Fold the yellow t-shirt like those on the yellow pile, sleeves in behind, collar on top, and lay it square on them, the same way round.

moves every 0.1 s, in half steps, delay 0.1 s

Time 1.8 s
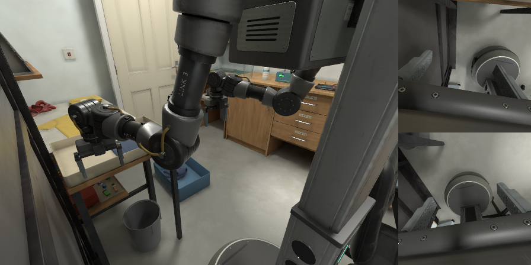C526 R517590463500600500583500556110e584552428 L411599382500600500583500556110e481553349

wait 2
Re496500493
hold
R499494506501500502500
R496480517505498504500
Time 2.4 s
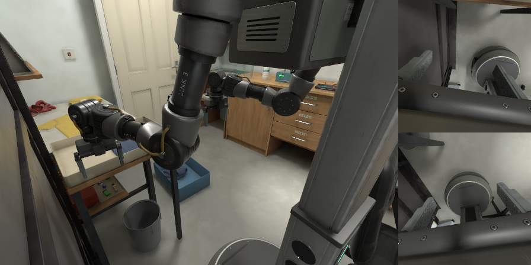C526 R517590463500600500583500556110e584552427 L411599382500600500583500556110e481554349

R493466530506498506500
R491456541509496506500
R490450547510496508500
R489446550511496510500
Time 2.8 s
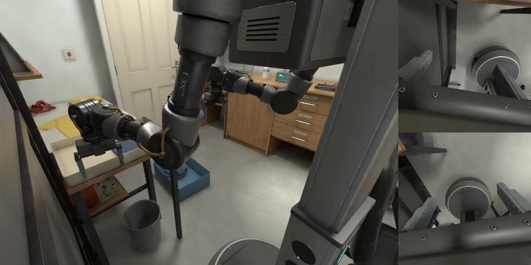C526 R515582470495600506581501558110e582550431 L411599382500600500583500556110e481554349

R489440553512496511500
R486436556514496510500
R487432561514494510500
R486430564514494510500
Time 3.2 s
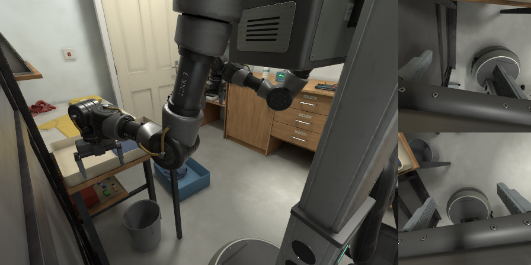C526 R513570481488598514579501561110e580548437 L411599382500600500583500556110e481554349

R484428565515494512500e475480528
R484426567516494514500e466478522
R483426566516494514500e456476514
R483424566516494514500e452472514
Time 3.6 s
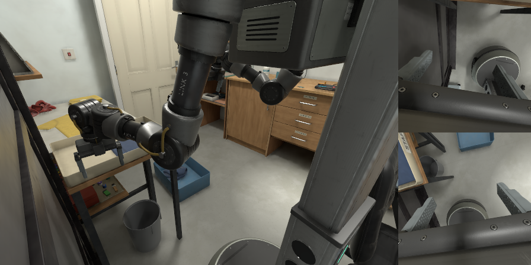C526 R510555495479595523576502564110e573544441 L411599382500600500583500556110e481553349

R484424565515496512500e449468516
R484426565515496512500e450464518
R489446550511496510500
R495472525
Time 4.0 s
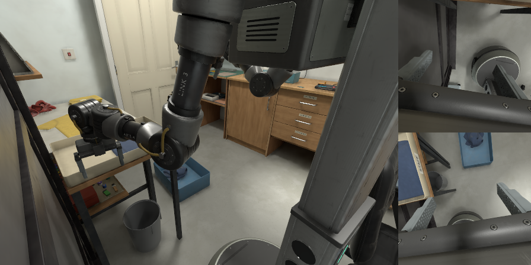C526 R507542507470590531574501567110e564537445 L411599382500600500583500556110e481554349

hold
R502498499
hold
R500502500
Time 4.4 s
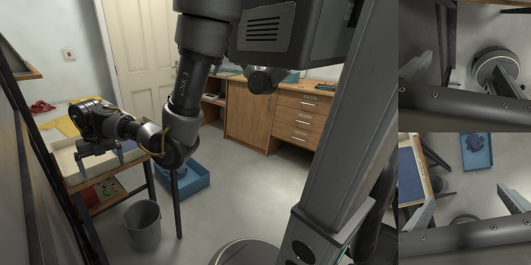C526 R507541507470590531574501567110e564537445 L411599382500600500583500556110e481554349

R502522496 L500498500
R505546490499502498500 L501494502
R510564482498502497500 L501492502501500502500
R511572476498502497500 L501490502
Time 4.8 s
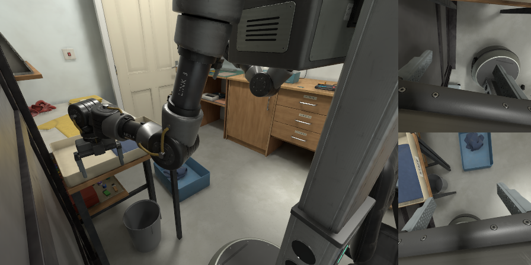C526 R507548506471591531575501567110e568540444 L411598382500600500583500556110e481554349

R516580469496502493500 L501492502
R519582464493504493500 L500490504503500501500
R522584457490506492500 L500490504e497500495
R526586452487508491500 L500490504503500501500
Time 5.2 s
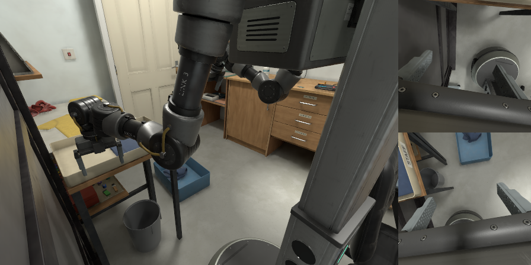C526 R511564499476593528576500565110e577546440 L411596383499600502583500556110e481554349

R529584446486508490500 L499488503501500502500
R532580442486506490500 L499488503
R533576441489506490500 L499488503501500502500e496498493
R535570440489506490500 L499490503e496498493
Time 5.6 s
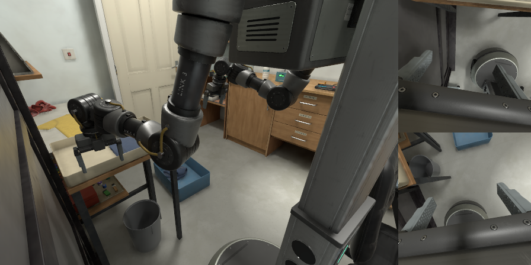C526 R517580488484596521579500561110e584550434 L411594384498600502583500556110e481553348

R535564440490506492500 L499490503503500501500e496500493
R533556441488506493500 L500492504503500501500
R530546447491506494500 L502492503
R526538452491504494500 L501492502
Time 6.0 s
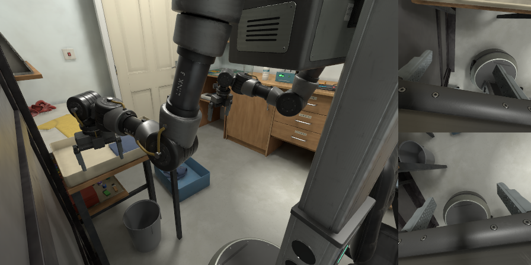C526 R523591476490598515582500557110e591554427 L411593384498600504583500556110e480553348

R518524469495502496500
hold
hold
hold
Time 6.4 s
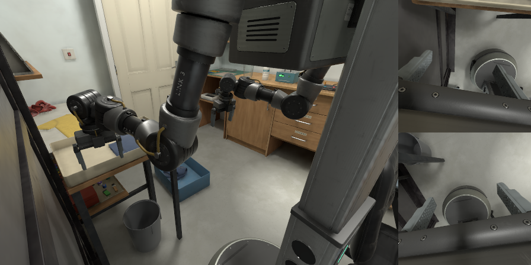C526 R526595472491599513583500556110e593554425 L411592384498600504583500556110e480553347

hold
R500500500
B501500496
B503500487
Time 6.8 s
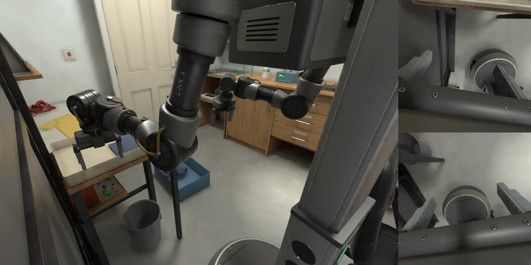C526 R526595472491599513583500556110e593554425 L411592385498600504583500556110e480553348

B506500476
R502502503 L500500504 B509500466
L502500506 B512500458
B514499449
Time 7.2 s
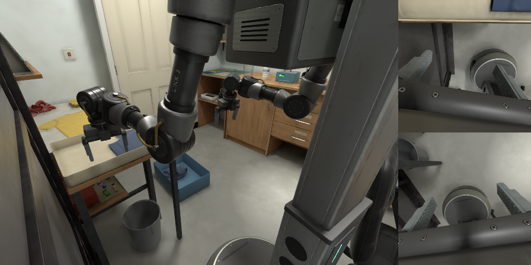C526 R535595479493599513588500548110e597554425 L412592403498600504588500548110e477553359

R501500502500502500500 B515499441
L501500502 B517499434
B519499429
B520499424
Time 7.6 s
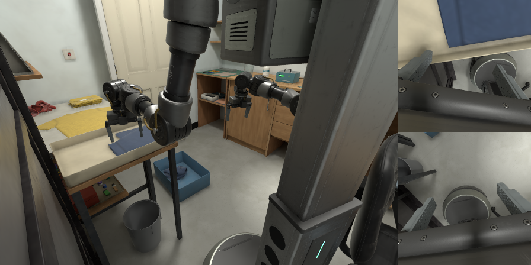C526 R554595490496599515595500530110e606554425 L420592438499600504595500531110e475553383

R501500502 L500500504 B521498421
L501498502 B521498418
B521498420
B522498420
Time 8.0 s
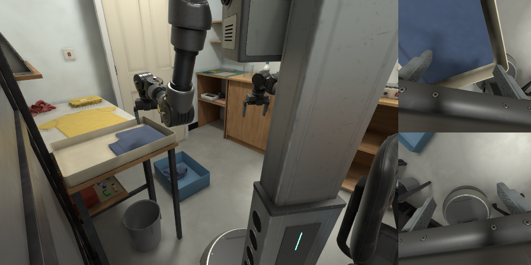C526 R582595497499599515600500506110e616554422 L439592480500600504600500507110e479553413

B521498422
B520498426
B519498429
B517499435
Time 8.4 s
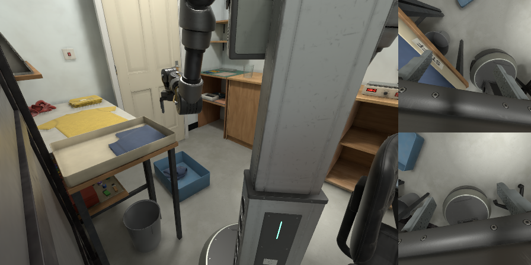C526 R608595499503599515599500483110e624554417 L465592514501600504599500484110e489553440

B515499442
B514499449
L498500497 B512499457
B508499467
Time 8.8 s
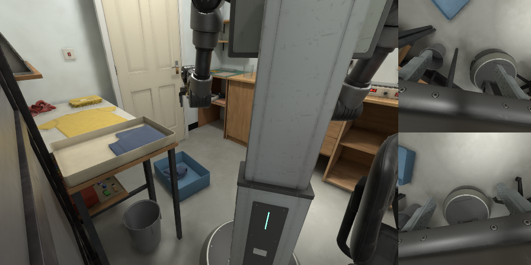C526 R626595496505599514595500468110e629554413 L487592533501600504595500469110e499553457

R497500499 B506499476
B503499486
R497498499500498500500 L496498498 B502499495
B506499499
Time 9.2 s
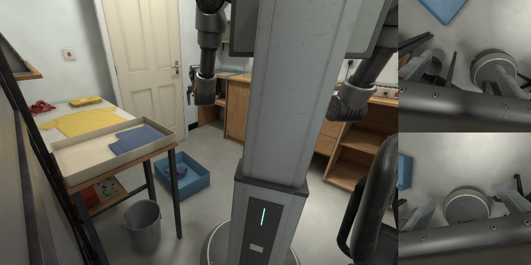C526 R631595494505599514593500464110e631554412 L494592538502600504593500464110e503553461

L497500499 B514500500
B523500502
L503504505500500500500 B532500503
B540500503
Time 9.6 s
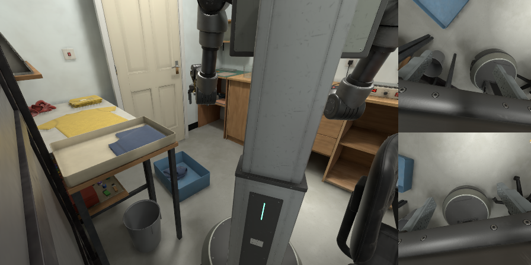C526 R635594502506599514593500464110e634554420 L498592547502600505593500464110e506553470

B547500504
B552500503
L501500502 B558500503
B562500503
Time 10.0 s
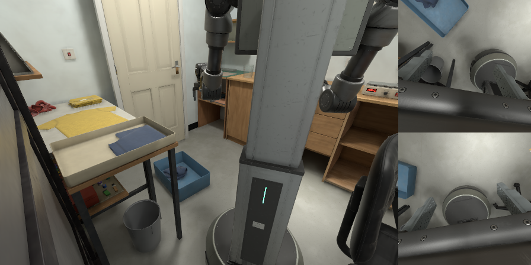C526 R643594523505599514593500464110e642554441 L505592567502600505593500464110e514553490

B567500502
B570500502
B571500502
B571501502
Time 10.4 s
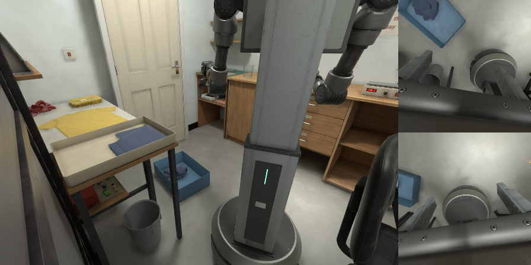C526 R653595551505599514593500464110e652554468 L516592595502600504593500464110e525553518

B571501502
B568501500
B566500499
B563500500
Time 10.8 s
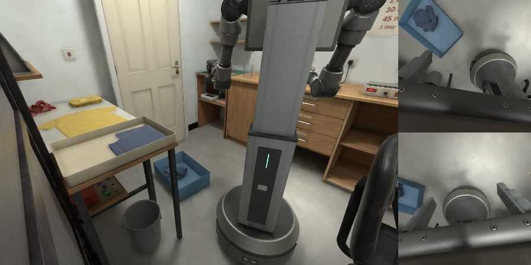C526 R663595580505599514594500465110e663554497 L526592623502600504594500465110e535553545

B558500501
B552500501
B544500500
B537500500
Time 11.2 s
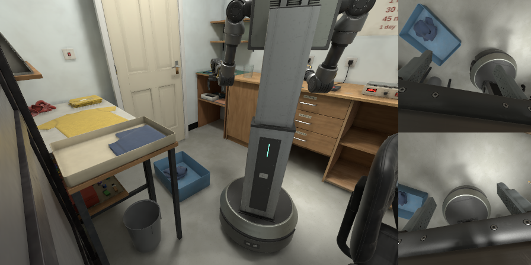C526 R671595601505599514594500465110e671554518 L534592644502600504594500465110e543553567

B530500500
B523500500
B513500500
hold
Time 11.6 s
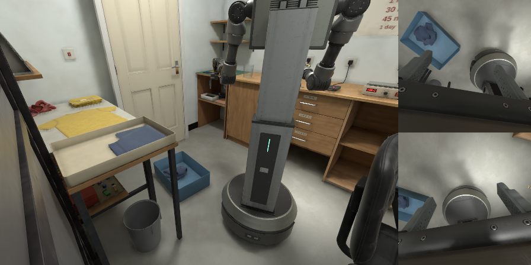C526 R675595611505599514594500465110e675554528 L537592654502600504594500465110e546553576

hold
hold
hold
hold
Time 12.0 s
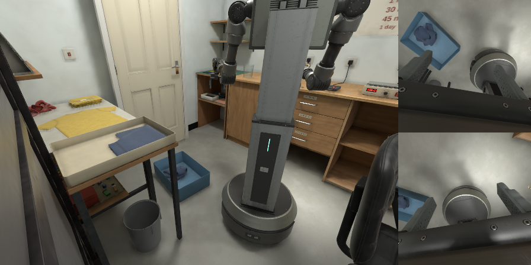C526 R674594610505599514594500465110e675554528 L537592653502600505594500465110e547553576

hold
hold
hold
hold
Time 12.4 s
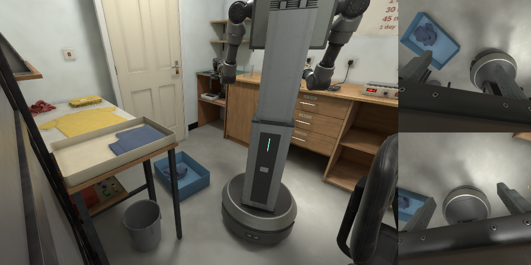C526 R675595610505599514594500465110e675554528 L537592653502600505594500465110e547553576

hold
hold
B502500500
B511500500
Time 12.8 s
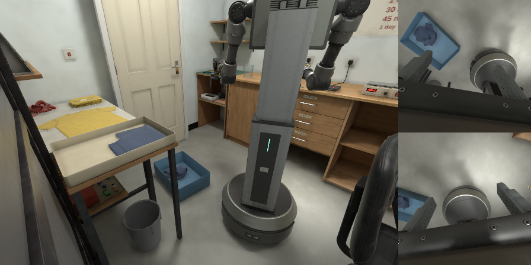C526 R675595611505599514594500465110e675554528 L538592654502600505594500465110e547553576

B526500501
B540500502
B546500502
B543500502
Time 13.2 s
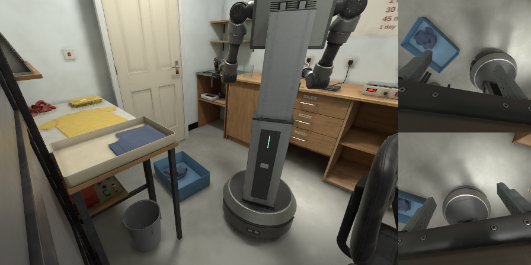C526 R680595624505599514594500465110e680554541 L543592667502600505594500465110e552553590

B533500502
B517500501
B507500503
B507500507
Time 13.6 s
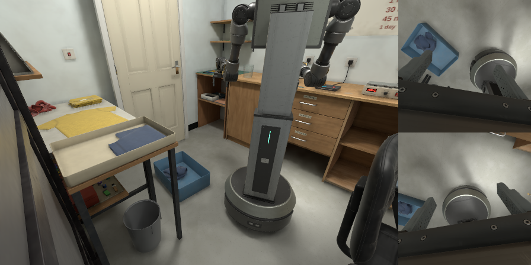C526 R683595634505599514594500465110e683554551 L545592676502600504594500465110e555553598

B513500514
B520501521
L502506511 B527501529
R499502506 B533501534
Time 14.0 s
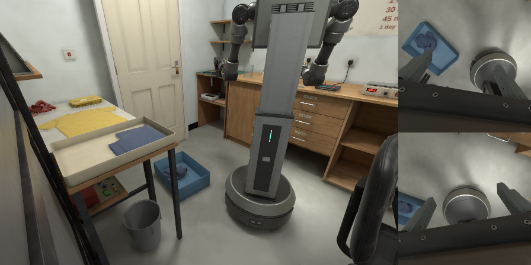C526 R679595645504599514596500471110e685554562 L539592679502600505596500471110e554553602

B539502541
B544502548
L497502499 B550502552
B554503556
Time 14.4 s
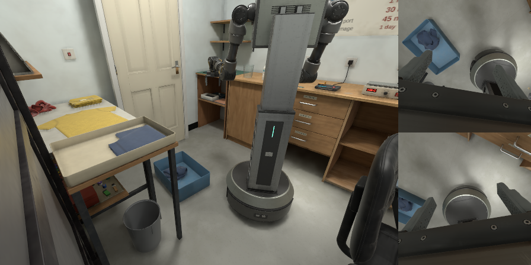C526 R669594670502599515599500484110e685554589 L525592684501600505599500484110e550553611

R499502506 B559504562
B562504564
B566504567
B567505570
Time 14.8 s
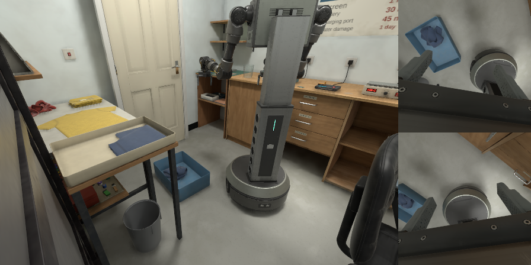C526 R648595703499599515600500504110e680554627 L505592689500600505600500504110e543553622

L499500498 B571505575
B571505574
B573505575
R497500499 B574506577
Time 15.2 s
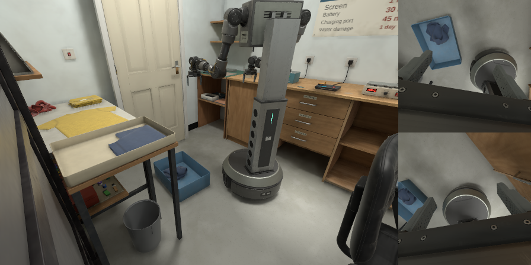C526 R616595737496599514596500527110e664554669 L480592690499600505596500527110e533554633

B574506577
B573506576
B572506574
B570505572
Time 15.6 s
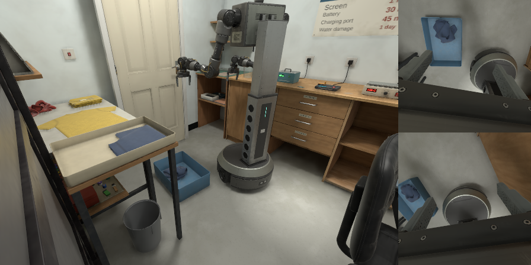C526 R576595761493599513587500549110e639554708 L455592684498600504587500548110e520554641

B568505570
B565505568
B561504564
B558504559
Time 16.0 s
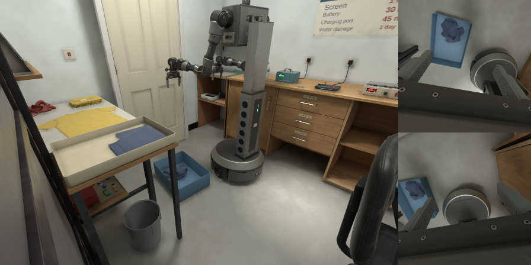C526 R537595776490599511576500566110e610554736 L434592675497600504576500565110e507554646

B554504555
R502498499 L502498499 B550503550
B543503543
B538502538
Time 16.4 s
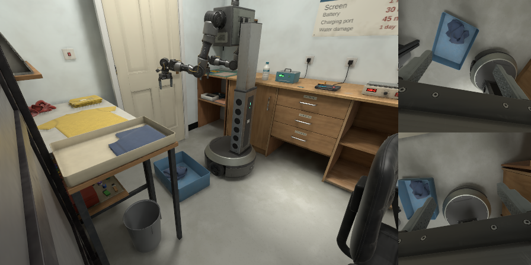C526 R505595781489599509564500577110e583554753 L420592665497600503564500577110e496553648

L503498498 B532502531
R504498500 B526501523
B520501517
L501498502 B513501511
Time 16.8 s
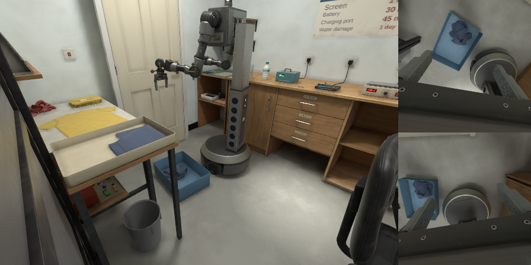C526 R488595781488599509557500582110e568554761 L412592659496600503557500582110e490553649

B507501506
R504498500
hold
hold
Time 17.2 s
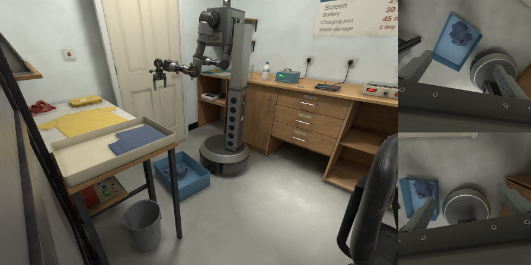C526 R486595782488599508557500582110e566554762 L411592659496600503557500582110e488553649

hold
hold
hold
hold
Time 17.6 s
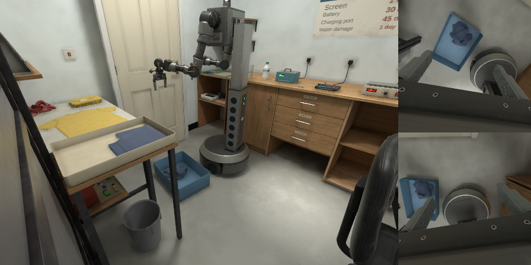C526 R486595782488599508556500583110e566554762 L411592658496600503556500583110e489553649

hold
hold
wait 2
R500502500 L500502500 B500500500
R500506500 L500506500
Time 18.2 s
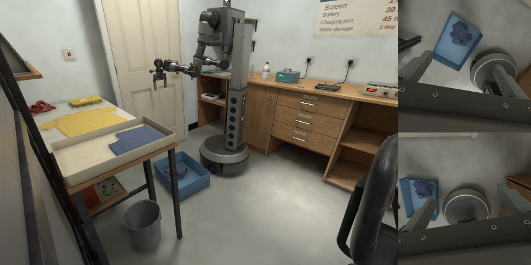C526 R486595782488599508556500583110e566554762 L411592658496600503556500583110e489553649

R500512500e500514500 L500512500e500514500
R500520500e499524498 L500520500e499524498
R500528500e499532498 L500526500e499532498
R500532500e499534498 L500532500e500534500
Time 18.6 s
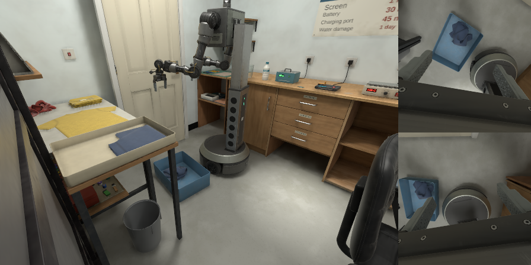C526 R486598782488599508556500583110e566558762 L411595658496600503556500583110e489557649

R500540500e500540500 L500540500e500540500
R502548499e501544502 L500548500e501546502
R500554500e502546503 L500554500e501546502
R500556500e503546505 L501556502e504546502
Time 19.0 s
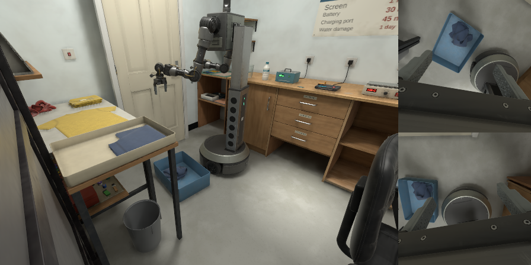C526 R486606781488599508556500583110e566566762 L411604658496600503556500583110e489566649

R500550500e501546502 L501550502e503546501
R500546500e500546500 L500546500e500546500
R501544502e499546498 L499542498e499546498
R500544500e500546500 L500544500e500546500
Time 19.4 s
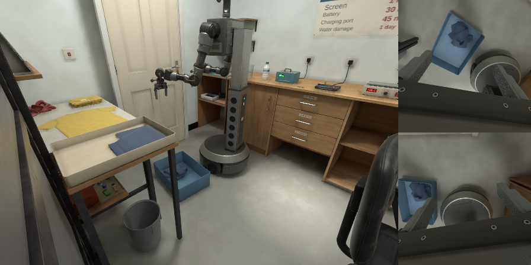C526 R486616782488599508556500583110e566576762 L411614658496600503556500583110e489575649

R500544500e500546500 L500544500e500546500
R500546500e500546500 L500546500e500546500
R501548502e500546500 L500548500e500546500
R500546500e500546500 L500544500e500546500
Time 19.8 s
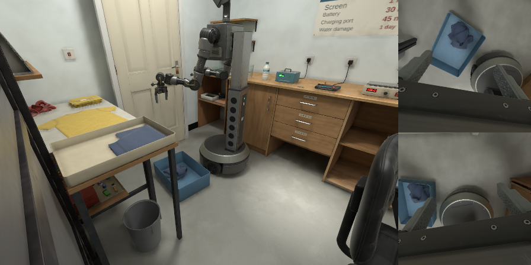C526 R486625782488599508556500583110e566585763 L411623658496600503556500583110e489584649

R500546500e500546500 L500546500e500546500
R500544500e500546500 L500546500e500546500
R500542500e500544500 L500544500e500544500
R500544500e500544500 L500542500e500544500
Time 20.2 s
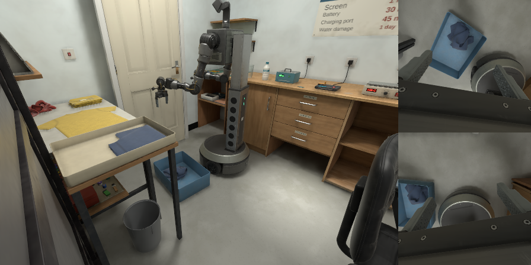C526 R486634782488599508556500583110e566594763 L411632658496600503556500583110e489593649

R500544500e500544500 L500542500e500544500
R500544500e500544500 L500542500e500544500
R500542500e499544498 L500544500e500544500
R500542500e499546498 L500544500e500546500
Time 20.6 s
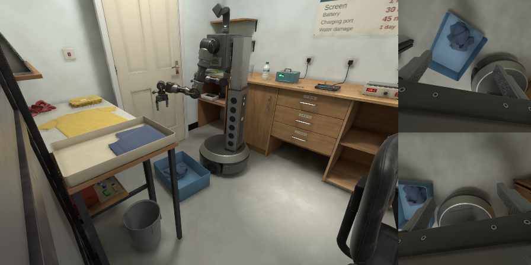C526 R486643782488599508556500583110e566602763 L411640658496600503556500583110e489601649

R500546500e500548500 L502548499e502548499
R502548499e500548500 L500546500e502548499
R502548499e501546502 L500548500e500546500
R500546500e500546500 L500544500e500546500
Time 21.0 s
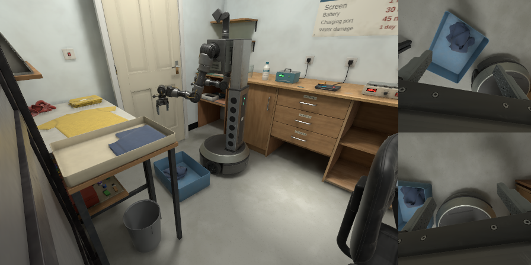C526 R486652782488599508556500583110e567611762 L411650658496600503556500583110e489611649

R500548500e500546500 L500548500e500546500
R500546500e500546500 L501544502e500546500
R500546500e500546500 L500546500e500546500
R500542500e500546500 L500542500e500546500
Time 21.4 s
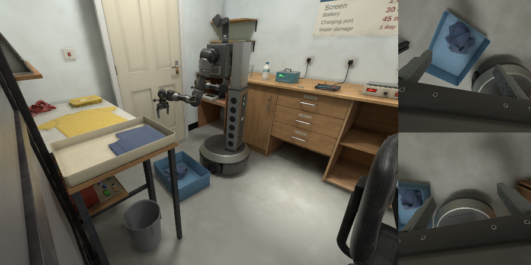C526 R486661781488599508556500583110e567621763 L411659658496600503556500583110e489620649

R500544500e500546500 L500546500e500546500
R500544500e500546500 L500544500e500546500
R500550500e500546500 L500548500e500546500
R501546502e500546500 L500546500e500546500
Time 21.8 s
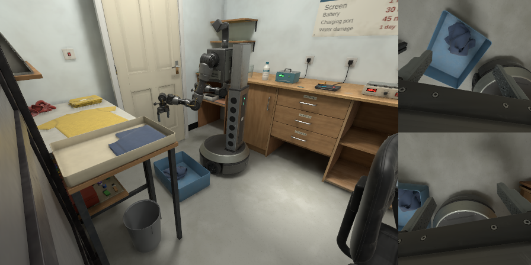C526 R486670782488599508556500583110e566630763 L411668658496600503556500583110e489629649

R500546500e500546500 L500546500e500546500
R500544500e500546500 L500546500e500546500
R500544500e500546500 L500544500e500546500
R500544500e499546498 L500544500e500546500
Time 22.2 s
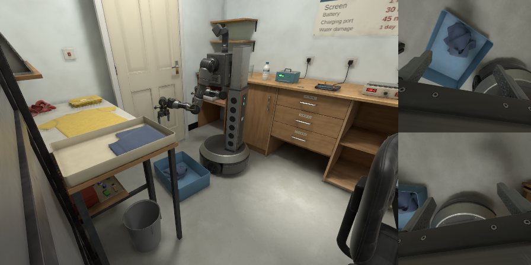C526 R486679782488599508556500583110e567639763 L411677658496600503556500583110e489638649

R500546500e499546498 L500544500e500546500
R500546500e500546500 L500544500e502546499
R500542500e499546498 L500542500e499546498
R500536500e498546497 L502538499e498546497
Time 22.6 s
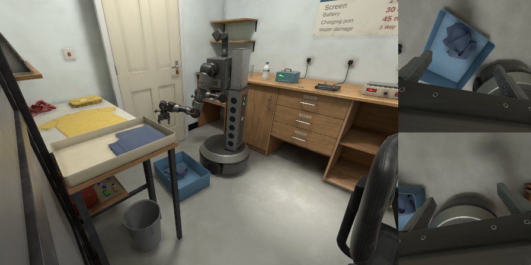C526 R486688782488599508556500583110e566648762 L411686658496600503556500583110e489647649

R500530500e497540495 L502530499e498540497
R502524499e498528497 L500522500e499528498
R500516500e500516500 L501516502e500516500
R500508500e501508502 Le500508500
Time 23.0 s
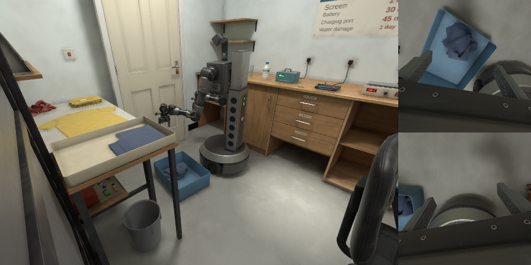C526 R486694782488599508556500583110e566654762 L411691658496600503556500583110e489653649

hold
hold
hold
L500502500
R500508500e500506500 L500508500e501506502
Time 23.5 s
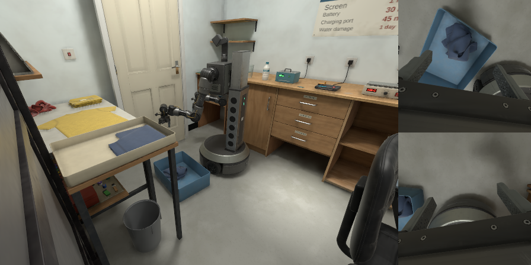C526 R486694782488599508556500583110e566654762 L412692658496600503556500583110e489653649

R500516500e500516500 L500516500e501516502
R500528500e500528500 L500528500e500528500
R500538500e500538500 L500538500e500538500
R500548500e501544502 L500548500e500544500
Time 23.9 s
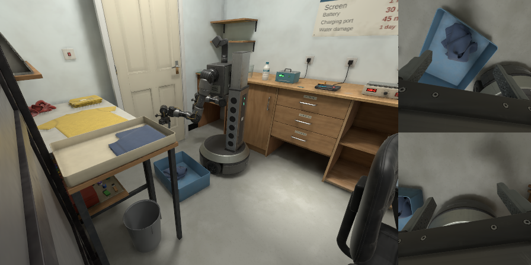C526 R486700782488599508556500583110e566659762 L411697658496600503556500583110e489658649

R500556500e503546505 L500556500e502546503
R500554500e502546503 L500554500e502546503
R500550500e501546502 L500548500e501546502
R500544500e500546500 L500544500e499546498
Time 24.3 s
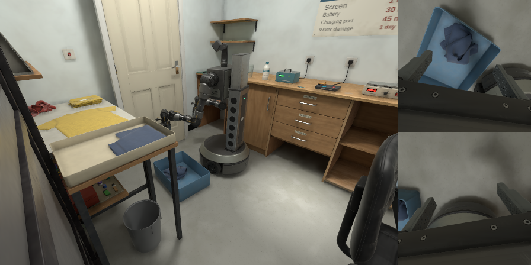C526 R486710782488599508556500583110e566668763 L412708658496600503556500583110e489667649

R500544500e500546500 L500544500e499546498
R501546502e500546500 L500546500e500546500
R501546502e499546498 L500544500e500546500
R500546500e500546500 L500546500e500546500
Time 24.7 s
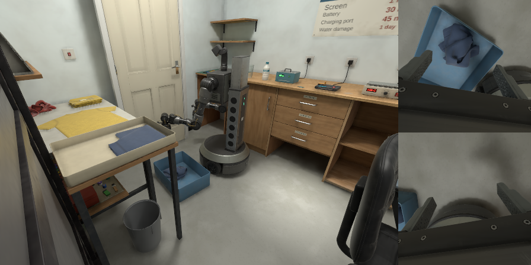C526 R486719782488599508556500583110e566677762 L412717658496600503556500583110e489676649

R499546498e500546500 L500546500e500546500
R500544500e500546500 L500546500e500546500
R500546500e500546500 L500546500e500546500
R500546500e500546500 L500546500e500546500
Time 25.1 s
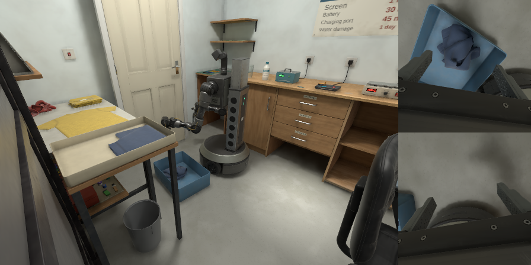C526 R486728782488599508556500583110e566686762 L411726658496600503556500583110e489686649

R500548500e500546500 L500546500e500546500
R500546500e500546500 L500546500e500546500
R500544500e500546500 L500544500e500546500
R500544500e500546500 L500544500e500546500
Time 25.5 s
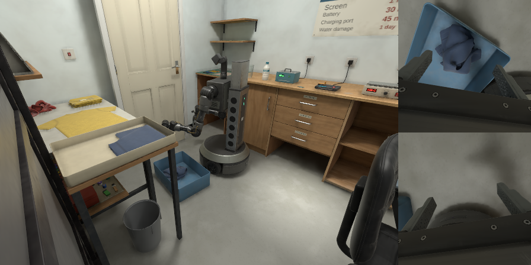C526 R486737782488599508556500583110e566695763 L411735658496600503556500583110e489695649

R500544500e500546500 L500544500e500546500
R500546500e500546500 L500544500e500546500
R500546500e500546500 L500546500e500546500
R500544500e499546498 L500544500e500546500
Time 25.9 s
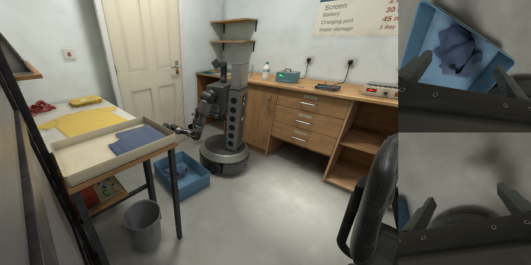C526 R486746782488599508556500583110e566705763 L411744658496600503556500583110e489704649

R500536500e498546497 L500538500e499544498
R500526500e497538495 L500526500e498538497
R502514499e498522497 L500514500e498522497
hold
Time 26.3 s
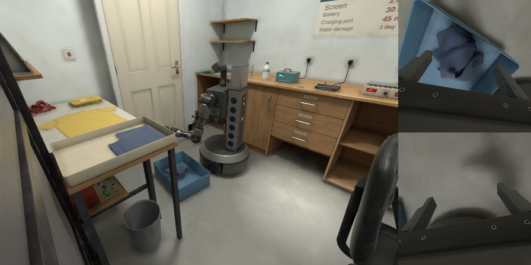C526 R486752782488599508556500583110e566712762 L411749658496600503556500583110e489711649

R500502500
hold
hold
hold
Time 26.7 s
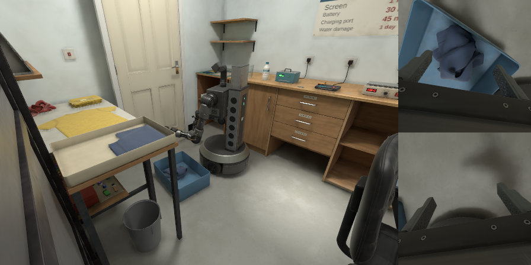C526 R486752782488599508556500583110e566712762 L411749658496600503556500583110e489711649

L500512504500492500496
R500500500 L500524507500484500492
L499534510499478498500
L499536510500474500495
L500538512500472500500
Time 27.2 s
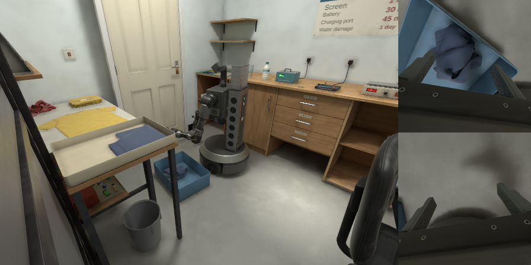C526 R486752782488599508556500583110e566712762 L411754659496600502547500588097e489711649

L501538513500470500494
L499534513500468500500
L499532513500468500496
L499530513499466498500
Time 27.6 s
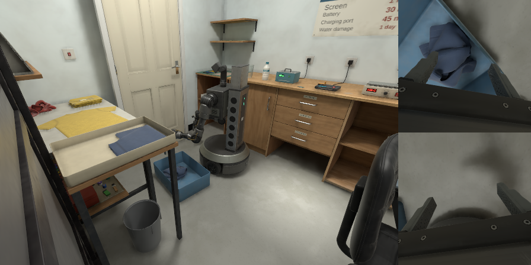C526 R486752782488599508556500583110e566712762 L411761662496600502527500596087e489711652

L499526513499466498496
L499524513499464498500
L500522512500464500496
L501522513502464499500
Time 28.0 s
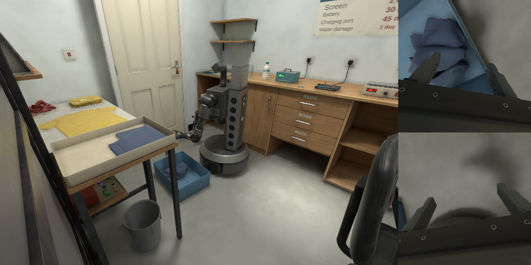C526 R486752782488599508556500583110e566712762 L411767664497600500504500600079e488710654

L501522513502464499497
L500520512501464497500
L499518510499466498496
L499514510499466498500
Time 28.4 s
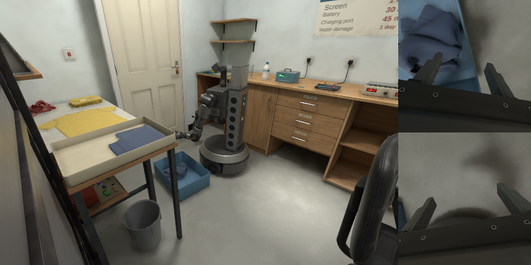C526 R486752782488599508556500583110e566712762 L411771667498600500479499598072e486710657

L499514510500468500497
L501512509502468499500
L501510509502470499497
L500506507499470498500
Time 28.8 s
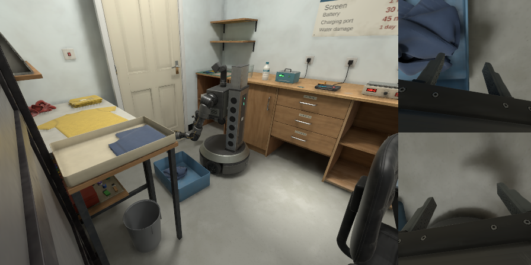C526 R486752782488599508556500583110e566712762 L411774669499600500458499591066e485709661

L500504507499474498500
L499502506499476498500
L499502506500480500500
L499502503500486500500
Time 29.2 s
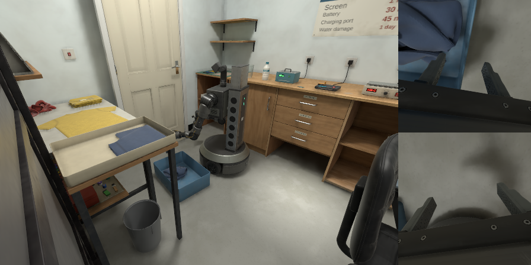C526 R486752782488599508556500583110e566712762 L411774670500600500442500582066e483708663

L500500500500494500497
L500500500500500500497
L500500500500502500497
hold
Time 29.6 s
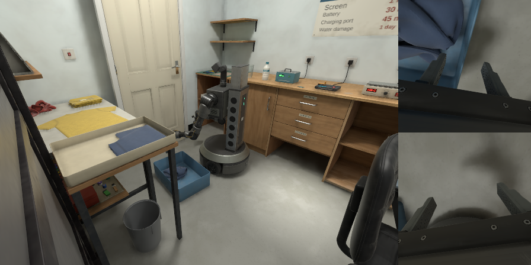C526 R486752782488599508556500583110e566712762 L411775670500600500439500579063e483708663

L500500500500500500500
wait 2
L500516500
L498536501
L499554503
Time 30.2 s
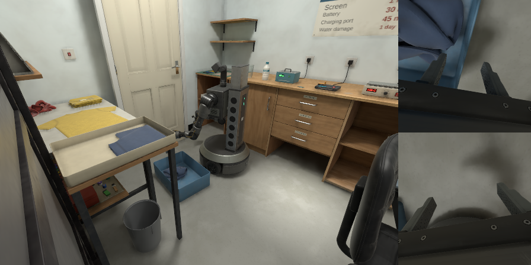C526 R486752782488599508556500583110e566712762 L411777670500600500439500579063e483708665

L498558504
L498556504
L498548504
L499528503
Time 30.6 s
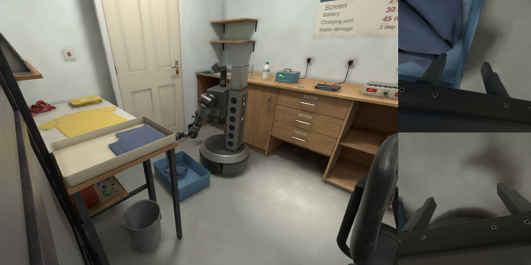C526 R486752782488599508556500583110e566712762 L411788671500600500439500579063e480705670

L500510500
hold
L500500500500500500460
L500500500500500500460
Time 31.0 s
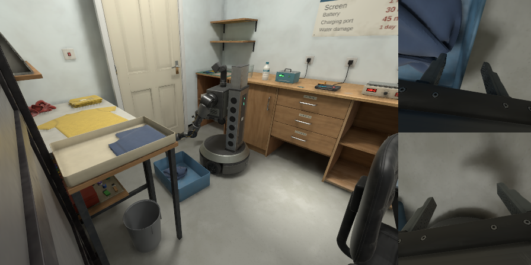C526 R486752782488599508556500583110e566712762 L411790671500600500439500579063e479705670

L500500500500500500460
L500500500500500500460
L500498500500500500461
hold
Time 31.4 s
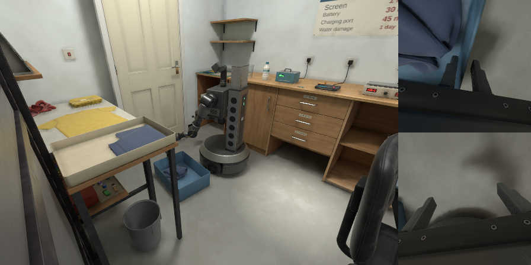C526 R486752782488599508556500583110e566712762 L411790671500600500439500579011e479705670

hold
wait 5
L502500496
L505500492
L509500487
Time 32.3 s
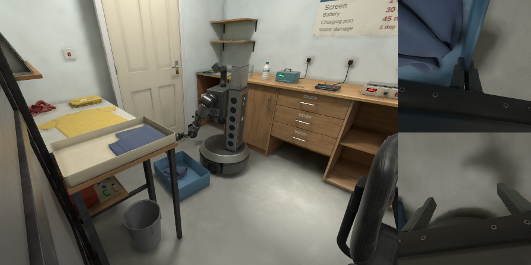C526 R486752782488599508556500583110e566712762 L411790671500600500439500579004e480705670

L512500485
hold
hold
hold
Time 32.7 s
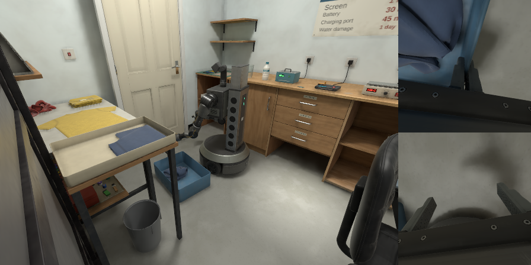C526 R486752782488599508556500583110e566712762 L412790669500600500439500580004e481706669

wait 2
L511500484
L522500472
L531498459
L532498458
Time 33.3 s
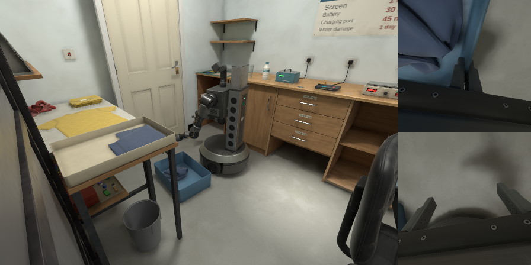C526 R486752782488599508556500583110e566712762 L415790666500600500439500580004e485708667

L535498454
L538498452
L542498447
L545498445
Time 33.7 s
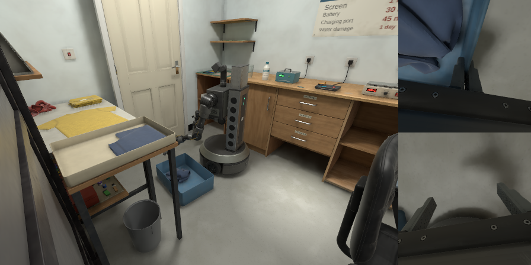C526 R486752782488599508556500583110e566712762 L422790657500600500439500580004e493711663

L546498442
L547498439
L549498435
L552498433
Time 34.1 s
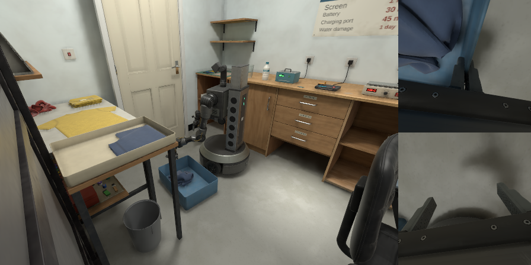C526 R486752782488599508556500583110e566712762 L430790645500600500440500580004e502713659

L552498433
L552498433
L552498433
L554498432
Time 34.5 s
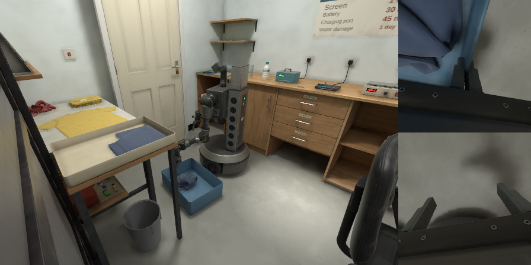C526 R486752782488599508556500583110e566712762 L441790632500600500440500580004e510714657

L554498432
L553498430
L552498433
L552498433
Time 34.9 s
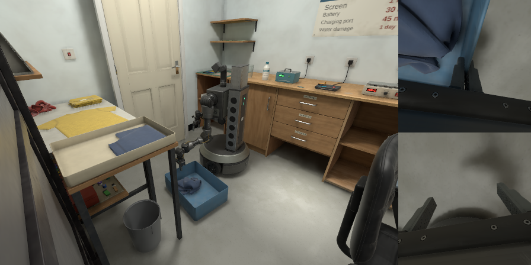C526 R486752782488599508556500583110e566712762 L451790619500600500440500580004e515714656

L550498437
L547498436
L547498439
L546498442
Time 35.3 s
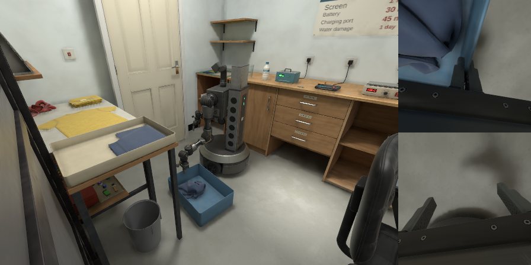C526 R486752782488599508556500583110e566712762 L460790606500600500440500580004e516714655

L544498446
L542498447
L538498452
L534498457
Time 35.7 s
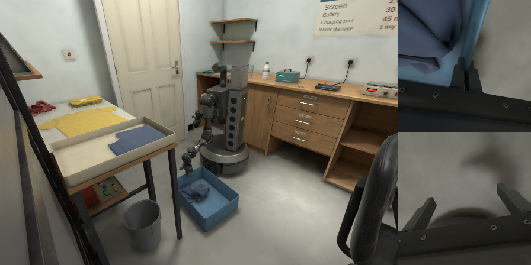C526 R486752782488599508556500583110e566712762 L469790595500600500440500580004e515714653

L530498462
L526498467
L516498478
hold
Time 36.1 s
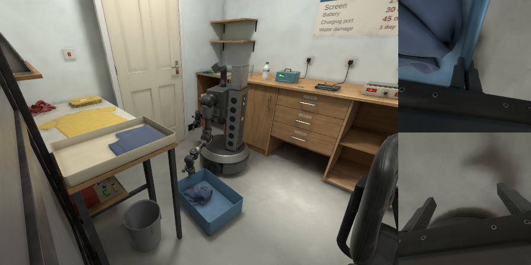C526 R486752782488599508556500583110e566712762 L474790588500600500439500580004e514715651

hold
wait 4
L500498500500500500540
L500498500500500500540
L500498500500500500540
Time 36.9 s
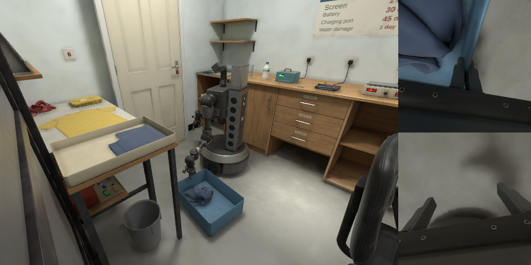C526 R486752782488599508556500583110e566712762 L474790588500600500439500579004e514715651

L500498500500500500540
L501500502500500500538
hold
hold
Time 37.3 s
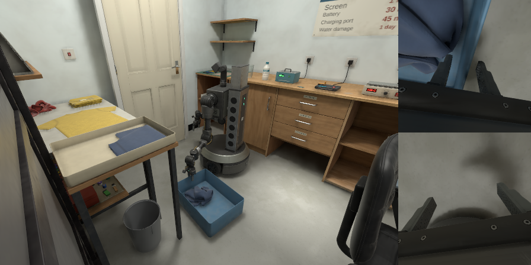C526 R486752782488599508556500583110e566712762 L475790588500600500439500579058e515715651

hold
L498492501
L498472501
L500450500500500500505
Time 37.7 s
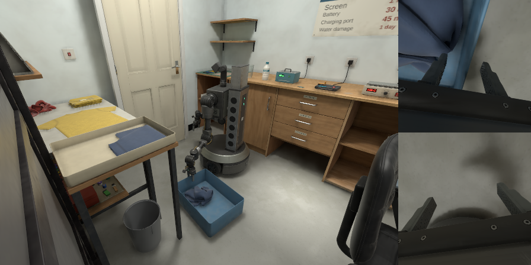C526 R486752782488599508556500583110e566712762 L474788588500600500439500579060e515715652

L502436499
L500434500500500500511
L498432501500502500500
R500498500 L496438505501508502505
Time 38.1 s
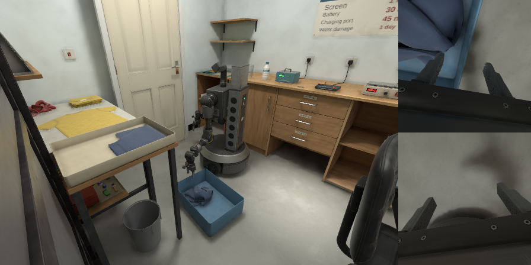C526 R486752782488599508556500583110e566712762 L475775588500600500440500580071e518714653

R497496502501500502500 L487452513499516503500
R495492503 L475468528499524506506
R494490506502500503500 L460478545499528506500
R496490505502500503500 L450482559499528506505
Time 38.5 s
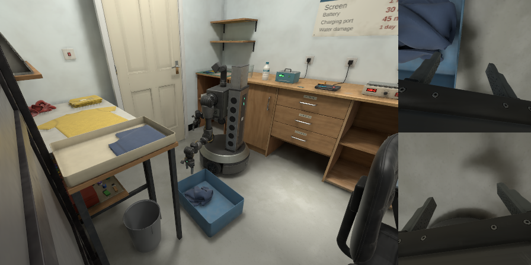C526 R485751782486599509556500583110e566712762 L470767593497600499451499587082e518714656

R494490506502500503500 L443486567499528506500
R493488504502500503500 L439486572499526506504
R493488507502500503500 L437490576499524506500
R493486507503500505500 L437490579499524506505
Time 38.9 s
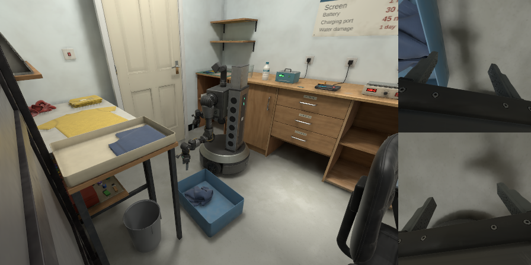C526 R484749783484598511556500583110e566712763 L459765607493600499468499595091e521714659

R493486507503500505500 L435492580499524506500
R493486507503500505500 L433490581499522506504
R491486508503500505500 L433490584499522506500
R491484508503500505500 L433490584500524504505
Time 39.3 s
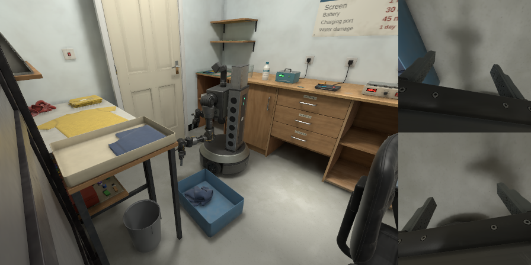C526 R482746785481597513556500583110e566711765 L446763623490599498483500599100e522714656

R491482508503500505500 L433488584502524506500
R491482508503500505500 L431486585500526507505
R491484508503500505500 L434482585500528507500
R491484508503500505500 L439478587501528509500
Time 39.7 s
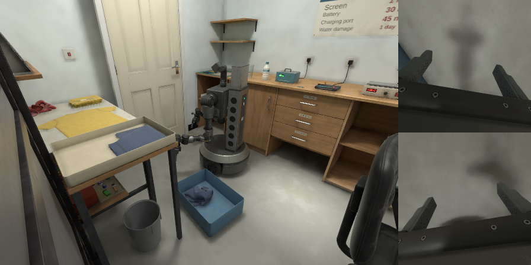C526 R480743786477596515556500583110e565711766 L433760640486599500501500600110e517714653

R489482509503500505500 L444472591502526511500
R489482509503500505500 L455470593504524509500
R491482508503500505500 L465468594504522509500
R491484508503500505500 L473466598505522511500
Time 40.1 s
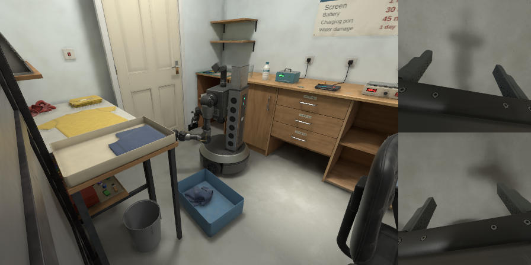C526 R478739788474595517556500583110e564711768 L424755658480598504518499598110e511714655

R491484508503500505500 L483464599505522511500
R491484508503500505500 L491464596504522509500
R491482508503500505500 L496466593503520508500
R491482508503500505500 L499468591504518507500
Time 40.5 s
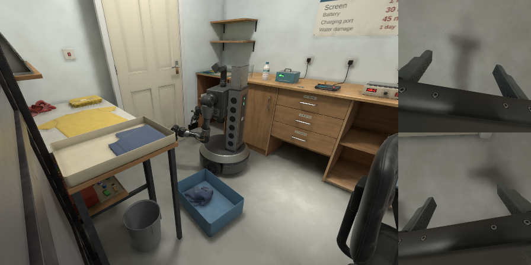C526 R477736790471594519556500583110e564711769 L421748677475596509532499595110e509714656

R491484508503500505500 L505468589504518507500
R491486508503500505500 L509466587504516507500
R493486507503500505500 L511468583503516508500
R493486507503500505500 L510468579503516508500
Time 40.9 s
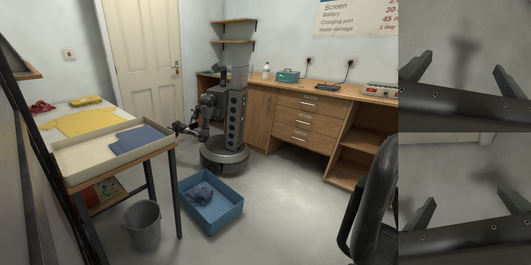C526 R475733791468592522556500583110e563710771 L423741694472595514542499591110e506714658

R494486506503500505500 L513470575504516507500
R494488506 L513470572503514505500
R493488504502500503500 L515472569503512505500
R493490504502500503500 L514474562502512506500
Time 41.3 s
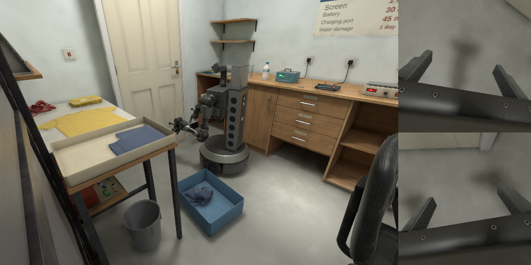C526 R474730792465591523556500583110e563710773 L425736709469593519551500586110e503713660

R494490506 L515476560503512505500
R496492505501500502500 L511480547502510503500
L507488526
hold
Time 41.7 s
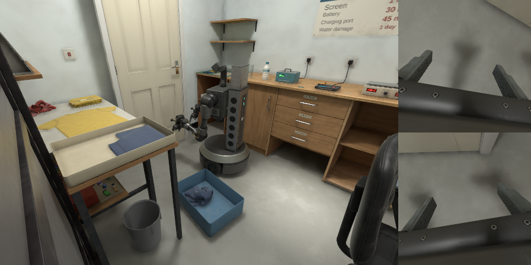C526 R473729793464590524556500583110e562709773 L428732718468592522556500583110e501713662

hold
L500500500
hold
R500498500 L500498500
R500492500e501492502 L500492500e501492502
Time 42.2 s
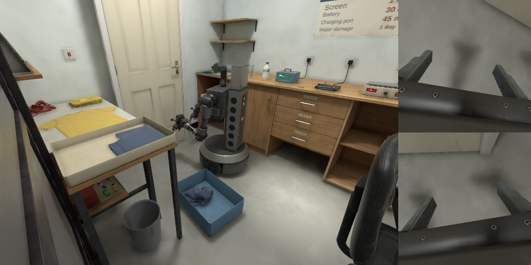C526 R473729793464590524556500583110e562709773 L428732718468592522556500583110e501713662

R500484500e501484502 L500484500e501484502
R500476500e501476502 L500476500e500476500
R500472500e500470500 L500472500e499470498
R500464500e500462500 L500464500e499464498
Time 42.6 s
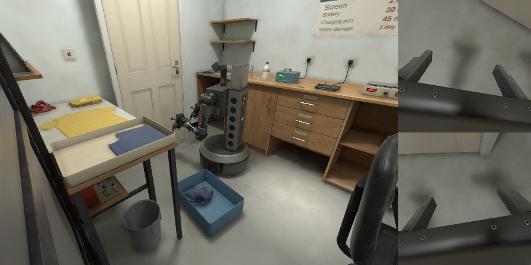C526 R473725793464590524556500583110e562705774 L428727718468592522556500583110e501709662

R500456500e500458500 L500458500e500458500
R500450500e499456498 L500450500e499456503
R500444500e495454496 L500444500e499454506
R500448500e495454496 L500446500e499454503
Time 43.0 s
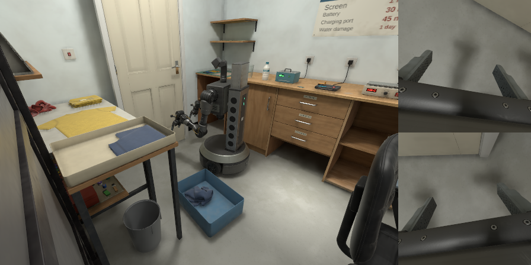C526 R473715793464590524556500583110e562697773 L428718718468592522556500583110e501700663

R500450500e499454498 L500450500e499454503
R500456500e500454500 L500456500e500456500
R500454500e500454500 L500454500e500454500
R500454500e500454500 L500454500e500454500
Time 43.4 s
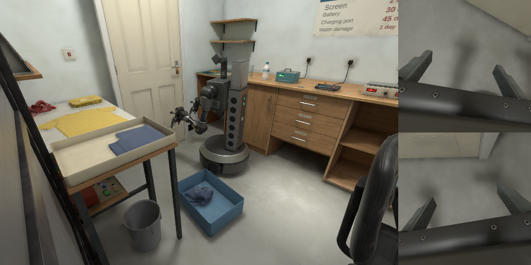C526 R473706793464590524556500583110e562688773 L428708718468592522556500583110e501691663

R502452499e500454500 L500452500e500454500
R502456499e501454502 L500456500e502454499
R500454500e500454500 L500454500e502454499
R500456500e501454502 L502458499e502454499
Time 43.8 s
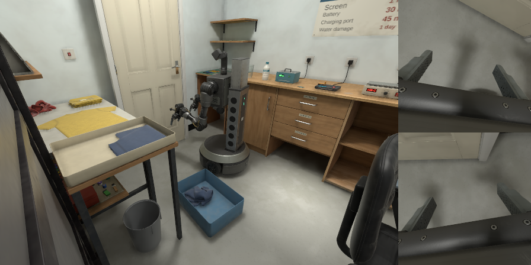C526 R473696793464590524556500583110e562679773 L428699718468592522556500583110e501682663

R500454500e500454500 L500454500e500454500
R500456500e500454500 L500454500e500454500
R500452500e499454498 L500452500e498454501
R500454500e500454500 L500454500e500454500
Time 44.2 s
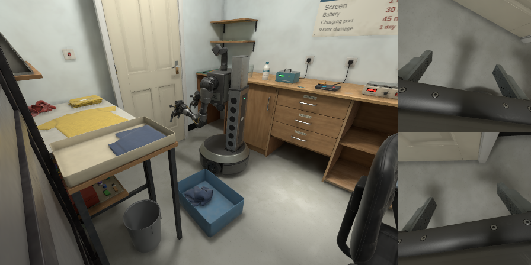C526 R473687793464590524556500583110e562670773 L428690718468592522556500583110e501673663

R500454500e501454502 L500454500e500454500
R500456500e501454502 L500456500e499454498
R500454500e500454500 L500454500e500454500
R500454500e500454500 L500454500e500454500
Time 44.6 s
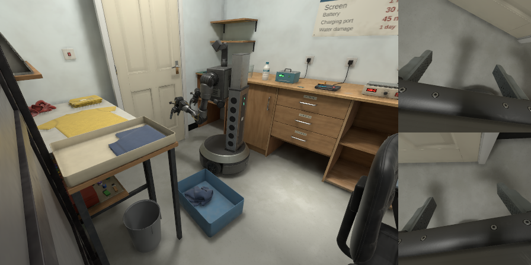C526 R473678793464590524556500583110e562661773 L428681718468592522556500583110e501664663

R500454500e500454500 L500454500e500454500
R500452500e499454498 L500452500e500454500
R500454500e500454500 L500454500e500454500
R500456500e501454502 L500456500e500454500
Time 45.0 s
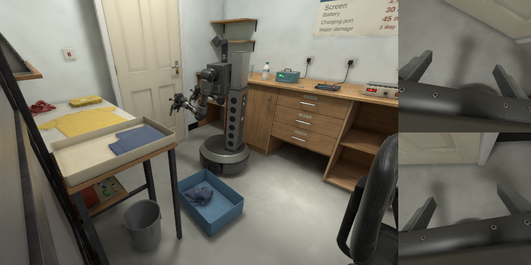C526 R473669793464590524556500583110e562651773 L428672718468592522556500583110e501655663

R500454500e500454500 L500454500e500454500
R500454500e500454500 L502454499e502454499
R500454500e500454500 L500454500e500454500
R500454500e500454500 L500454500e500454500
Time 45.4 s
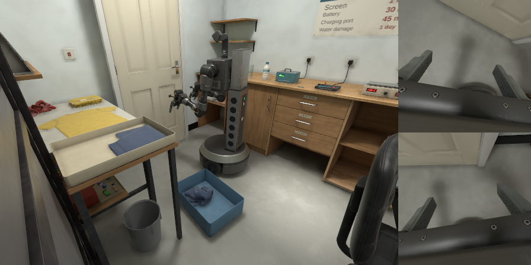C526 R473660793464590524556500583110e562642773 L428663718468592522556500583110e501645663

R500454500e500454500 L500452500e498454501
R500454500e500454500 L500452500e500454500
R500454500e501454502 L500454500e500454500
R500454500e500454500 L500454500e500454500
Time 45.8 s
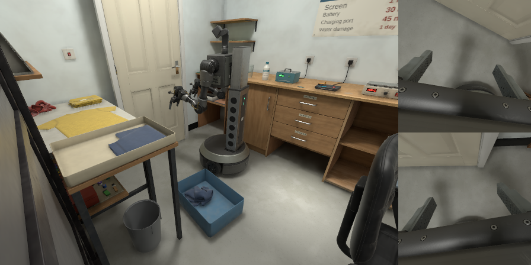C526 R473651793464590524556500583110e562633773 L428654718468592522556500583110e501636663

R500452500e500454500 L500454500e500454500
R500454500e500454500 L500454500e500454500
R500454500e500454500 L500454500e500454500
R500456500e500454500 L500456500e500454500
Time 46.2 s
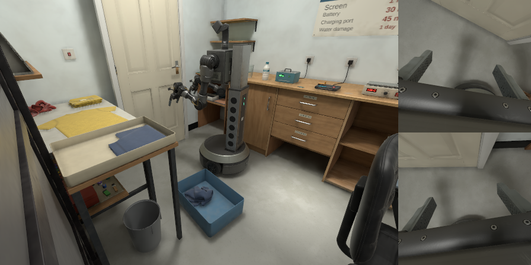C526 R473642793464590524556500583110e562624773 L428645718468592522556500583110e501627663

R500454500e500454500 L501454502e500454500
R502456499e501454502 L500456500e501454497
R502458499e504454502 L500458500e501454497
R500466500e506454506 L502466499e503456493
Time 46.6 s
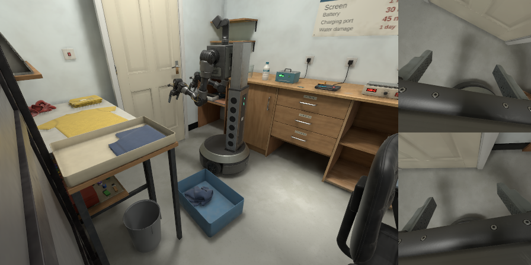C526 R473633793464590524556500583110e562615773 L428636718468592522556500583110e501618663

R500474500e503464505 L502474499e501466494
R501482502e502476503 L500482500e501478497
R500488500e500488500 L500488500e500488500
Re499496498
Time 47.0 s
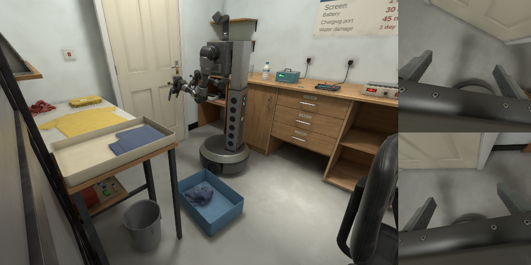C526 R473629793464590524556500583110e563610774 L428632718468592522556500583110e501613662

R500496500
hold
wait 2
R500498500 L498498501
R500492500e498492501 L500492500e498492501
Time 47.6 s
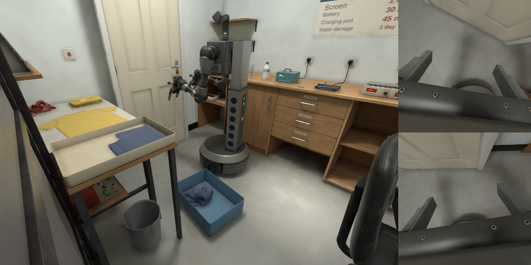C526 R473629793464590524556500583110e563610774 L428632718468592522556500583110e501613662

R500482500e498482501 L500482500e500482500
R500472500e500470500 L500472500e500472500
R500462500e500462500 L500462500e500462500
R500452500e499456498 L500452500e499456503
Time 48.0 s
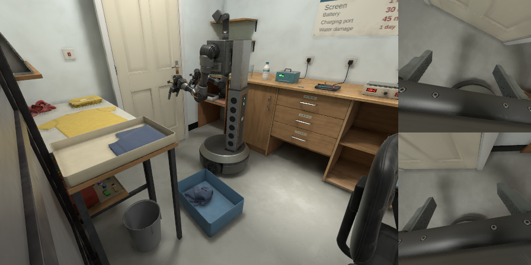C526 R473625793464590524556500583110e562605774 L428628718468592522556500583110e501608662

R500444500e495454496 L500442500e499452506
R502446499e495454496 L500444500e499454506
R500452500e499456498 L500452500e498456501
R500454500e500456500 L500456500e500456500
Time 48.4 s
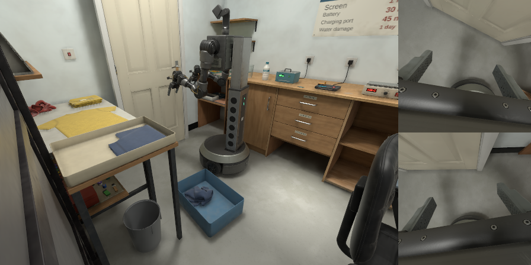C526 R473615793464590524556500583110e562596773 L428617718468592522556500583110e501599663

R500454500e498456501 L500454500e500456500
R500456500e500456500 L502456499e500456500
R500458500e500456500 L502458499e502456499
R500456500e500456500 L500456500e500456500
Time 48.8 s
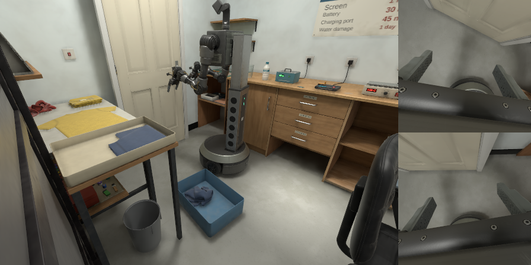C526 R473606793464590524556500583110e562587773 L428609718468592522556500583110e501590663

R500456500e500456500 L500456500e500456500
R500454500e499456498 L500454500e498456501
R500456500e500456500 L500456500e500456500
R502454499e500454500 L500454500e500454500
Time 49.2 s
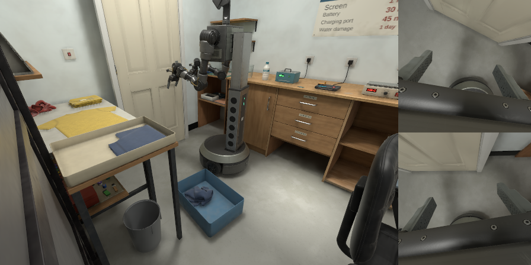C526 R473597793464590524556500583110e562578773 L428600718468592522556500583110e501581663

R502454499e501454502 L500454500e500454500
R500454500e500454500 L500454500e500454500
R500456500e498454501 L500454500e500456500
R500456500e500454500 L500456500e500454500
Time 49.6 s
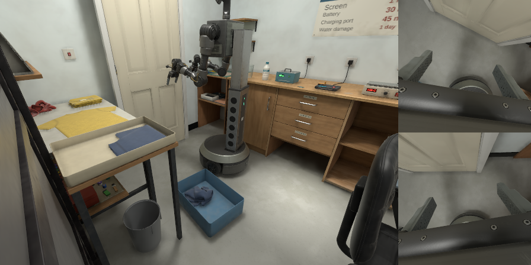C526 R473588793464590524556500583110e562569773 L428591718468592522556500583110e501572663

R500456500e501454502 L500456500e502454499
R500454500e500454500 L500456500e500454500
R500454500e500454500 L500456500e499454498
R500454500e500454500 L500454500e499454498
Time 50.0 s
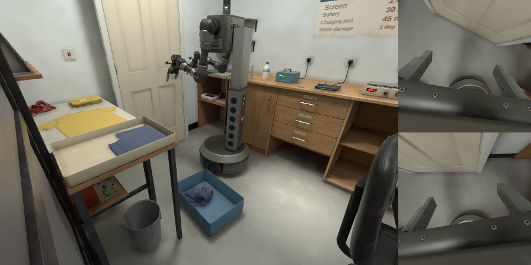C526 R473579793464590524556500583110e562560773 L428582718468592522556500583110e501563663

R500460500e502454503 L500460500e501456497
R500470500e506458506 L502468499e503458493
R500480500e504470507 L502480499e501472494
Re502486503 L500490500
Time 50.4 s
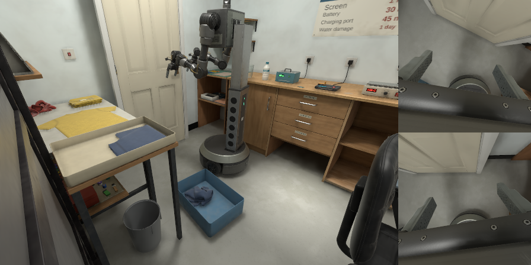C526 R473572793464590524556500583110e563552774 L428575718468592522556500583110e501555662

hold
R500498500
hold
hold
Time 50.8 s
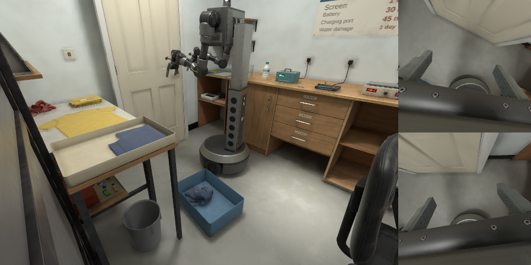C526 R473572793464590524556500583110e563552774 L428574718468592522556500583110e501555662

hold
B501500503
B504500512
B509500525
R496500498 B514500539
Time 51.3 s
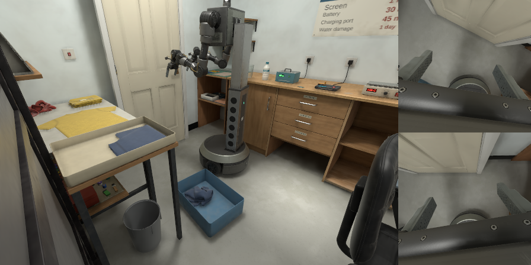C526 R470571792463590523554501584110e558552775 L427574715467592521554500584110e500555661

L496502498 B519501550
B522501561
L498500497 B525501567
R499500498 B527502572
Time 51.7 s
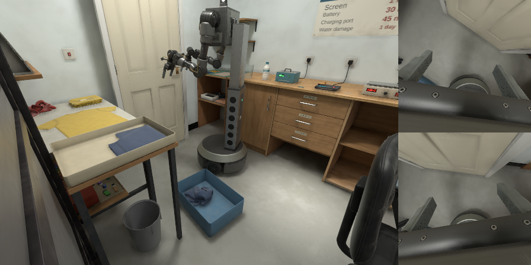C526 R448571779460590517541500591110e537552777 L417574697465592516541500591110e499555654

B528502577
L499502498 B527502576
B527502574
B526502569
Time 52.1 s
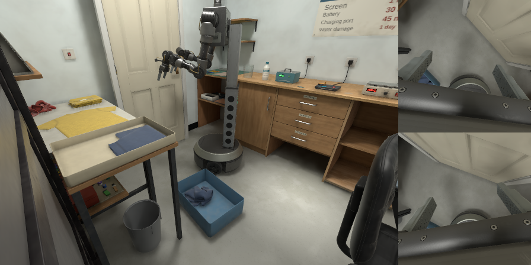C526 R421572756458590508519500598110e508552773 L410574669462592507519500598110e499555646

R502498499 B524502563
B520501554
L501498502 B516501543
R504498502 B512501531
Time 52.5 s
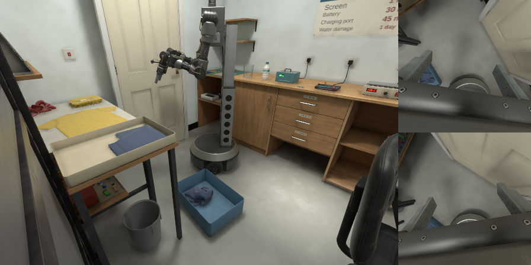C526 R403572733457590500501500600110e487552767 L408575646461592501501500600110e501555640

B507500518
R503498505 L502498503 B504500508
B508500506
B518501511
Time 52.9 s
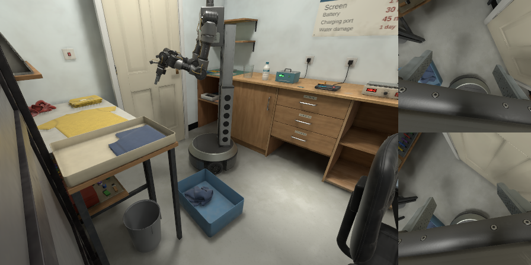C526 R399571727457590498496500600110e482552765 L408574640461592499496500600110e500555638

B529501517
L489506498 B539501521
L491504497 B548501527
B555502533
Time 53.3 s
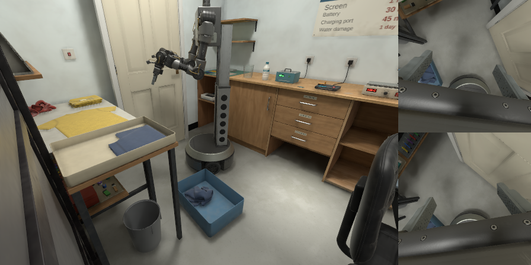C526 R385571718457590495490500600110e462552760 L399574632461592496490500600110e488555635

R499500498 B561502537
B565502539
B568503541
B568503542
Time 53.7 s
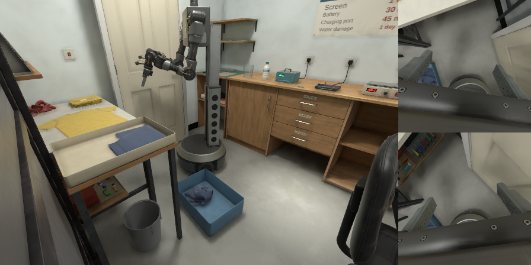C526 R357571699458590490479500598110e428552748 L381574614462592492479500598110e469555627

B565503538
B562502536
B557502534
B549502530
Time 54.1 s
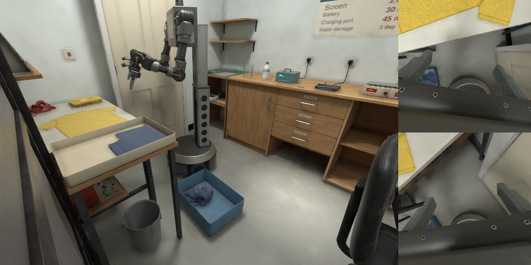C526 R331572675459590486468500595110e397552734 L364574594463592488468500595110e451555618

B541501525
B531501517
R505498504 B521501512
R506496506 L505496504
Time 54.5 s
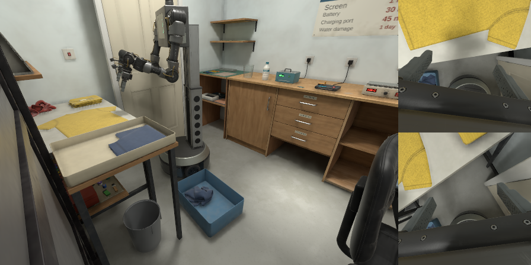C526 R317572659461590483461500592110e381552724 L356575581465592485461500592110e442555612

hold
hold
hold
hold
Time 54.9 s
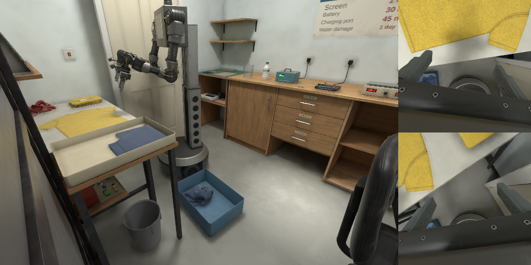C526 R317571660460590483461500592110e381552725 L356574581464592485461500592110e442555612

hold
hold
hold
L502498503
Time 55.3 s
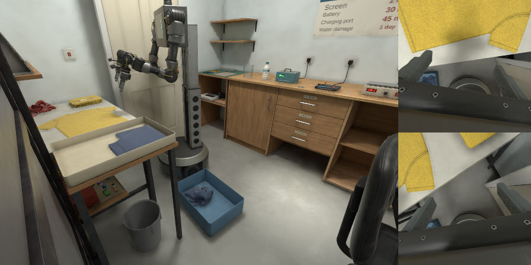C526 R316572659460590483461500592110e381552724 L355574580464592485461500592110e442555612

hold
hold
B500500500
B504500503
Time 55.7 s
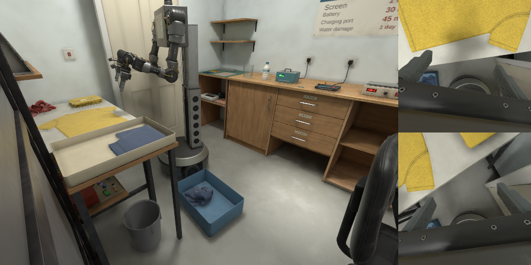C526 R316571659460590483461500592110e381552724 L356574581464592485461500592110e442555612

B513500510
B525500518
B536501524
B545501530
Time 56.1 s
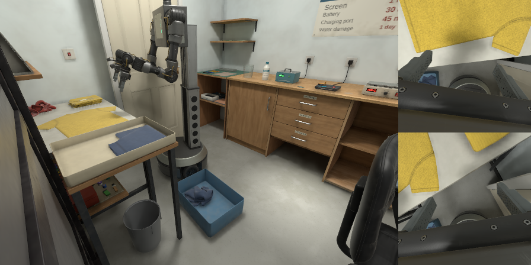C526 R312571650461590480456500590110e370552716 L355574574465592483456500590110e438555608

R494504494 L494504494 B553501536
B559502542
L502500499 B564502548
B566502550
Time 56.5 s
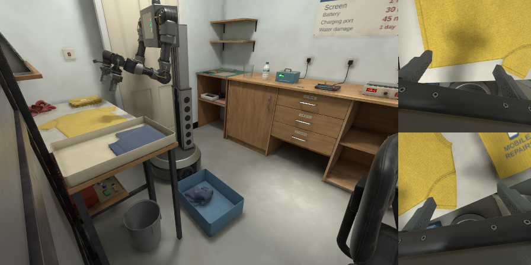C526 R295571622464590476446501584110e345552694 L348574552467592479445500584110e426555595

R500502496 L501502497 B567503552
B566503552
B562502548
B557502543
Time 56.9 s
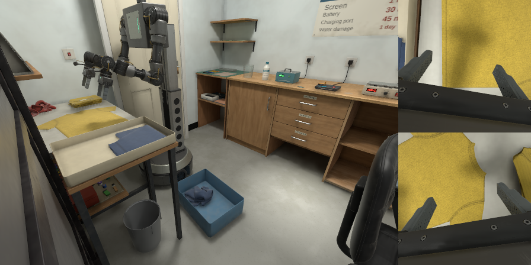C526 R281572585468590471434500575110e319552665 L343574524471592474433500575110e414555580

B549502539
B540501532
B530501524
B520500516
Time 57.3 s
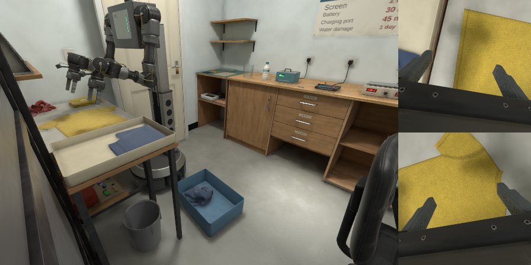C526 R275572559471590468426500567110e305552644 L343575504474592472426500567110e408555569

R502496506 L500496504 B509500507
hold
hold
R502498503
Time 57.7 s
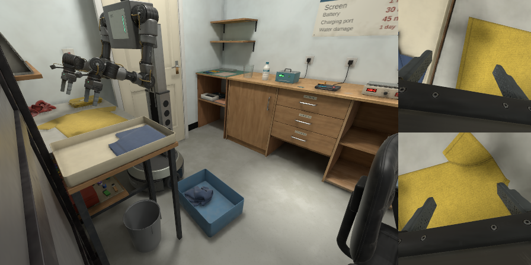C526 R274571555472590467425500566110e304552642 L343574501474592471425500566110e407555567

hold
hold
hold
hold
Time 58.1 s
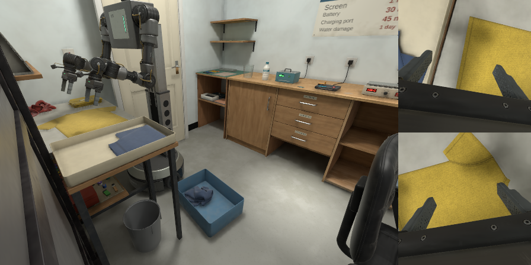C526 R274572554472590467425500566110e304552641 L343574501475592471424500566110e408555567

hold
R506504510503494501497 L504504507501506497497
R515510519504486500494 L509510513500514496493
R520514528506480501500 L510514520501520494500
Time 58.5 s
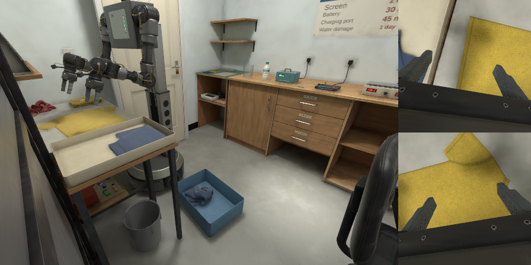C526 R275572555473591467423500564104e306553642 L344575502475592472426501567110e408555568

R522516531506478501496 L513514525501522494490
R525516536508476502500 L515514526500524493500
R528520539510472501495 L516516528500526493494
R529520541510470501500 L518520529500528493500
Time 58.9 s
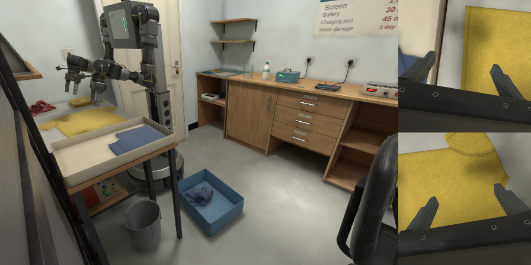C526 R279575562477592468414496551095e315555647 L347577506474594476438503578093e406556575

R530522540510470501495 L518522531502530492495
R531524544510468501500 L521520532501532490500
R533524548510466501494 L519520533501532490494
R535526551511466502500 L520522535501534490500
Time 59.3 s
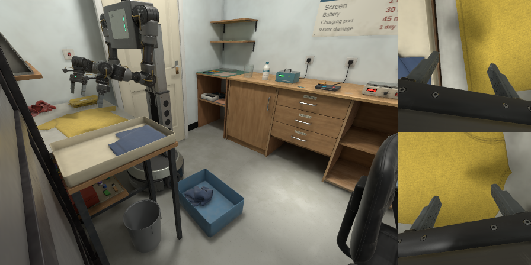C526 R285580570484594470405494530084e327556651 L350582512475595482456506589082e405556583

R535524551513466501495 L521524536501534490494e518502524
R535526551513464501500e547498529 L523524535500536488500e528504518
R535526551513464501494e543498534 L523524535500536488494e530502517
R536526553513462501500e529500545 L524524537502536489500e520500520
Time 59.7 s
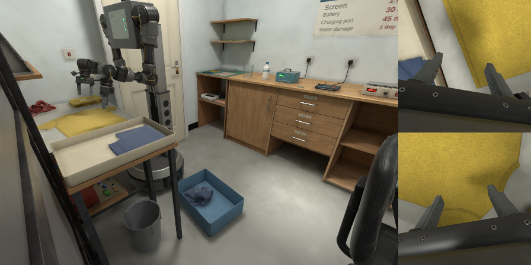C526 R292585580490596474401491506073e337556656 L355586519479597487479508597070e409556587

R534526552513464501500e527498542 L521524536502534489500e515500524
R523518535507476500500e518498529 L513514525500522493500e508500516
L506506510501510497500e503500508
Le498500501
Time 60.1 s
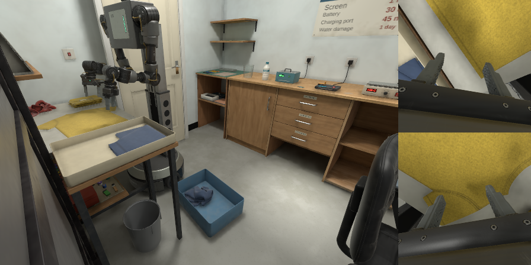C526 R298589589494597478402491485073e341555662 L358590525482598491498509600070e411556591

hold
hold
hold
R512510523506486501495 L510508515500514496494
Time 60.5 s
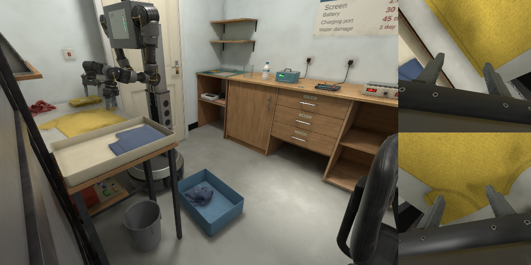C526 R298589588494597478402491485073e341555662 L358590525482598492499508600070e411556590

R527520542510472501489 L517518527500528493488
R536526556513464501500 L523524535501536490500
R536524553510464501486 L524524537501534490494
R534524552510464501500 L523524535501534490500
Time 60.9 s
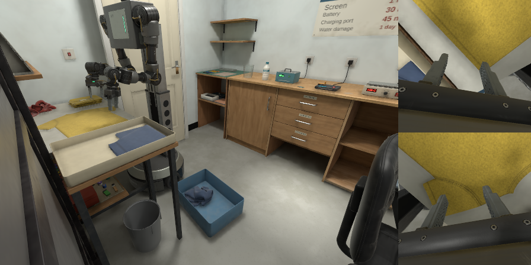C526 R303593596497599484406492467057e346554668 L361593530486599495517507598052e414556594

R532524550510464501496 L522522534501534490495
R530524550511466502500 L521520532501534490500
R528522547511468502496 L521520532501532490496
R528522544510470501500 L519520530502530492500
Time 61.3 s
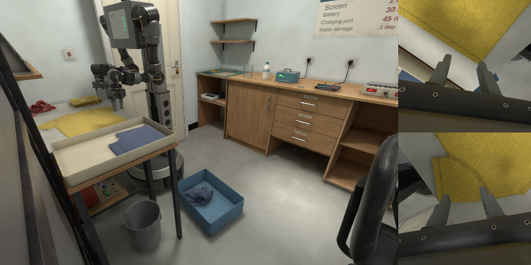C526 R309597606499600490417494445049e349553676 L366598536492600498539505592043e419556596

R529520541509472499496 L517518527502526492496
R525518539509474499500 L518516524502524492500
R522516534508476502500 L516516521500524493497
R519516530507478500500 L513514520501522494500
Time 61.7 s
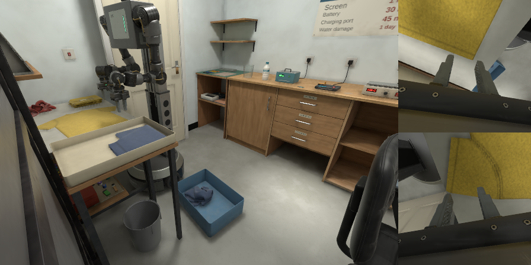C526 R315601614500600496429498430045e349552683 L369601542497600499555502583036e423555597

R516514528507482500500 L511510517501518494500
R509508518 L508506512501510497500
R504502507502496499497
R502500499
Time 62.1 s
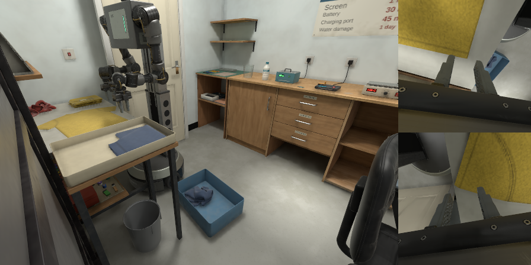C526 R317603618500600500436500423045e349551686 L371603545500600500564500577036e425555598

R501500497500500500500
hold
hold
hold
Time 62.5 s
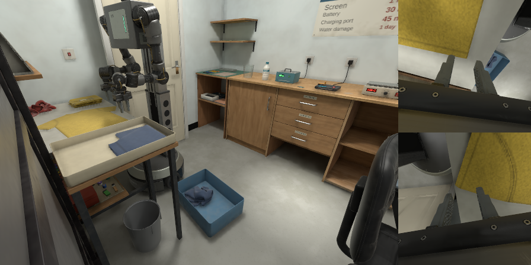C526 R317603618500600500436500423042e349551686 L371603545500600500564500577036e425555598

hold
hold
R499510498 L501512497
R497522499 L500524496
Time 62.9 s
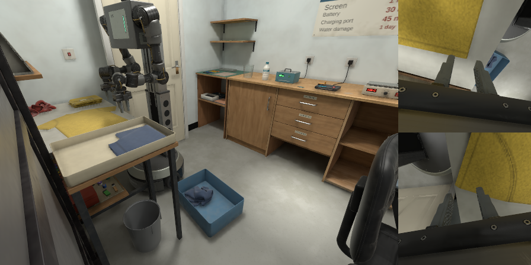C526 R317604618500600500436500423042e348551686 L371604544500600500564500577036e425555598

R496534500 L500534496
R497538499 L498536494500502500500
R496540498500502500500 L498540494
R498540497 L500540496
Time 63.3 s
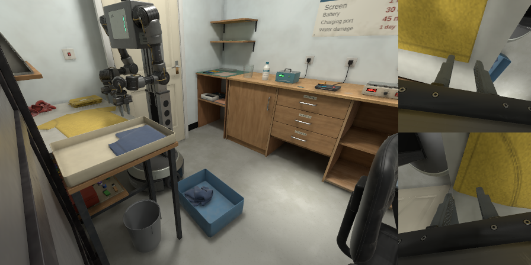C526 R317611618500600500436500423042e340553688 L371611543500600500564500577036e428556593

R497536495 L501538494
R497530499 L500530496
R497518499 L500518496
hold
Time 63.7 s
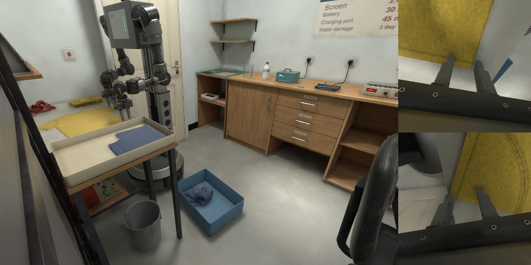C526 R316617617500600500436500424042e333553689 L371617542500600500564500577036e430556590

hold
hold
R501504502 L501504502
R500508500 L500508500
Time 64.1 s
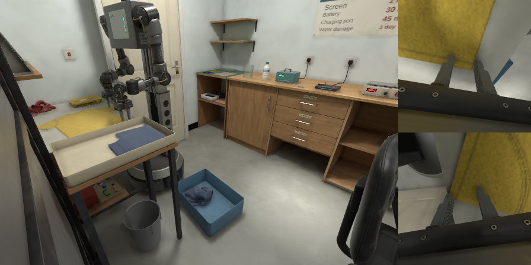C526 R316617617500600500436500424042e333553690 L371617542500600500564500577036e431556589

R500508500 L500508500
hold
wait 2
R500504500 L499502498
R499506498 L498506497
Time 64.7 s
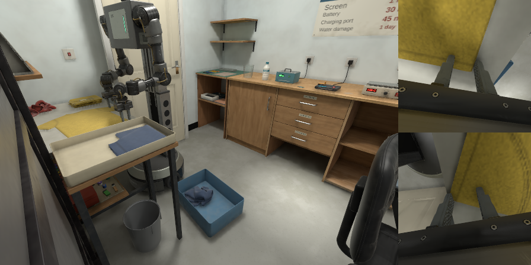C526 R316618617500600500436500424042e331553690 L371618542500600500564500577036e431556589

hold
hold
hold
R496502498500500500494 L499502498500500500495
R494502494500500500490 L496502498500500500490
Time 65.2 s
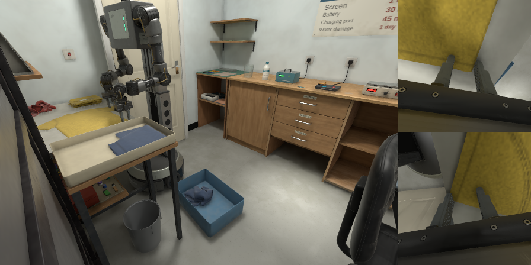C526 R316619617500600500436500424042e330554690 L371619542500600500564500577036e431556588

R493502493500500500490 L495502496
R494502494500500500490 L497502495502500499493
R494502494 L496502493
R496502493500500500492 L497502495500500500495
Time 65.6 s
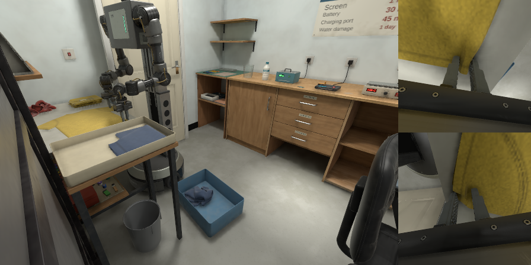C526 R315619616500600500436500424023e331554688 L370619541500600500564500577019e430556587

R496502493 L494502494
R496502493500500500495 L494502494500500500496
R494502494 L496502493
R494502494500500500495 L497502495500500500495
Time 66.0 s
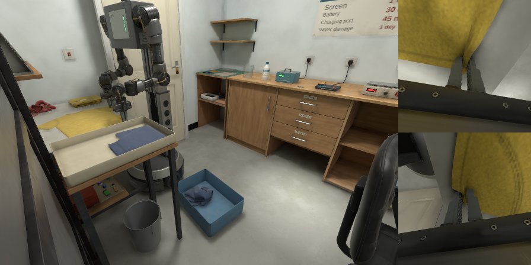C526 R314619615500600500436500424011e331554687 L369619540500600500564500577010e429557586

R494502494500500500495 L495502496500500500495
R496504493 L495502496
L497502495
R498502497
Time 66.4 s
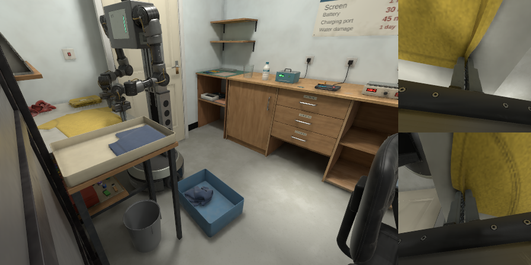C526 R313619614500600500436500424005e331554686 L368619539500600500564500577004e428557586

hold
hold
hold
R499488498 L500498500
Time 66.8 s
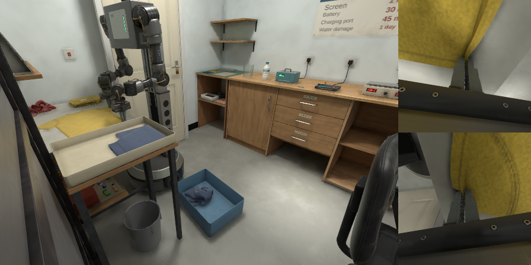C526 R313619614500600500436500424005e331555686 L368619539500600500564500577004e428557586

R496474498 L500492500
R497464495 L499488498
R496460493 L499486498
R494458490 L496484498
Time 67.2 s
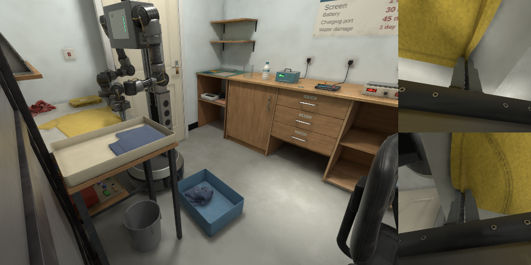C526 R312613613500600499436500424005e339554683 L368617539500600500564500577004e427557587

R490458488 L495484496
R486458485 L494484494502500499500
R483458480e531498452 L495486492503500498500
R479460475e521500448 L492486491504500495500
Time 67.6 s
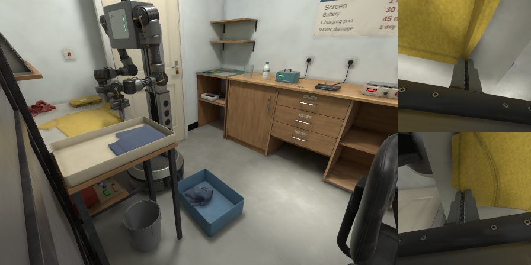C526 R310605610500600499436500423005e346554675 L367614538500600501564499577004e424557588

R477460472e504502455 L494486490506500494500
R473464470e486506464 L491486489507500493500
R471464466e473508465 L489486490509500492500
R468468461e466508462 L489488486509500492500
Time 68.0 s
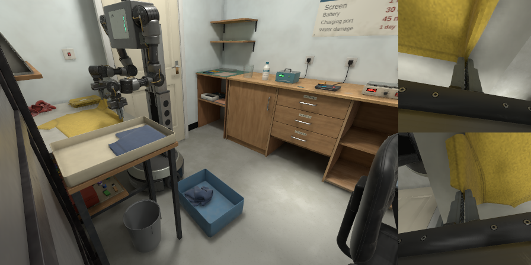C526 R305597604500600500436500424005e345555666 L366611536505600505564493576004e417557586

R464472459e465506456 L489490486509500492500
R464476454e463506453 L488490484511500491500
R463480453e454506458 L488492484511500491500
R460484452 L488494484512500490500
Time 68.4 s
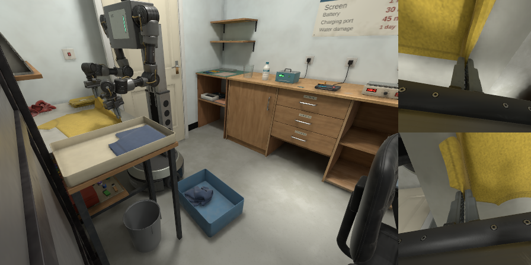C526 R298592595500600500436500424005e338556658 L363609533511599512563484576004e409556582

R458490453 L486494485512500490500
R459496450 L485496484512500490500
R459500450 L486498483511500491500
R460506452503500498500 L488500481512500490500
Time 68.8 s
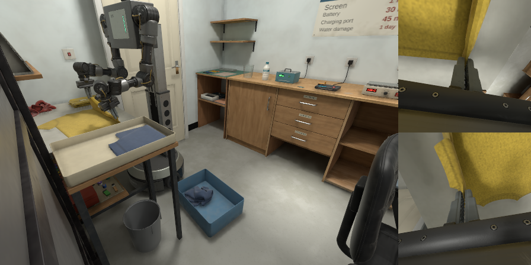C526 R290591586500600500436500424005e329555648 L360609530517596521562473574004e402555575

R461510454508500495500 L488500484512500490500
R464514454509500492500 L486502485512500490500
R465518456511500491500 L487504487512500490500
R467524459512500490500 L489506486512500490500e485490458
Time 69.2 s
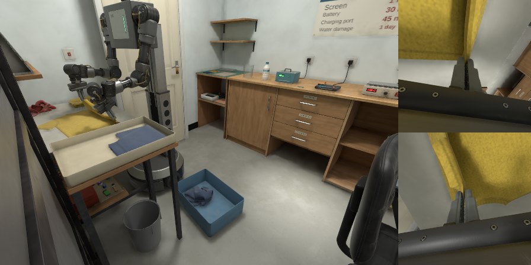C526 R282594577506600506436508424005e320553637 L358609527524593529560462571004e396553568

R469526463512500490500 L490506488511500491500e491490456
R471530466512500490500 L491508489511500491500e490488459
R474532471512500490500 L494508490511500491500e482486461
R477534475514500489500 L494510490511500491500
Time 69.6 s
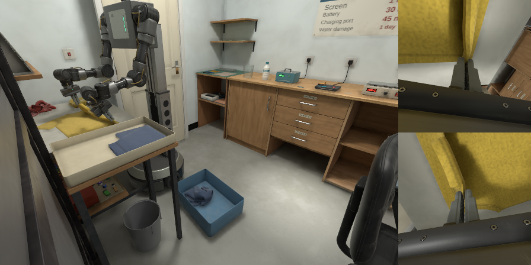C526 R276600570513598515437520425005e310548627 L356611525530588536557453568004e393550559

R482532479512500490500 L493508493509500492500
R490520488507500493500 L495506496507500496500
R495508496503500498500
hold
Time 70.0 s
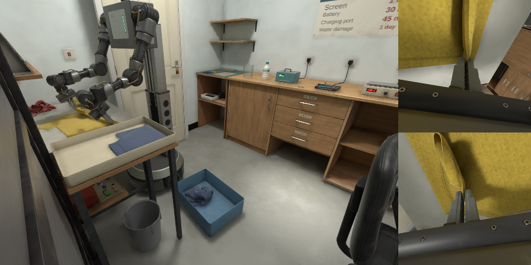C526 R274604567518596522438528427004e303544621 L355612523534585540555448565004e390548555

hold
hold
R500500500
hold
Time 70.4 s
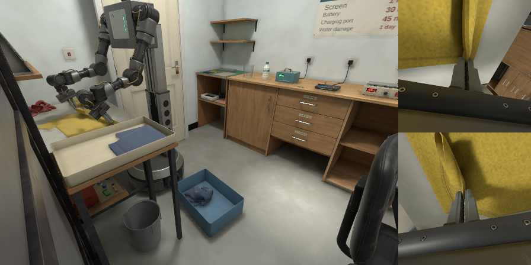C526 R274604567518596522438528427004e303544621 L355612524533585540555448565004e390548555

hold
R496514493504500495500 L498504497502500496500
R490528488511500491500 L493508493507500493500
R486538485514500489500 L490510488511500491500
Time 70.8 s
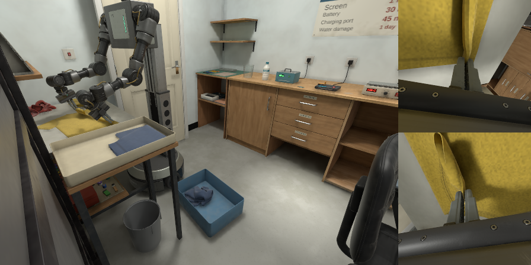C526 R273607566521595524439532428004e300541618 L355613523535584542554445564004e388547553

R489540486512500490500 L489510486511500491500
R494536490509500492500 L494508490507500493500
R497526495507500493500 L498504497507500496500
R500514500 L502502499
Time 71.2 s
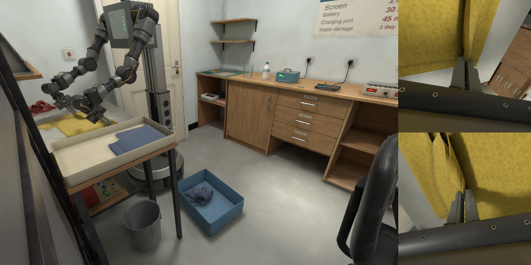C526 R271614564527591532442542430004e290530608 L353614521540579547551439560004e383542546

hold
L500500500
hold
hold
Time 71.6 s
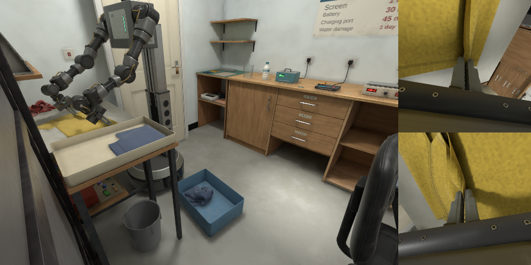C526 R271615564527591532442542430004e289529607 L353615521540579547551438560004e382541545

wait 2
R499500498500500500514 L499500498500500500514
R496500498498500501518 L497498495498500501518
R491500489493500507500 L491496489490500506500
R486500485487500513513 L488496484481500515508
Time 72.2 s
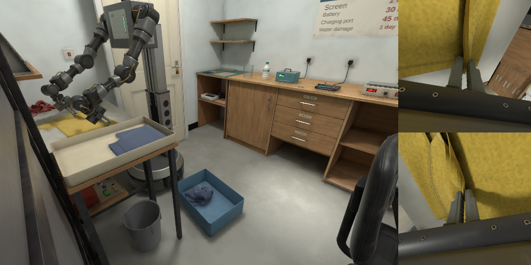C526 R271615564527591531441541430019e289529608 L352614520539579546551439561022e383542546

R483500480480500517500 L483496480475500521500
R480498477477500520500 L480496477474500522500
R477496472475500521500 L477496472474500522500
R473494470474500522506 L476494470474500522506
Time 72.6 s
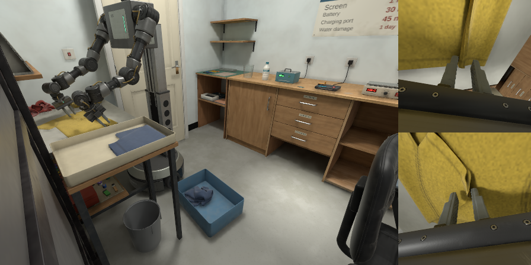C526 R267614560515597519437524426024e293536614 L349614516528590532558457569024e388546551

R472486468474500522500 L475484469472500523500
R475474469472500523504 L473474470472500523504
R476458470472500523500 L473460470473500525500
R479450475474500522500 L475454473476500522500
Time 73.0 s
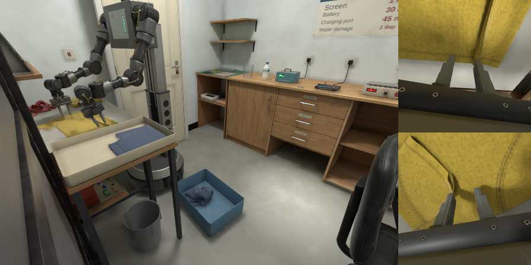C526 R262611553500600501436501424034e296542622 L344610510513598515563480575034e393549556

R486464483483500514500 L485466484484500515500
R495486492
hold
hold
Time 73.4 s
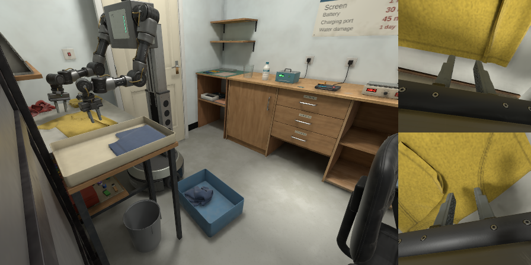C526 R260605550492599491436488424034e296544625 L341604507504600505564494576034e395550557

hold
R485498484495500503500 L486500483495500503500
R469496463491500508504 L470502465490500506500
R452496443486500511500 L455504445486500511500
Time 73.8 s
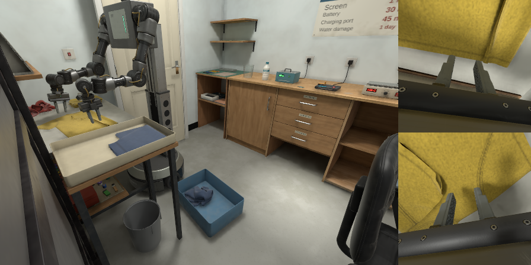C526 R258605548491599489436485424034e294542623 L339604505503600503564496576034e394550555

R447498432483500514506 L449504435483500514500
R442496428483500514500 L445502433482500516500
R444494431483500514500 L447502436482500516500
R450492437483500514500 L452500443484500515500
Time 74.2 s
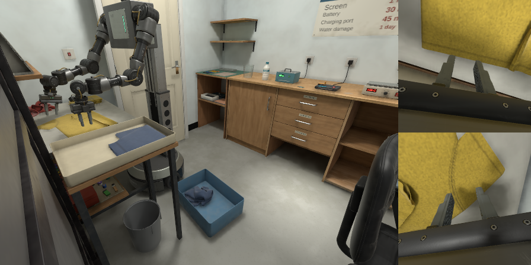C526 R247604535482596479438472427040e287534615 L329605493494600492564510576034e391546547

R459494448486500511500 L460500452484500512500
R475496469491500508500 L476500470
R490496488 L491500489
L499498498
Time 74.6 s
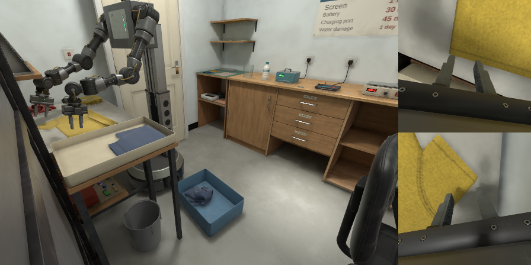C526 R240604527476593472440463429040e284529610 L323606485487598484563520575034e389543543

hold
R501500502
hold
hold
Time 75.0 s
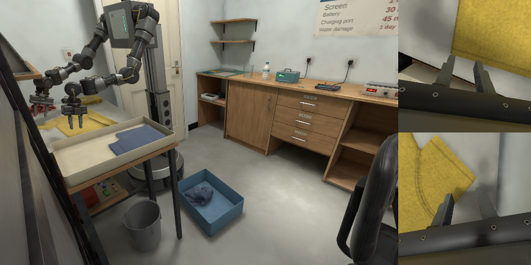C526 R240603527476593471440462429040e284529610 L322605485487598484563521575034e389543543

R498500504 L495500503 B501500501
R497500509500502500500 L494500506500502500500 B501500504
R496500512 L493500507 B502500508
R497500514 L494500509500502500500 B502500512
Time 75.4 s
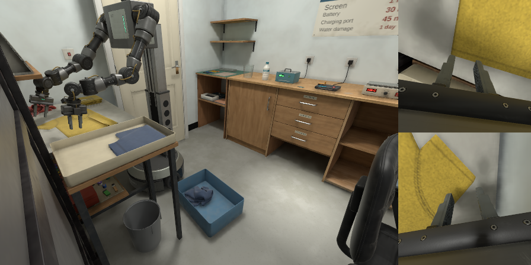C526 R240603527476593471440462429040e284530610 L322606485487598484563520575034e389543543

R495500518500502500500 L490500511500502500500 B503500515
R490500525500504500500 L485500514500504500500 B504500517
R486500533500506500500 L478500517500506500500 B504500519
R481502541500506500500 L471500521500508500500e483498511 B504500521
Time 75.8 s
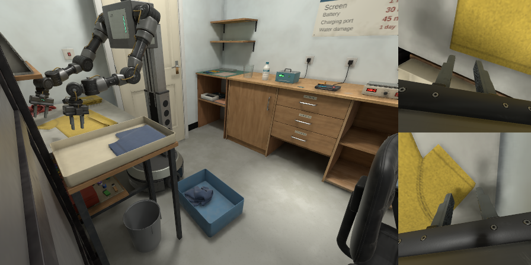C526 R243603523476593470442462428040e284533609 L326606483487598484561521576034e391543543

R477500546500508500500 L467500523500508500500 B505500522
R473500551500508500500 L463500528500508500500 B505500522
R471500552500510500500e501526542 L460498526500508500500 B505500523
R471502552500510500500 L460500526500508500500 B505500523
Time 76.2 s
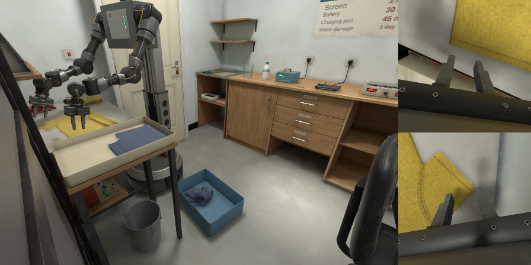C526 R244603522477593470443462427040e284539609 L328606483488598484561520577034e392542543

R472500553500510500500 L460500526500508500500 B505500522
R470500553500508500500 L458500527500510500500 B504500520
R470500553500508500500 L457498525498510501500 B504500518
R472500549500508500500 L459498524500510500500 B504500516
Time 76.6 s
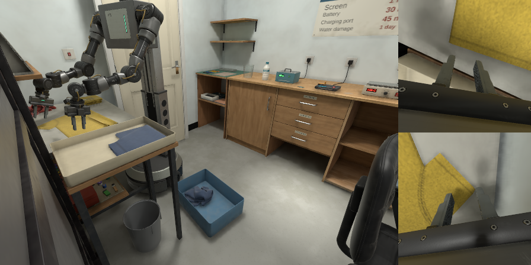C526 R244603521477593470443462427040e283543610 L328606483488598484560520577034e392540543

R474500545500508500500 L462500522501508502500 B503500514
R476500537500508500500 L466500517501506502500 B502500511
R480500532500506500500 L474500515500506500500 B502500507
R483498525500504500500 L477498512 B501500504
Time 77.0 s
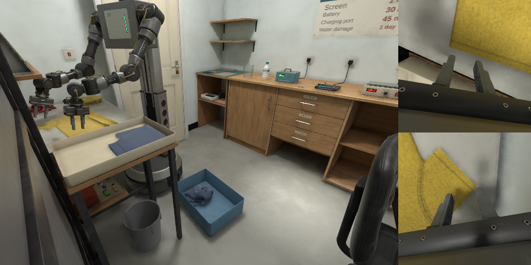C526 R243603523477593470442462428040e283545612 L326606483487598484561521576034e391539542

R486500519500504500500 L479498509500504500500
R488500515 L484498505
R491500513 L489500505500502500500
R497500507502502499500 L495500503500502500500
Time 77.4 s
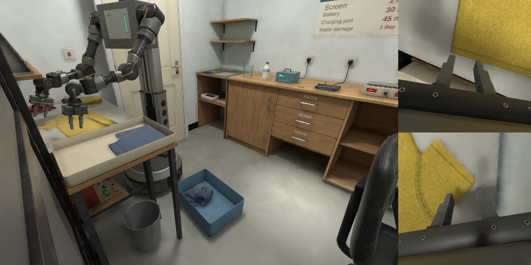C526 R240603526476593471440462429040e282546614 L323605485487598484563521575034e389537542

R499500503
L500500500
hold
hold
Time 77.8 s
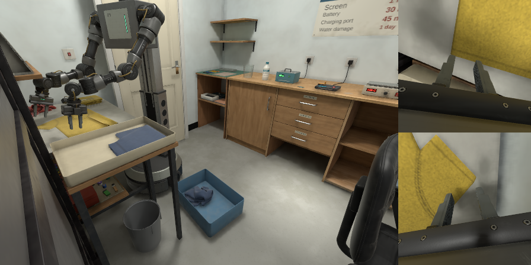C526 R240603527476593472440463429040e282546614 L322606485487598484563521575034e388537542

hold
hold
R500498500e500508500 L500498500e501508502
Re503516501 Le504518502
Re503526501 Le504528502
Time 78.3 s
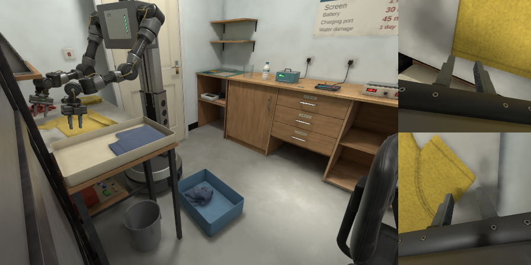C526 R240603527476593471440463429040e283547614 L322605485487598484563521575034e389539542

Re504532500 Le504534502
Re505538497 Le502540503
Re507542496 Le502544503
R500498500e506544494 Le500546504
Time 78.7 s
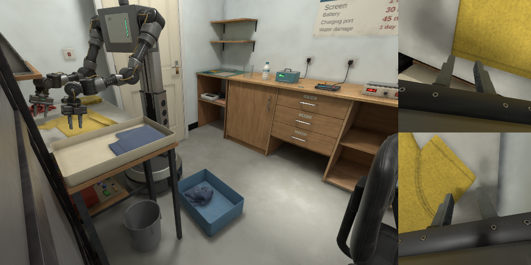C526 R240603527476593471440463429040e284554614 L322605485487598484563521575034e389546543

Re505542492 Le499544503
Re505540492 Le498542501
Re506536491 L500500500e498536501
R500502500e506530491 Le497532502
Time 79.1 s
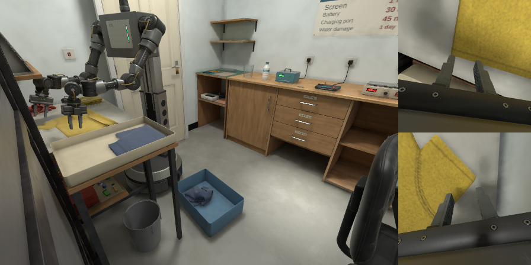C526 R240603527476593471440463429040e285563612 L322605485487598484563521575034e389555543

Re503524493 Le497524499
L500502500
hold
hold
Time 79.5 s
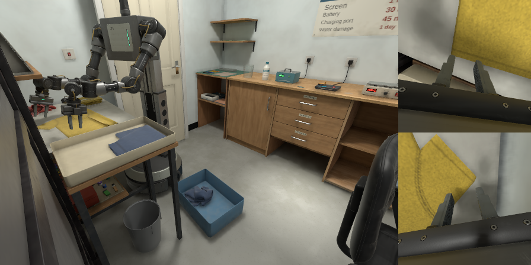C526 R240603527476593471440463429040e285566611 L322606485487598484563521575034e389558543

hold
hold
R498502497505500497500 L498504497503500498500
R495506492509500492500 L496508493505500497500
R491510487512500490500 L492514491507500493500
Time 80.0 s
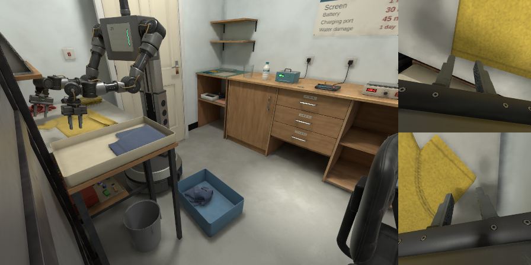C526 R240603527477594473439465429040e285564609 L322606485488598485563519575034e387556542

R492516488514500489500 L491518489509500492500
R491520489516500488500 L494522490509500492500
R492526491516500488500 L495524492509500492500
R492532491517500486500 L496526493509500492500
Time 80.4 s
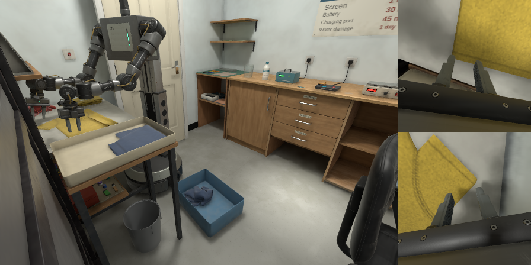C526 R238607524486597482437477426040e282559601 L320610483493599491564511576034e383550538

R495536492517500486500 L495526496512500492500
R493536493516500488500 L498528497510500494500
R496536493514500489500 L499528498507500493500
R497536495512500490500 L500528500504500495500
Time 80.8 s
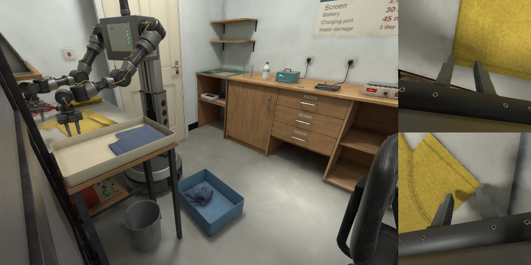C526 R236614523494600494435492424040e276551592 L320616482498600498565503576034e377542532

R499532498511500491500 L500524500503500498500
R498522501
R500508500503500498500 L500504500
hold
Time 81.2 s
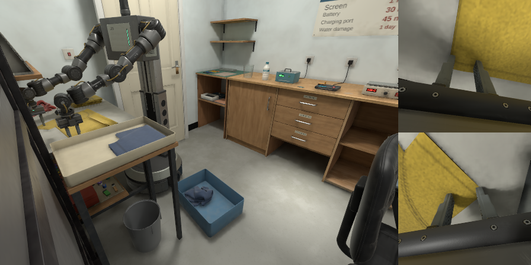C526 R236619522500600500435500424040e273544587 L320619482500600500565500576034e374537530

hold
hold
R502506503500500500494 L501504502500500500495
R503506505500500500490 L504504502500500500490
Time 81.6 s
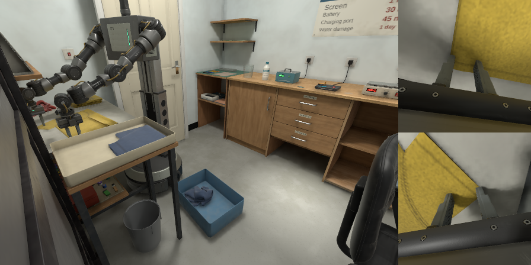C526 R236619522500600500435500424040e273544587 L320619482500600500565500576034e374538530

R506506506500500500490 L505504504
R507506507500500500490 L506504506500500500493
R507506507500500500490 L506506506
R507506507500500500490 L505506504500500500496
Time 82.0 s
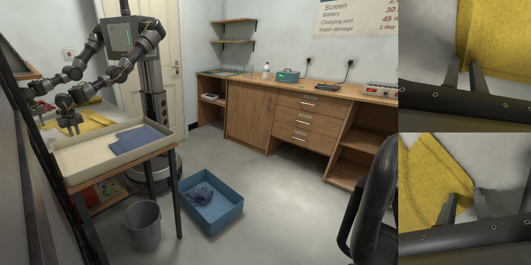C526 R237619523500600500435500424024e274546589 L320619483500600500565500576018e376541531

R507506507500500500495 L504504507
R507506507502500499490 L504504507500500500495
R507506507 L506504506
R504506507500500500495 L505506504500500500495
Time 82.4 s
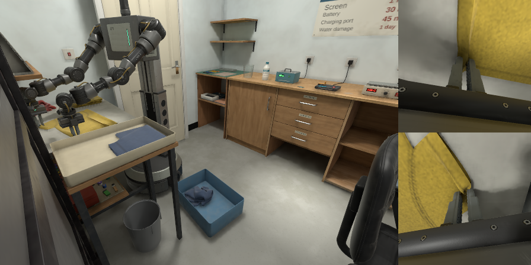C526 R238619524500600500435500424011e275548590 L321619484500600500565500576009e377543533

R505506508500500500495 L506506506
R507506507 L506504506
R506506506
hold
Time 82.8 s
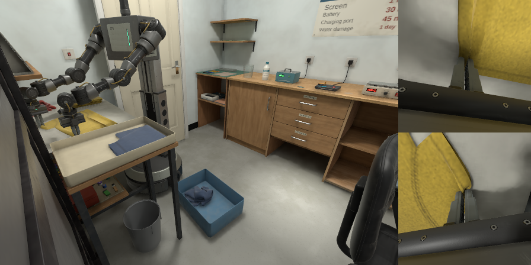C526 R239619525500600500435500424004e276550591 L322619484500600500565501576004e379545534

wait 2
R501504502
R502494503495498503500 L503500501
R502482503491498508500 L504494502
R506472506486500511500 L504490502
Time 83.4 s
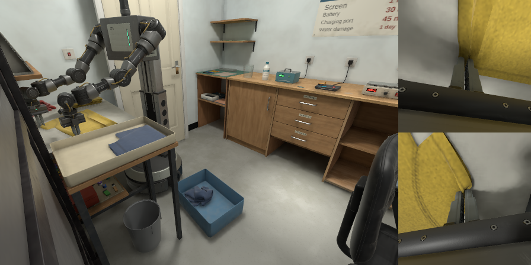C526 R239618526499600498436497424004e278553594 L322619484500600500565500576004e379546534

R507466507484500512500 L505486504
R510466512483500514500 L505484504497500502500
R511466514482500516500 L505484504493500504500
R515468519482500516500 L504486507493500507500
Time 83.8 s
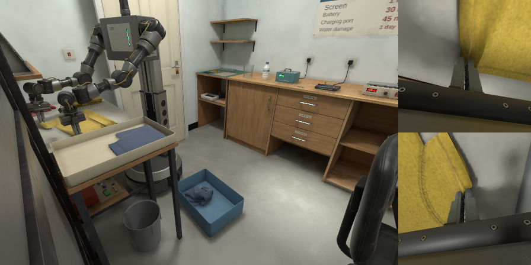C526 R240612527490599487436483425004e283561603 L323616485499600499565502576004e382549537

R517466522480500517500 L505486508493500507500
R522466526480500517500 L509486511491498508500
R524466530480500517500 L509484511491500508500
R527470535479500516500 L510486512491500508500
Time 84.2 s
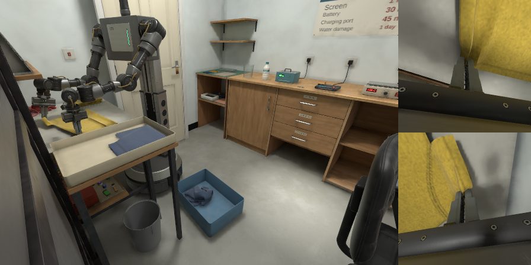C526 R244605532478594475439466428004e288568616 L324613487494600493564510576004e387556542

R531472537478500517500 L511488514489500509500
R534474542479500516500 L512490516488500508500
R538476544482500516500 L514488517488500508500
R540478548482500516500 L515490516489500509500
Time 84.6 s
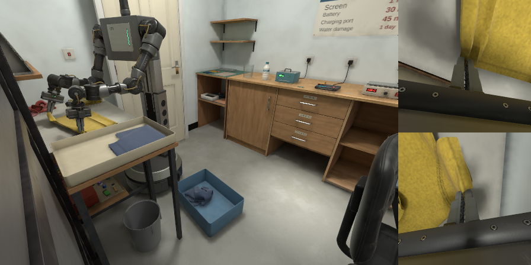C526 R250599539468587462444450434004e287572634 L326611490488598486564518575004e393562547

R541482545483500514500e410474601 L515492516489500509500
R537488543485498510500e399458577 L512494516489500509500
R534494535490498506500e388442548 L511496514491500508500
R531494533493498507500e373418517 L510498512493500507500
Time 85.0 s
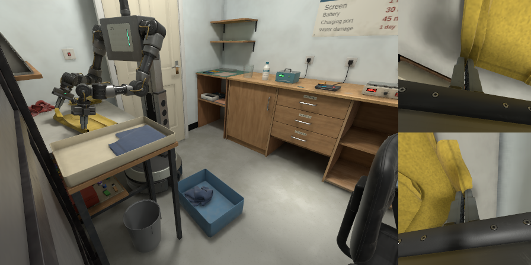C526 R258596548460579453449438440004e266564650 L329609493482596479562528573004e400567552

R537498538495500503500 L513500513491500508500
R537502547 L514500515489500509500
R527502538 L511500514
hold
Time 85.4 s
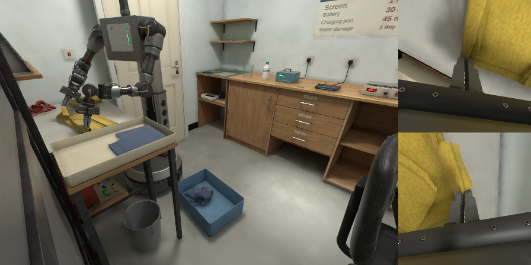C526 R264596556458576451451435442004e244545647 L331609496477593473560536571004e407570555

R505502504
hold
L500500500
hold
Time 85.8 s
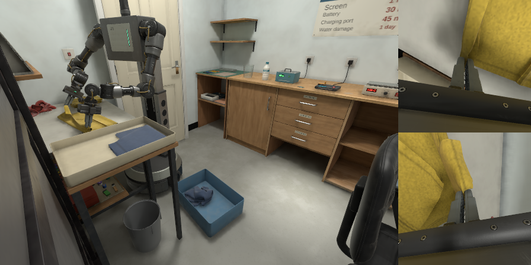C526 R265596557459577451450436442004e244545647 L332609496477593473560536571004e407570555

hold
hold
hold
hold
hold
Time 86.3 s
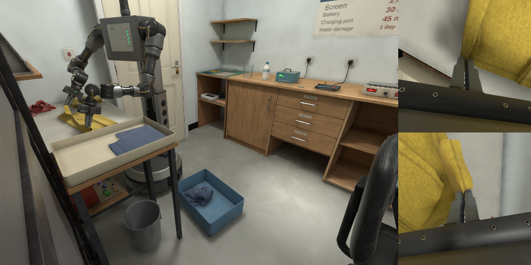C526 R265596557459577451450436442004e244545647 L332609496477593473560536571004e407570555

hold
R518502517e466460469 L506500506493500504500
R534506535 L510502512491500508500
R538508544 L515504516488500510500
R539514549 L515504516488500510500
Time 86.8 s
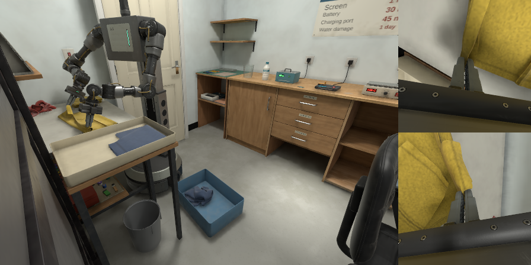C526 R269596561458576450451435442004e235533636 L333609498474591469559541570004e413572557

R539520549 L515506516488500510500e552510507
R535522547 L514508517489500509500
R531526542 L510508515489500509500
R527528538 L510508512488500510500
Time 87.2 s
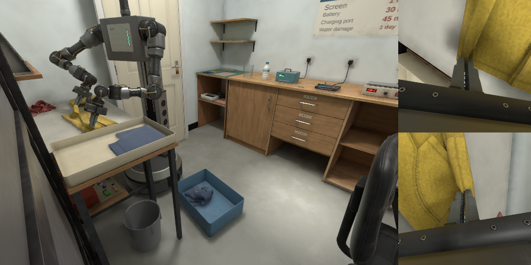C526 R276600569458576450451435442004e234526621 L336610501468587462556550566004e423573557

R524528530 L508510509489500509500
R519528526 L510510508489500509500
R516528521 L507510507491502508500
R514528517 L504510507491502508500
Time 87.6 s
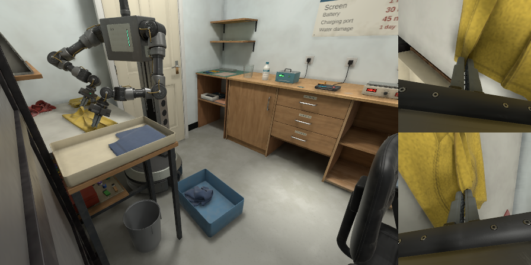C526 R281605575459576450451435442004e237527614 L337612503463581455552558562004e431572554

R511526514 L502510506491500508500
R509526511 L504510502491500508500
R504518507
hold
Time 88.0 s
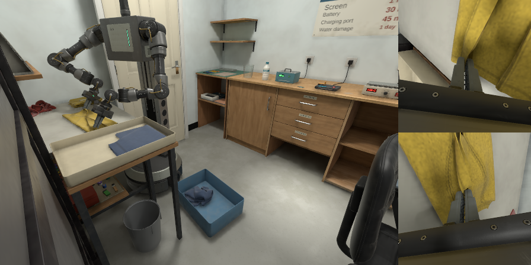C526 R283610577459576451450436442004e240529609 L338614504458577451550564558004e435572553

hold
hold
R500502500
R499508498 L500502500497498502500
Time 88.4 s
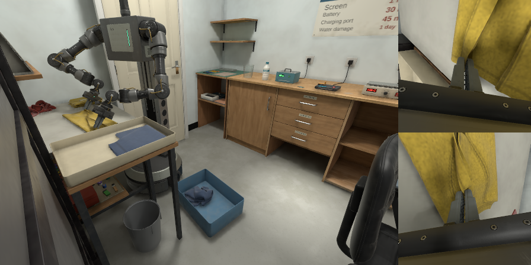C526 R283611577459577451450436442004e240529609 L338614504458576451549564558004e435572553

R498514497500500500514 L499504498495498503514
L500504500495500503500
R501504502502500499515 L501500502500500500514
R509500511510500494500 L506496510509500492500
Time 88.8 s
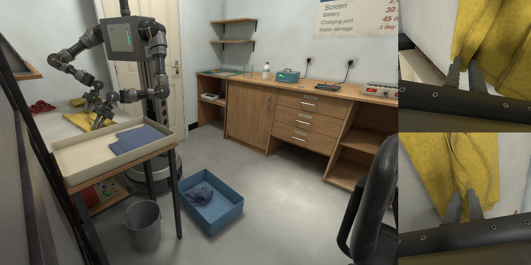C526 R283613577459577451450436442022e241529607 L338615503457575449548567557022e436572552

R518500517517500486500 L510494515519500485500
R521498518518500484500 L511494517520500483500
R511496514515500486500 L511496517516500485500
R517494504510498486500e532564634 L510498512514500489500
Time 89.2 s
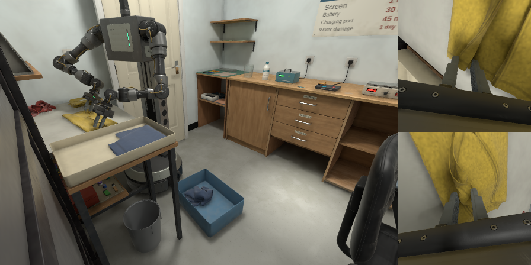C526 R286613580465585460445447436022e240539635 L340614506464583457554556564022e432573556

R511494502510498489504e554568632 L511500510514500489504
R512490500510498489500e587580625 L512498511514500489500
R503490508512500490500e616584618 L514496515516500488500
R500490512514500489500e627578590 L514494517516500488500
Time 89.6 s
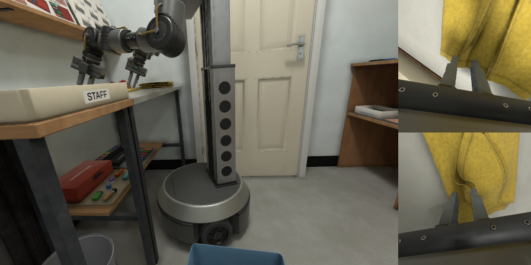C517 R395507529457590498410457498026e434451606 L377509441455589499589545503026e474470414

R510488512503500478504e624566445 L522488501500500478504
R511480508502500474500e586554431 L528480500500500472500
R512466504503502468506e542542430 L531470499501500468506
R510452502501502466500e496530437 L532460501501500466500
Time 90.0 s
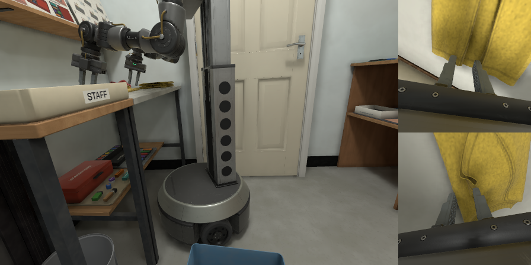C517 R398504531473596499404473497036e454463593 L382505441471596499596529503036e472470426

R506450501501500470500e471518451 L528460502500500472500
R504468499501500482500 L516472503
L506490499499500494500
hold
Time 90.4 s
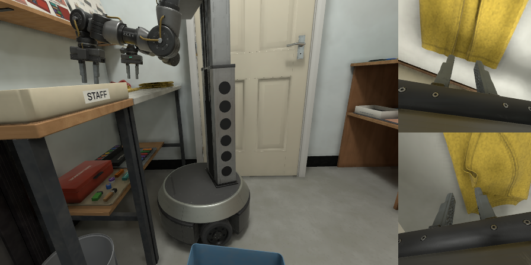C517 R399496531489599499401489498036e451465587 L387499441486599500599514502036e468469431

R500498498
hold
R498500500
R500502500e507492495 L500502502e503490505
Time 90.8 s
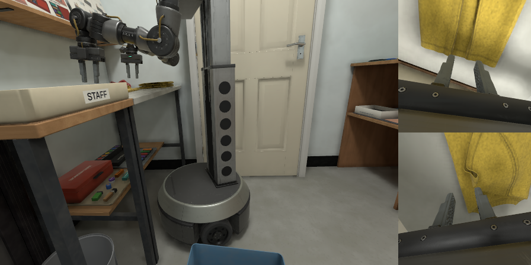C517 R400496531489599500401489498036e450465587 L387499441486599500599514502036e468469431

Re513484494 L500502500e506480503
Re519474493 Le507472497
Re522470491 Le507468491
Re522466487 Le507464491
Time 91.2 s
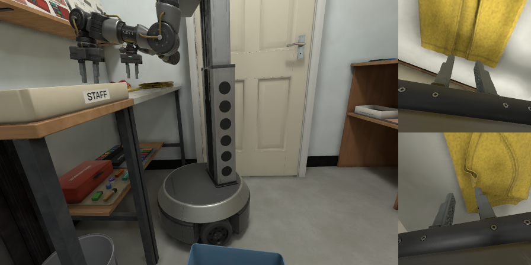C517 R400496531489599500401489498036e453461585 L387499441486599500599514503036e469464430

Re525464486 Le507460491
Re525464482 Le507458491
R500500500500500500500e525466482 Le506460491
Re522470479 Le506464491
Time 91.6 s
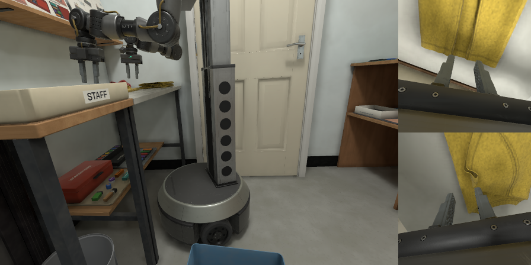C517 R399496531489599500401489498036e458454582 L387499441486599499599514503036e470456428

Re519474483 L500498500e503470492
R500498500e514480486 L500498500e503476494
Re509486491 Le503484496
hold
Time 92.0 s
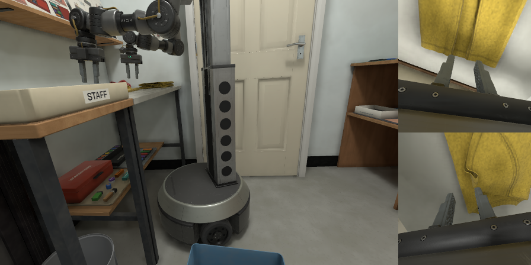C517 R399496531490599500401490498036e461450579 L387499441486599500599514503036e471451427

hold
hold
R502498502 L500498502
R501498504 L499498504 B500500503
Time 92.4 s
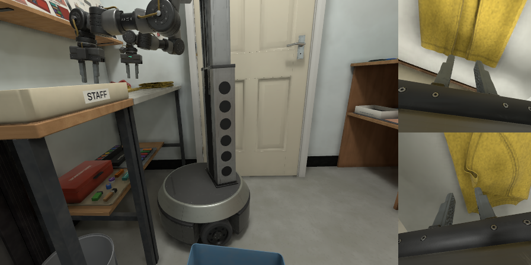C517 R399496531489599500401489498036e462450579 L387499441486599500599514503036e471451427

R503500507500502500500 L497498508500502500500 B500500507
R503500507 L497500508 B500500512
R505500509500504500500 L494500509500504500500 B500500516
R504500511500504500500 L492500513 B500500518
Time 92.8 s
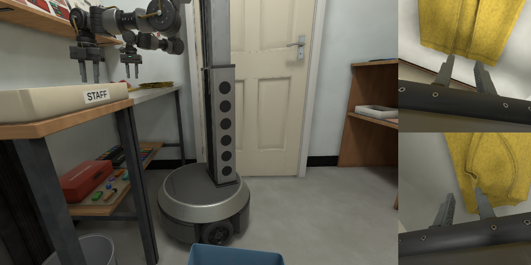C517 R399496530489599499401489496036e460449578 L388499439486599499599514504036e472451427

R506500515500504500500 L489498518500504500500 B500500519
R507498521500506500500 L488500522500506500500 B500500520
R508498524500506500500 L488500524500508500500 B500500520
R510500524500508500500 L488500526500508500500 B500500518
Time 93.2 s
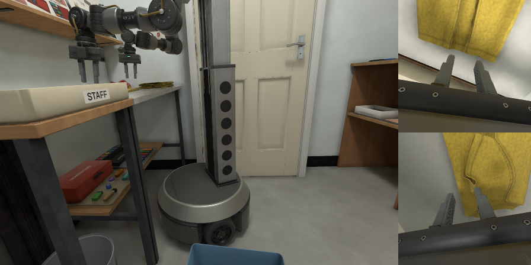C517 R398496528490599499401489494036e458449578 L389499437486599499599514506036e473450426

R508500524500508500500 L486498526500508500500 B500500515
R509500522500508500500 L486498526500506500500 B500500512
R507500519 L488498522500506500500 B500500507
R505500517500504500500 L491500519
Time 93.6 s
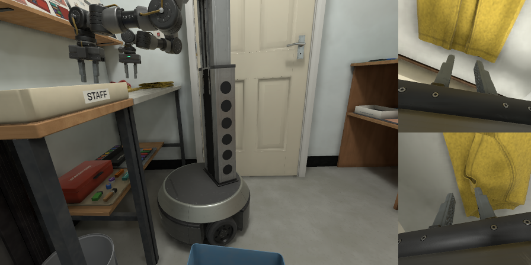C517 R399496529490599499401490495036e458448579 L388499438486599499599514505036e472449427

R506500515500504500500 L494500515500504500500
R504500511500504500500 L494500513500504500500
R503500507 L497500508
hold
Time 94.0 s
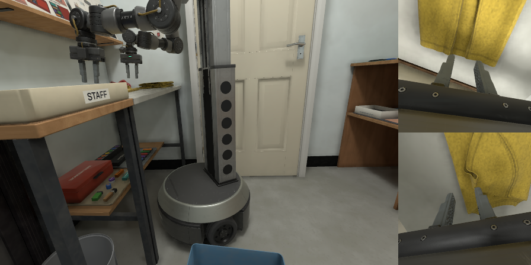C517 R399496531490599499401490497036e460447580 L387499441486599499599514503036e471449428

hold
R489498490502492502500 L502500500502492500500
R477498478503484507503 L506500501504484503500
R468496471505478509500 L508500501505478505500
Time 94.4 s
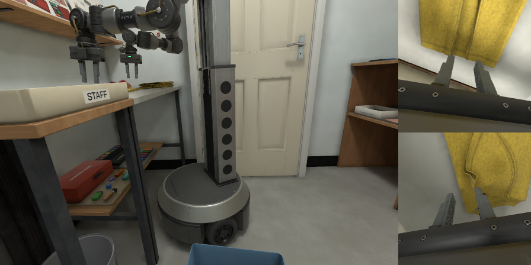C517 R397496529488599500401488492038e457448580 L388499441486599500599514508036e472449428

R467496466505476509500 L510502502505476505503
R466496462506476511500 L510502502507474505500
R464498460506474511500 L510502502508474503500
R462498458506472511500 L510502500508472503500
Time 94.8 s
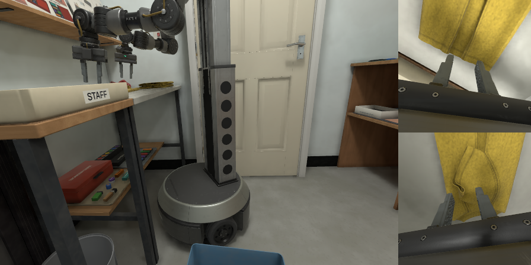C517 R391495522481598502405482475039e448448579 L389500441483598501595516525039e476450428

R461496453506470511503 L510502502507470505500
R461496449506468513500 L510502502507468505500
R462498445506468513505 L510502502507468505503
R463498441506466513500 L512502502509468506500
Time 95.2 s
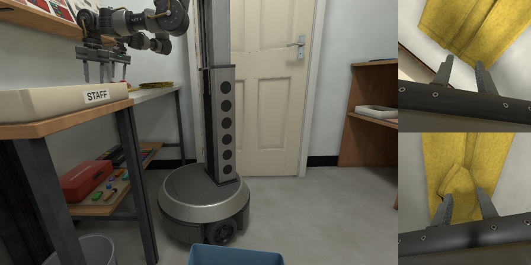C517 R383495512472596501414476455044e438448576 L391500441479598502587518546042e479451428

R465498440506466513500 L512502502509466507500
R467498438509466509500 L510502502509466507500
R471500439509466506500 L510504502507466505500
R482500459508478501500 L506502499506478503500
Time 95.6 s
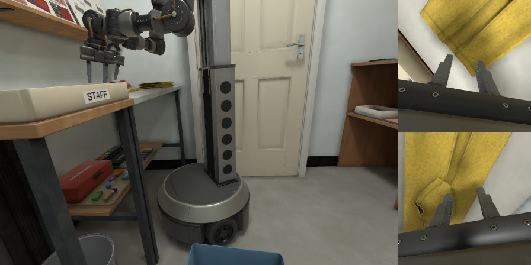C517 R376495501466594500429474435044e430448568 L393500442474597503574518565042e484452428

R495500483
R500498498500498500500
hold
hold
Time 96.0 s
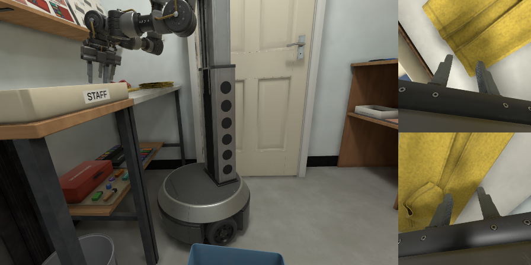C517 R375495498466594500432475431044e429448567 L394501442474596503571517568042e485452428

R488502474506486501500 L504502501504486501500
R478506448512474500500 L508504499508472503500
R471508431514466500500 L512504500512466504500
R473508429514464498500 L510504500512466502500
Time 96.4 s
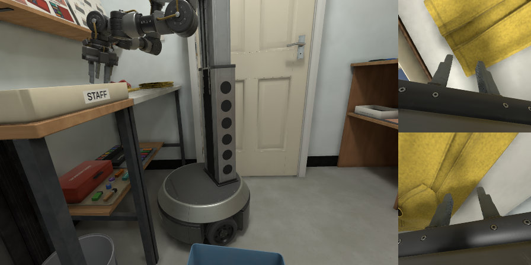C517 R372496490466594501442480421044e425448559 L395501442472596503560515579042e487452429

R475508429514464500500 L512504502512466502500
R475510429514464500500 L512504504512466502500
R477512429514466500500 L510504502512466502500
R479512428514466500500 L510504502512468502500
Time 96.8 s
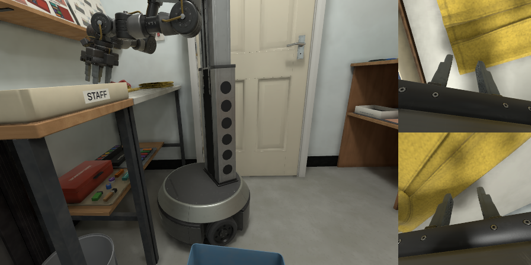C517 R367498477466594502463489408044e420447545 L397502442470595505540508591042e490453432

R480512424512468500500 L510506500512468502500
R482510422512470500500 L508506501512470502500
R489512419512472498500 L508506501510472502500
R491512420512474498500 L508504501510472502500
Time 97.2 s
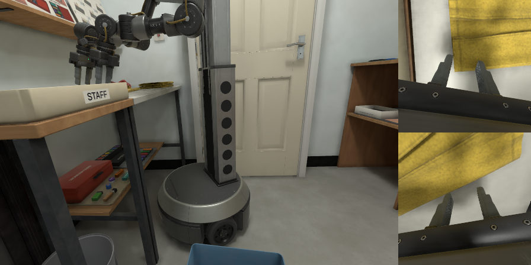C517 R363501461466594504483498401044e414443530 L399503442468595506520501598042e493453436

R494512420510476500500e490470413 L508504501510474502500
R498512425510478500500 L508504501508476501500
R501512431508482499500 L506504499508478501500
R499510441506484499500 L506504499506480501500
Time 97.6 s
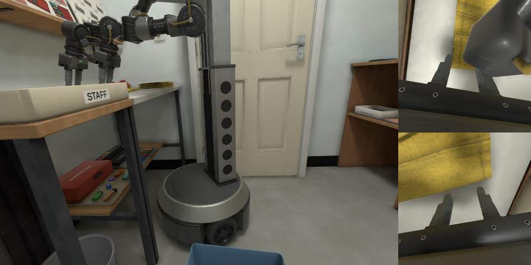C517 R362504446466594506498505400044e412436512 L400504442466594506503495600042e495452440

R500506464504490501500
R500502486 L502502502502496500500
L500500502
L500500502500500500500
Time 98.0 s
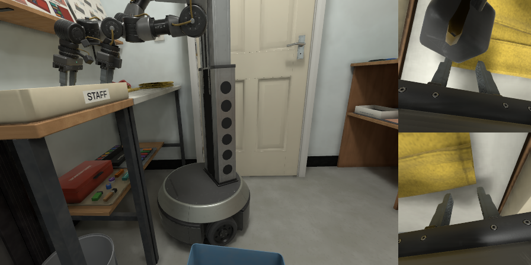C517 R362504441465594506503507400044e412433507 L401504443465594506498493600042e496452442

hold
hold
hold
Re489496502
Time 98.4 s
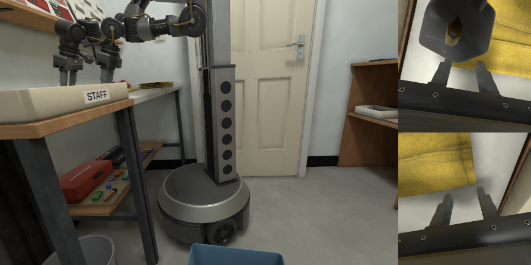C517 R362504441465594506503507400044e412433507 L401504442466594506497493600042e496452441

hold
Re479490505
R500504500 L500504500
R498512502e485490496 L498514500
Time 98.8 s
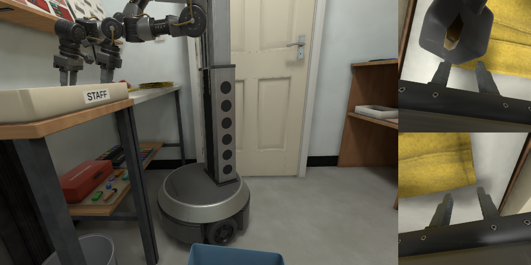C517 R362504442465594506503507400044e409432508 L401505442465594506498493600042e496452441

R502524500 L498524500
R500530500 L498532500e499500504
R502534498 L498532500e501502494
R500532498 L498530500e499502492
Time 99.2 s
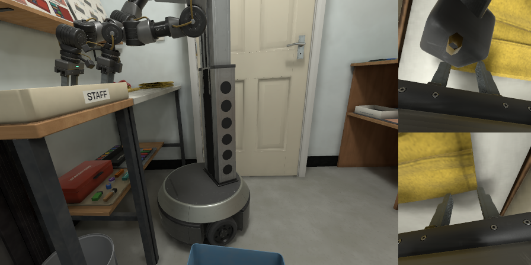C517 R362510442465594506503507400044e408430505 L400510442466594506498493600042e496452442

R502524498 L498522498e499500496
L500512498e500500498
L502506500
L502506500500500500503
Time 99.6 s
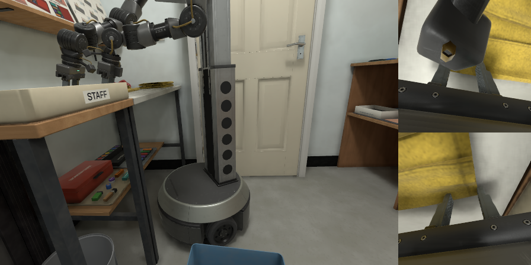C517 R362512441465594505503507400044e409429503 L400513442465594506498493600042e496452442

hold
hold
hold
L500504498500500498497
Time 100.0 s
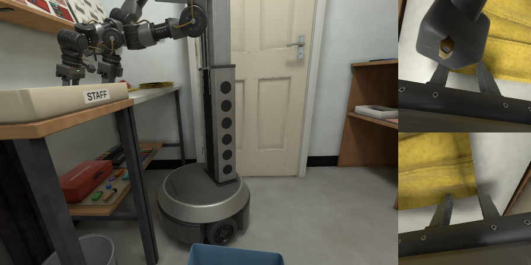C517 R362513441465594505503507400044e409429503 L400513443465593506498493600045e496452442

hold
hold
L502504500
hold
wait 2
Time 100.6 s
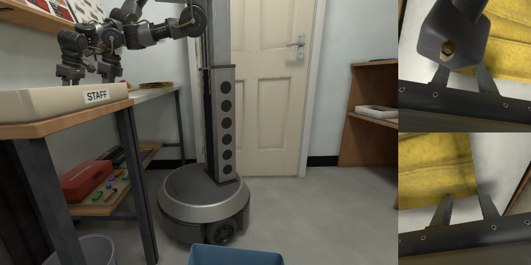C517 R362513441465594505503507400044e409429503 L400513442465594505498493600042e496452441

R499506506500500498492 L502504502500500498493
R499506508500500498490 L501504504500500498490
R500506512502500500490 L501504506
R500504512502500500490 L499504508502500500490
R500504512 L498504510502500500490
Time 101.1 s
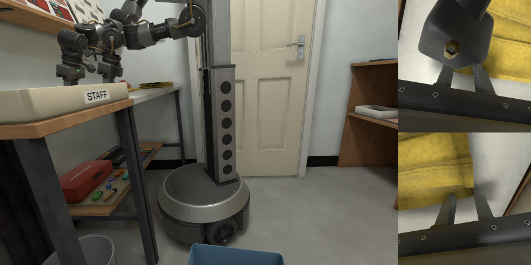C517 R362513442465594505503507400025e409430505 L400513443466594505498494600025e495452441

R498504512500500498495 L500504510500500500497
R498504512 L501504508
R498504510502500500493 L501504508500500498490
R500504510 L501504508
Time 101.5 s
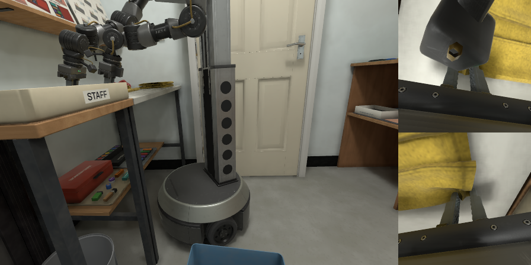C517 R362513444466594505503506400014e408431507 L400513444465594505498494600014e495452441

R500504510502500500493 L501504508502500500493
R498504512500500500493 L501502508500500500494
R498504510 L501504508
R499504508 L501504506
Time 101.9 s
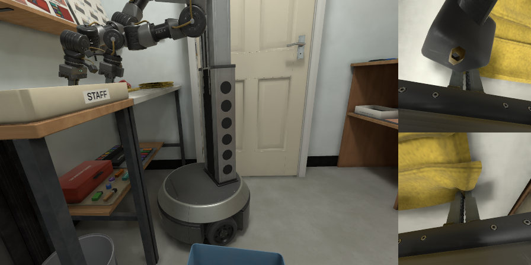C517 R362513445465594505503506400005e408432509 L400513446465594505498493600007e495452442

hold
R499504504502502498490
hold
hold
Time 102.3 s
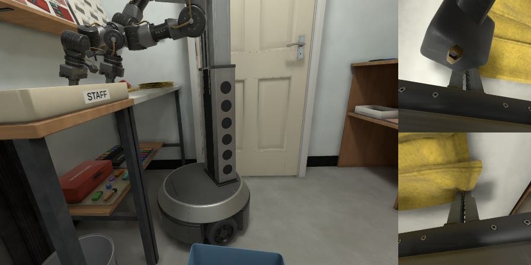C517 R362513446466594506502507400004e408432509 L400513446465594505498493600007e495452442

R499504504
hold
Le502502490
Le501504468
Le500506447
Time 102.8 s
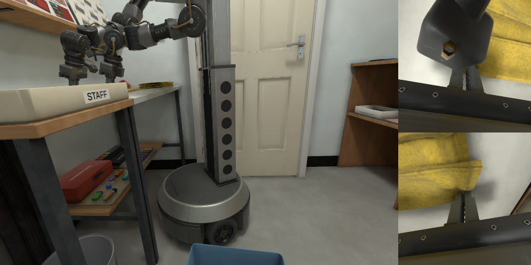C517 R362513446466594506502507400004e408432509 L400513447465594505497493600007e495452439

Le499506441
Le495504441
Le493502442
R499500506 L501498504e490500450
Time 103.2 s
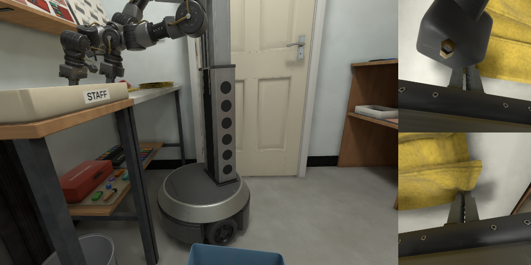C517 R362513446466594506502507400004e408432509 L400513446465594505497494600007e494453427

R500490512498498502500 L500488510500500500500e491500468
R499478522496500501500 L499476520498500500500e489498478
R499468530496500501500 L500468528496500501500e483496477
R499462534496500501500 L499462534496500501500e477496476
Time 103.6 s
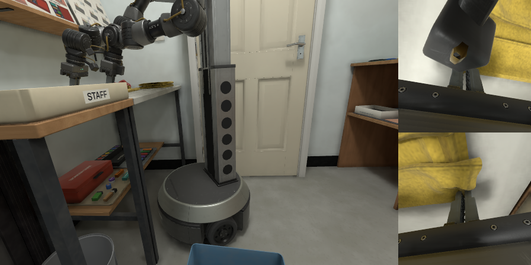C517 R362509449465594504502505400004e408436516 L400509450465594504497495600007e492453421

R500462538494500501500 L500462538494500501500e471496477
R498462540494500501500 L498462540494500501500e463494478
R497462544493500503500 L499462544494500501500
R497462546493500503500 L499462544493502503500
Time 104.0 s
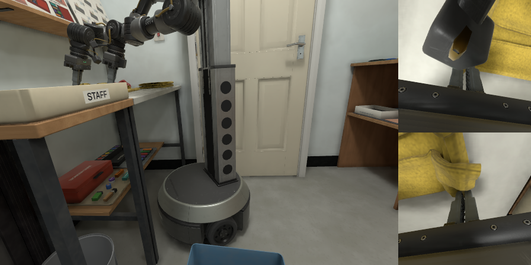C517 R362501457464593500503501400004e409440528 L399501457464593500497499600007e485452416

R498462550491500503500 L498462548491502503500
R498464552491500503500 L498464550491500503500
R497466554493500503500 L499466555494500501500
R497470556494500501500 L499470555496500501500
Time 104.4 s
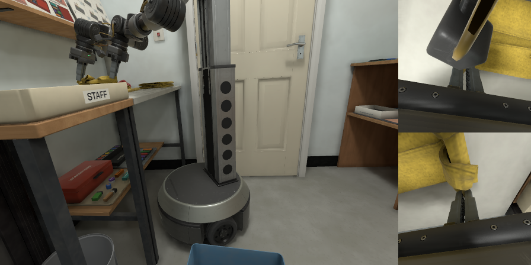C517 R361494467462592494503495400004e413444540 L399494467462592495497505600007e472448413

R499474557494500501500 L499472557498500502500
R499480559494500501500 L499476557497500504500
R499484557496500501500 L499482557
R497488554496500501500 L497486554501502504500
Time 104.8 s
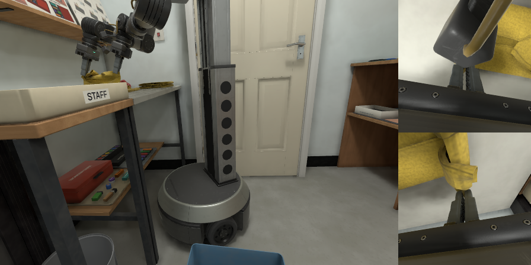C517 R361489478462592490503491400004e421447549 L399489478460591493497506600007e462445418

R498490550 L498490552504502503500
R499492546498500502500 L500492549506500503500
R499496542 L501494545506500503500
R499498534498500500500 L500496536
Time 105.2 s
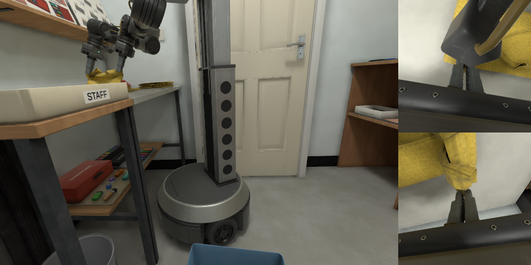C517 R361488488461591489503489401004e427449554 L399488488458591496497503600007e459444424

R497498520 L499498520502500502500
hold
hold
R500500498
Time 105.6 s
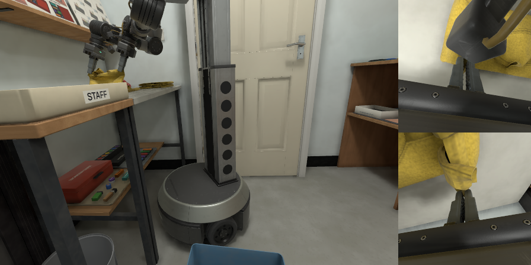C517 R361488490461591488503488401004e430450554 L399488491457590496497503600007e458444425

hold
hold
hold
hold
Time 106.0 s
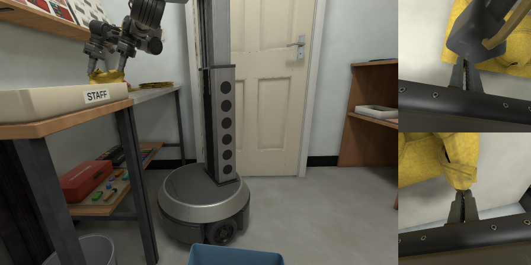C517 R361488490461591488503488401004e430450554 L399488491457590496497503600006e458444425

hold
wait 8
R500500498
R501500496 L500500498 B500500498
R501500494 L501500496 B500500496
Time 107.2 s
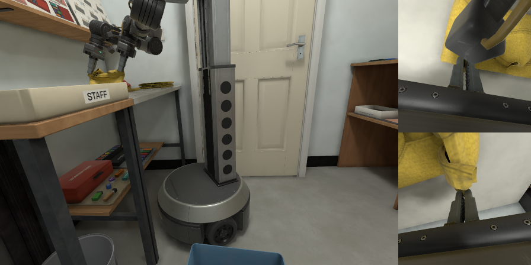C517 R361488490461591488503488401004e429450554 L399488491457590497497503600006e458444425

L501500496 B500500494
R501500494500498500500 L501500496500498500500 B500500492
R500500490 L501500494 B500500490
R500500486500496500500 L501500492500496500500 B500500489
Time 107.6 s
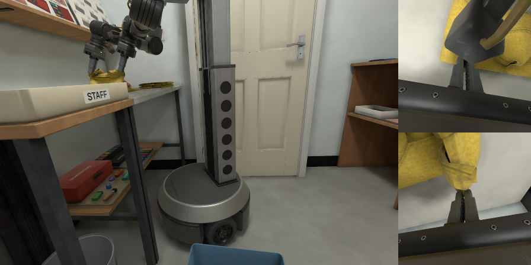C517 R361488491461592489501488401004e430450555 L399488492457590497499503600006e457444425

R501498484500496500500 L500500488500496500500 B500500488
R501500480500494500500 L501500484500496500500 B500500487
R500500476 L501500482500494500500 B500500485
R500500474500494500500 L501500482500494500500 B500500484
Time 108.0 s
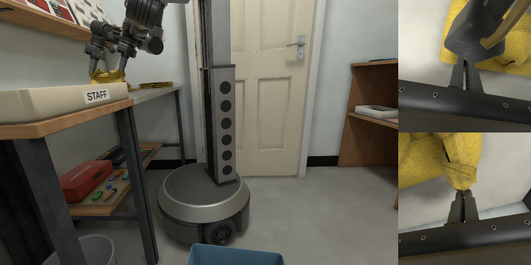C517 R361488493461592489500489401004e431449556 L399488493457590498500503600006e454444425

R500498472500494500500 L501500480500494500500 B500500483
R501500470500492500500 L501500478500494500500 B500500482
R501500466500492500500 L502500476500492500500 B500500480
R502500464498492500500 L500500474500492500500 B500500479
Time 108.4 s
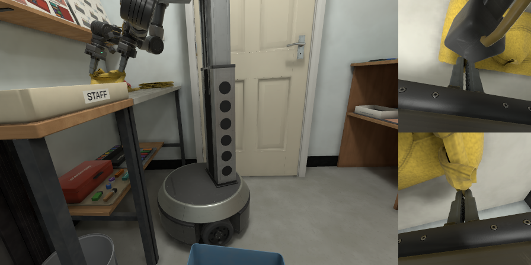C517 R361488494461592490500489401004e431449556 L399488494457590498501502600006e450443424

R502498462498492500500 L500500474500492500500 B500500478
R502500460500492500500 L500500472500492500500 B500500478
R501500458500492500500 L501500470500490500500 B500500477
R499500457500490500500 L499500467500490500500 B500500477
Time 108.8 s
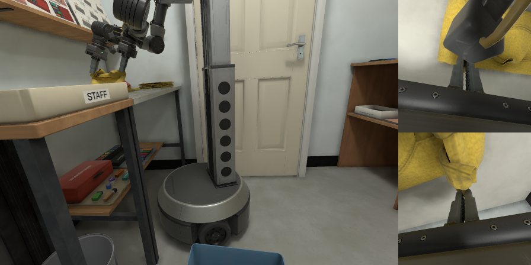C517 R361488495461592490499489401004e432448557 L399488494457590498501502600006e444443422

R501500456500490500500 L501500468500490500500 B500500476
R501498454500490502500 L501500468498490500500 B500500476
R501500454500490500500 L501500468500490500500 B500500475
R499500453498490500500 L501500468500490500500 B500500475
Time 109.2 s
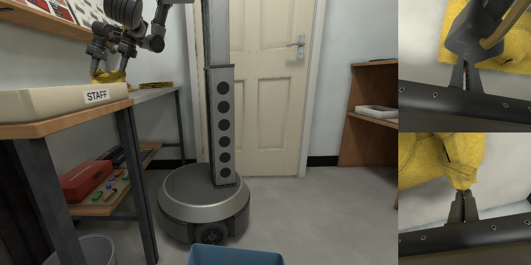C517 R361488496461591490498489401004e433446557 L399488495457590499502503600006e438442422

R502500452498490500500 L500500464500490500500 B500500475
R500498449500490500500 L500498464500490500500 B500500475
R500498449500488500500 L500500464500488500500 B500500475
R500500449500488500500e488494472 L501500466500488500500 B500500476
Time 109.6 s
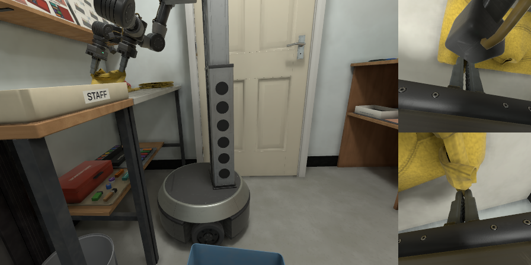C517 R361488496461592490498489401004e434445556 L399488495457590499502502600006e432441421

R502500452500488500500 L501500466498490500500 B500500476
R501500454500490500500 L501500466498490500500 B500500477
R502498452500490500500 L501500468500490500500 B500500477
R499500453500490500500 L499500465500490500500 B500500478
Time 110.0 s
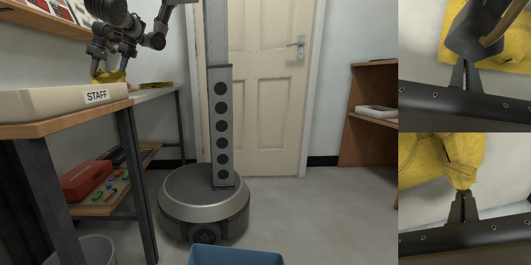C517 R361488496461592490498489401004e435443555 L399488495456590498502503600006e425440420

R499498453498490500500 L499500467500490500500 B500500479
R501500456498490500500 L501500468500490500500 B500500480
R501498458500490502500 L501500470500490500500 B500500481
R502498460500492502500 L500500472500490500500 B500500482
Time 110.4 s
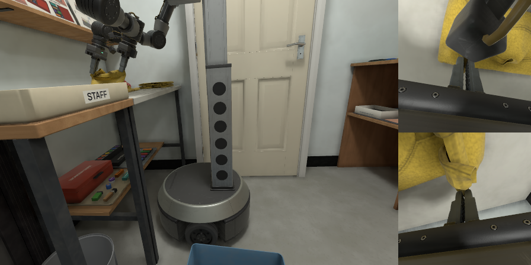C517 R361488495461591490499488401004e436441554 L399488494456590498501503600006e419438420

R502500464500492500500 L500500474500492500500 B500500483
R501500466500492500500 L500500474500492500500 B500500485
R499498465500492500500 L500500476500492500500 B500500486
R499500467500494500500 L501500478 B500500487
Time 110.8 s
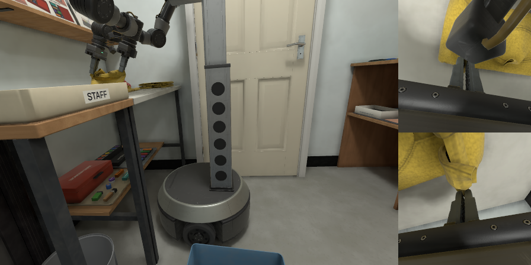C517 R361488494461591490500489401004e436439554 L399488494456590498500502600006e415437420

R501500470500494500500 L501500480500494500500 B500500489
R502500474500494500500 L501500482500494500500 B500500491
R502498476500494500500 L501500482500494500500 B500500492
R501500482 L500500486 B500500493
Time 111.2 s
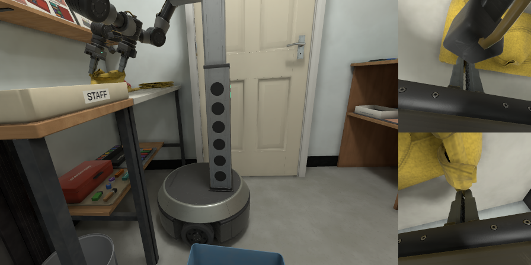C517 R361488493461591489501489401004e436438552 L399488493456590498499502600006e412436420

R501500484500496500500 L500498488500496500500 B500500495
R500500486 L501498492 B500500497
R500500488 L501500492
R500500490498498500500 L501500494500498500500
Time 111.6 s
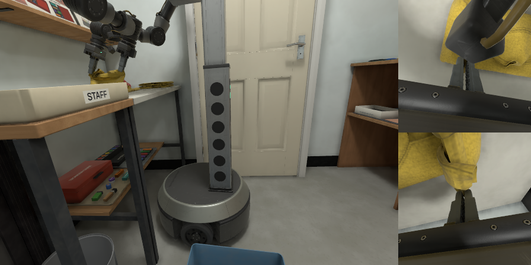C517 R361488491461591489501489401004e436437551 L399488492456590497499502600006e410436419

L501500494
R501500496500498500500
R500500498 L500500498
hold
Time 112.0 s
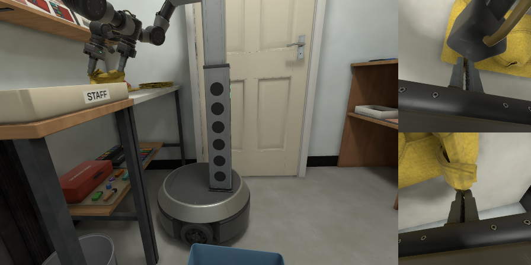C517 R361488490461591488503488401004e435437551 L399488491456590497498502600006e410436419

hold
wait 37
Le511506494
Le522512489
Le529516486
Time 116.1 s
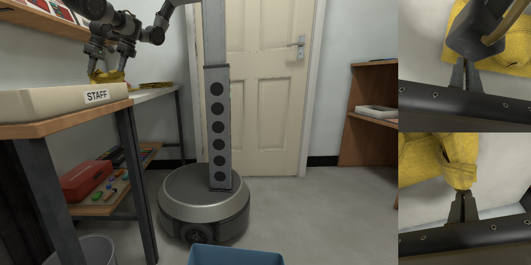C517 R361488490461591488503488401004e435437551 L399488491456590497498502600006e412437417

Le528516488
R500500510 L500500510502500500500e527516498
R500500524498500500500 L500500524504500501500
R498500536 L500500536504500499500
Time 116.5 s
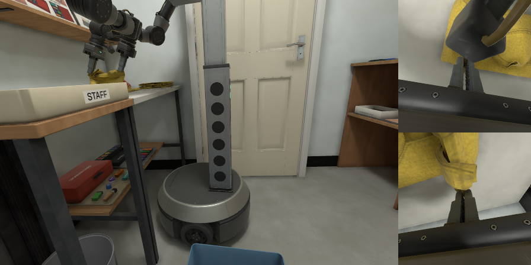C517 R361488491461591488503489401004e436438552 L399488492456590498498502600006e417440417

R499500542496500497500 L499500542504500499500
R499500546 L501500547506500499500
R498502550496500497500 L498500548506500501500
R498502552 L500500553508500501500
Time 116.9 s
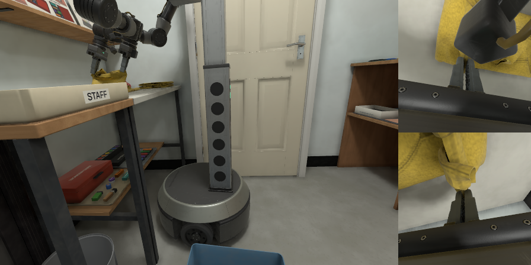C517 R361488500462592487503487401004e439440556 L399488500457590501498498600006e418441424

R497504554496500497500 L497502554508500499500
R497504558496500497500 L499504557508500499500
R499504559494500497500 L499504559508500499500
R499508559494498497500e520510513 L499506559511502498500
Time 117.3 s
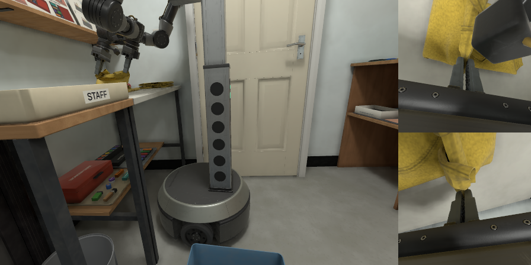C517 R360489510464592484502484401004e442442560 L398489511457590505498493600006e420443432

R499510559494498497500 L499510559512502498500
R499514557492500497500 L501514559512500498500
R499516559492500497500 L499516559512500498490
R497520558492500497500 L499518559513500496500
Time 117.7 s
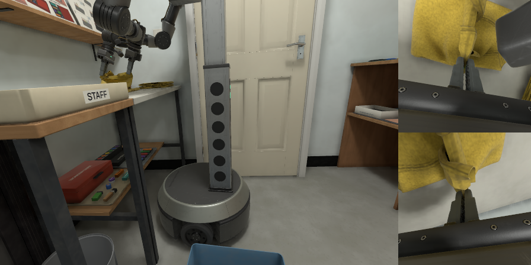C517 R360491522466592479503479402004e445443563 L398491523459590512498486599006e425445440

R497522556492500497500 L499520557513502496500
R498524552492500499500 L500524553513502496500
R498526548492500499500 L498526548513502496500
R499528546492500499500 L499528546512500498500
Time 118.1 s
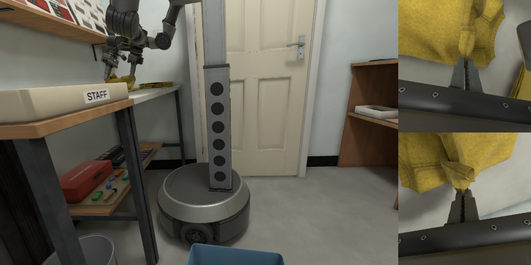C517 R360495533467591475502474403004e446443569 L398495534461590520498478598005e432446447

R499528544492500497500e499498522 L501528545512500498500
R500530540494498497500e499498518 L500528540511502498500
R498530536494498499500 L499530534511502498500
R497528530496500499500 L499528530509502497500
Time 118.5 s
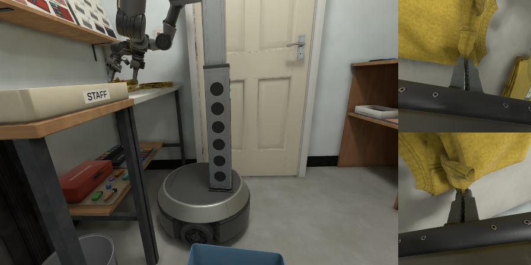C517 R359501541469590470503469405003e445442573 L398501542463589526498471596005e436447453

R500526526496500499500 L500526524506500499500e505498517
R501518518 L501516518504500499500e498496512
hold
hold
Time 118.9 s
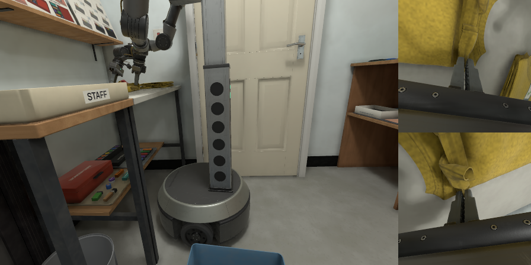C517 R359506546470590468503467406003e445442576 L398505547464588530498467594004e437446456

R500500498
L500500498
hold
hold
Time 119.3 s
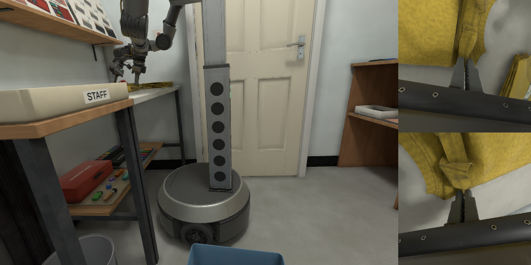C517 R359506546469590468503467406003e445442576 L398505547464588530498467594004e437446456

hold
R500504498498500500500 L500504498502500498500
R500506498498500500519 L500506498504500499517
R500506500 L500506498
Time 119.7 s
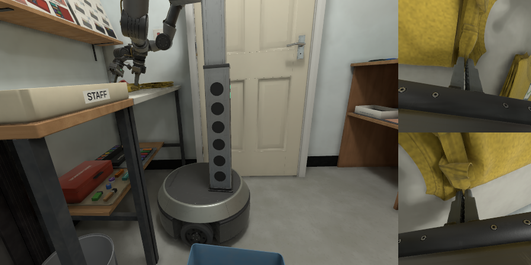C517 R359506546470590467503466406006e445442576 L398506546465588531498466594009e437447455

L500502502
Le488496498
Le479494495
R500500502500500500503 L500500500500500500504e473492494
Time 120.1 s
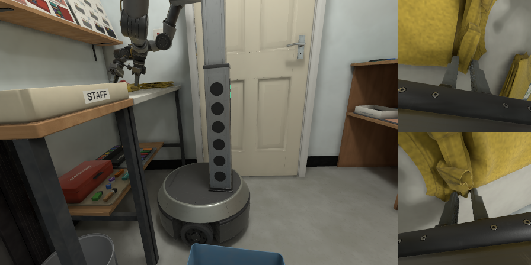C517 R359507546470589467503466406022e445441576 L398506547465588532498466594021e435446455

R498500510 L500500510e479492505
R499498518 L499500518e483490516
R499500516 L501498518e484490514
R500500510 L501500508e479490505
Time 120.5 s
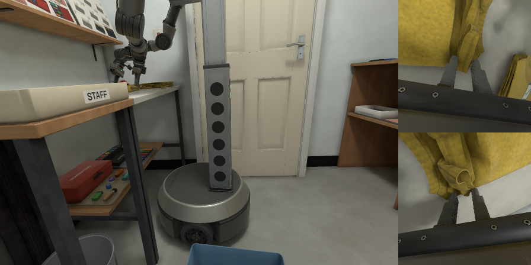C517 R359507548470589467503466406025e445441577 L398506549465588532498465594025e432444457

R499500504 L499500504e478490500
R500500512500500498503 L498500510500500500503e484490512
R499500520 L499500520e486488522
R499500520 L501500520e483488520
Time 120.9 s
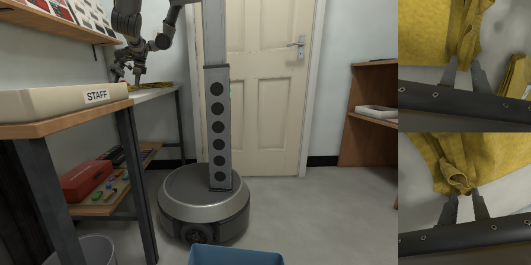C517 R359507550470590467502466406028e444441579 L397506551465588532498465594026e428442459

Le478488509
R501498504500500500504 L499498504500500500503e477488502
R500492510 L500494510e484488512
R500486522500500500508 L499486522500500500509e488484524
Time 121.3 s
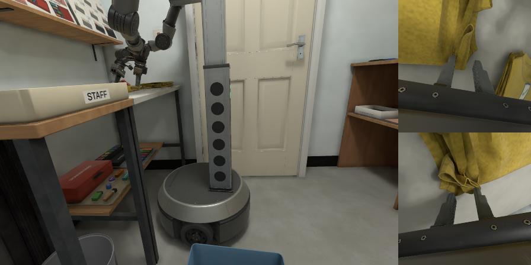C517 R359506553470590467502466406032e444440580 L397506553464588531498465594032e424440461

R500474528 L502472529e488484526
R500462526500500500510 L500460526500500500510e489486518
R500450510 L500450512e494496501
R499446496 L501448496e498502489
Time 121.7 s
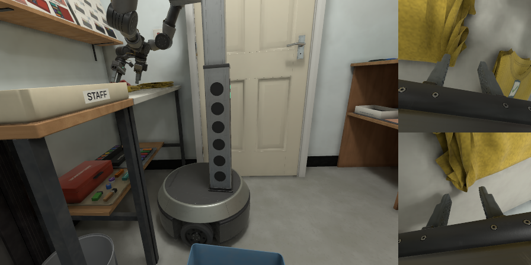C517 R359500557470590467502466406050e443439582 L398499558464588532498465594051e422437464

R500462490 L500462490
hold
hold
hold
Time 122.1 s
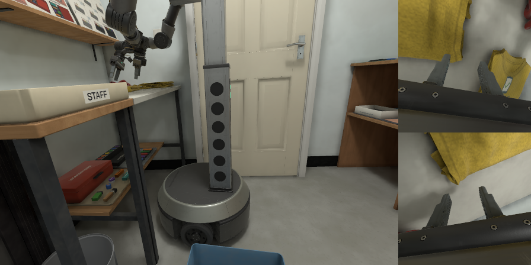C517 R359495556470590467502467406050e442439581 L397494557464588532498465594051e422438463

R500500502
hold
hold
R500498498 L500498498
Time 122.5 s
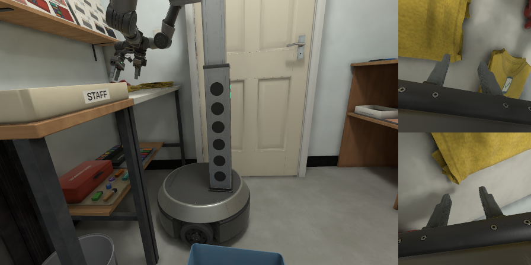C517 R359495556470590467502466406050e442439581 L397494557464588532498465594051e422438463

hold
hold
hold
L500500498
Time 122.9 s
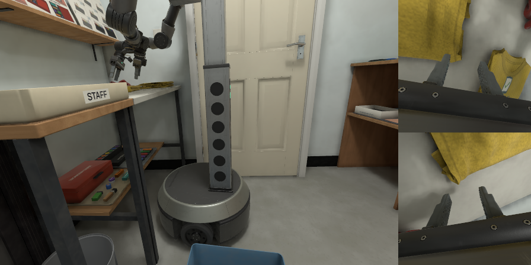C517 R359495556470590467502466406050e442439581 L397494557464588532498465594051e422438463

hold
R502500490502500502500 L502500490
R502498476506500503500 L502498476498500500500
R504498460512500502500 L500498460496500501500
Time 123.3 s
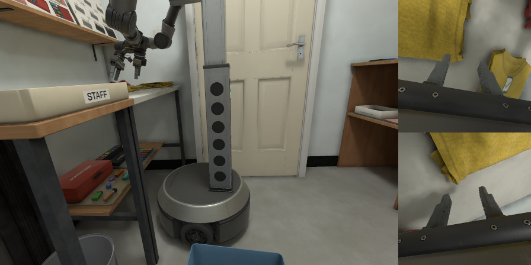C517 R359495555470590468503468405050e443440580 L398494555465588531498466594051e422439461

R506496448516502503500 L500498449493500503500
R507498442517502505500 L499498443493500503500
R505498440517500505500 L500498439494500501500
R506498436519500505500 L500500437494498501500
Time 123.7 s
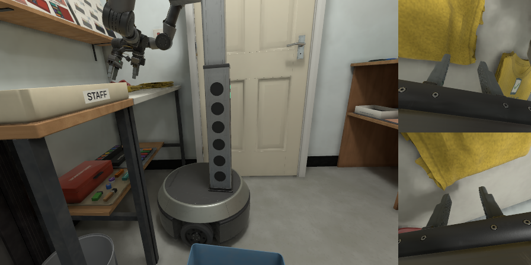C517 R360494544467592479503479402050e445442575 L397494544463589528498470595051e422441452

R506500434521502505500 L500500435493498503500
R509502433521502505500 L501502433491498503500
R507502432520500503500 L501502431492500501500
R507502432520500503500 L501504431492500501500
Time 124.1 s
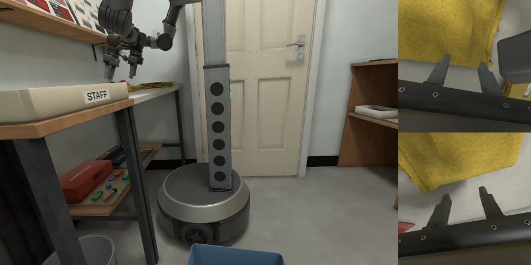C517 R361494531465593492502493400050e445442571 L398494531462590523498474597051e424444442

R507506432520500503500 L497508431492500501500
R507508432518500503500 L499512433492500501500
R506510434516500503500 L498512437494500499500
R505514440516500501500 L499514441494500499500
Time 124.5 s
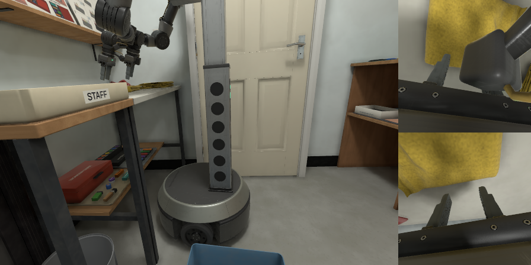C517 R363496518463593504502506400050e438439566 L397496518462590519498479598051e426445431

R503516444516498501500 L501518445492500499500
R503520454514500502500 L500520451
R502524462510500502500 L502526462494500501500e486492473
R502522474 L502524476e482490483
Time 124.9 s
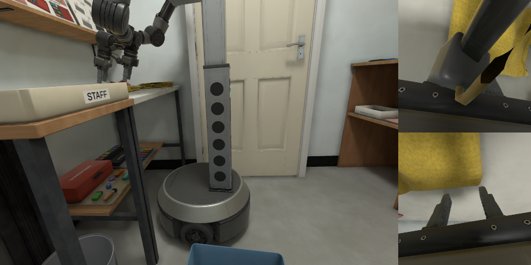C517 R363500508462592513502515401050e432435558 L397500508462591515498483599051e426445424

R500514488 L500514490e489494494
hold
hold
hold
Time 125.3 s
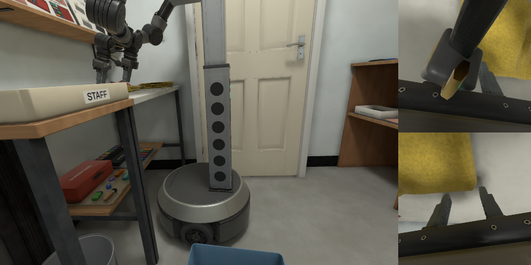C517 R363502506462592514502516401050e431434556 L397502507462591514498484599051e425444423

hold
hold
L500500502
hold
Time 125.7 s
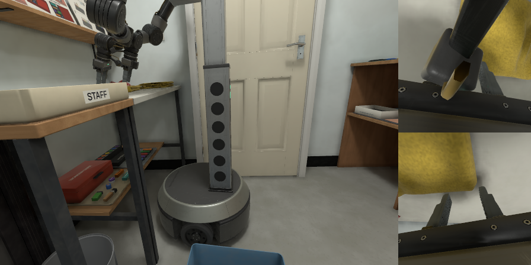C517 R363502506462592514503516401050e431434556 L397502507462591514498484599051e425444423

R502500500
hold
hold
hold
R500510500 L500508500
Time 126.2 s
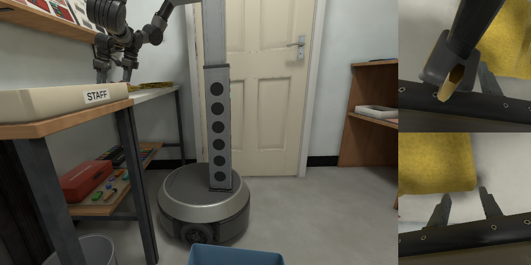C517 R363502506462592514503516401050e431435556 L397501507462591514498484599051e425444423

R500518500 L500518500
R500526500 L500526500
R500528500 L500530498
R500532500 L498530498
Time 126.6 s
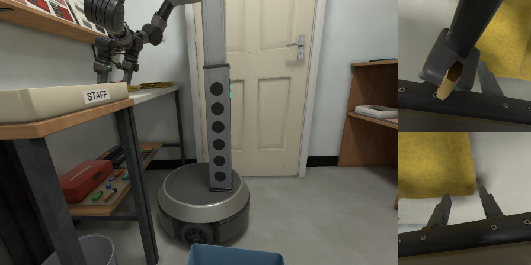C517 R363506506462592514502516401050e431434555 L397506507462591514498484599051e422443424

R500532498e502502488 L500532498
R500528498e504502488 L500528500
R502522498 L500522500
R500512500 L500512500
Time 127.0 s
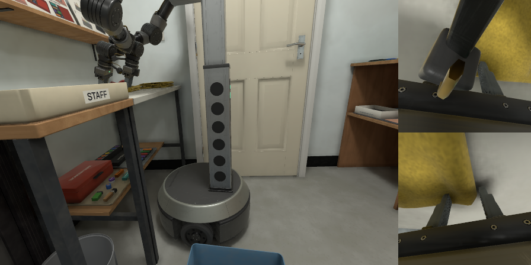C517 R363512506462592514503516401051e431434553 L397511507461591514498484599051e420443424

L502506500
hold
hold
R502502502500500500493 L500500500500500500493
R501502504 L502500502
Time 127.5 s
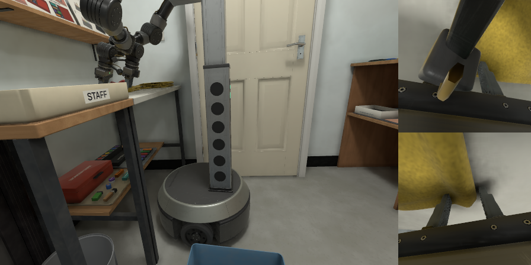C517 R363512506462592514503516401045e431434553 L397512507462591514498484599051e420442424

R501502506500500500492 L501502506500500500487
R499502508 L501502508
R499502508500500500492 L499502508498500500492
R499502508 L499502508
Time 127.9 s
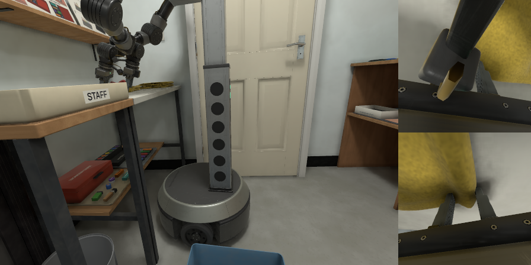C517 R363512507462592514503516401030e431434554 L397512509462591514498484599030e420443426

R501504508500500500494 L499502508500500500493
R500504510 L500502510
R500504510500500500493 L499502508500500500494
R498504510 L499502508
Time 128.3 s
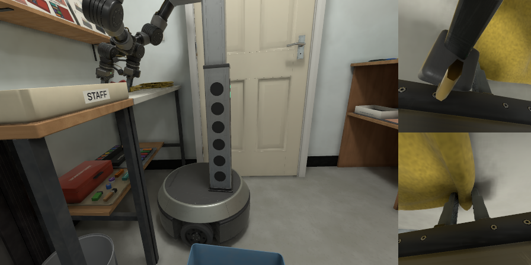C517 R363512509462591514503516401018e431434555 L397512510461591514498484599019e420443427

R498506510500500500491 L499504508498500498491
R498506510500500500491 L501504508500500498491
R500508510500500498495 L501506508500500500493
R499508508500500498495 L501506506500500500494
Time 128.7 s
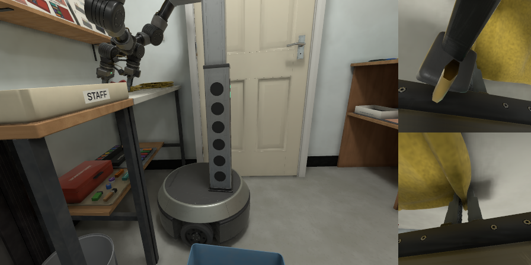C517 R363512510462591514503516401008e431435557 L397512512461591514498484599011e421443429

L499506504498500500495e495498505
L500506502498500498495e497498504
L500504502500500498494
hold
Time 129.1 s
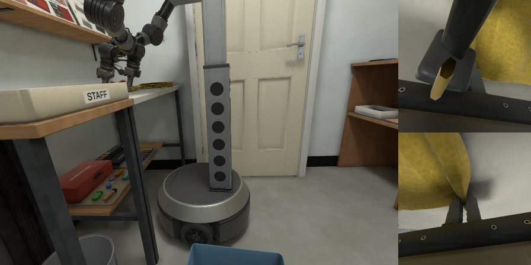C517 R363512510462591514503516401008e431434557 L397512512461591514498484599010e420442429

hold
hold
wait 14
R500490512498500502500 L501490508500500502500
R499474520497500504500 L501476516
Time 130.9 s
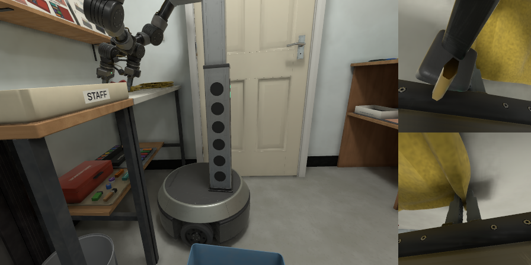C517 R363512511462591514503516401008e432435558 L397511512461591514497483599010e420442430

R498462524497500506500 L500462522501500504500
R498454524495498505500 L500456524501500504500
R500450524495498505500 L500450522503500507500
R499450522495500505500 L502450523503500507500
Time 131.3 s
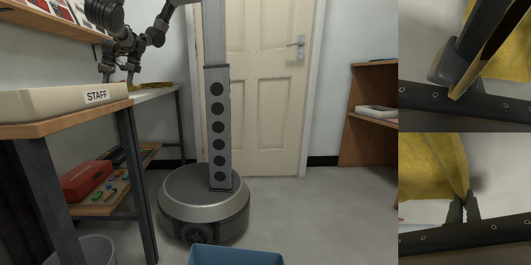C517 R363503516459590511503513401008e434436567 L397503517459590515498483598010e420442432

R499450520495500505500 L500448522501498508500
R497450522495500505500 L499448522501498506500
R495448519495500507500 L497448518501500506500
R495450517495502507500 L498448514499502508500
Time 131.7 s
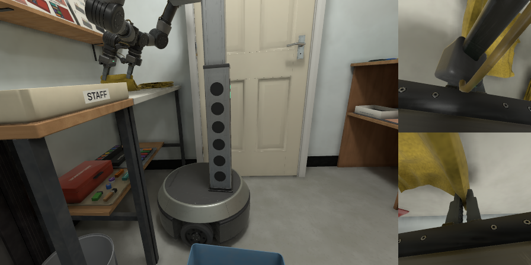C517 R363493520455589507502510400008e437438573 L397493521454588516498482598010e419442435

R496450515495506505500 L495448507499506508500
R493450517493512505500 L493448503499510508500
R491448521493520505500 L488448496499516508500
R490448523495524505500 L487448494496522510500
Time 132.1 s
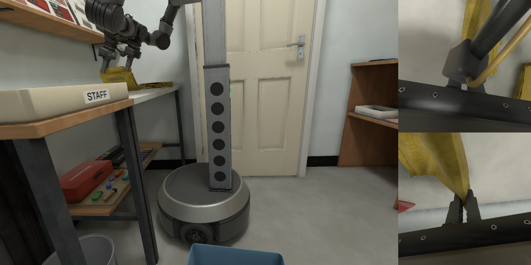C517 R362483523452588507495505400008e441440573 L396482521451585518506483598010e417441435

R490448525495528505500 L485450492494528509500
R492450525495532507500 L487450492494532509500
R494454527493534507500 L487454492497532508500
R498456528493534505500 L487456492497532508500
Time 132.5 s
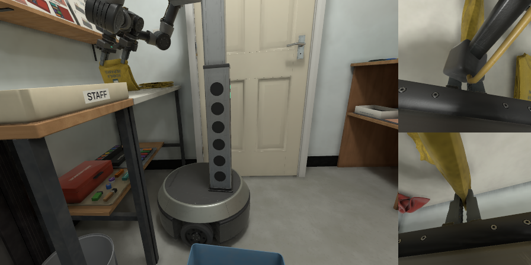C517 R360473528451586514474500403008e441440572 L393473520451583525527487595010e421443431

R501460531493534505500 L489460494495532507500
R505462531493532505500 L490462498493530507500e555524513
R507466535491530505500 L491464503493528509500e555522525
R508468536489528504500e508504511 L493464509493528509500e551518534
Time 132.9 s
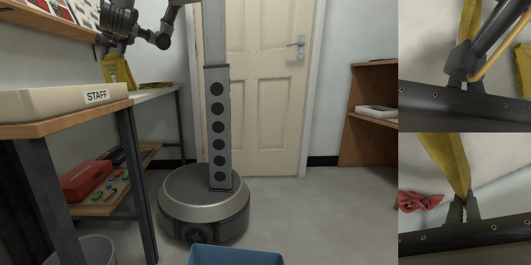C517 R361465534452586519454494411008e442441572 L391465519453582532546492588010e432448433

R508468540489526504500 L494466513493528509500
R510468542489526504500 L493468517491526509500
R511470546489526504500 L495470519491526509500
R513472547489526504500 L494472523491526509500
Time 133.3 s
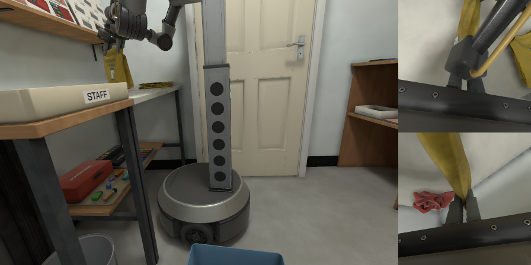C517 R363459542453586521440486422008e445442574 L389459522454581536562500579009e440450441

R512474551487526504500 L494472527490526511500
R514474551485524504500 L493472529490524513500
R514476553485524504500 L495474534490524513500
R514478551487522506500 L495478534490524513500
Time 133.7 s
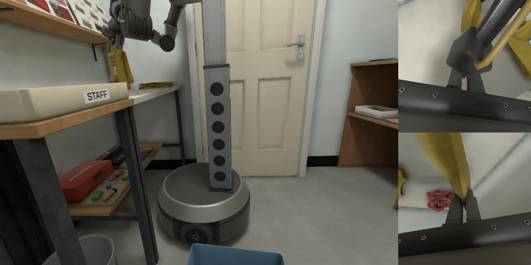C517 R366454553454587520428477434008e449444575 L388454528454580538574510567009e440449449

R514482553487522506500 L494480536490524513500
R514482553487520506500 L494482536492524513500
R514484551485520506500 L496484538492522515500
R514486549487518506500 L496488538492522515500
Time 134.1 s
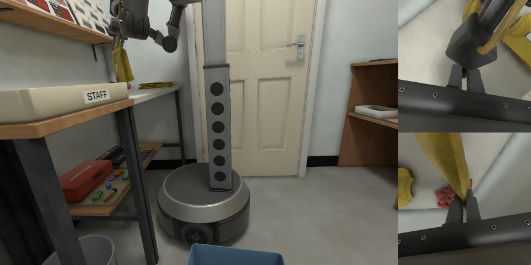C517 R368450563453587518421468448008e454446575 L387450535453579540582521554009e435446454

R515490547487518506500 L496488536492520513500
R513490547487516506500 L496490536494520511500
R515492545489514506500 L497490534494518513500
R513492543489512506500 L499492532494516513500
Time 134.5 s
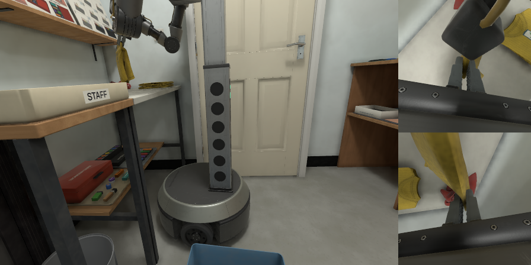C517 R371448572452586515417461459008e459448573 L386448542452576542586531541009e427443456

R512494536491512507500 L499494530496514512500
R509496532491510505500 L498496526496512510500
R507498521 L497498516497508506500
R503498509498504502500
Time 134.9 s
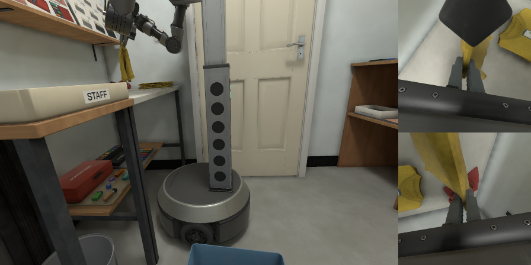C517 R373448578450586512417456467008e462449570 L386447548450574544586538534009e420439457

hold
hold
hold
hold
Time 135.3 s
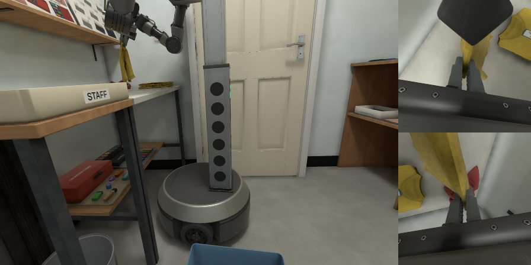C517 R373448578450585513416456468008e462449570 L386447548450574544586538533009e421439457

L500500500
hold
hold
hold
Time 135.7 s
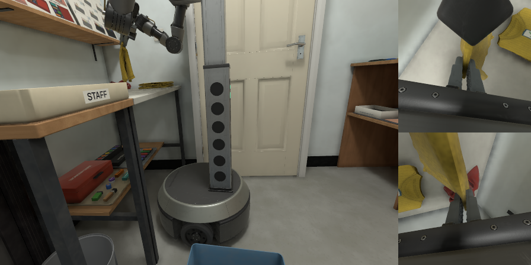C517 R373448579450585513416456468008e462449571 L386447548450574544586538533009e421439457

hold
hold
hold
hold
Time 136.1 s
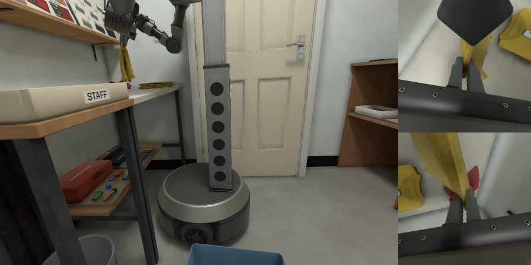C517 R373448579450585513416456468008e462449571 L386447548450574544586538533009e421439457

hold
hold
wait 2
B502500492
B505500477
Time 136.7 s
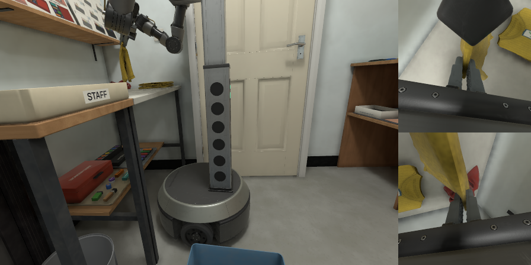C517 R374447579450585513416456468008e462449571 L386447548450574545586538533009e420439458

L500500502 B509500459
R499502506 B512499446
L501500506 B514499438
B514499439
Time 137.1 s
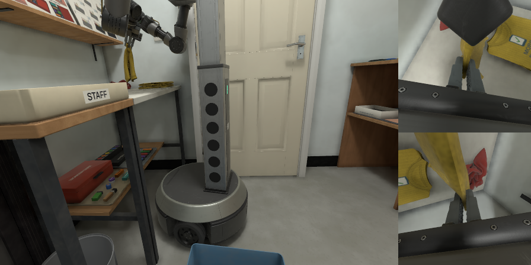C517 R383448598452585521412456481007e470449576 L391447565457574551590538520009e411439470

R502498500 L502500500500502500500 B513499445
B510500457
R501498496 B506500475
L501498494
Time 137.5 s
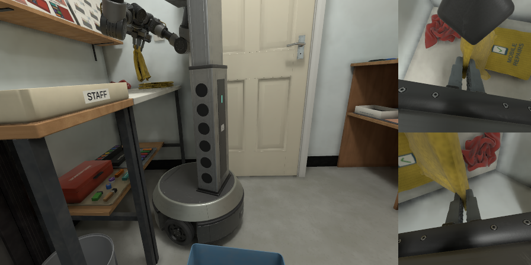C517 R394448612455585526411455493007e476449579 L397447579465574557592538507009e405439482

R499498494 L499498494500500500500
R499498496
hold
hold
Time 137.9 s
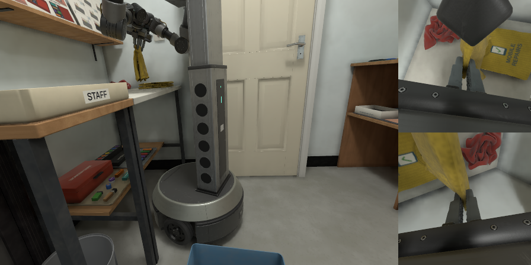C517 R393447612455585527411455493007e476449579 L397447579465574557592538507009e405439482

hold
hold
hold
hold
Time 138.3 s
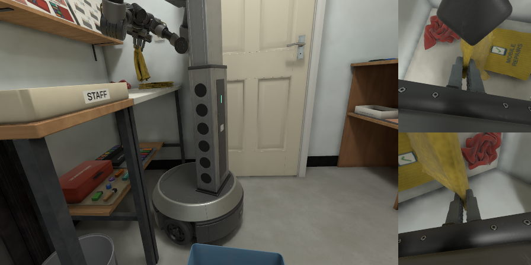C517 R393448612455585527411455493007e476449579 L397447579465574557592538507009e405439482

hold
hold
hold
hold
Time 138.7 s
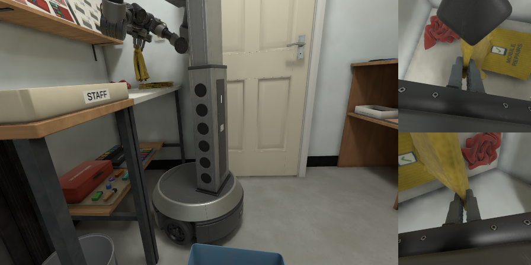C517 R393448612455585527411455493007e476449579 L397447579465574557592538507009e405439482

hold
hold
hold
hold
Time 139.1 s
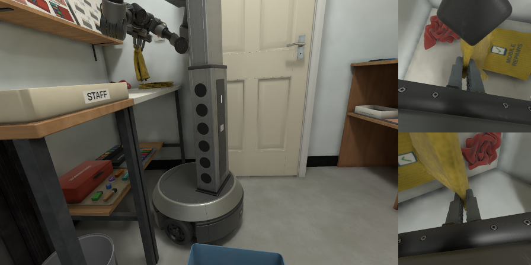C517 R393448612455585527411455493007e476449579 L397447579465574557592538507009e405439482

hold
hold
hold
hold
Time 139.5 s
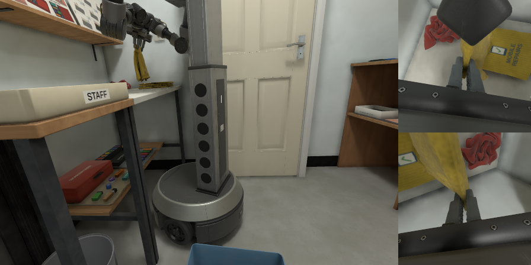C517 R393448612455585527411455493007e476449579 L397447579465574557592538507009e405439482

hold
hold
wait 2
R495502505498502500500 L493502505498502502500
R490504513496502499500 L484504512496502501500
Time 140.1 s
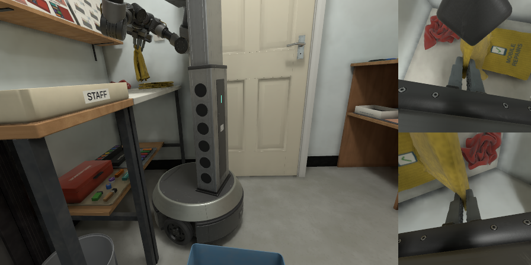C517 R393448612455585527411456493007e476449579 L397447579465574557592538507009e405439483

R485506518494504501500 L477506519493502503500
R482508521494504501500 L472506522491504505500
R480506525494504501500 L470506524489504504500
R478506527494506501500 L470508526489504504500
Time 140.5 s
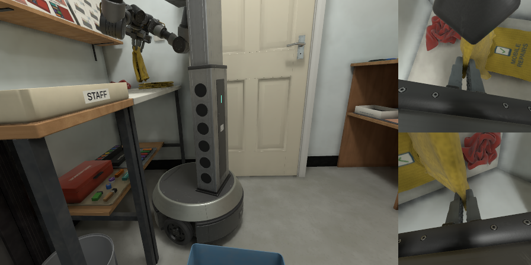C517 R390449615456586524411455496007e471448578 L392448583464576553591541504009e403436487

R478506527492506501500 L468508525489504504500
R479508527492506501500 L468508525491504505500
R480506525492504501500 L468508525491504505500
R480506523494504501500 L470508524491504505500
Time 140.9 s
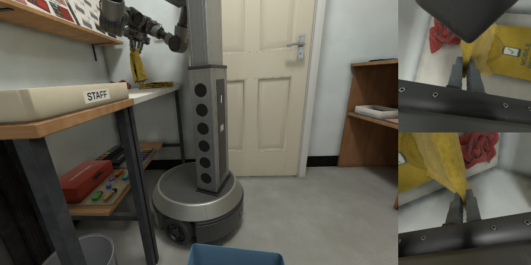C517 R386451621456587521411455502007e465446577 L386450588463579549590543499009e399431492

R483504520496504501500 L474506520491504505500
R488506514496504501500 L481504515493502503500
R494502509 L491502509496502501500
R497500504 L496500501
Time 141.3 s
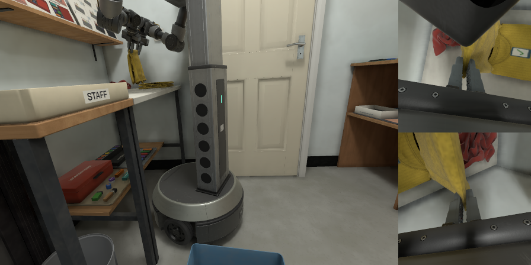C517 R383452625456588519411454505007e461445577 L381452592461580546589546495009e397427496

hold
hold
hold
L500500500
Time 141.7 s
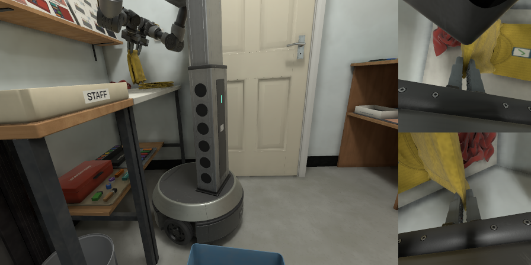C517 R383452625456588519411454505007e461445577 L381452592462580545589546494009e397427496

hold
hold
hold
hold
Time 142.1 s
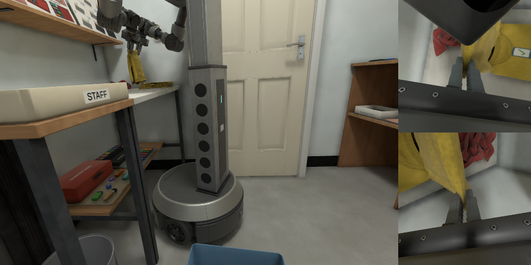C517 R383452625456588519411454505007e461445577 L381452592462580545589546494009e397427496

hold
hold
hold
hold
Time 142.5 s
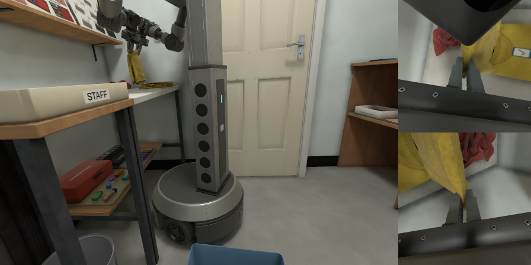C517 R383452625456588519411454505007e461445577 L381452592462580545589546494009e397427496

hold
hold
hold
hold
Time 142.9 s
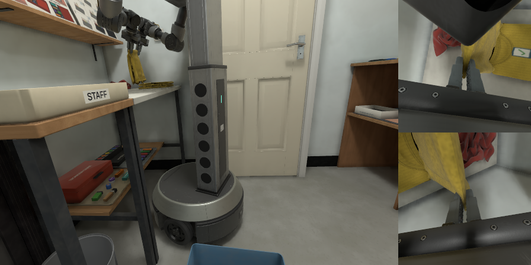C517 R383452625456588519411454505007e461445577 L381452592462580545589546494009e397427496

hold
hold
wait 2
R504510501 L504512501
R506522501 L506524501
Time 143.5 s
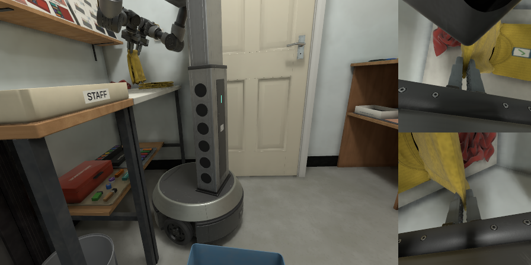C517 R383452625456588519411454505007e462445577 L381452592462580545589546494009e396427496

R510530500498500498500 L510530500
R514528500 L514526500
R522520500 L520518499502502498500
R529514498500500498500 L529512498503502496500
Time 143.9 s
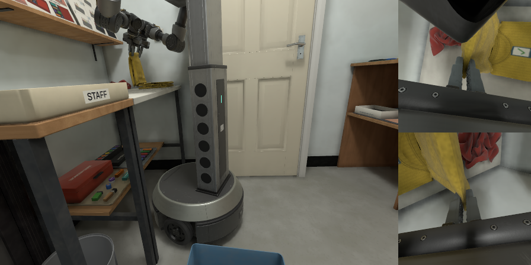C517 R385457625457588518411455505007e464446574 L383457592461580545589546494009e395427494

R537508498499500496500 L539510496503502494500
R545506497 L545508497
R549510498499502496500 L547510497503502496500
R547512497499500496500 L549512498503502494500
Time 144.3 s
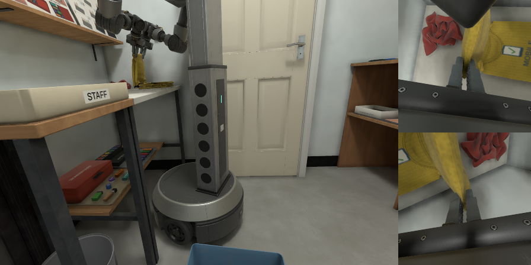C517 R392459624458589518410457505007e469448571 L390459592464580547590543495009e398430493

R547516497499500494500 L549518496503502494500
R547520495 L549520496503502494500
R547526497499500494500 L545524497503502494500
R547528497499500494500 L545528497503502492500
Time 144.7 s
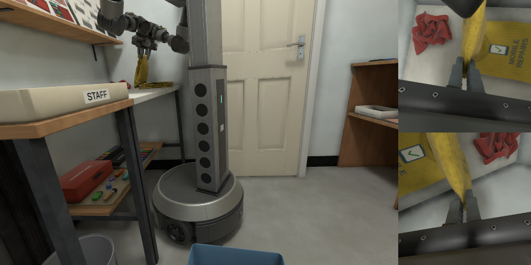C517 R402463624461590517409459506007e474450567 L400462591467581549591540494009e400432492

R545532499499500494500 L543532497505502493500
R543534497499500494500 L543536497505504493500
R541538496499500494500 L541538496505504493500
R541538496499500492500 L541538496503504492500
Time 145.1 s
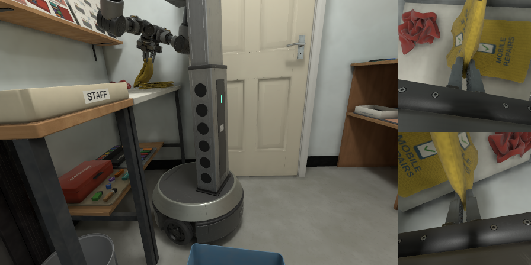C517 R410469623465592516407463505007e480452563 L408469590472580552593536494009e400433490

R539540498499502494500 L539538498503502492500
R538540500499502494500 L539540498505502493500e494498499
R539540498499500494500 L539540498505502493500
R537538498499500494500 L537540496505502495500
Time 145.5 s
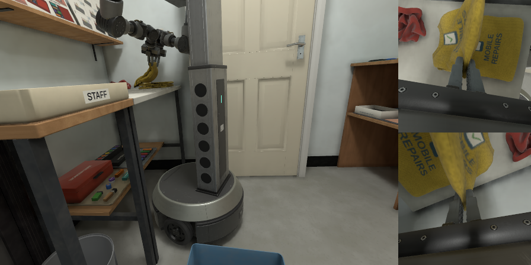C517 R418477623469594516406467506007e485452560 L416477590476580555594532494009e399433489

R537540498499500494500 L537540496503502492500
R535538497499500494500 L535538497503502492500
R535538497499500494500 L535538497503502492500
R535536499499500494500 L535536497505502495500
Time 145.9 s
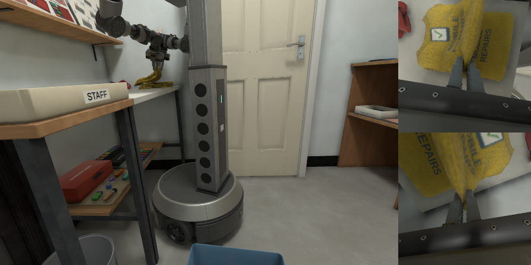C517 R425485622472595515404471506007e489453556 L423485589480580557596528494009e400434489

R533534499499500496500 L533534497
R531532499499500496500 L531532497503502496500
R529530498 L529528497503502494500
R529528498501500496500 L529528497
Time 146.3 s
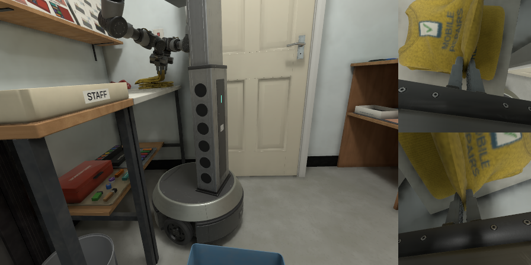C517 R431491622475596514404474506007e491453553 L429492589482579559596526494009e402435490

R527526498501500496500 L529526498503502496500
R525524498499502496500 L527524498
R522522500 L523522498503500496500
R518520499500500498500 L518518499
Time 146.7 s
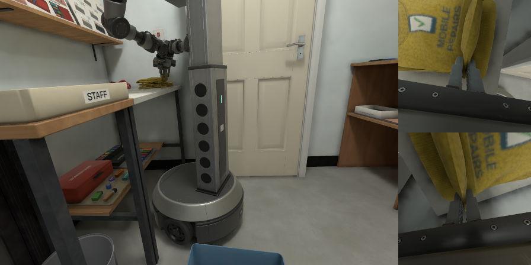C517 R437497622477596514403476506007e493453550 L435497589484578561597524494009e405435490

R512512500500500498500 L510510500
hold
L502502498
hold
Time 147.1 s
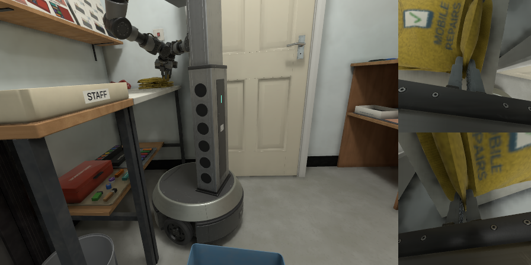C517 R438499622478597514403477506008e494453550 L436498589485578561597524494009e406436491

hold
R506500499500500500514 L506502499499500496513
R512500500500500498528 L512502500499500494527
R516500499498500498500 L518500499500500490500
R516498499 L518498499500502490500
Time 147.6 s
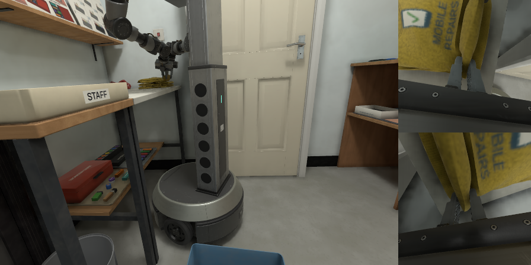C517 R440499622478597514403477506033e494452549 L438499588486578561598521494025e407437490

R511498498498498500500 Le498500498
R504498499e502500502
R500500500498500500512 L500498500500500498512
R506498501 L506498501501500496500
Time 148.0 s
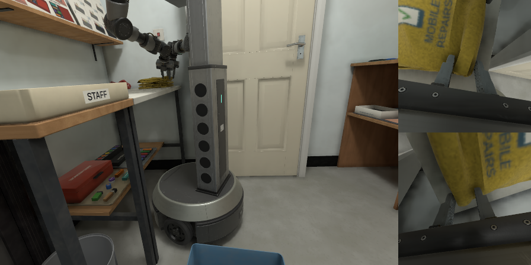C517 R442498621478597512403478506042e494452548 L440498588490579561598518494043e407437490

R512496500498500500500 L512494500499500494500
R512494498 L512494500499500494500e491490509
Le474474526
Le463460539
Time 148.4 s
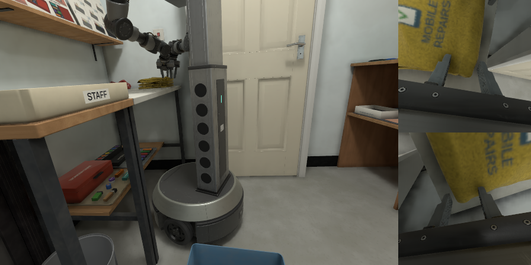C517 R444498621478597511403478506048e493452547 L442498588493579561599514494048e405435491

L500500500500500500500e465454543
L500500500e468450546
R500500500500500500504 L500500500500500500504e474450547
R504494499 L502494498498500498500e480460535
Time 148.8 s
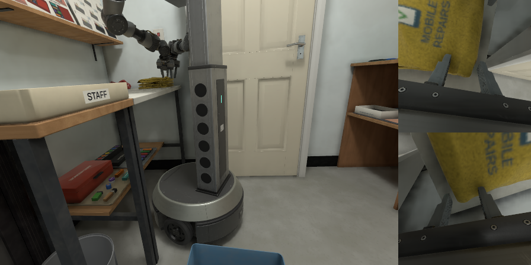C517 R443498621479597511403478506048e493452548 L442498588492579561599514494048e399425500

R506486499 L506486499499500494500e485478516
R506476499 L506476499499500492500
R502466498 L502468498499500492500
R496458499e513502518 L496458499
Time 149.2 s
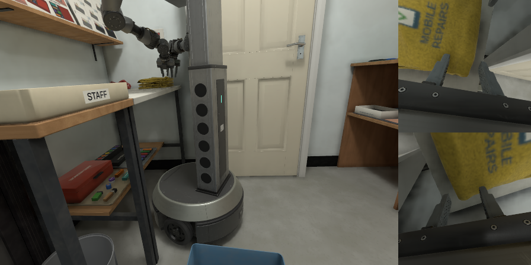C517 R444494621479597511403478506052e494452548 L442494588495579561599510494052e396423502

R490454500502500502500 L488454500500500502500
R482450501 L480450499
R474442500503500505500 L474444498501500506500
R466436499505500507500 L466436497501500508500e474484496
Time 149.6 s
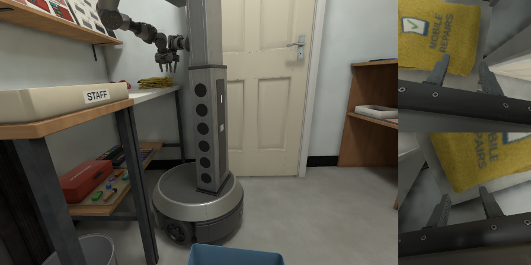C517 R442485621477597512403477506052e495453552 L440485588495579561599511494052e392421500

R460432498505502509500 L460432496501500508500e476484498
R454432497505502509500 L454432495499500508500e478486497
R448432498506502511500 L448432494498500510500
R444434497506502511500 L444434495498500512500
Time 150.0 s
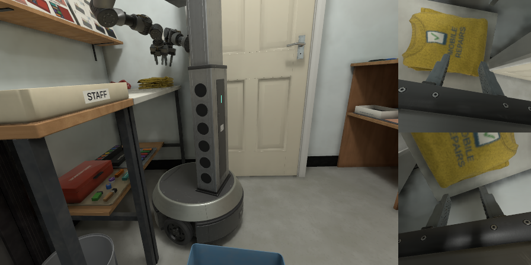C517 R434472621472595517404471506052e493453558 L432472587491579561599516494052e388418499

R442438495506502511500 L440438493496498512500
R440442495504502511500 L440444493496498510500e489482508
R442448495504500511500 L440450493494498509500e481466517
R444456495505500509500 L444456493494498509500e474454520
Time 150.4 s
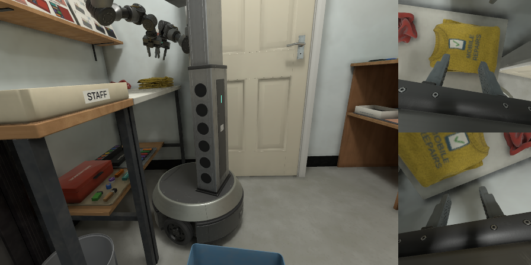C517 R423460620466592521407464506052e487453564 L421460586485579560597523494052e384414500

R450464496505502507500 L450464494494498509500e471448520
R466476499503502507500 L466478495e475458514
L482490497
hold
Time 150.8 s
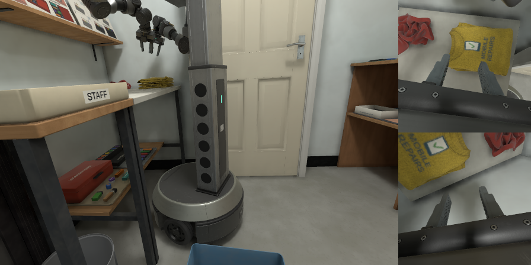C517 R414454620462589524409459506052e483452568 L412454585481580557596527494052e380407503

R500498498
hold
R497502495 L499502496
R491504482498498498500 L489504480498502500500e482486489
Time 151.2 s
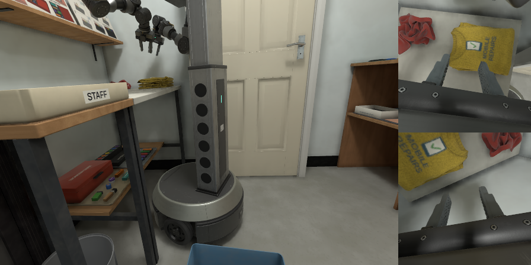C517 R414453620461589524409459506052e483452568 L412453585481580557596527494052e380407503

R483506465498498498503 L478508460494502497503e459474477
R476508450498498498500 L469510442492502497500e444460469
R471510441496498499505 L462514431493504495505e438452458
R466510434496496499500 L458514422491504494500e431444449
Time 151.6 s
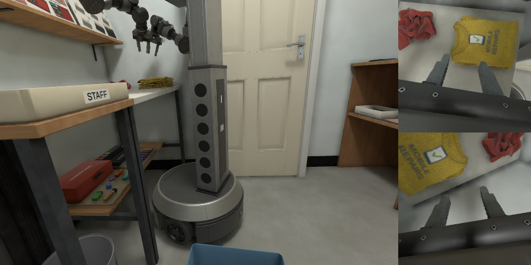C517 R410455612462590522408460505057e484452568 L407455576483582555596526492057e370400497

R465510430496496497500 L455516416489504494500e437460437
R463512427496496497500 L453516414489504494500e446482422
R461512425494496497504 L453516412489506492504e454498410
R461512425 L453516414489506492500e458498406
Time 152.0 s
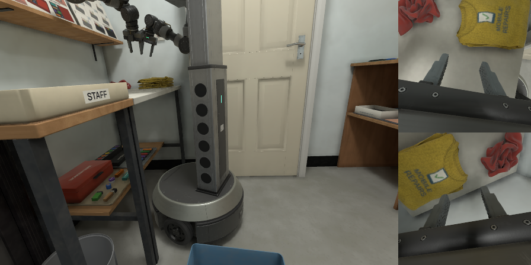C517 R403457599463591519408462504061e483452568 L398458560487586550597522488061e359395483

R463512425496496497500 L453516414489504494500
R466512432496496497500 L458516422491504494500
R469510438494496499503 L463514429491504494503
R474508447 L467512438493504495500
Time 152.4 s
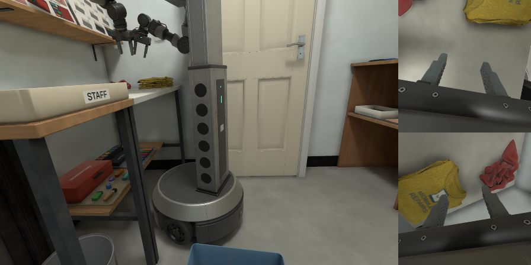C517 R396459585464592516407464503064e479451568 L389461544492589544597517483064e353395465

R479506456496498499500 L474508449494502497500
R488504476 L485506469
L494502489498500500500
hold
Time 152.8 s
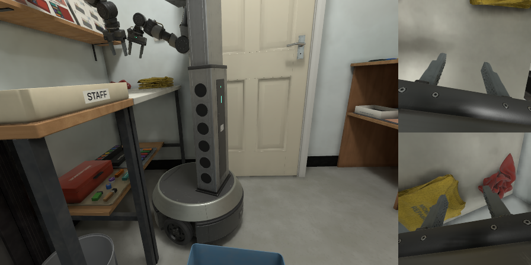C517 R392461577465592514407464503064e477451567 L385463535495591542597514481064e352394457

hold
hold
L500500500 B497500502
B490500506
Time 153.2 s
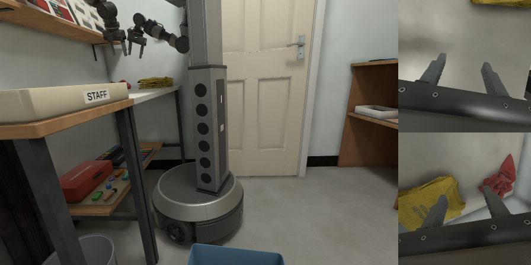C517 R392461578465592514407464503064e478451567 L385463536495591541597514481064e352394458

B481500513
B471499521
R507494495 L507496495 B462499528
B454498532
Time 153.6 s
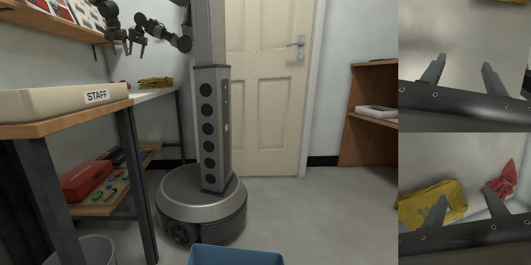C517 R397461570464593512407464499064e484451561 L391463528493591540598514485064e365394446

B446498537
B441498539
B436497541
L504498501 B433497545
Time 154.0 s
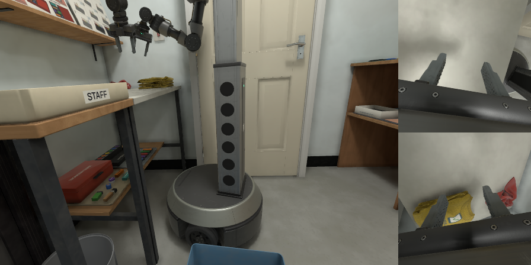C517 R411461550463593509407464489064e499451551 L410463507489591540599514496064e394394422

R502500498 B430497545
B431497544
B432497544
B434497542
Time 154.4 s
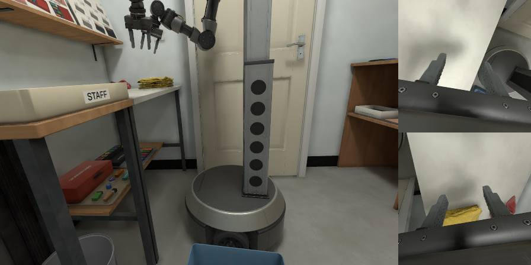C517 R432460527462592503410464476064e519451541 L437463485483591538599514510064e432394399

B438497539
B445498535
B451498531
R495502503 B458498527
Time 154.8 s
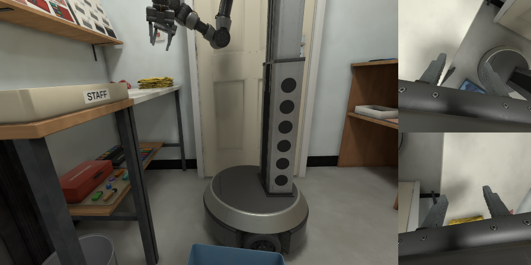C517 R453460511462592499413464466064e536451535 L462463469479591536597514521064e466394383

B466499521
B475499513
R497502504 L495502503 B486499508
L495502503 B495499503
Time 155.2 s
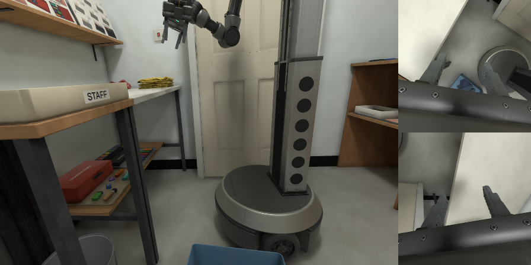C517 R464460503462592497416464461064e544451532 L476462462477591534595514527064e482394378

B497499496
B494499489
B489500480
B484500472
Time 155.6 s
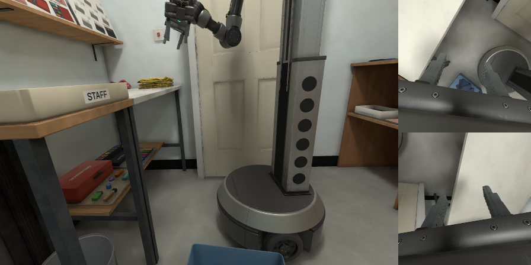C517 R465461506462593497415464462064e549451533 L477463464478591535596514525064e482394381

L508496503 B479500464
R504498503 B475500457
B471501449
R500500502 B468501442
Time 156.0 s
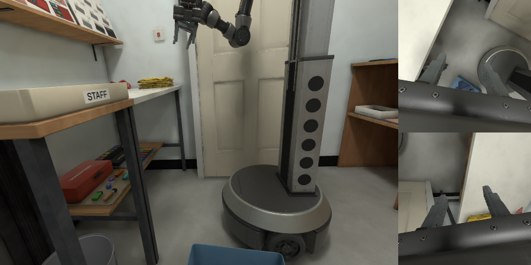C517 R480461517462592501411464471064e566451536 L487463475481591537598514515064e482394393

L502500502500502500500 B465502436
L504498501 B462502431
L504498501 B459503426
B455503422
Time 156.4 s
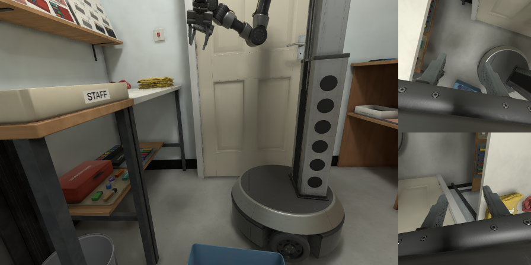C517 R505461534463592508408464488064e595451537 L504463492489591540599514496064e485394412

B454504420
R502498498 B452504417
B451505415
B450505415
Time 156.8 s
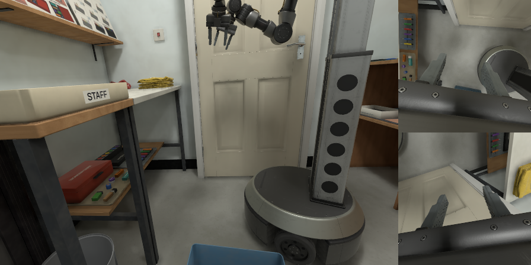C517 R543461549466592517407464510064e631451529 L531463507499591541595514473064e494394435

B449505415
B449505416
B450505417
B450504419
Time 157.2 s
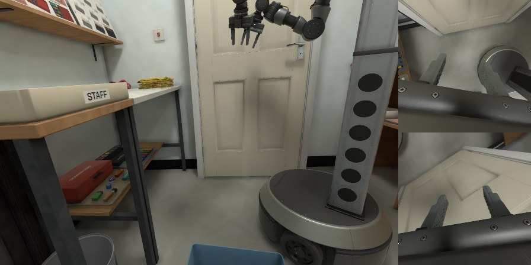C517 R586460554471592525413464534064e666451512 L564463517509591540585514449064e509394457

B451504421
B453504423
B455504426
B457504430
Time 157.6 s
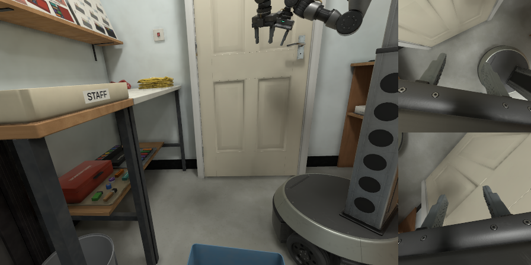C517 R626460548478592531424464554064e693451489 L596463517518591537570514430064e528394472

B460503434
B463503440
B466503445
B470502451
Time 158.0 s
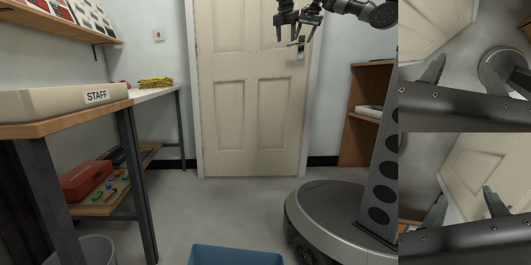C517 R657460536484592535436464568064e711451466 L621463512525591532555514418064e545394481

R498502502 B474502458
B478502464
B482502471
R498500502 B486501478
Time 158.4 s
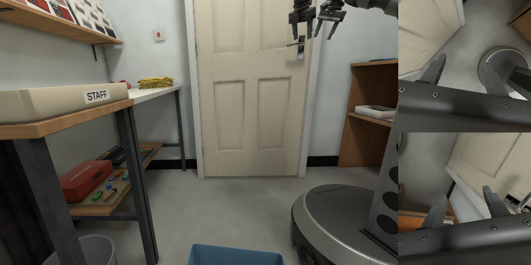C517 R675461525489592537445464575064e719451450 L637463506529591529544514411064e556394484

L498500502 B491501485
R496500501 L496500501500498500500 B495501491
hold
hold
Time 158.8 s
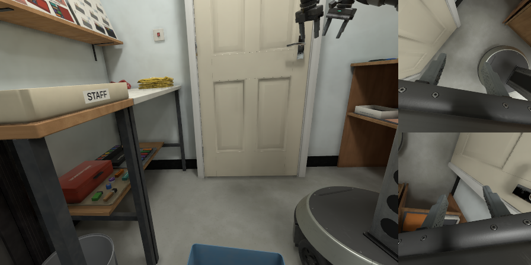C517 R679460521490592537448464577064e721451446 L641463503530591528542514410064e559394484

hold
hold
hold
L500500498
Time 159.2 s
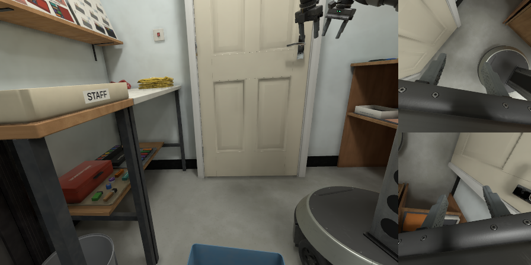C517 R679461522491592537448464577064e721451446 L641463503530591528542514410064e559394485

hold
hold
hold
R500502500 L500502500 B500500500
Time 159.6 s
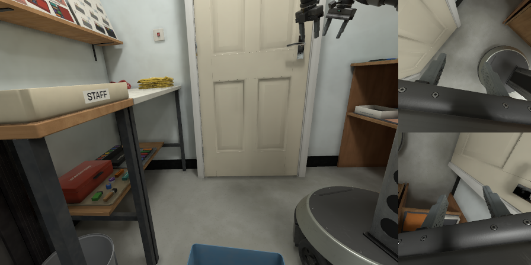C517 R680461522491592537448464577064e721451446 L641463503530591528541514410064e559394485

R500506500 L500506500
R500512500e500514500 L500512500e500512500
R500520500e498524500 L500520500e500520502
R500526500e498532502 L500526500e502528502
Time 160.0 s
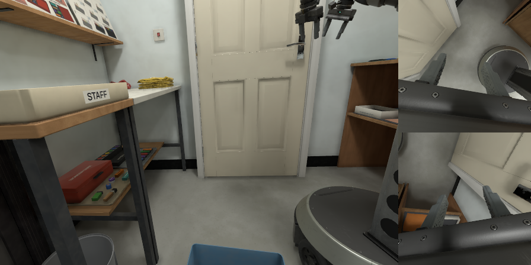C517 R680462522491592537448464577064e721453446 L641465503530591528542514410064e559397485

R500532500e500536500 L500532500e500534500
R500540500e500542500 L500540500e500542500
R500548500e500546498 L500548500e500546500
R500552500e502546498 L500552500e500552498
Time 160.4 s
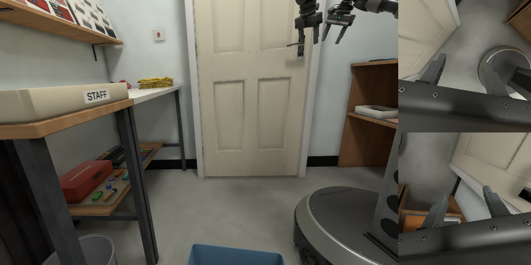C517 R680469522491592537448464577064e721461446 L641472503530591528541514410064e559404485

R500556500e507546497 L500556500e499554496
R500554500e505546497 L500554500e499552496
R500548498e502546498 L500548500e500546500
R500542498e498546500 L500542498e500544500
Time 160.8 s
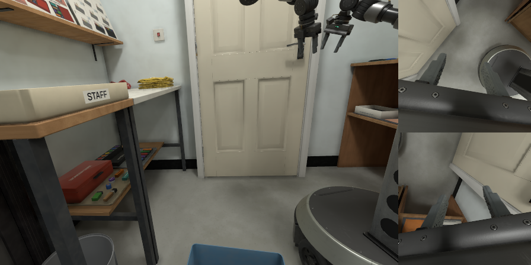C517 R680480522491592537448464577064e722470446 L641483503530591528541514410064e559415484

R500542498e498546500 L500542498e500544500
R500544500e500546500 L500544500e500546500
R500546500e502546500 L500546500e500546500
R500544500e500546500 L500544500e500544500
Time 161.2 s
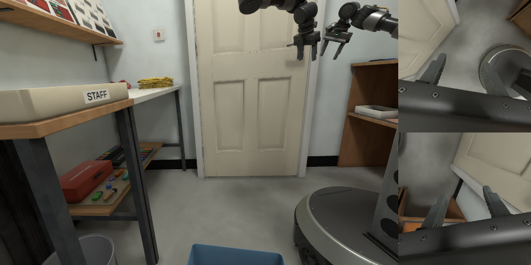C517 R680489522491592537448464577064e722479446 L641491503530591528541514410064e559424484

R500546500e500546500 L500546500e500546500
R500548500e500546500 L500548500e500548500
R500548500e500546500 L500546500e500546500
R500544500e498546500 L500544500e500544500
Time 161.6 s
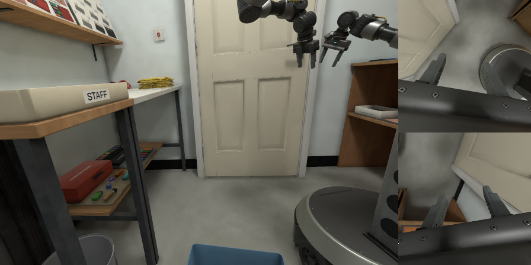C517 R680498522491592537448464577064e722488446 L641501503530591528541514410064e559433484

R500546500e500546500 L500546500e500546500
R500546500e500546500 L500546500e500546500
R500544500e500546500 L500546500e500546500
R500542500e498544500 L500542500e500544500
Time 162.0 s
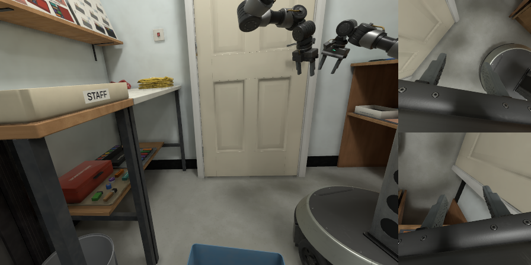C517 R680507522491592537448464577064e722497446 L641510503530591528541514410064e559442484

R500542500e500544500 L500544500e500544500
R500544500e500544500 L500544500e500544500
R500544500e500544500 L500542500e500544500
R502542500e500544500 L500542500e500542500
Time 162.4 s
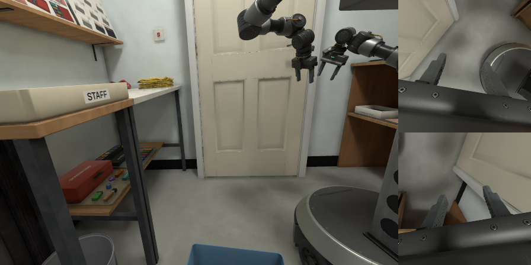C517 R680516522491592537448464577064e721506446 L641518503530591528541514410064e559450484

R500546500e502544498 L500546498e500544500
R500546498e502544500 L500546500e500546500
R500544498e500546500 L500544500e500544500
R500544500e498546500 L500544500e500546500
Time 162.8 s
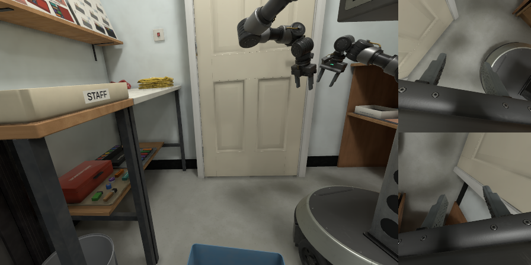C517 R680525522491592537448464577064e722514446 L641527503530591528541514410064e559459484

R500544500e498546502 L500544500e500544502
R500548500e500546500 L500546500e500548500
R500546500e502546500 L500548500e500548500
R500546500e500546500 L500548498e500548500
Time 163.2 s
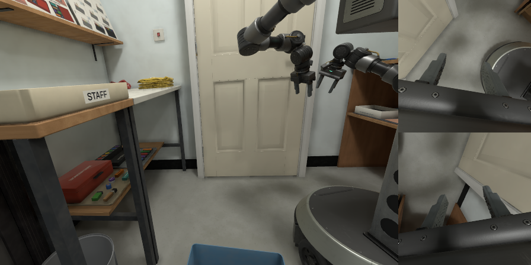C517 R680534522491592537448464577064e722524446 L641536503530591528541514410064e559468484

R500544500e498546500 L500544500e500544502
R500544500e498546500 L500544500e500544500
R500546500e500546500 L500544500e500546500
R500544500e500546500 L500544500e500546500
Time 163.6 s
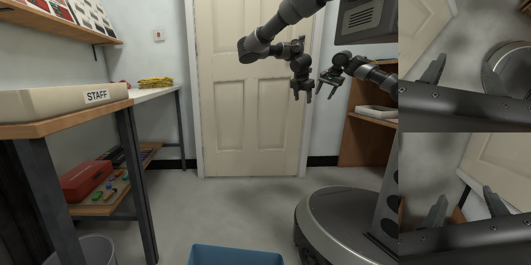C517 R680543522491592537448464577064e721533446 L641545503530591528541514410064e559477484

R500544500e500546500 L500544500e500544500
R500544500e500546500 L500546500e500544500
R500546500e500546500 L500546500e500546500
R500544500e500546500 L500544500e502544502
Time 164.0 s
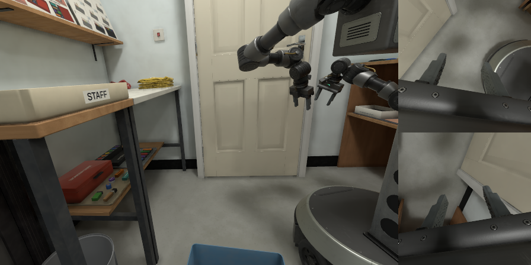C517 R680552522491592537448464577064e721542446 L641554503530591528541514410064e559486484

R500538500e498546502 L500538500e501540504
R500530500e493542503 L500530500e501534504
R500524500e496530501 L500522500e501526504
R500516500e500518500 L500516500e502516502
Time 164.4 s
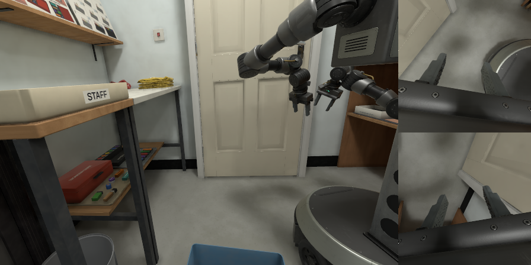C517 R680559522491592537448464577064e721550446 L641561503530591528541514410064e559493485

Re502508500
R500504500
R500502500 L500502498
hold
hold
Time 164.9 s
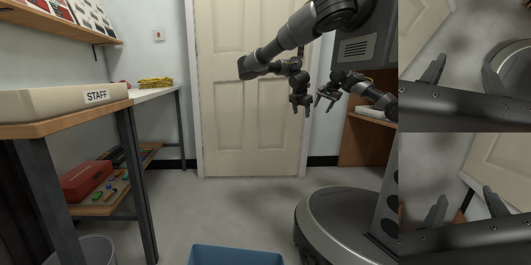C517 R680560522491592537448464577064e721551447 L641563503530591528541514410064e559494485

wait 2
R500506500e500506500 L500506500e500508500
R500516500e500516500 L500516500e500518500
R500528500e500530500 L500528500e500528500
R500540500e500540500 L500538502e500538500
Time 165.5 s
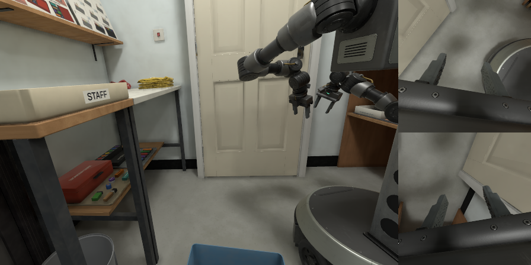C517 R680562522491592537448464577064e721554446 L641565503530591528541514410064e559497485

R500548500e500546498 L500548500e500548498
R500558500e505548497 L500558500e499556496
R500556500e505548497 L500556500e499554496
R500550498e502548498 L500550500e500550498
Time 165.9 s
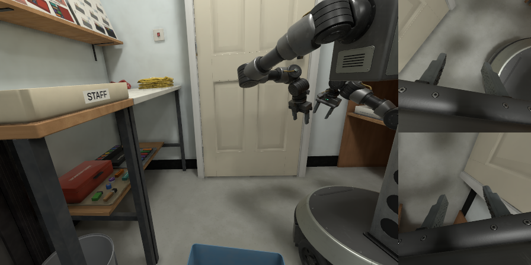C517 R680573522491592537448464577064e721563446 L641575503530591528541514410064e559507484

R500548500e500546498 L500548500e500548500
R500546500e500546500 L500546500e500546500
R500546500e500546500 L500546500e500546500
R500546500e500546500 L500546500e500546500
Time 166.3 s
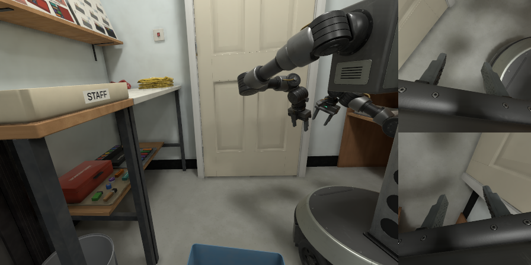C517 R680582522491592537448464577064e722572446 L641584503530591528541514410064e559517484

R500544500e500546500 L500546500e500546500
R500544500e500546500 L500546500e500546500
R500546500e500546500 L500546500e500546500
R500548500e500548498 L500546500e500548500
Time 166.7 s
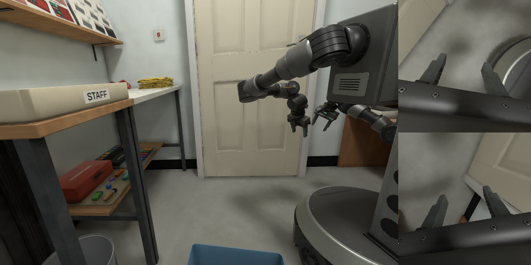C517 R680591522491592537448464577064e722581446 L641593503530591528541514410064e559526484

R500546500e500546500 L500546500e500546500
R500544500e500544500 L500544500e500544500
R500542500e500544500 L500544500e500544500
R500544500e500544500 L500544500e500544500
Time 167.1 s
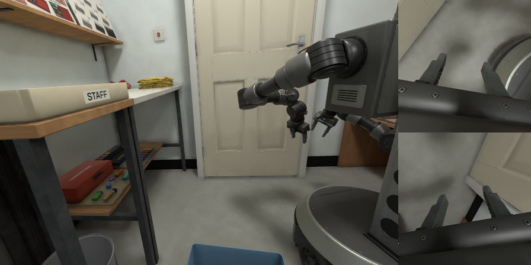C517 R680600522491592537448464577064e722590446 L641603503530591528541514410064e559535484

R500544500e500544500 L500542500e500544500
R500542500e500544500 L500542500e500542500
R500542498e500544500 L500542500e500542500
R500538498e498544502 L500540500e502540502
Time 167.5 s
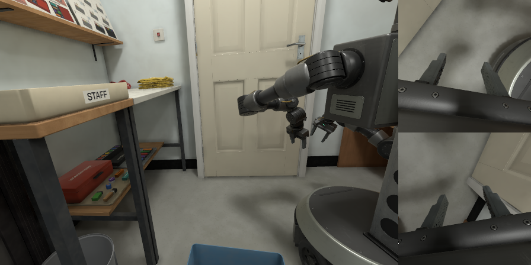C517 R680609522491592537448464577064e722599446 L641611503530591528541514410064e559543484

R500532500e493544503 L500530500e501534506
R500518500e493530503 L500518498e501522504
R500508500
hold
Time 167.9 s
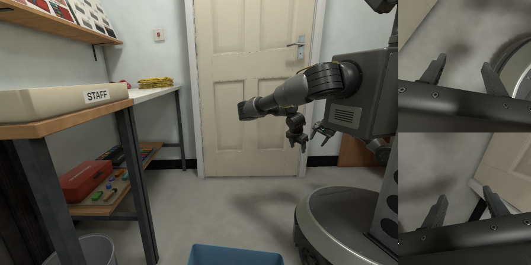C517 R680614522491592537448464577064e720605446 L641616503530591528541514410064e559548485

hold
hold
hold
L479506493500502502500
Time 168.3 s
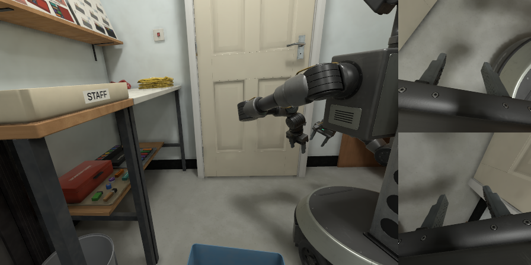C517 R680614522491592537448464577064e721605446 L641616503530591528541514410064e559548485

L456512485497504504500
L437516478497506504500
L433514477497506504500
L427516474499506504500
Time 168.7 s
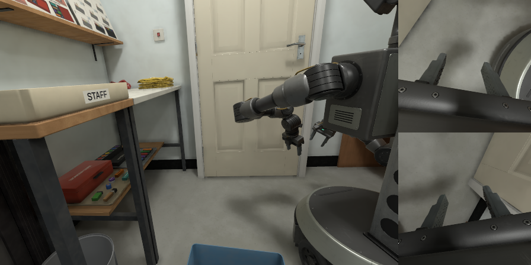C517 R680614522491592537448464577064e721605446 L630619500529592526538514409064e549548479

L426518470497508504500
L421520465497508506500
L419520463497508506500
L415520460497508506500e432488432
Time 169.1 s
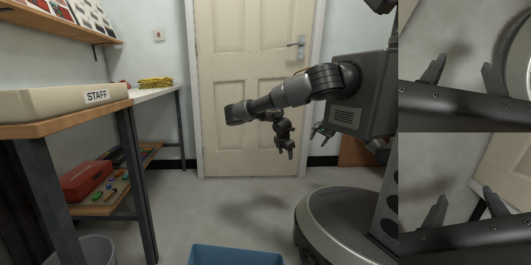C517 R680614522491592537448464577064e721605446 L615622493527593523533514407064e536548467

L414522458497510506500e434484429
L413522452497510508500
L411524447497510508500
L410524445497510508500
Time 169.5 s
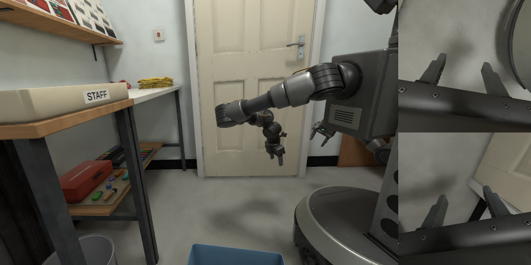C517 R680614522491592537448464577064e721604446 L598627484524595520526513404064e524545452

L410526441495510507500
L413526436495510507500
L413526434497510508500
L414526428497512508500
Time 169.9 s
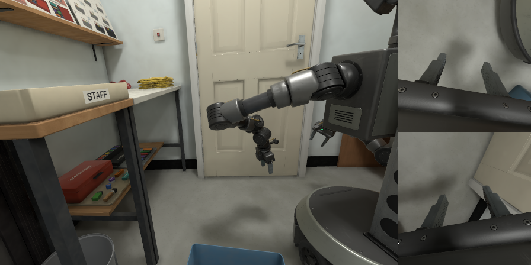C517 R680614522491592537448464577064e721604446 L580632472520597515518512402064e514542435

L417526424497512508500
L422528421495512507500
L426528417495512507500
L428528416497512508500
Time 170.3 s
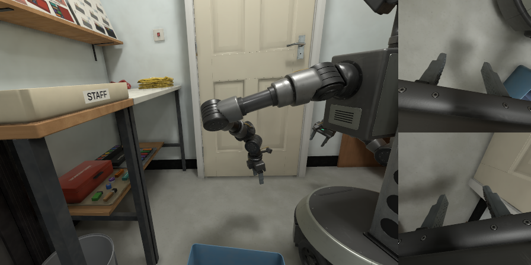C517 R680614522491592537448464577064e721604446 L565637457517598511510509401064e509536419

L431526414497510508500
L433524412496510510500
L437524413497512508500
L439524411497512508500
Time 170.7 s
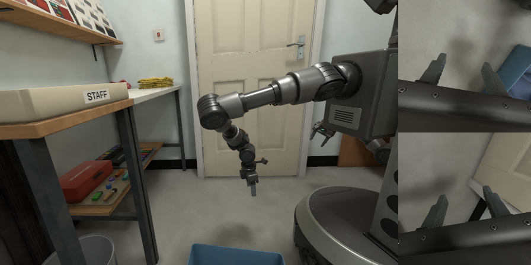C517 R680614522491592537448464577064e721604446 L551642440512599507501507400064e507530406

L441524414497510508500
L445522414497510508500
L448522417497510508500
L453520416497510508500
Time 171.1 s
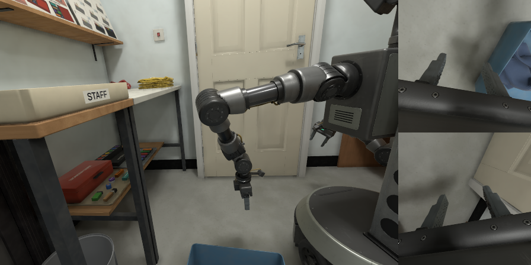C517 R680614522491592537448464577064e721604446 L540647423507600504494505400064e506525399

L456518418497508506500
L460518421497508506500
L466518424497508506500
L469516426497508506500
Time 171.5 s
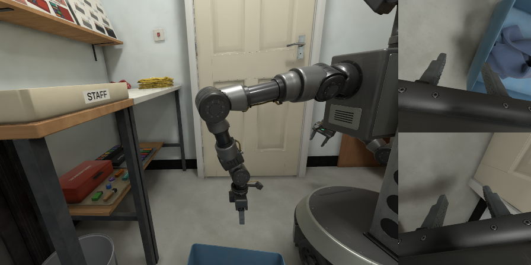C517 R680614522491592537448464577064e721604446 L532651407504600502488502401064e506523395

L471514431497506506500
L474514435497506506500
L479514444497506504500
L487508466
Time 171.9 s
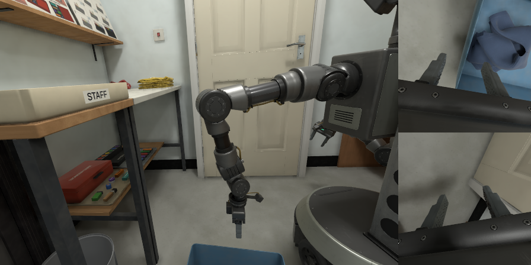C517 R680614522491592537448464577064e721604446 L527654395500600500483500401064e507523394

hold
hold
hold
L500514500
L500530502
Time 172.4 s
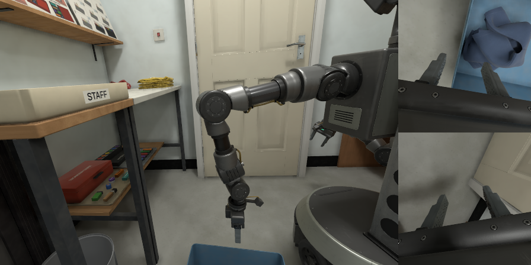C517 R680614522491592537448464577064e721604446 L526654393500600500483500401064e507524394

L500546502
L497552504e506552523
L497558504
L497560506
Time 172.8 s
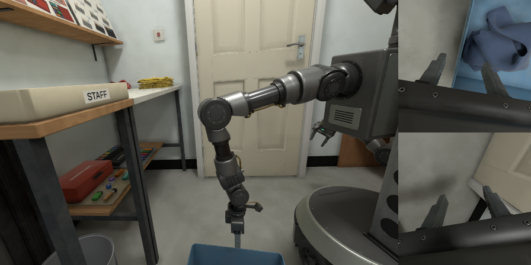C517 R680614521491592537448464577064e721605446 L526663393501600500483500401064e508534398

L499564504
L499564504
L499560504
L497556504
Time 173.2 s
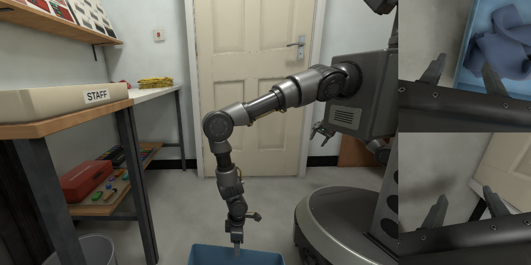C517 R680614522491592537448464577064e721605446 L525676394501600500483500401064e511546401

L497548504
L499540504
L500522502
L500508500
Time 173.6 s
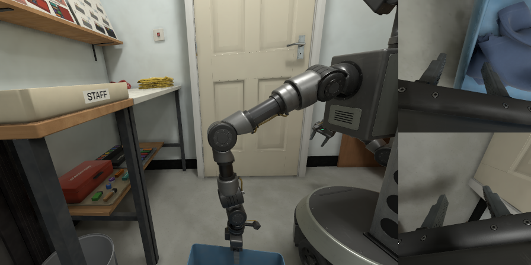C517 R680614522491592537448464577064e721605446 L525685395501600500483500401064e515554403

hold
L500500498500500502460
L500500498500500500460
L500498500500500500460
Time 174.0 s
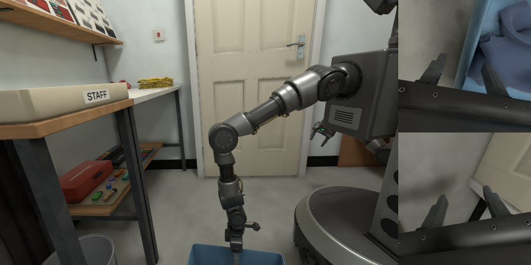C517 R680614522491592537448464577064e721605446 L525686395500600500483500401064e515554403

hold
L500500500500500500460
L500500500500500500466
hold
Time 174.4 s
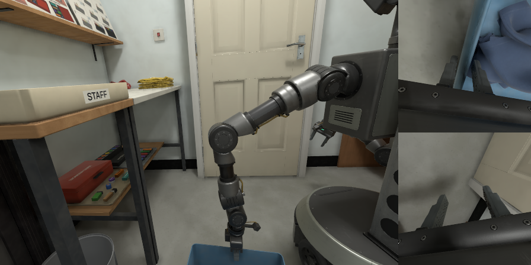C517 R680614522491592537448464577064e721605446 L525685395500600500483500401019e515554403

hold
hold
hold
hold
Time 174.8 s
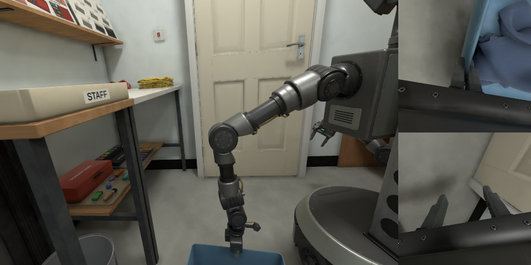C517 R680614522491592537448464577064e721605446 L525685395500600500482500402004e515554403

hold
L504500515
L505500531
L510500550
L509500556
L510500562
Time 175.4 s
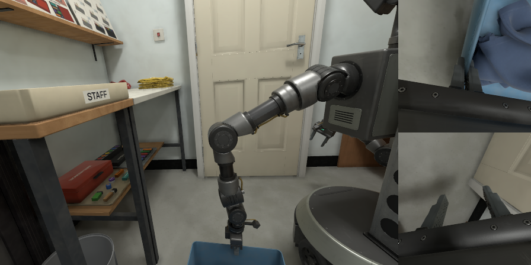C517 R680614522491592537448464577064e721605446 L526685401500600500483500402004e514554405

L512500567
L513500571e503502535
L514500575e504504539
L514500579
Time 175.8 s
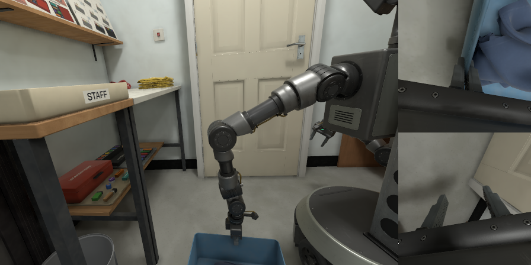C517 R680614522491592537448464577064e721605446 L528685413500600500483500401004e515554411

L515500581
L515500583
L517500586
L516500590
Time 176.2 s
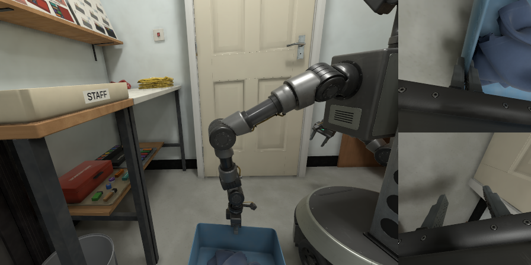C517 R680614521491592537448464577064e721605446 L531685428500600500483500401004e516555418

L516500592
L518500592500502500500
L518500590
L518500590e523512558
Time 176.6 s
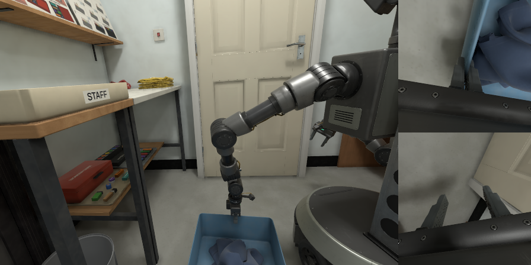C517 R680614521491592537448464577064e721605446 L534685445500600500483500401004e519558427

L516500592e525512561
L518500592e527512561
L518500588
L517500586
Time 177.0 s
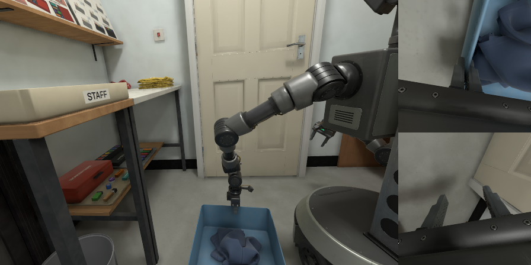C517 R680614521491592537448464577064e721605446 L537685462500600500483500401004e524560438

L517500586
L517500582
L516500577
L515500571
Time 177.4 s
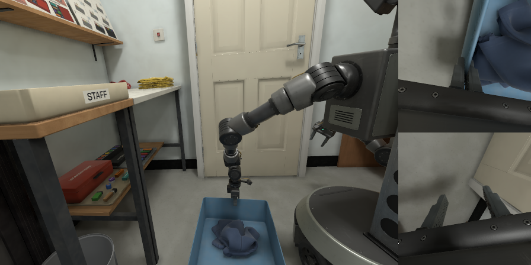C517 R680614522491592537448464577064e721605446 L540685478500600500483500402004e531563448

L513500569
L514500565
L513500561
L512500554
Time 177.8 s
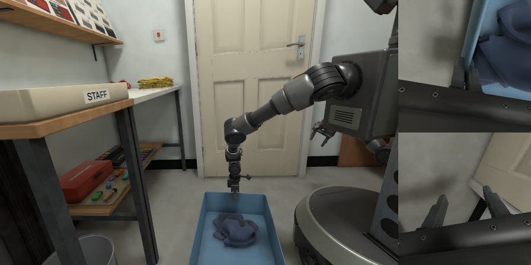C517 R680614522491592537448464577064e721605446 L542685490501600500483500402004e538565456

L511500546
L507500530
hold
hold
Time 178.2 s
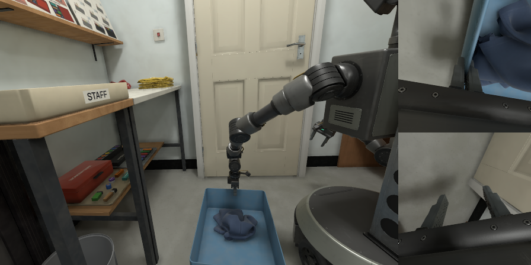C517 R680614522491592537448464577064e721605446 L544685498501600500482500402004e543566460

hold
hold
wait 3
L502500502500502502540
L502500502500502502540
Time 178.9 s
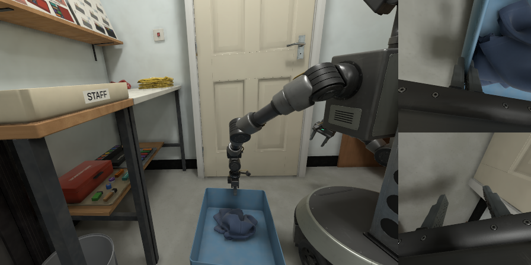C517 R680614522491592537448464577064e721605446 L544685498501600500482500402004e543566460

L502500502500502502540
L498500498500500500540
L500500498500500500532
hold
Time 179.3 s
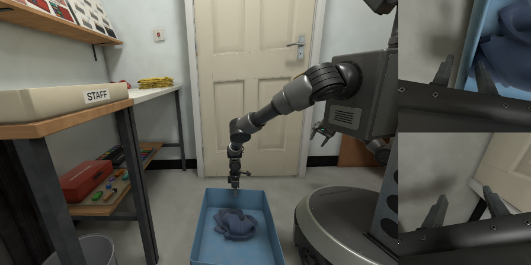C517 R680614522491592537448464577064e721605446 L544685498500600500482500402053e543566460

L500500500
hold
R500500500500500500540 L500488500
R500500500500500500540 L500464500
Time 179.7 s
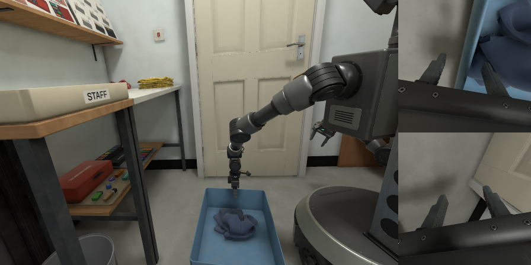C517 R680614522491592537448464577064e721605446 L544685498500600500482500402064e543566460

R500500500500500500540 L498438500500500500505
R500498500500500500529 L500420500e447438490
L502412500500500500514e447434490
L507404497
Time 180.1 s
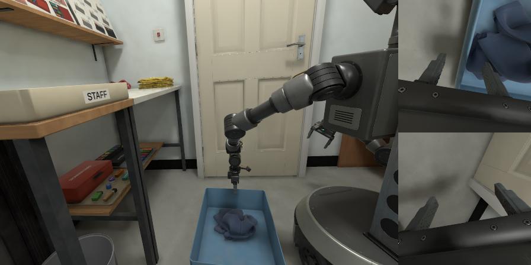C517 R680614522491592537448464577110e721604446 L544673498500600500482500402076e532555458

L516404490500500500510
L529402486
L542406480498500500509
L552414476
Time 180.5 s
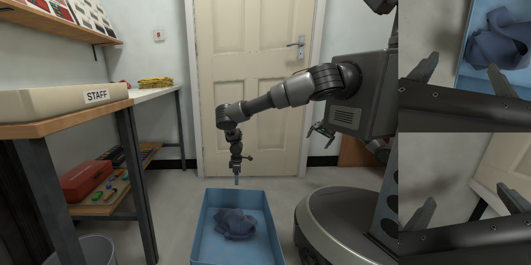C517 R680614522491592537448464577110e720605447 L548654496500600501482501402095e524544454

L559424471498500500507
L562432469
L559442471498500498506e497476508
L555452474e502480512
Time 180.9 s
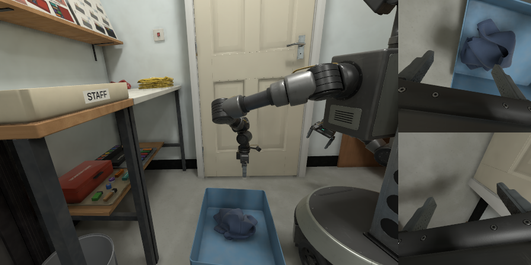C517 R680614522491592537448464577110e720605447 L559639490500600500482500402110e521538454

L544466481
L524482488
L507494495500500500500
hold
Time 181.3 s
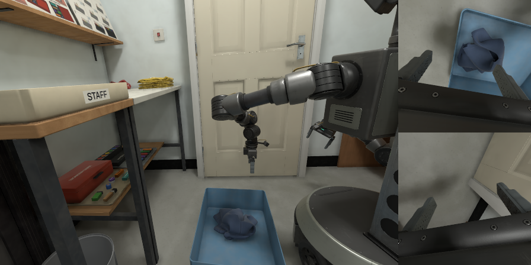C517 R680614522491592537448464577110e721604446 L566633487500600500482500402110e522537455

L500500500
hold
hold
hold
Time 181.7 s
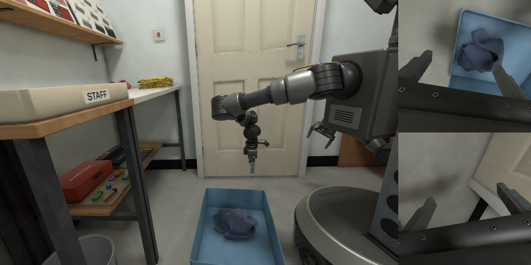C517 R680614522491592537448464577110e721604446 L566633487500600500482500402110e522537455

hold
hold
hold
hold
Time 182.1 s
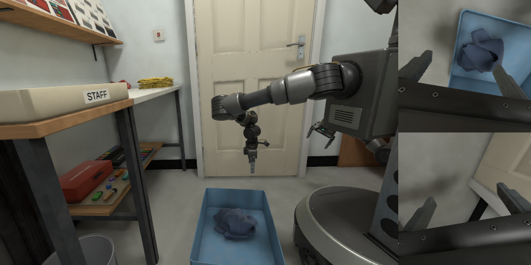C517 R680614522491592537448464577110e721604446 L566633487500600500482500402110e522537455

done
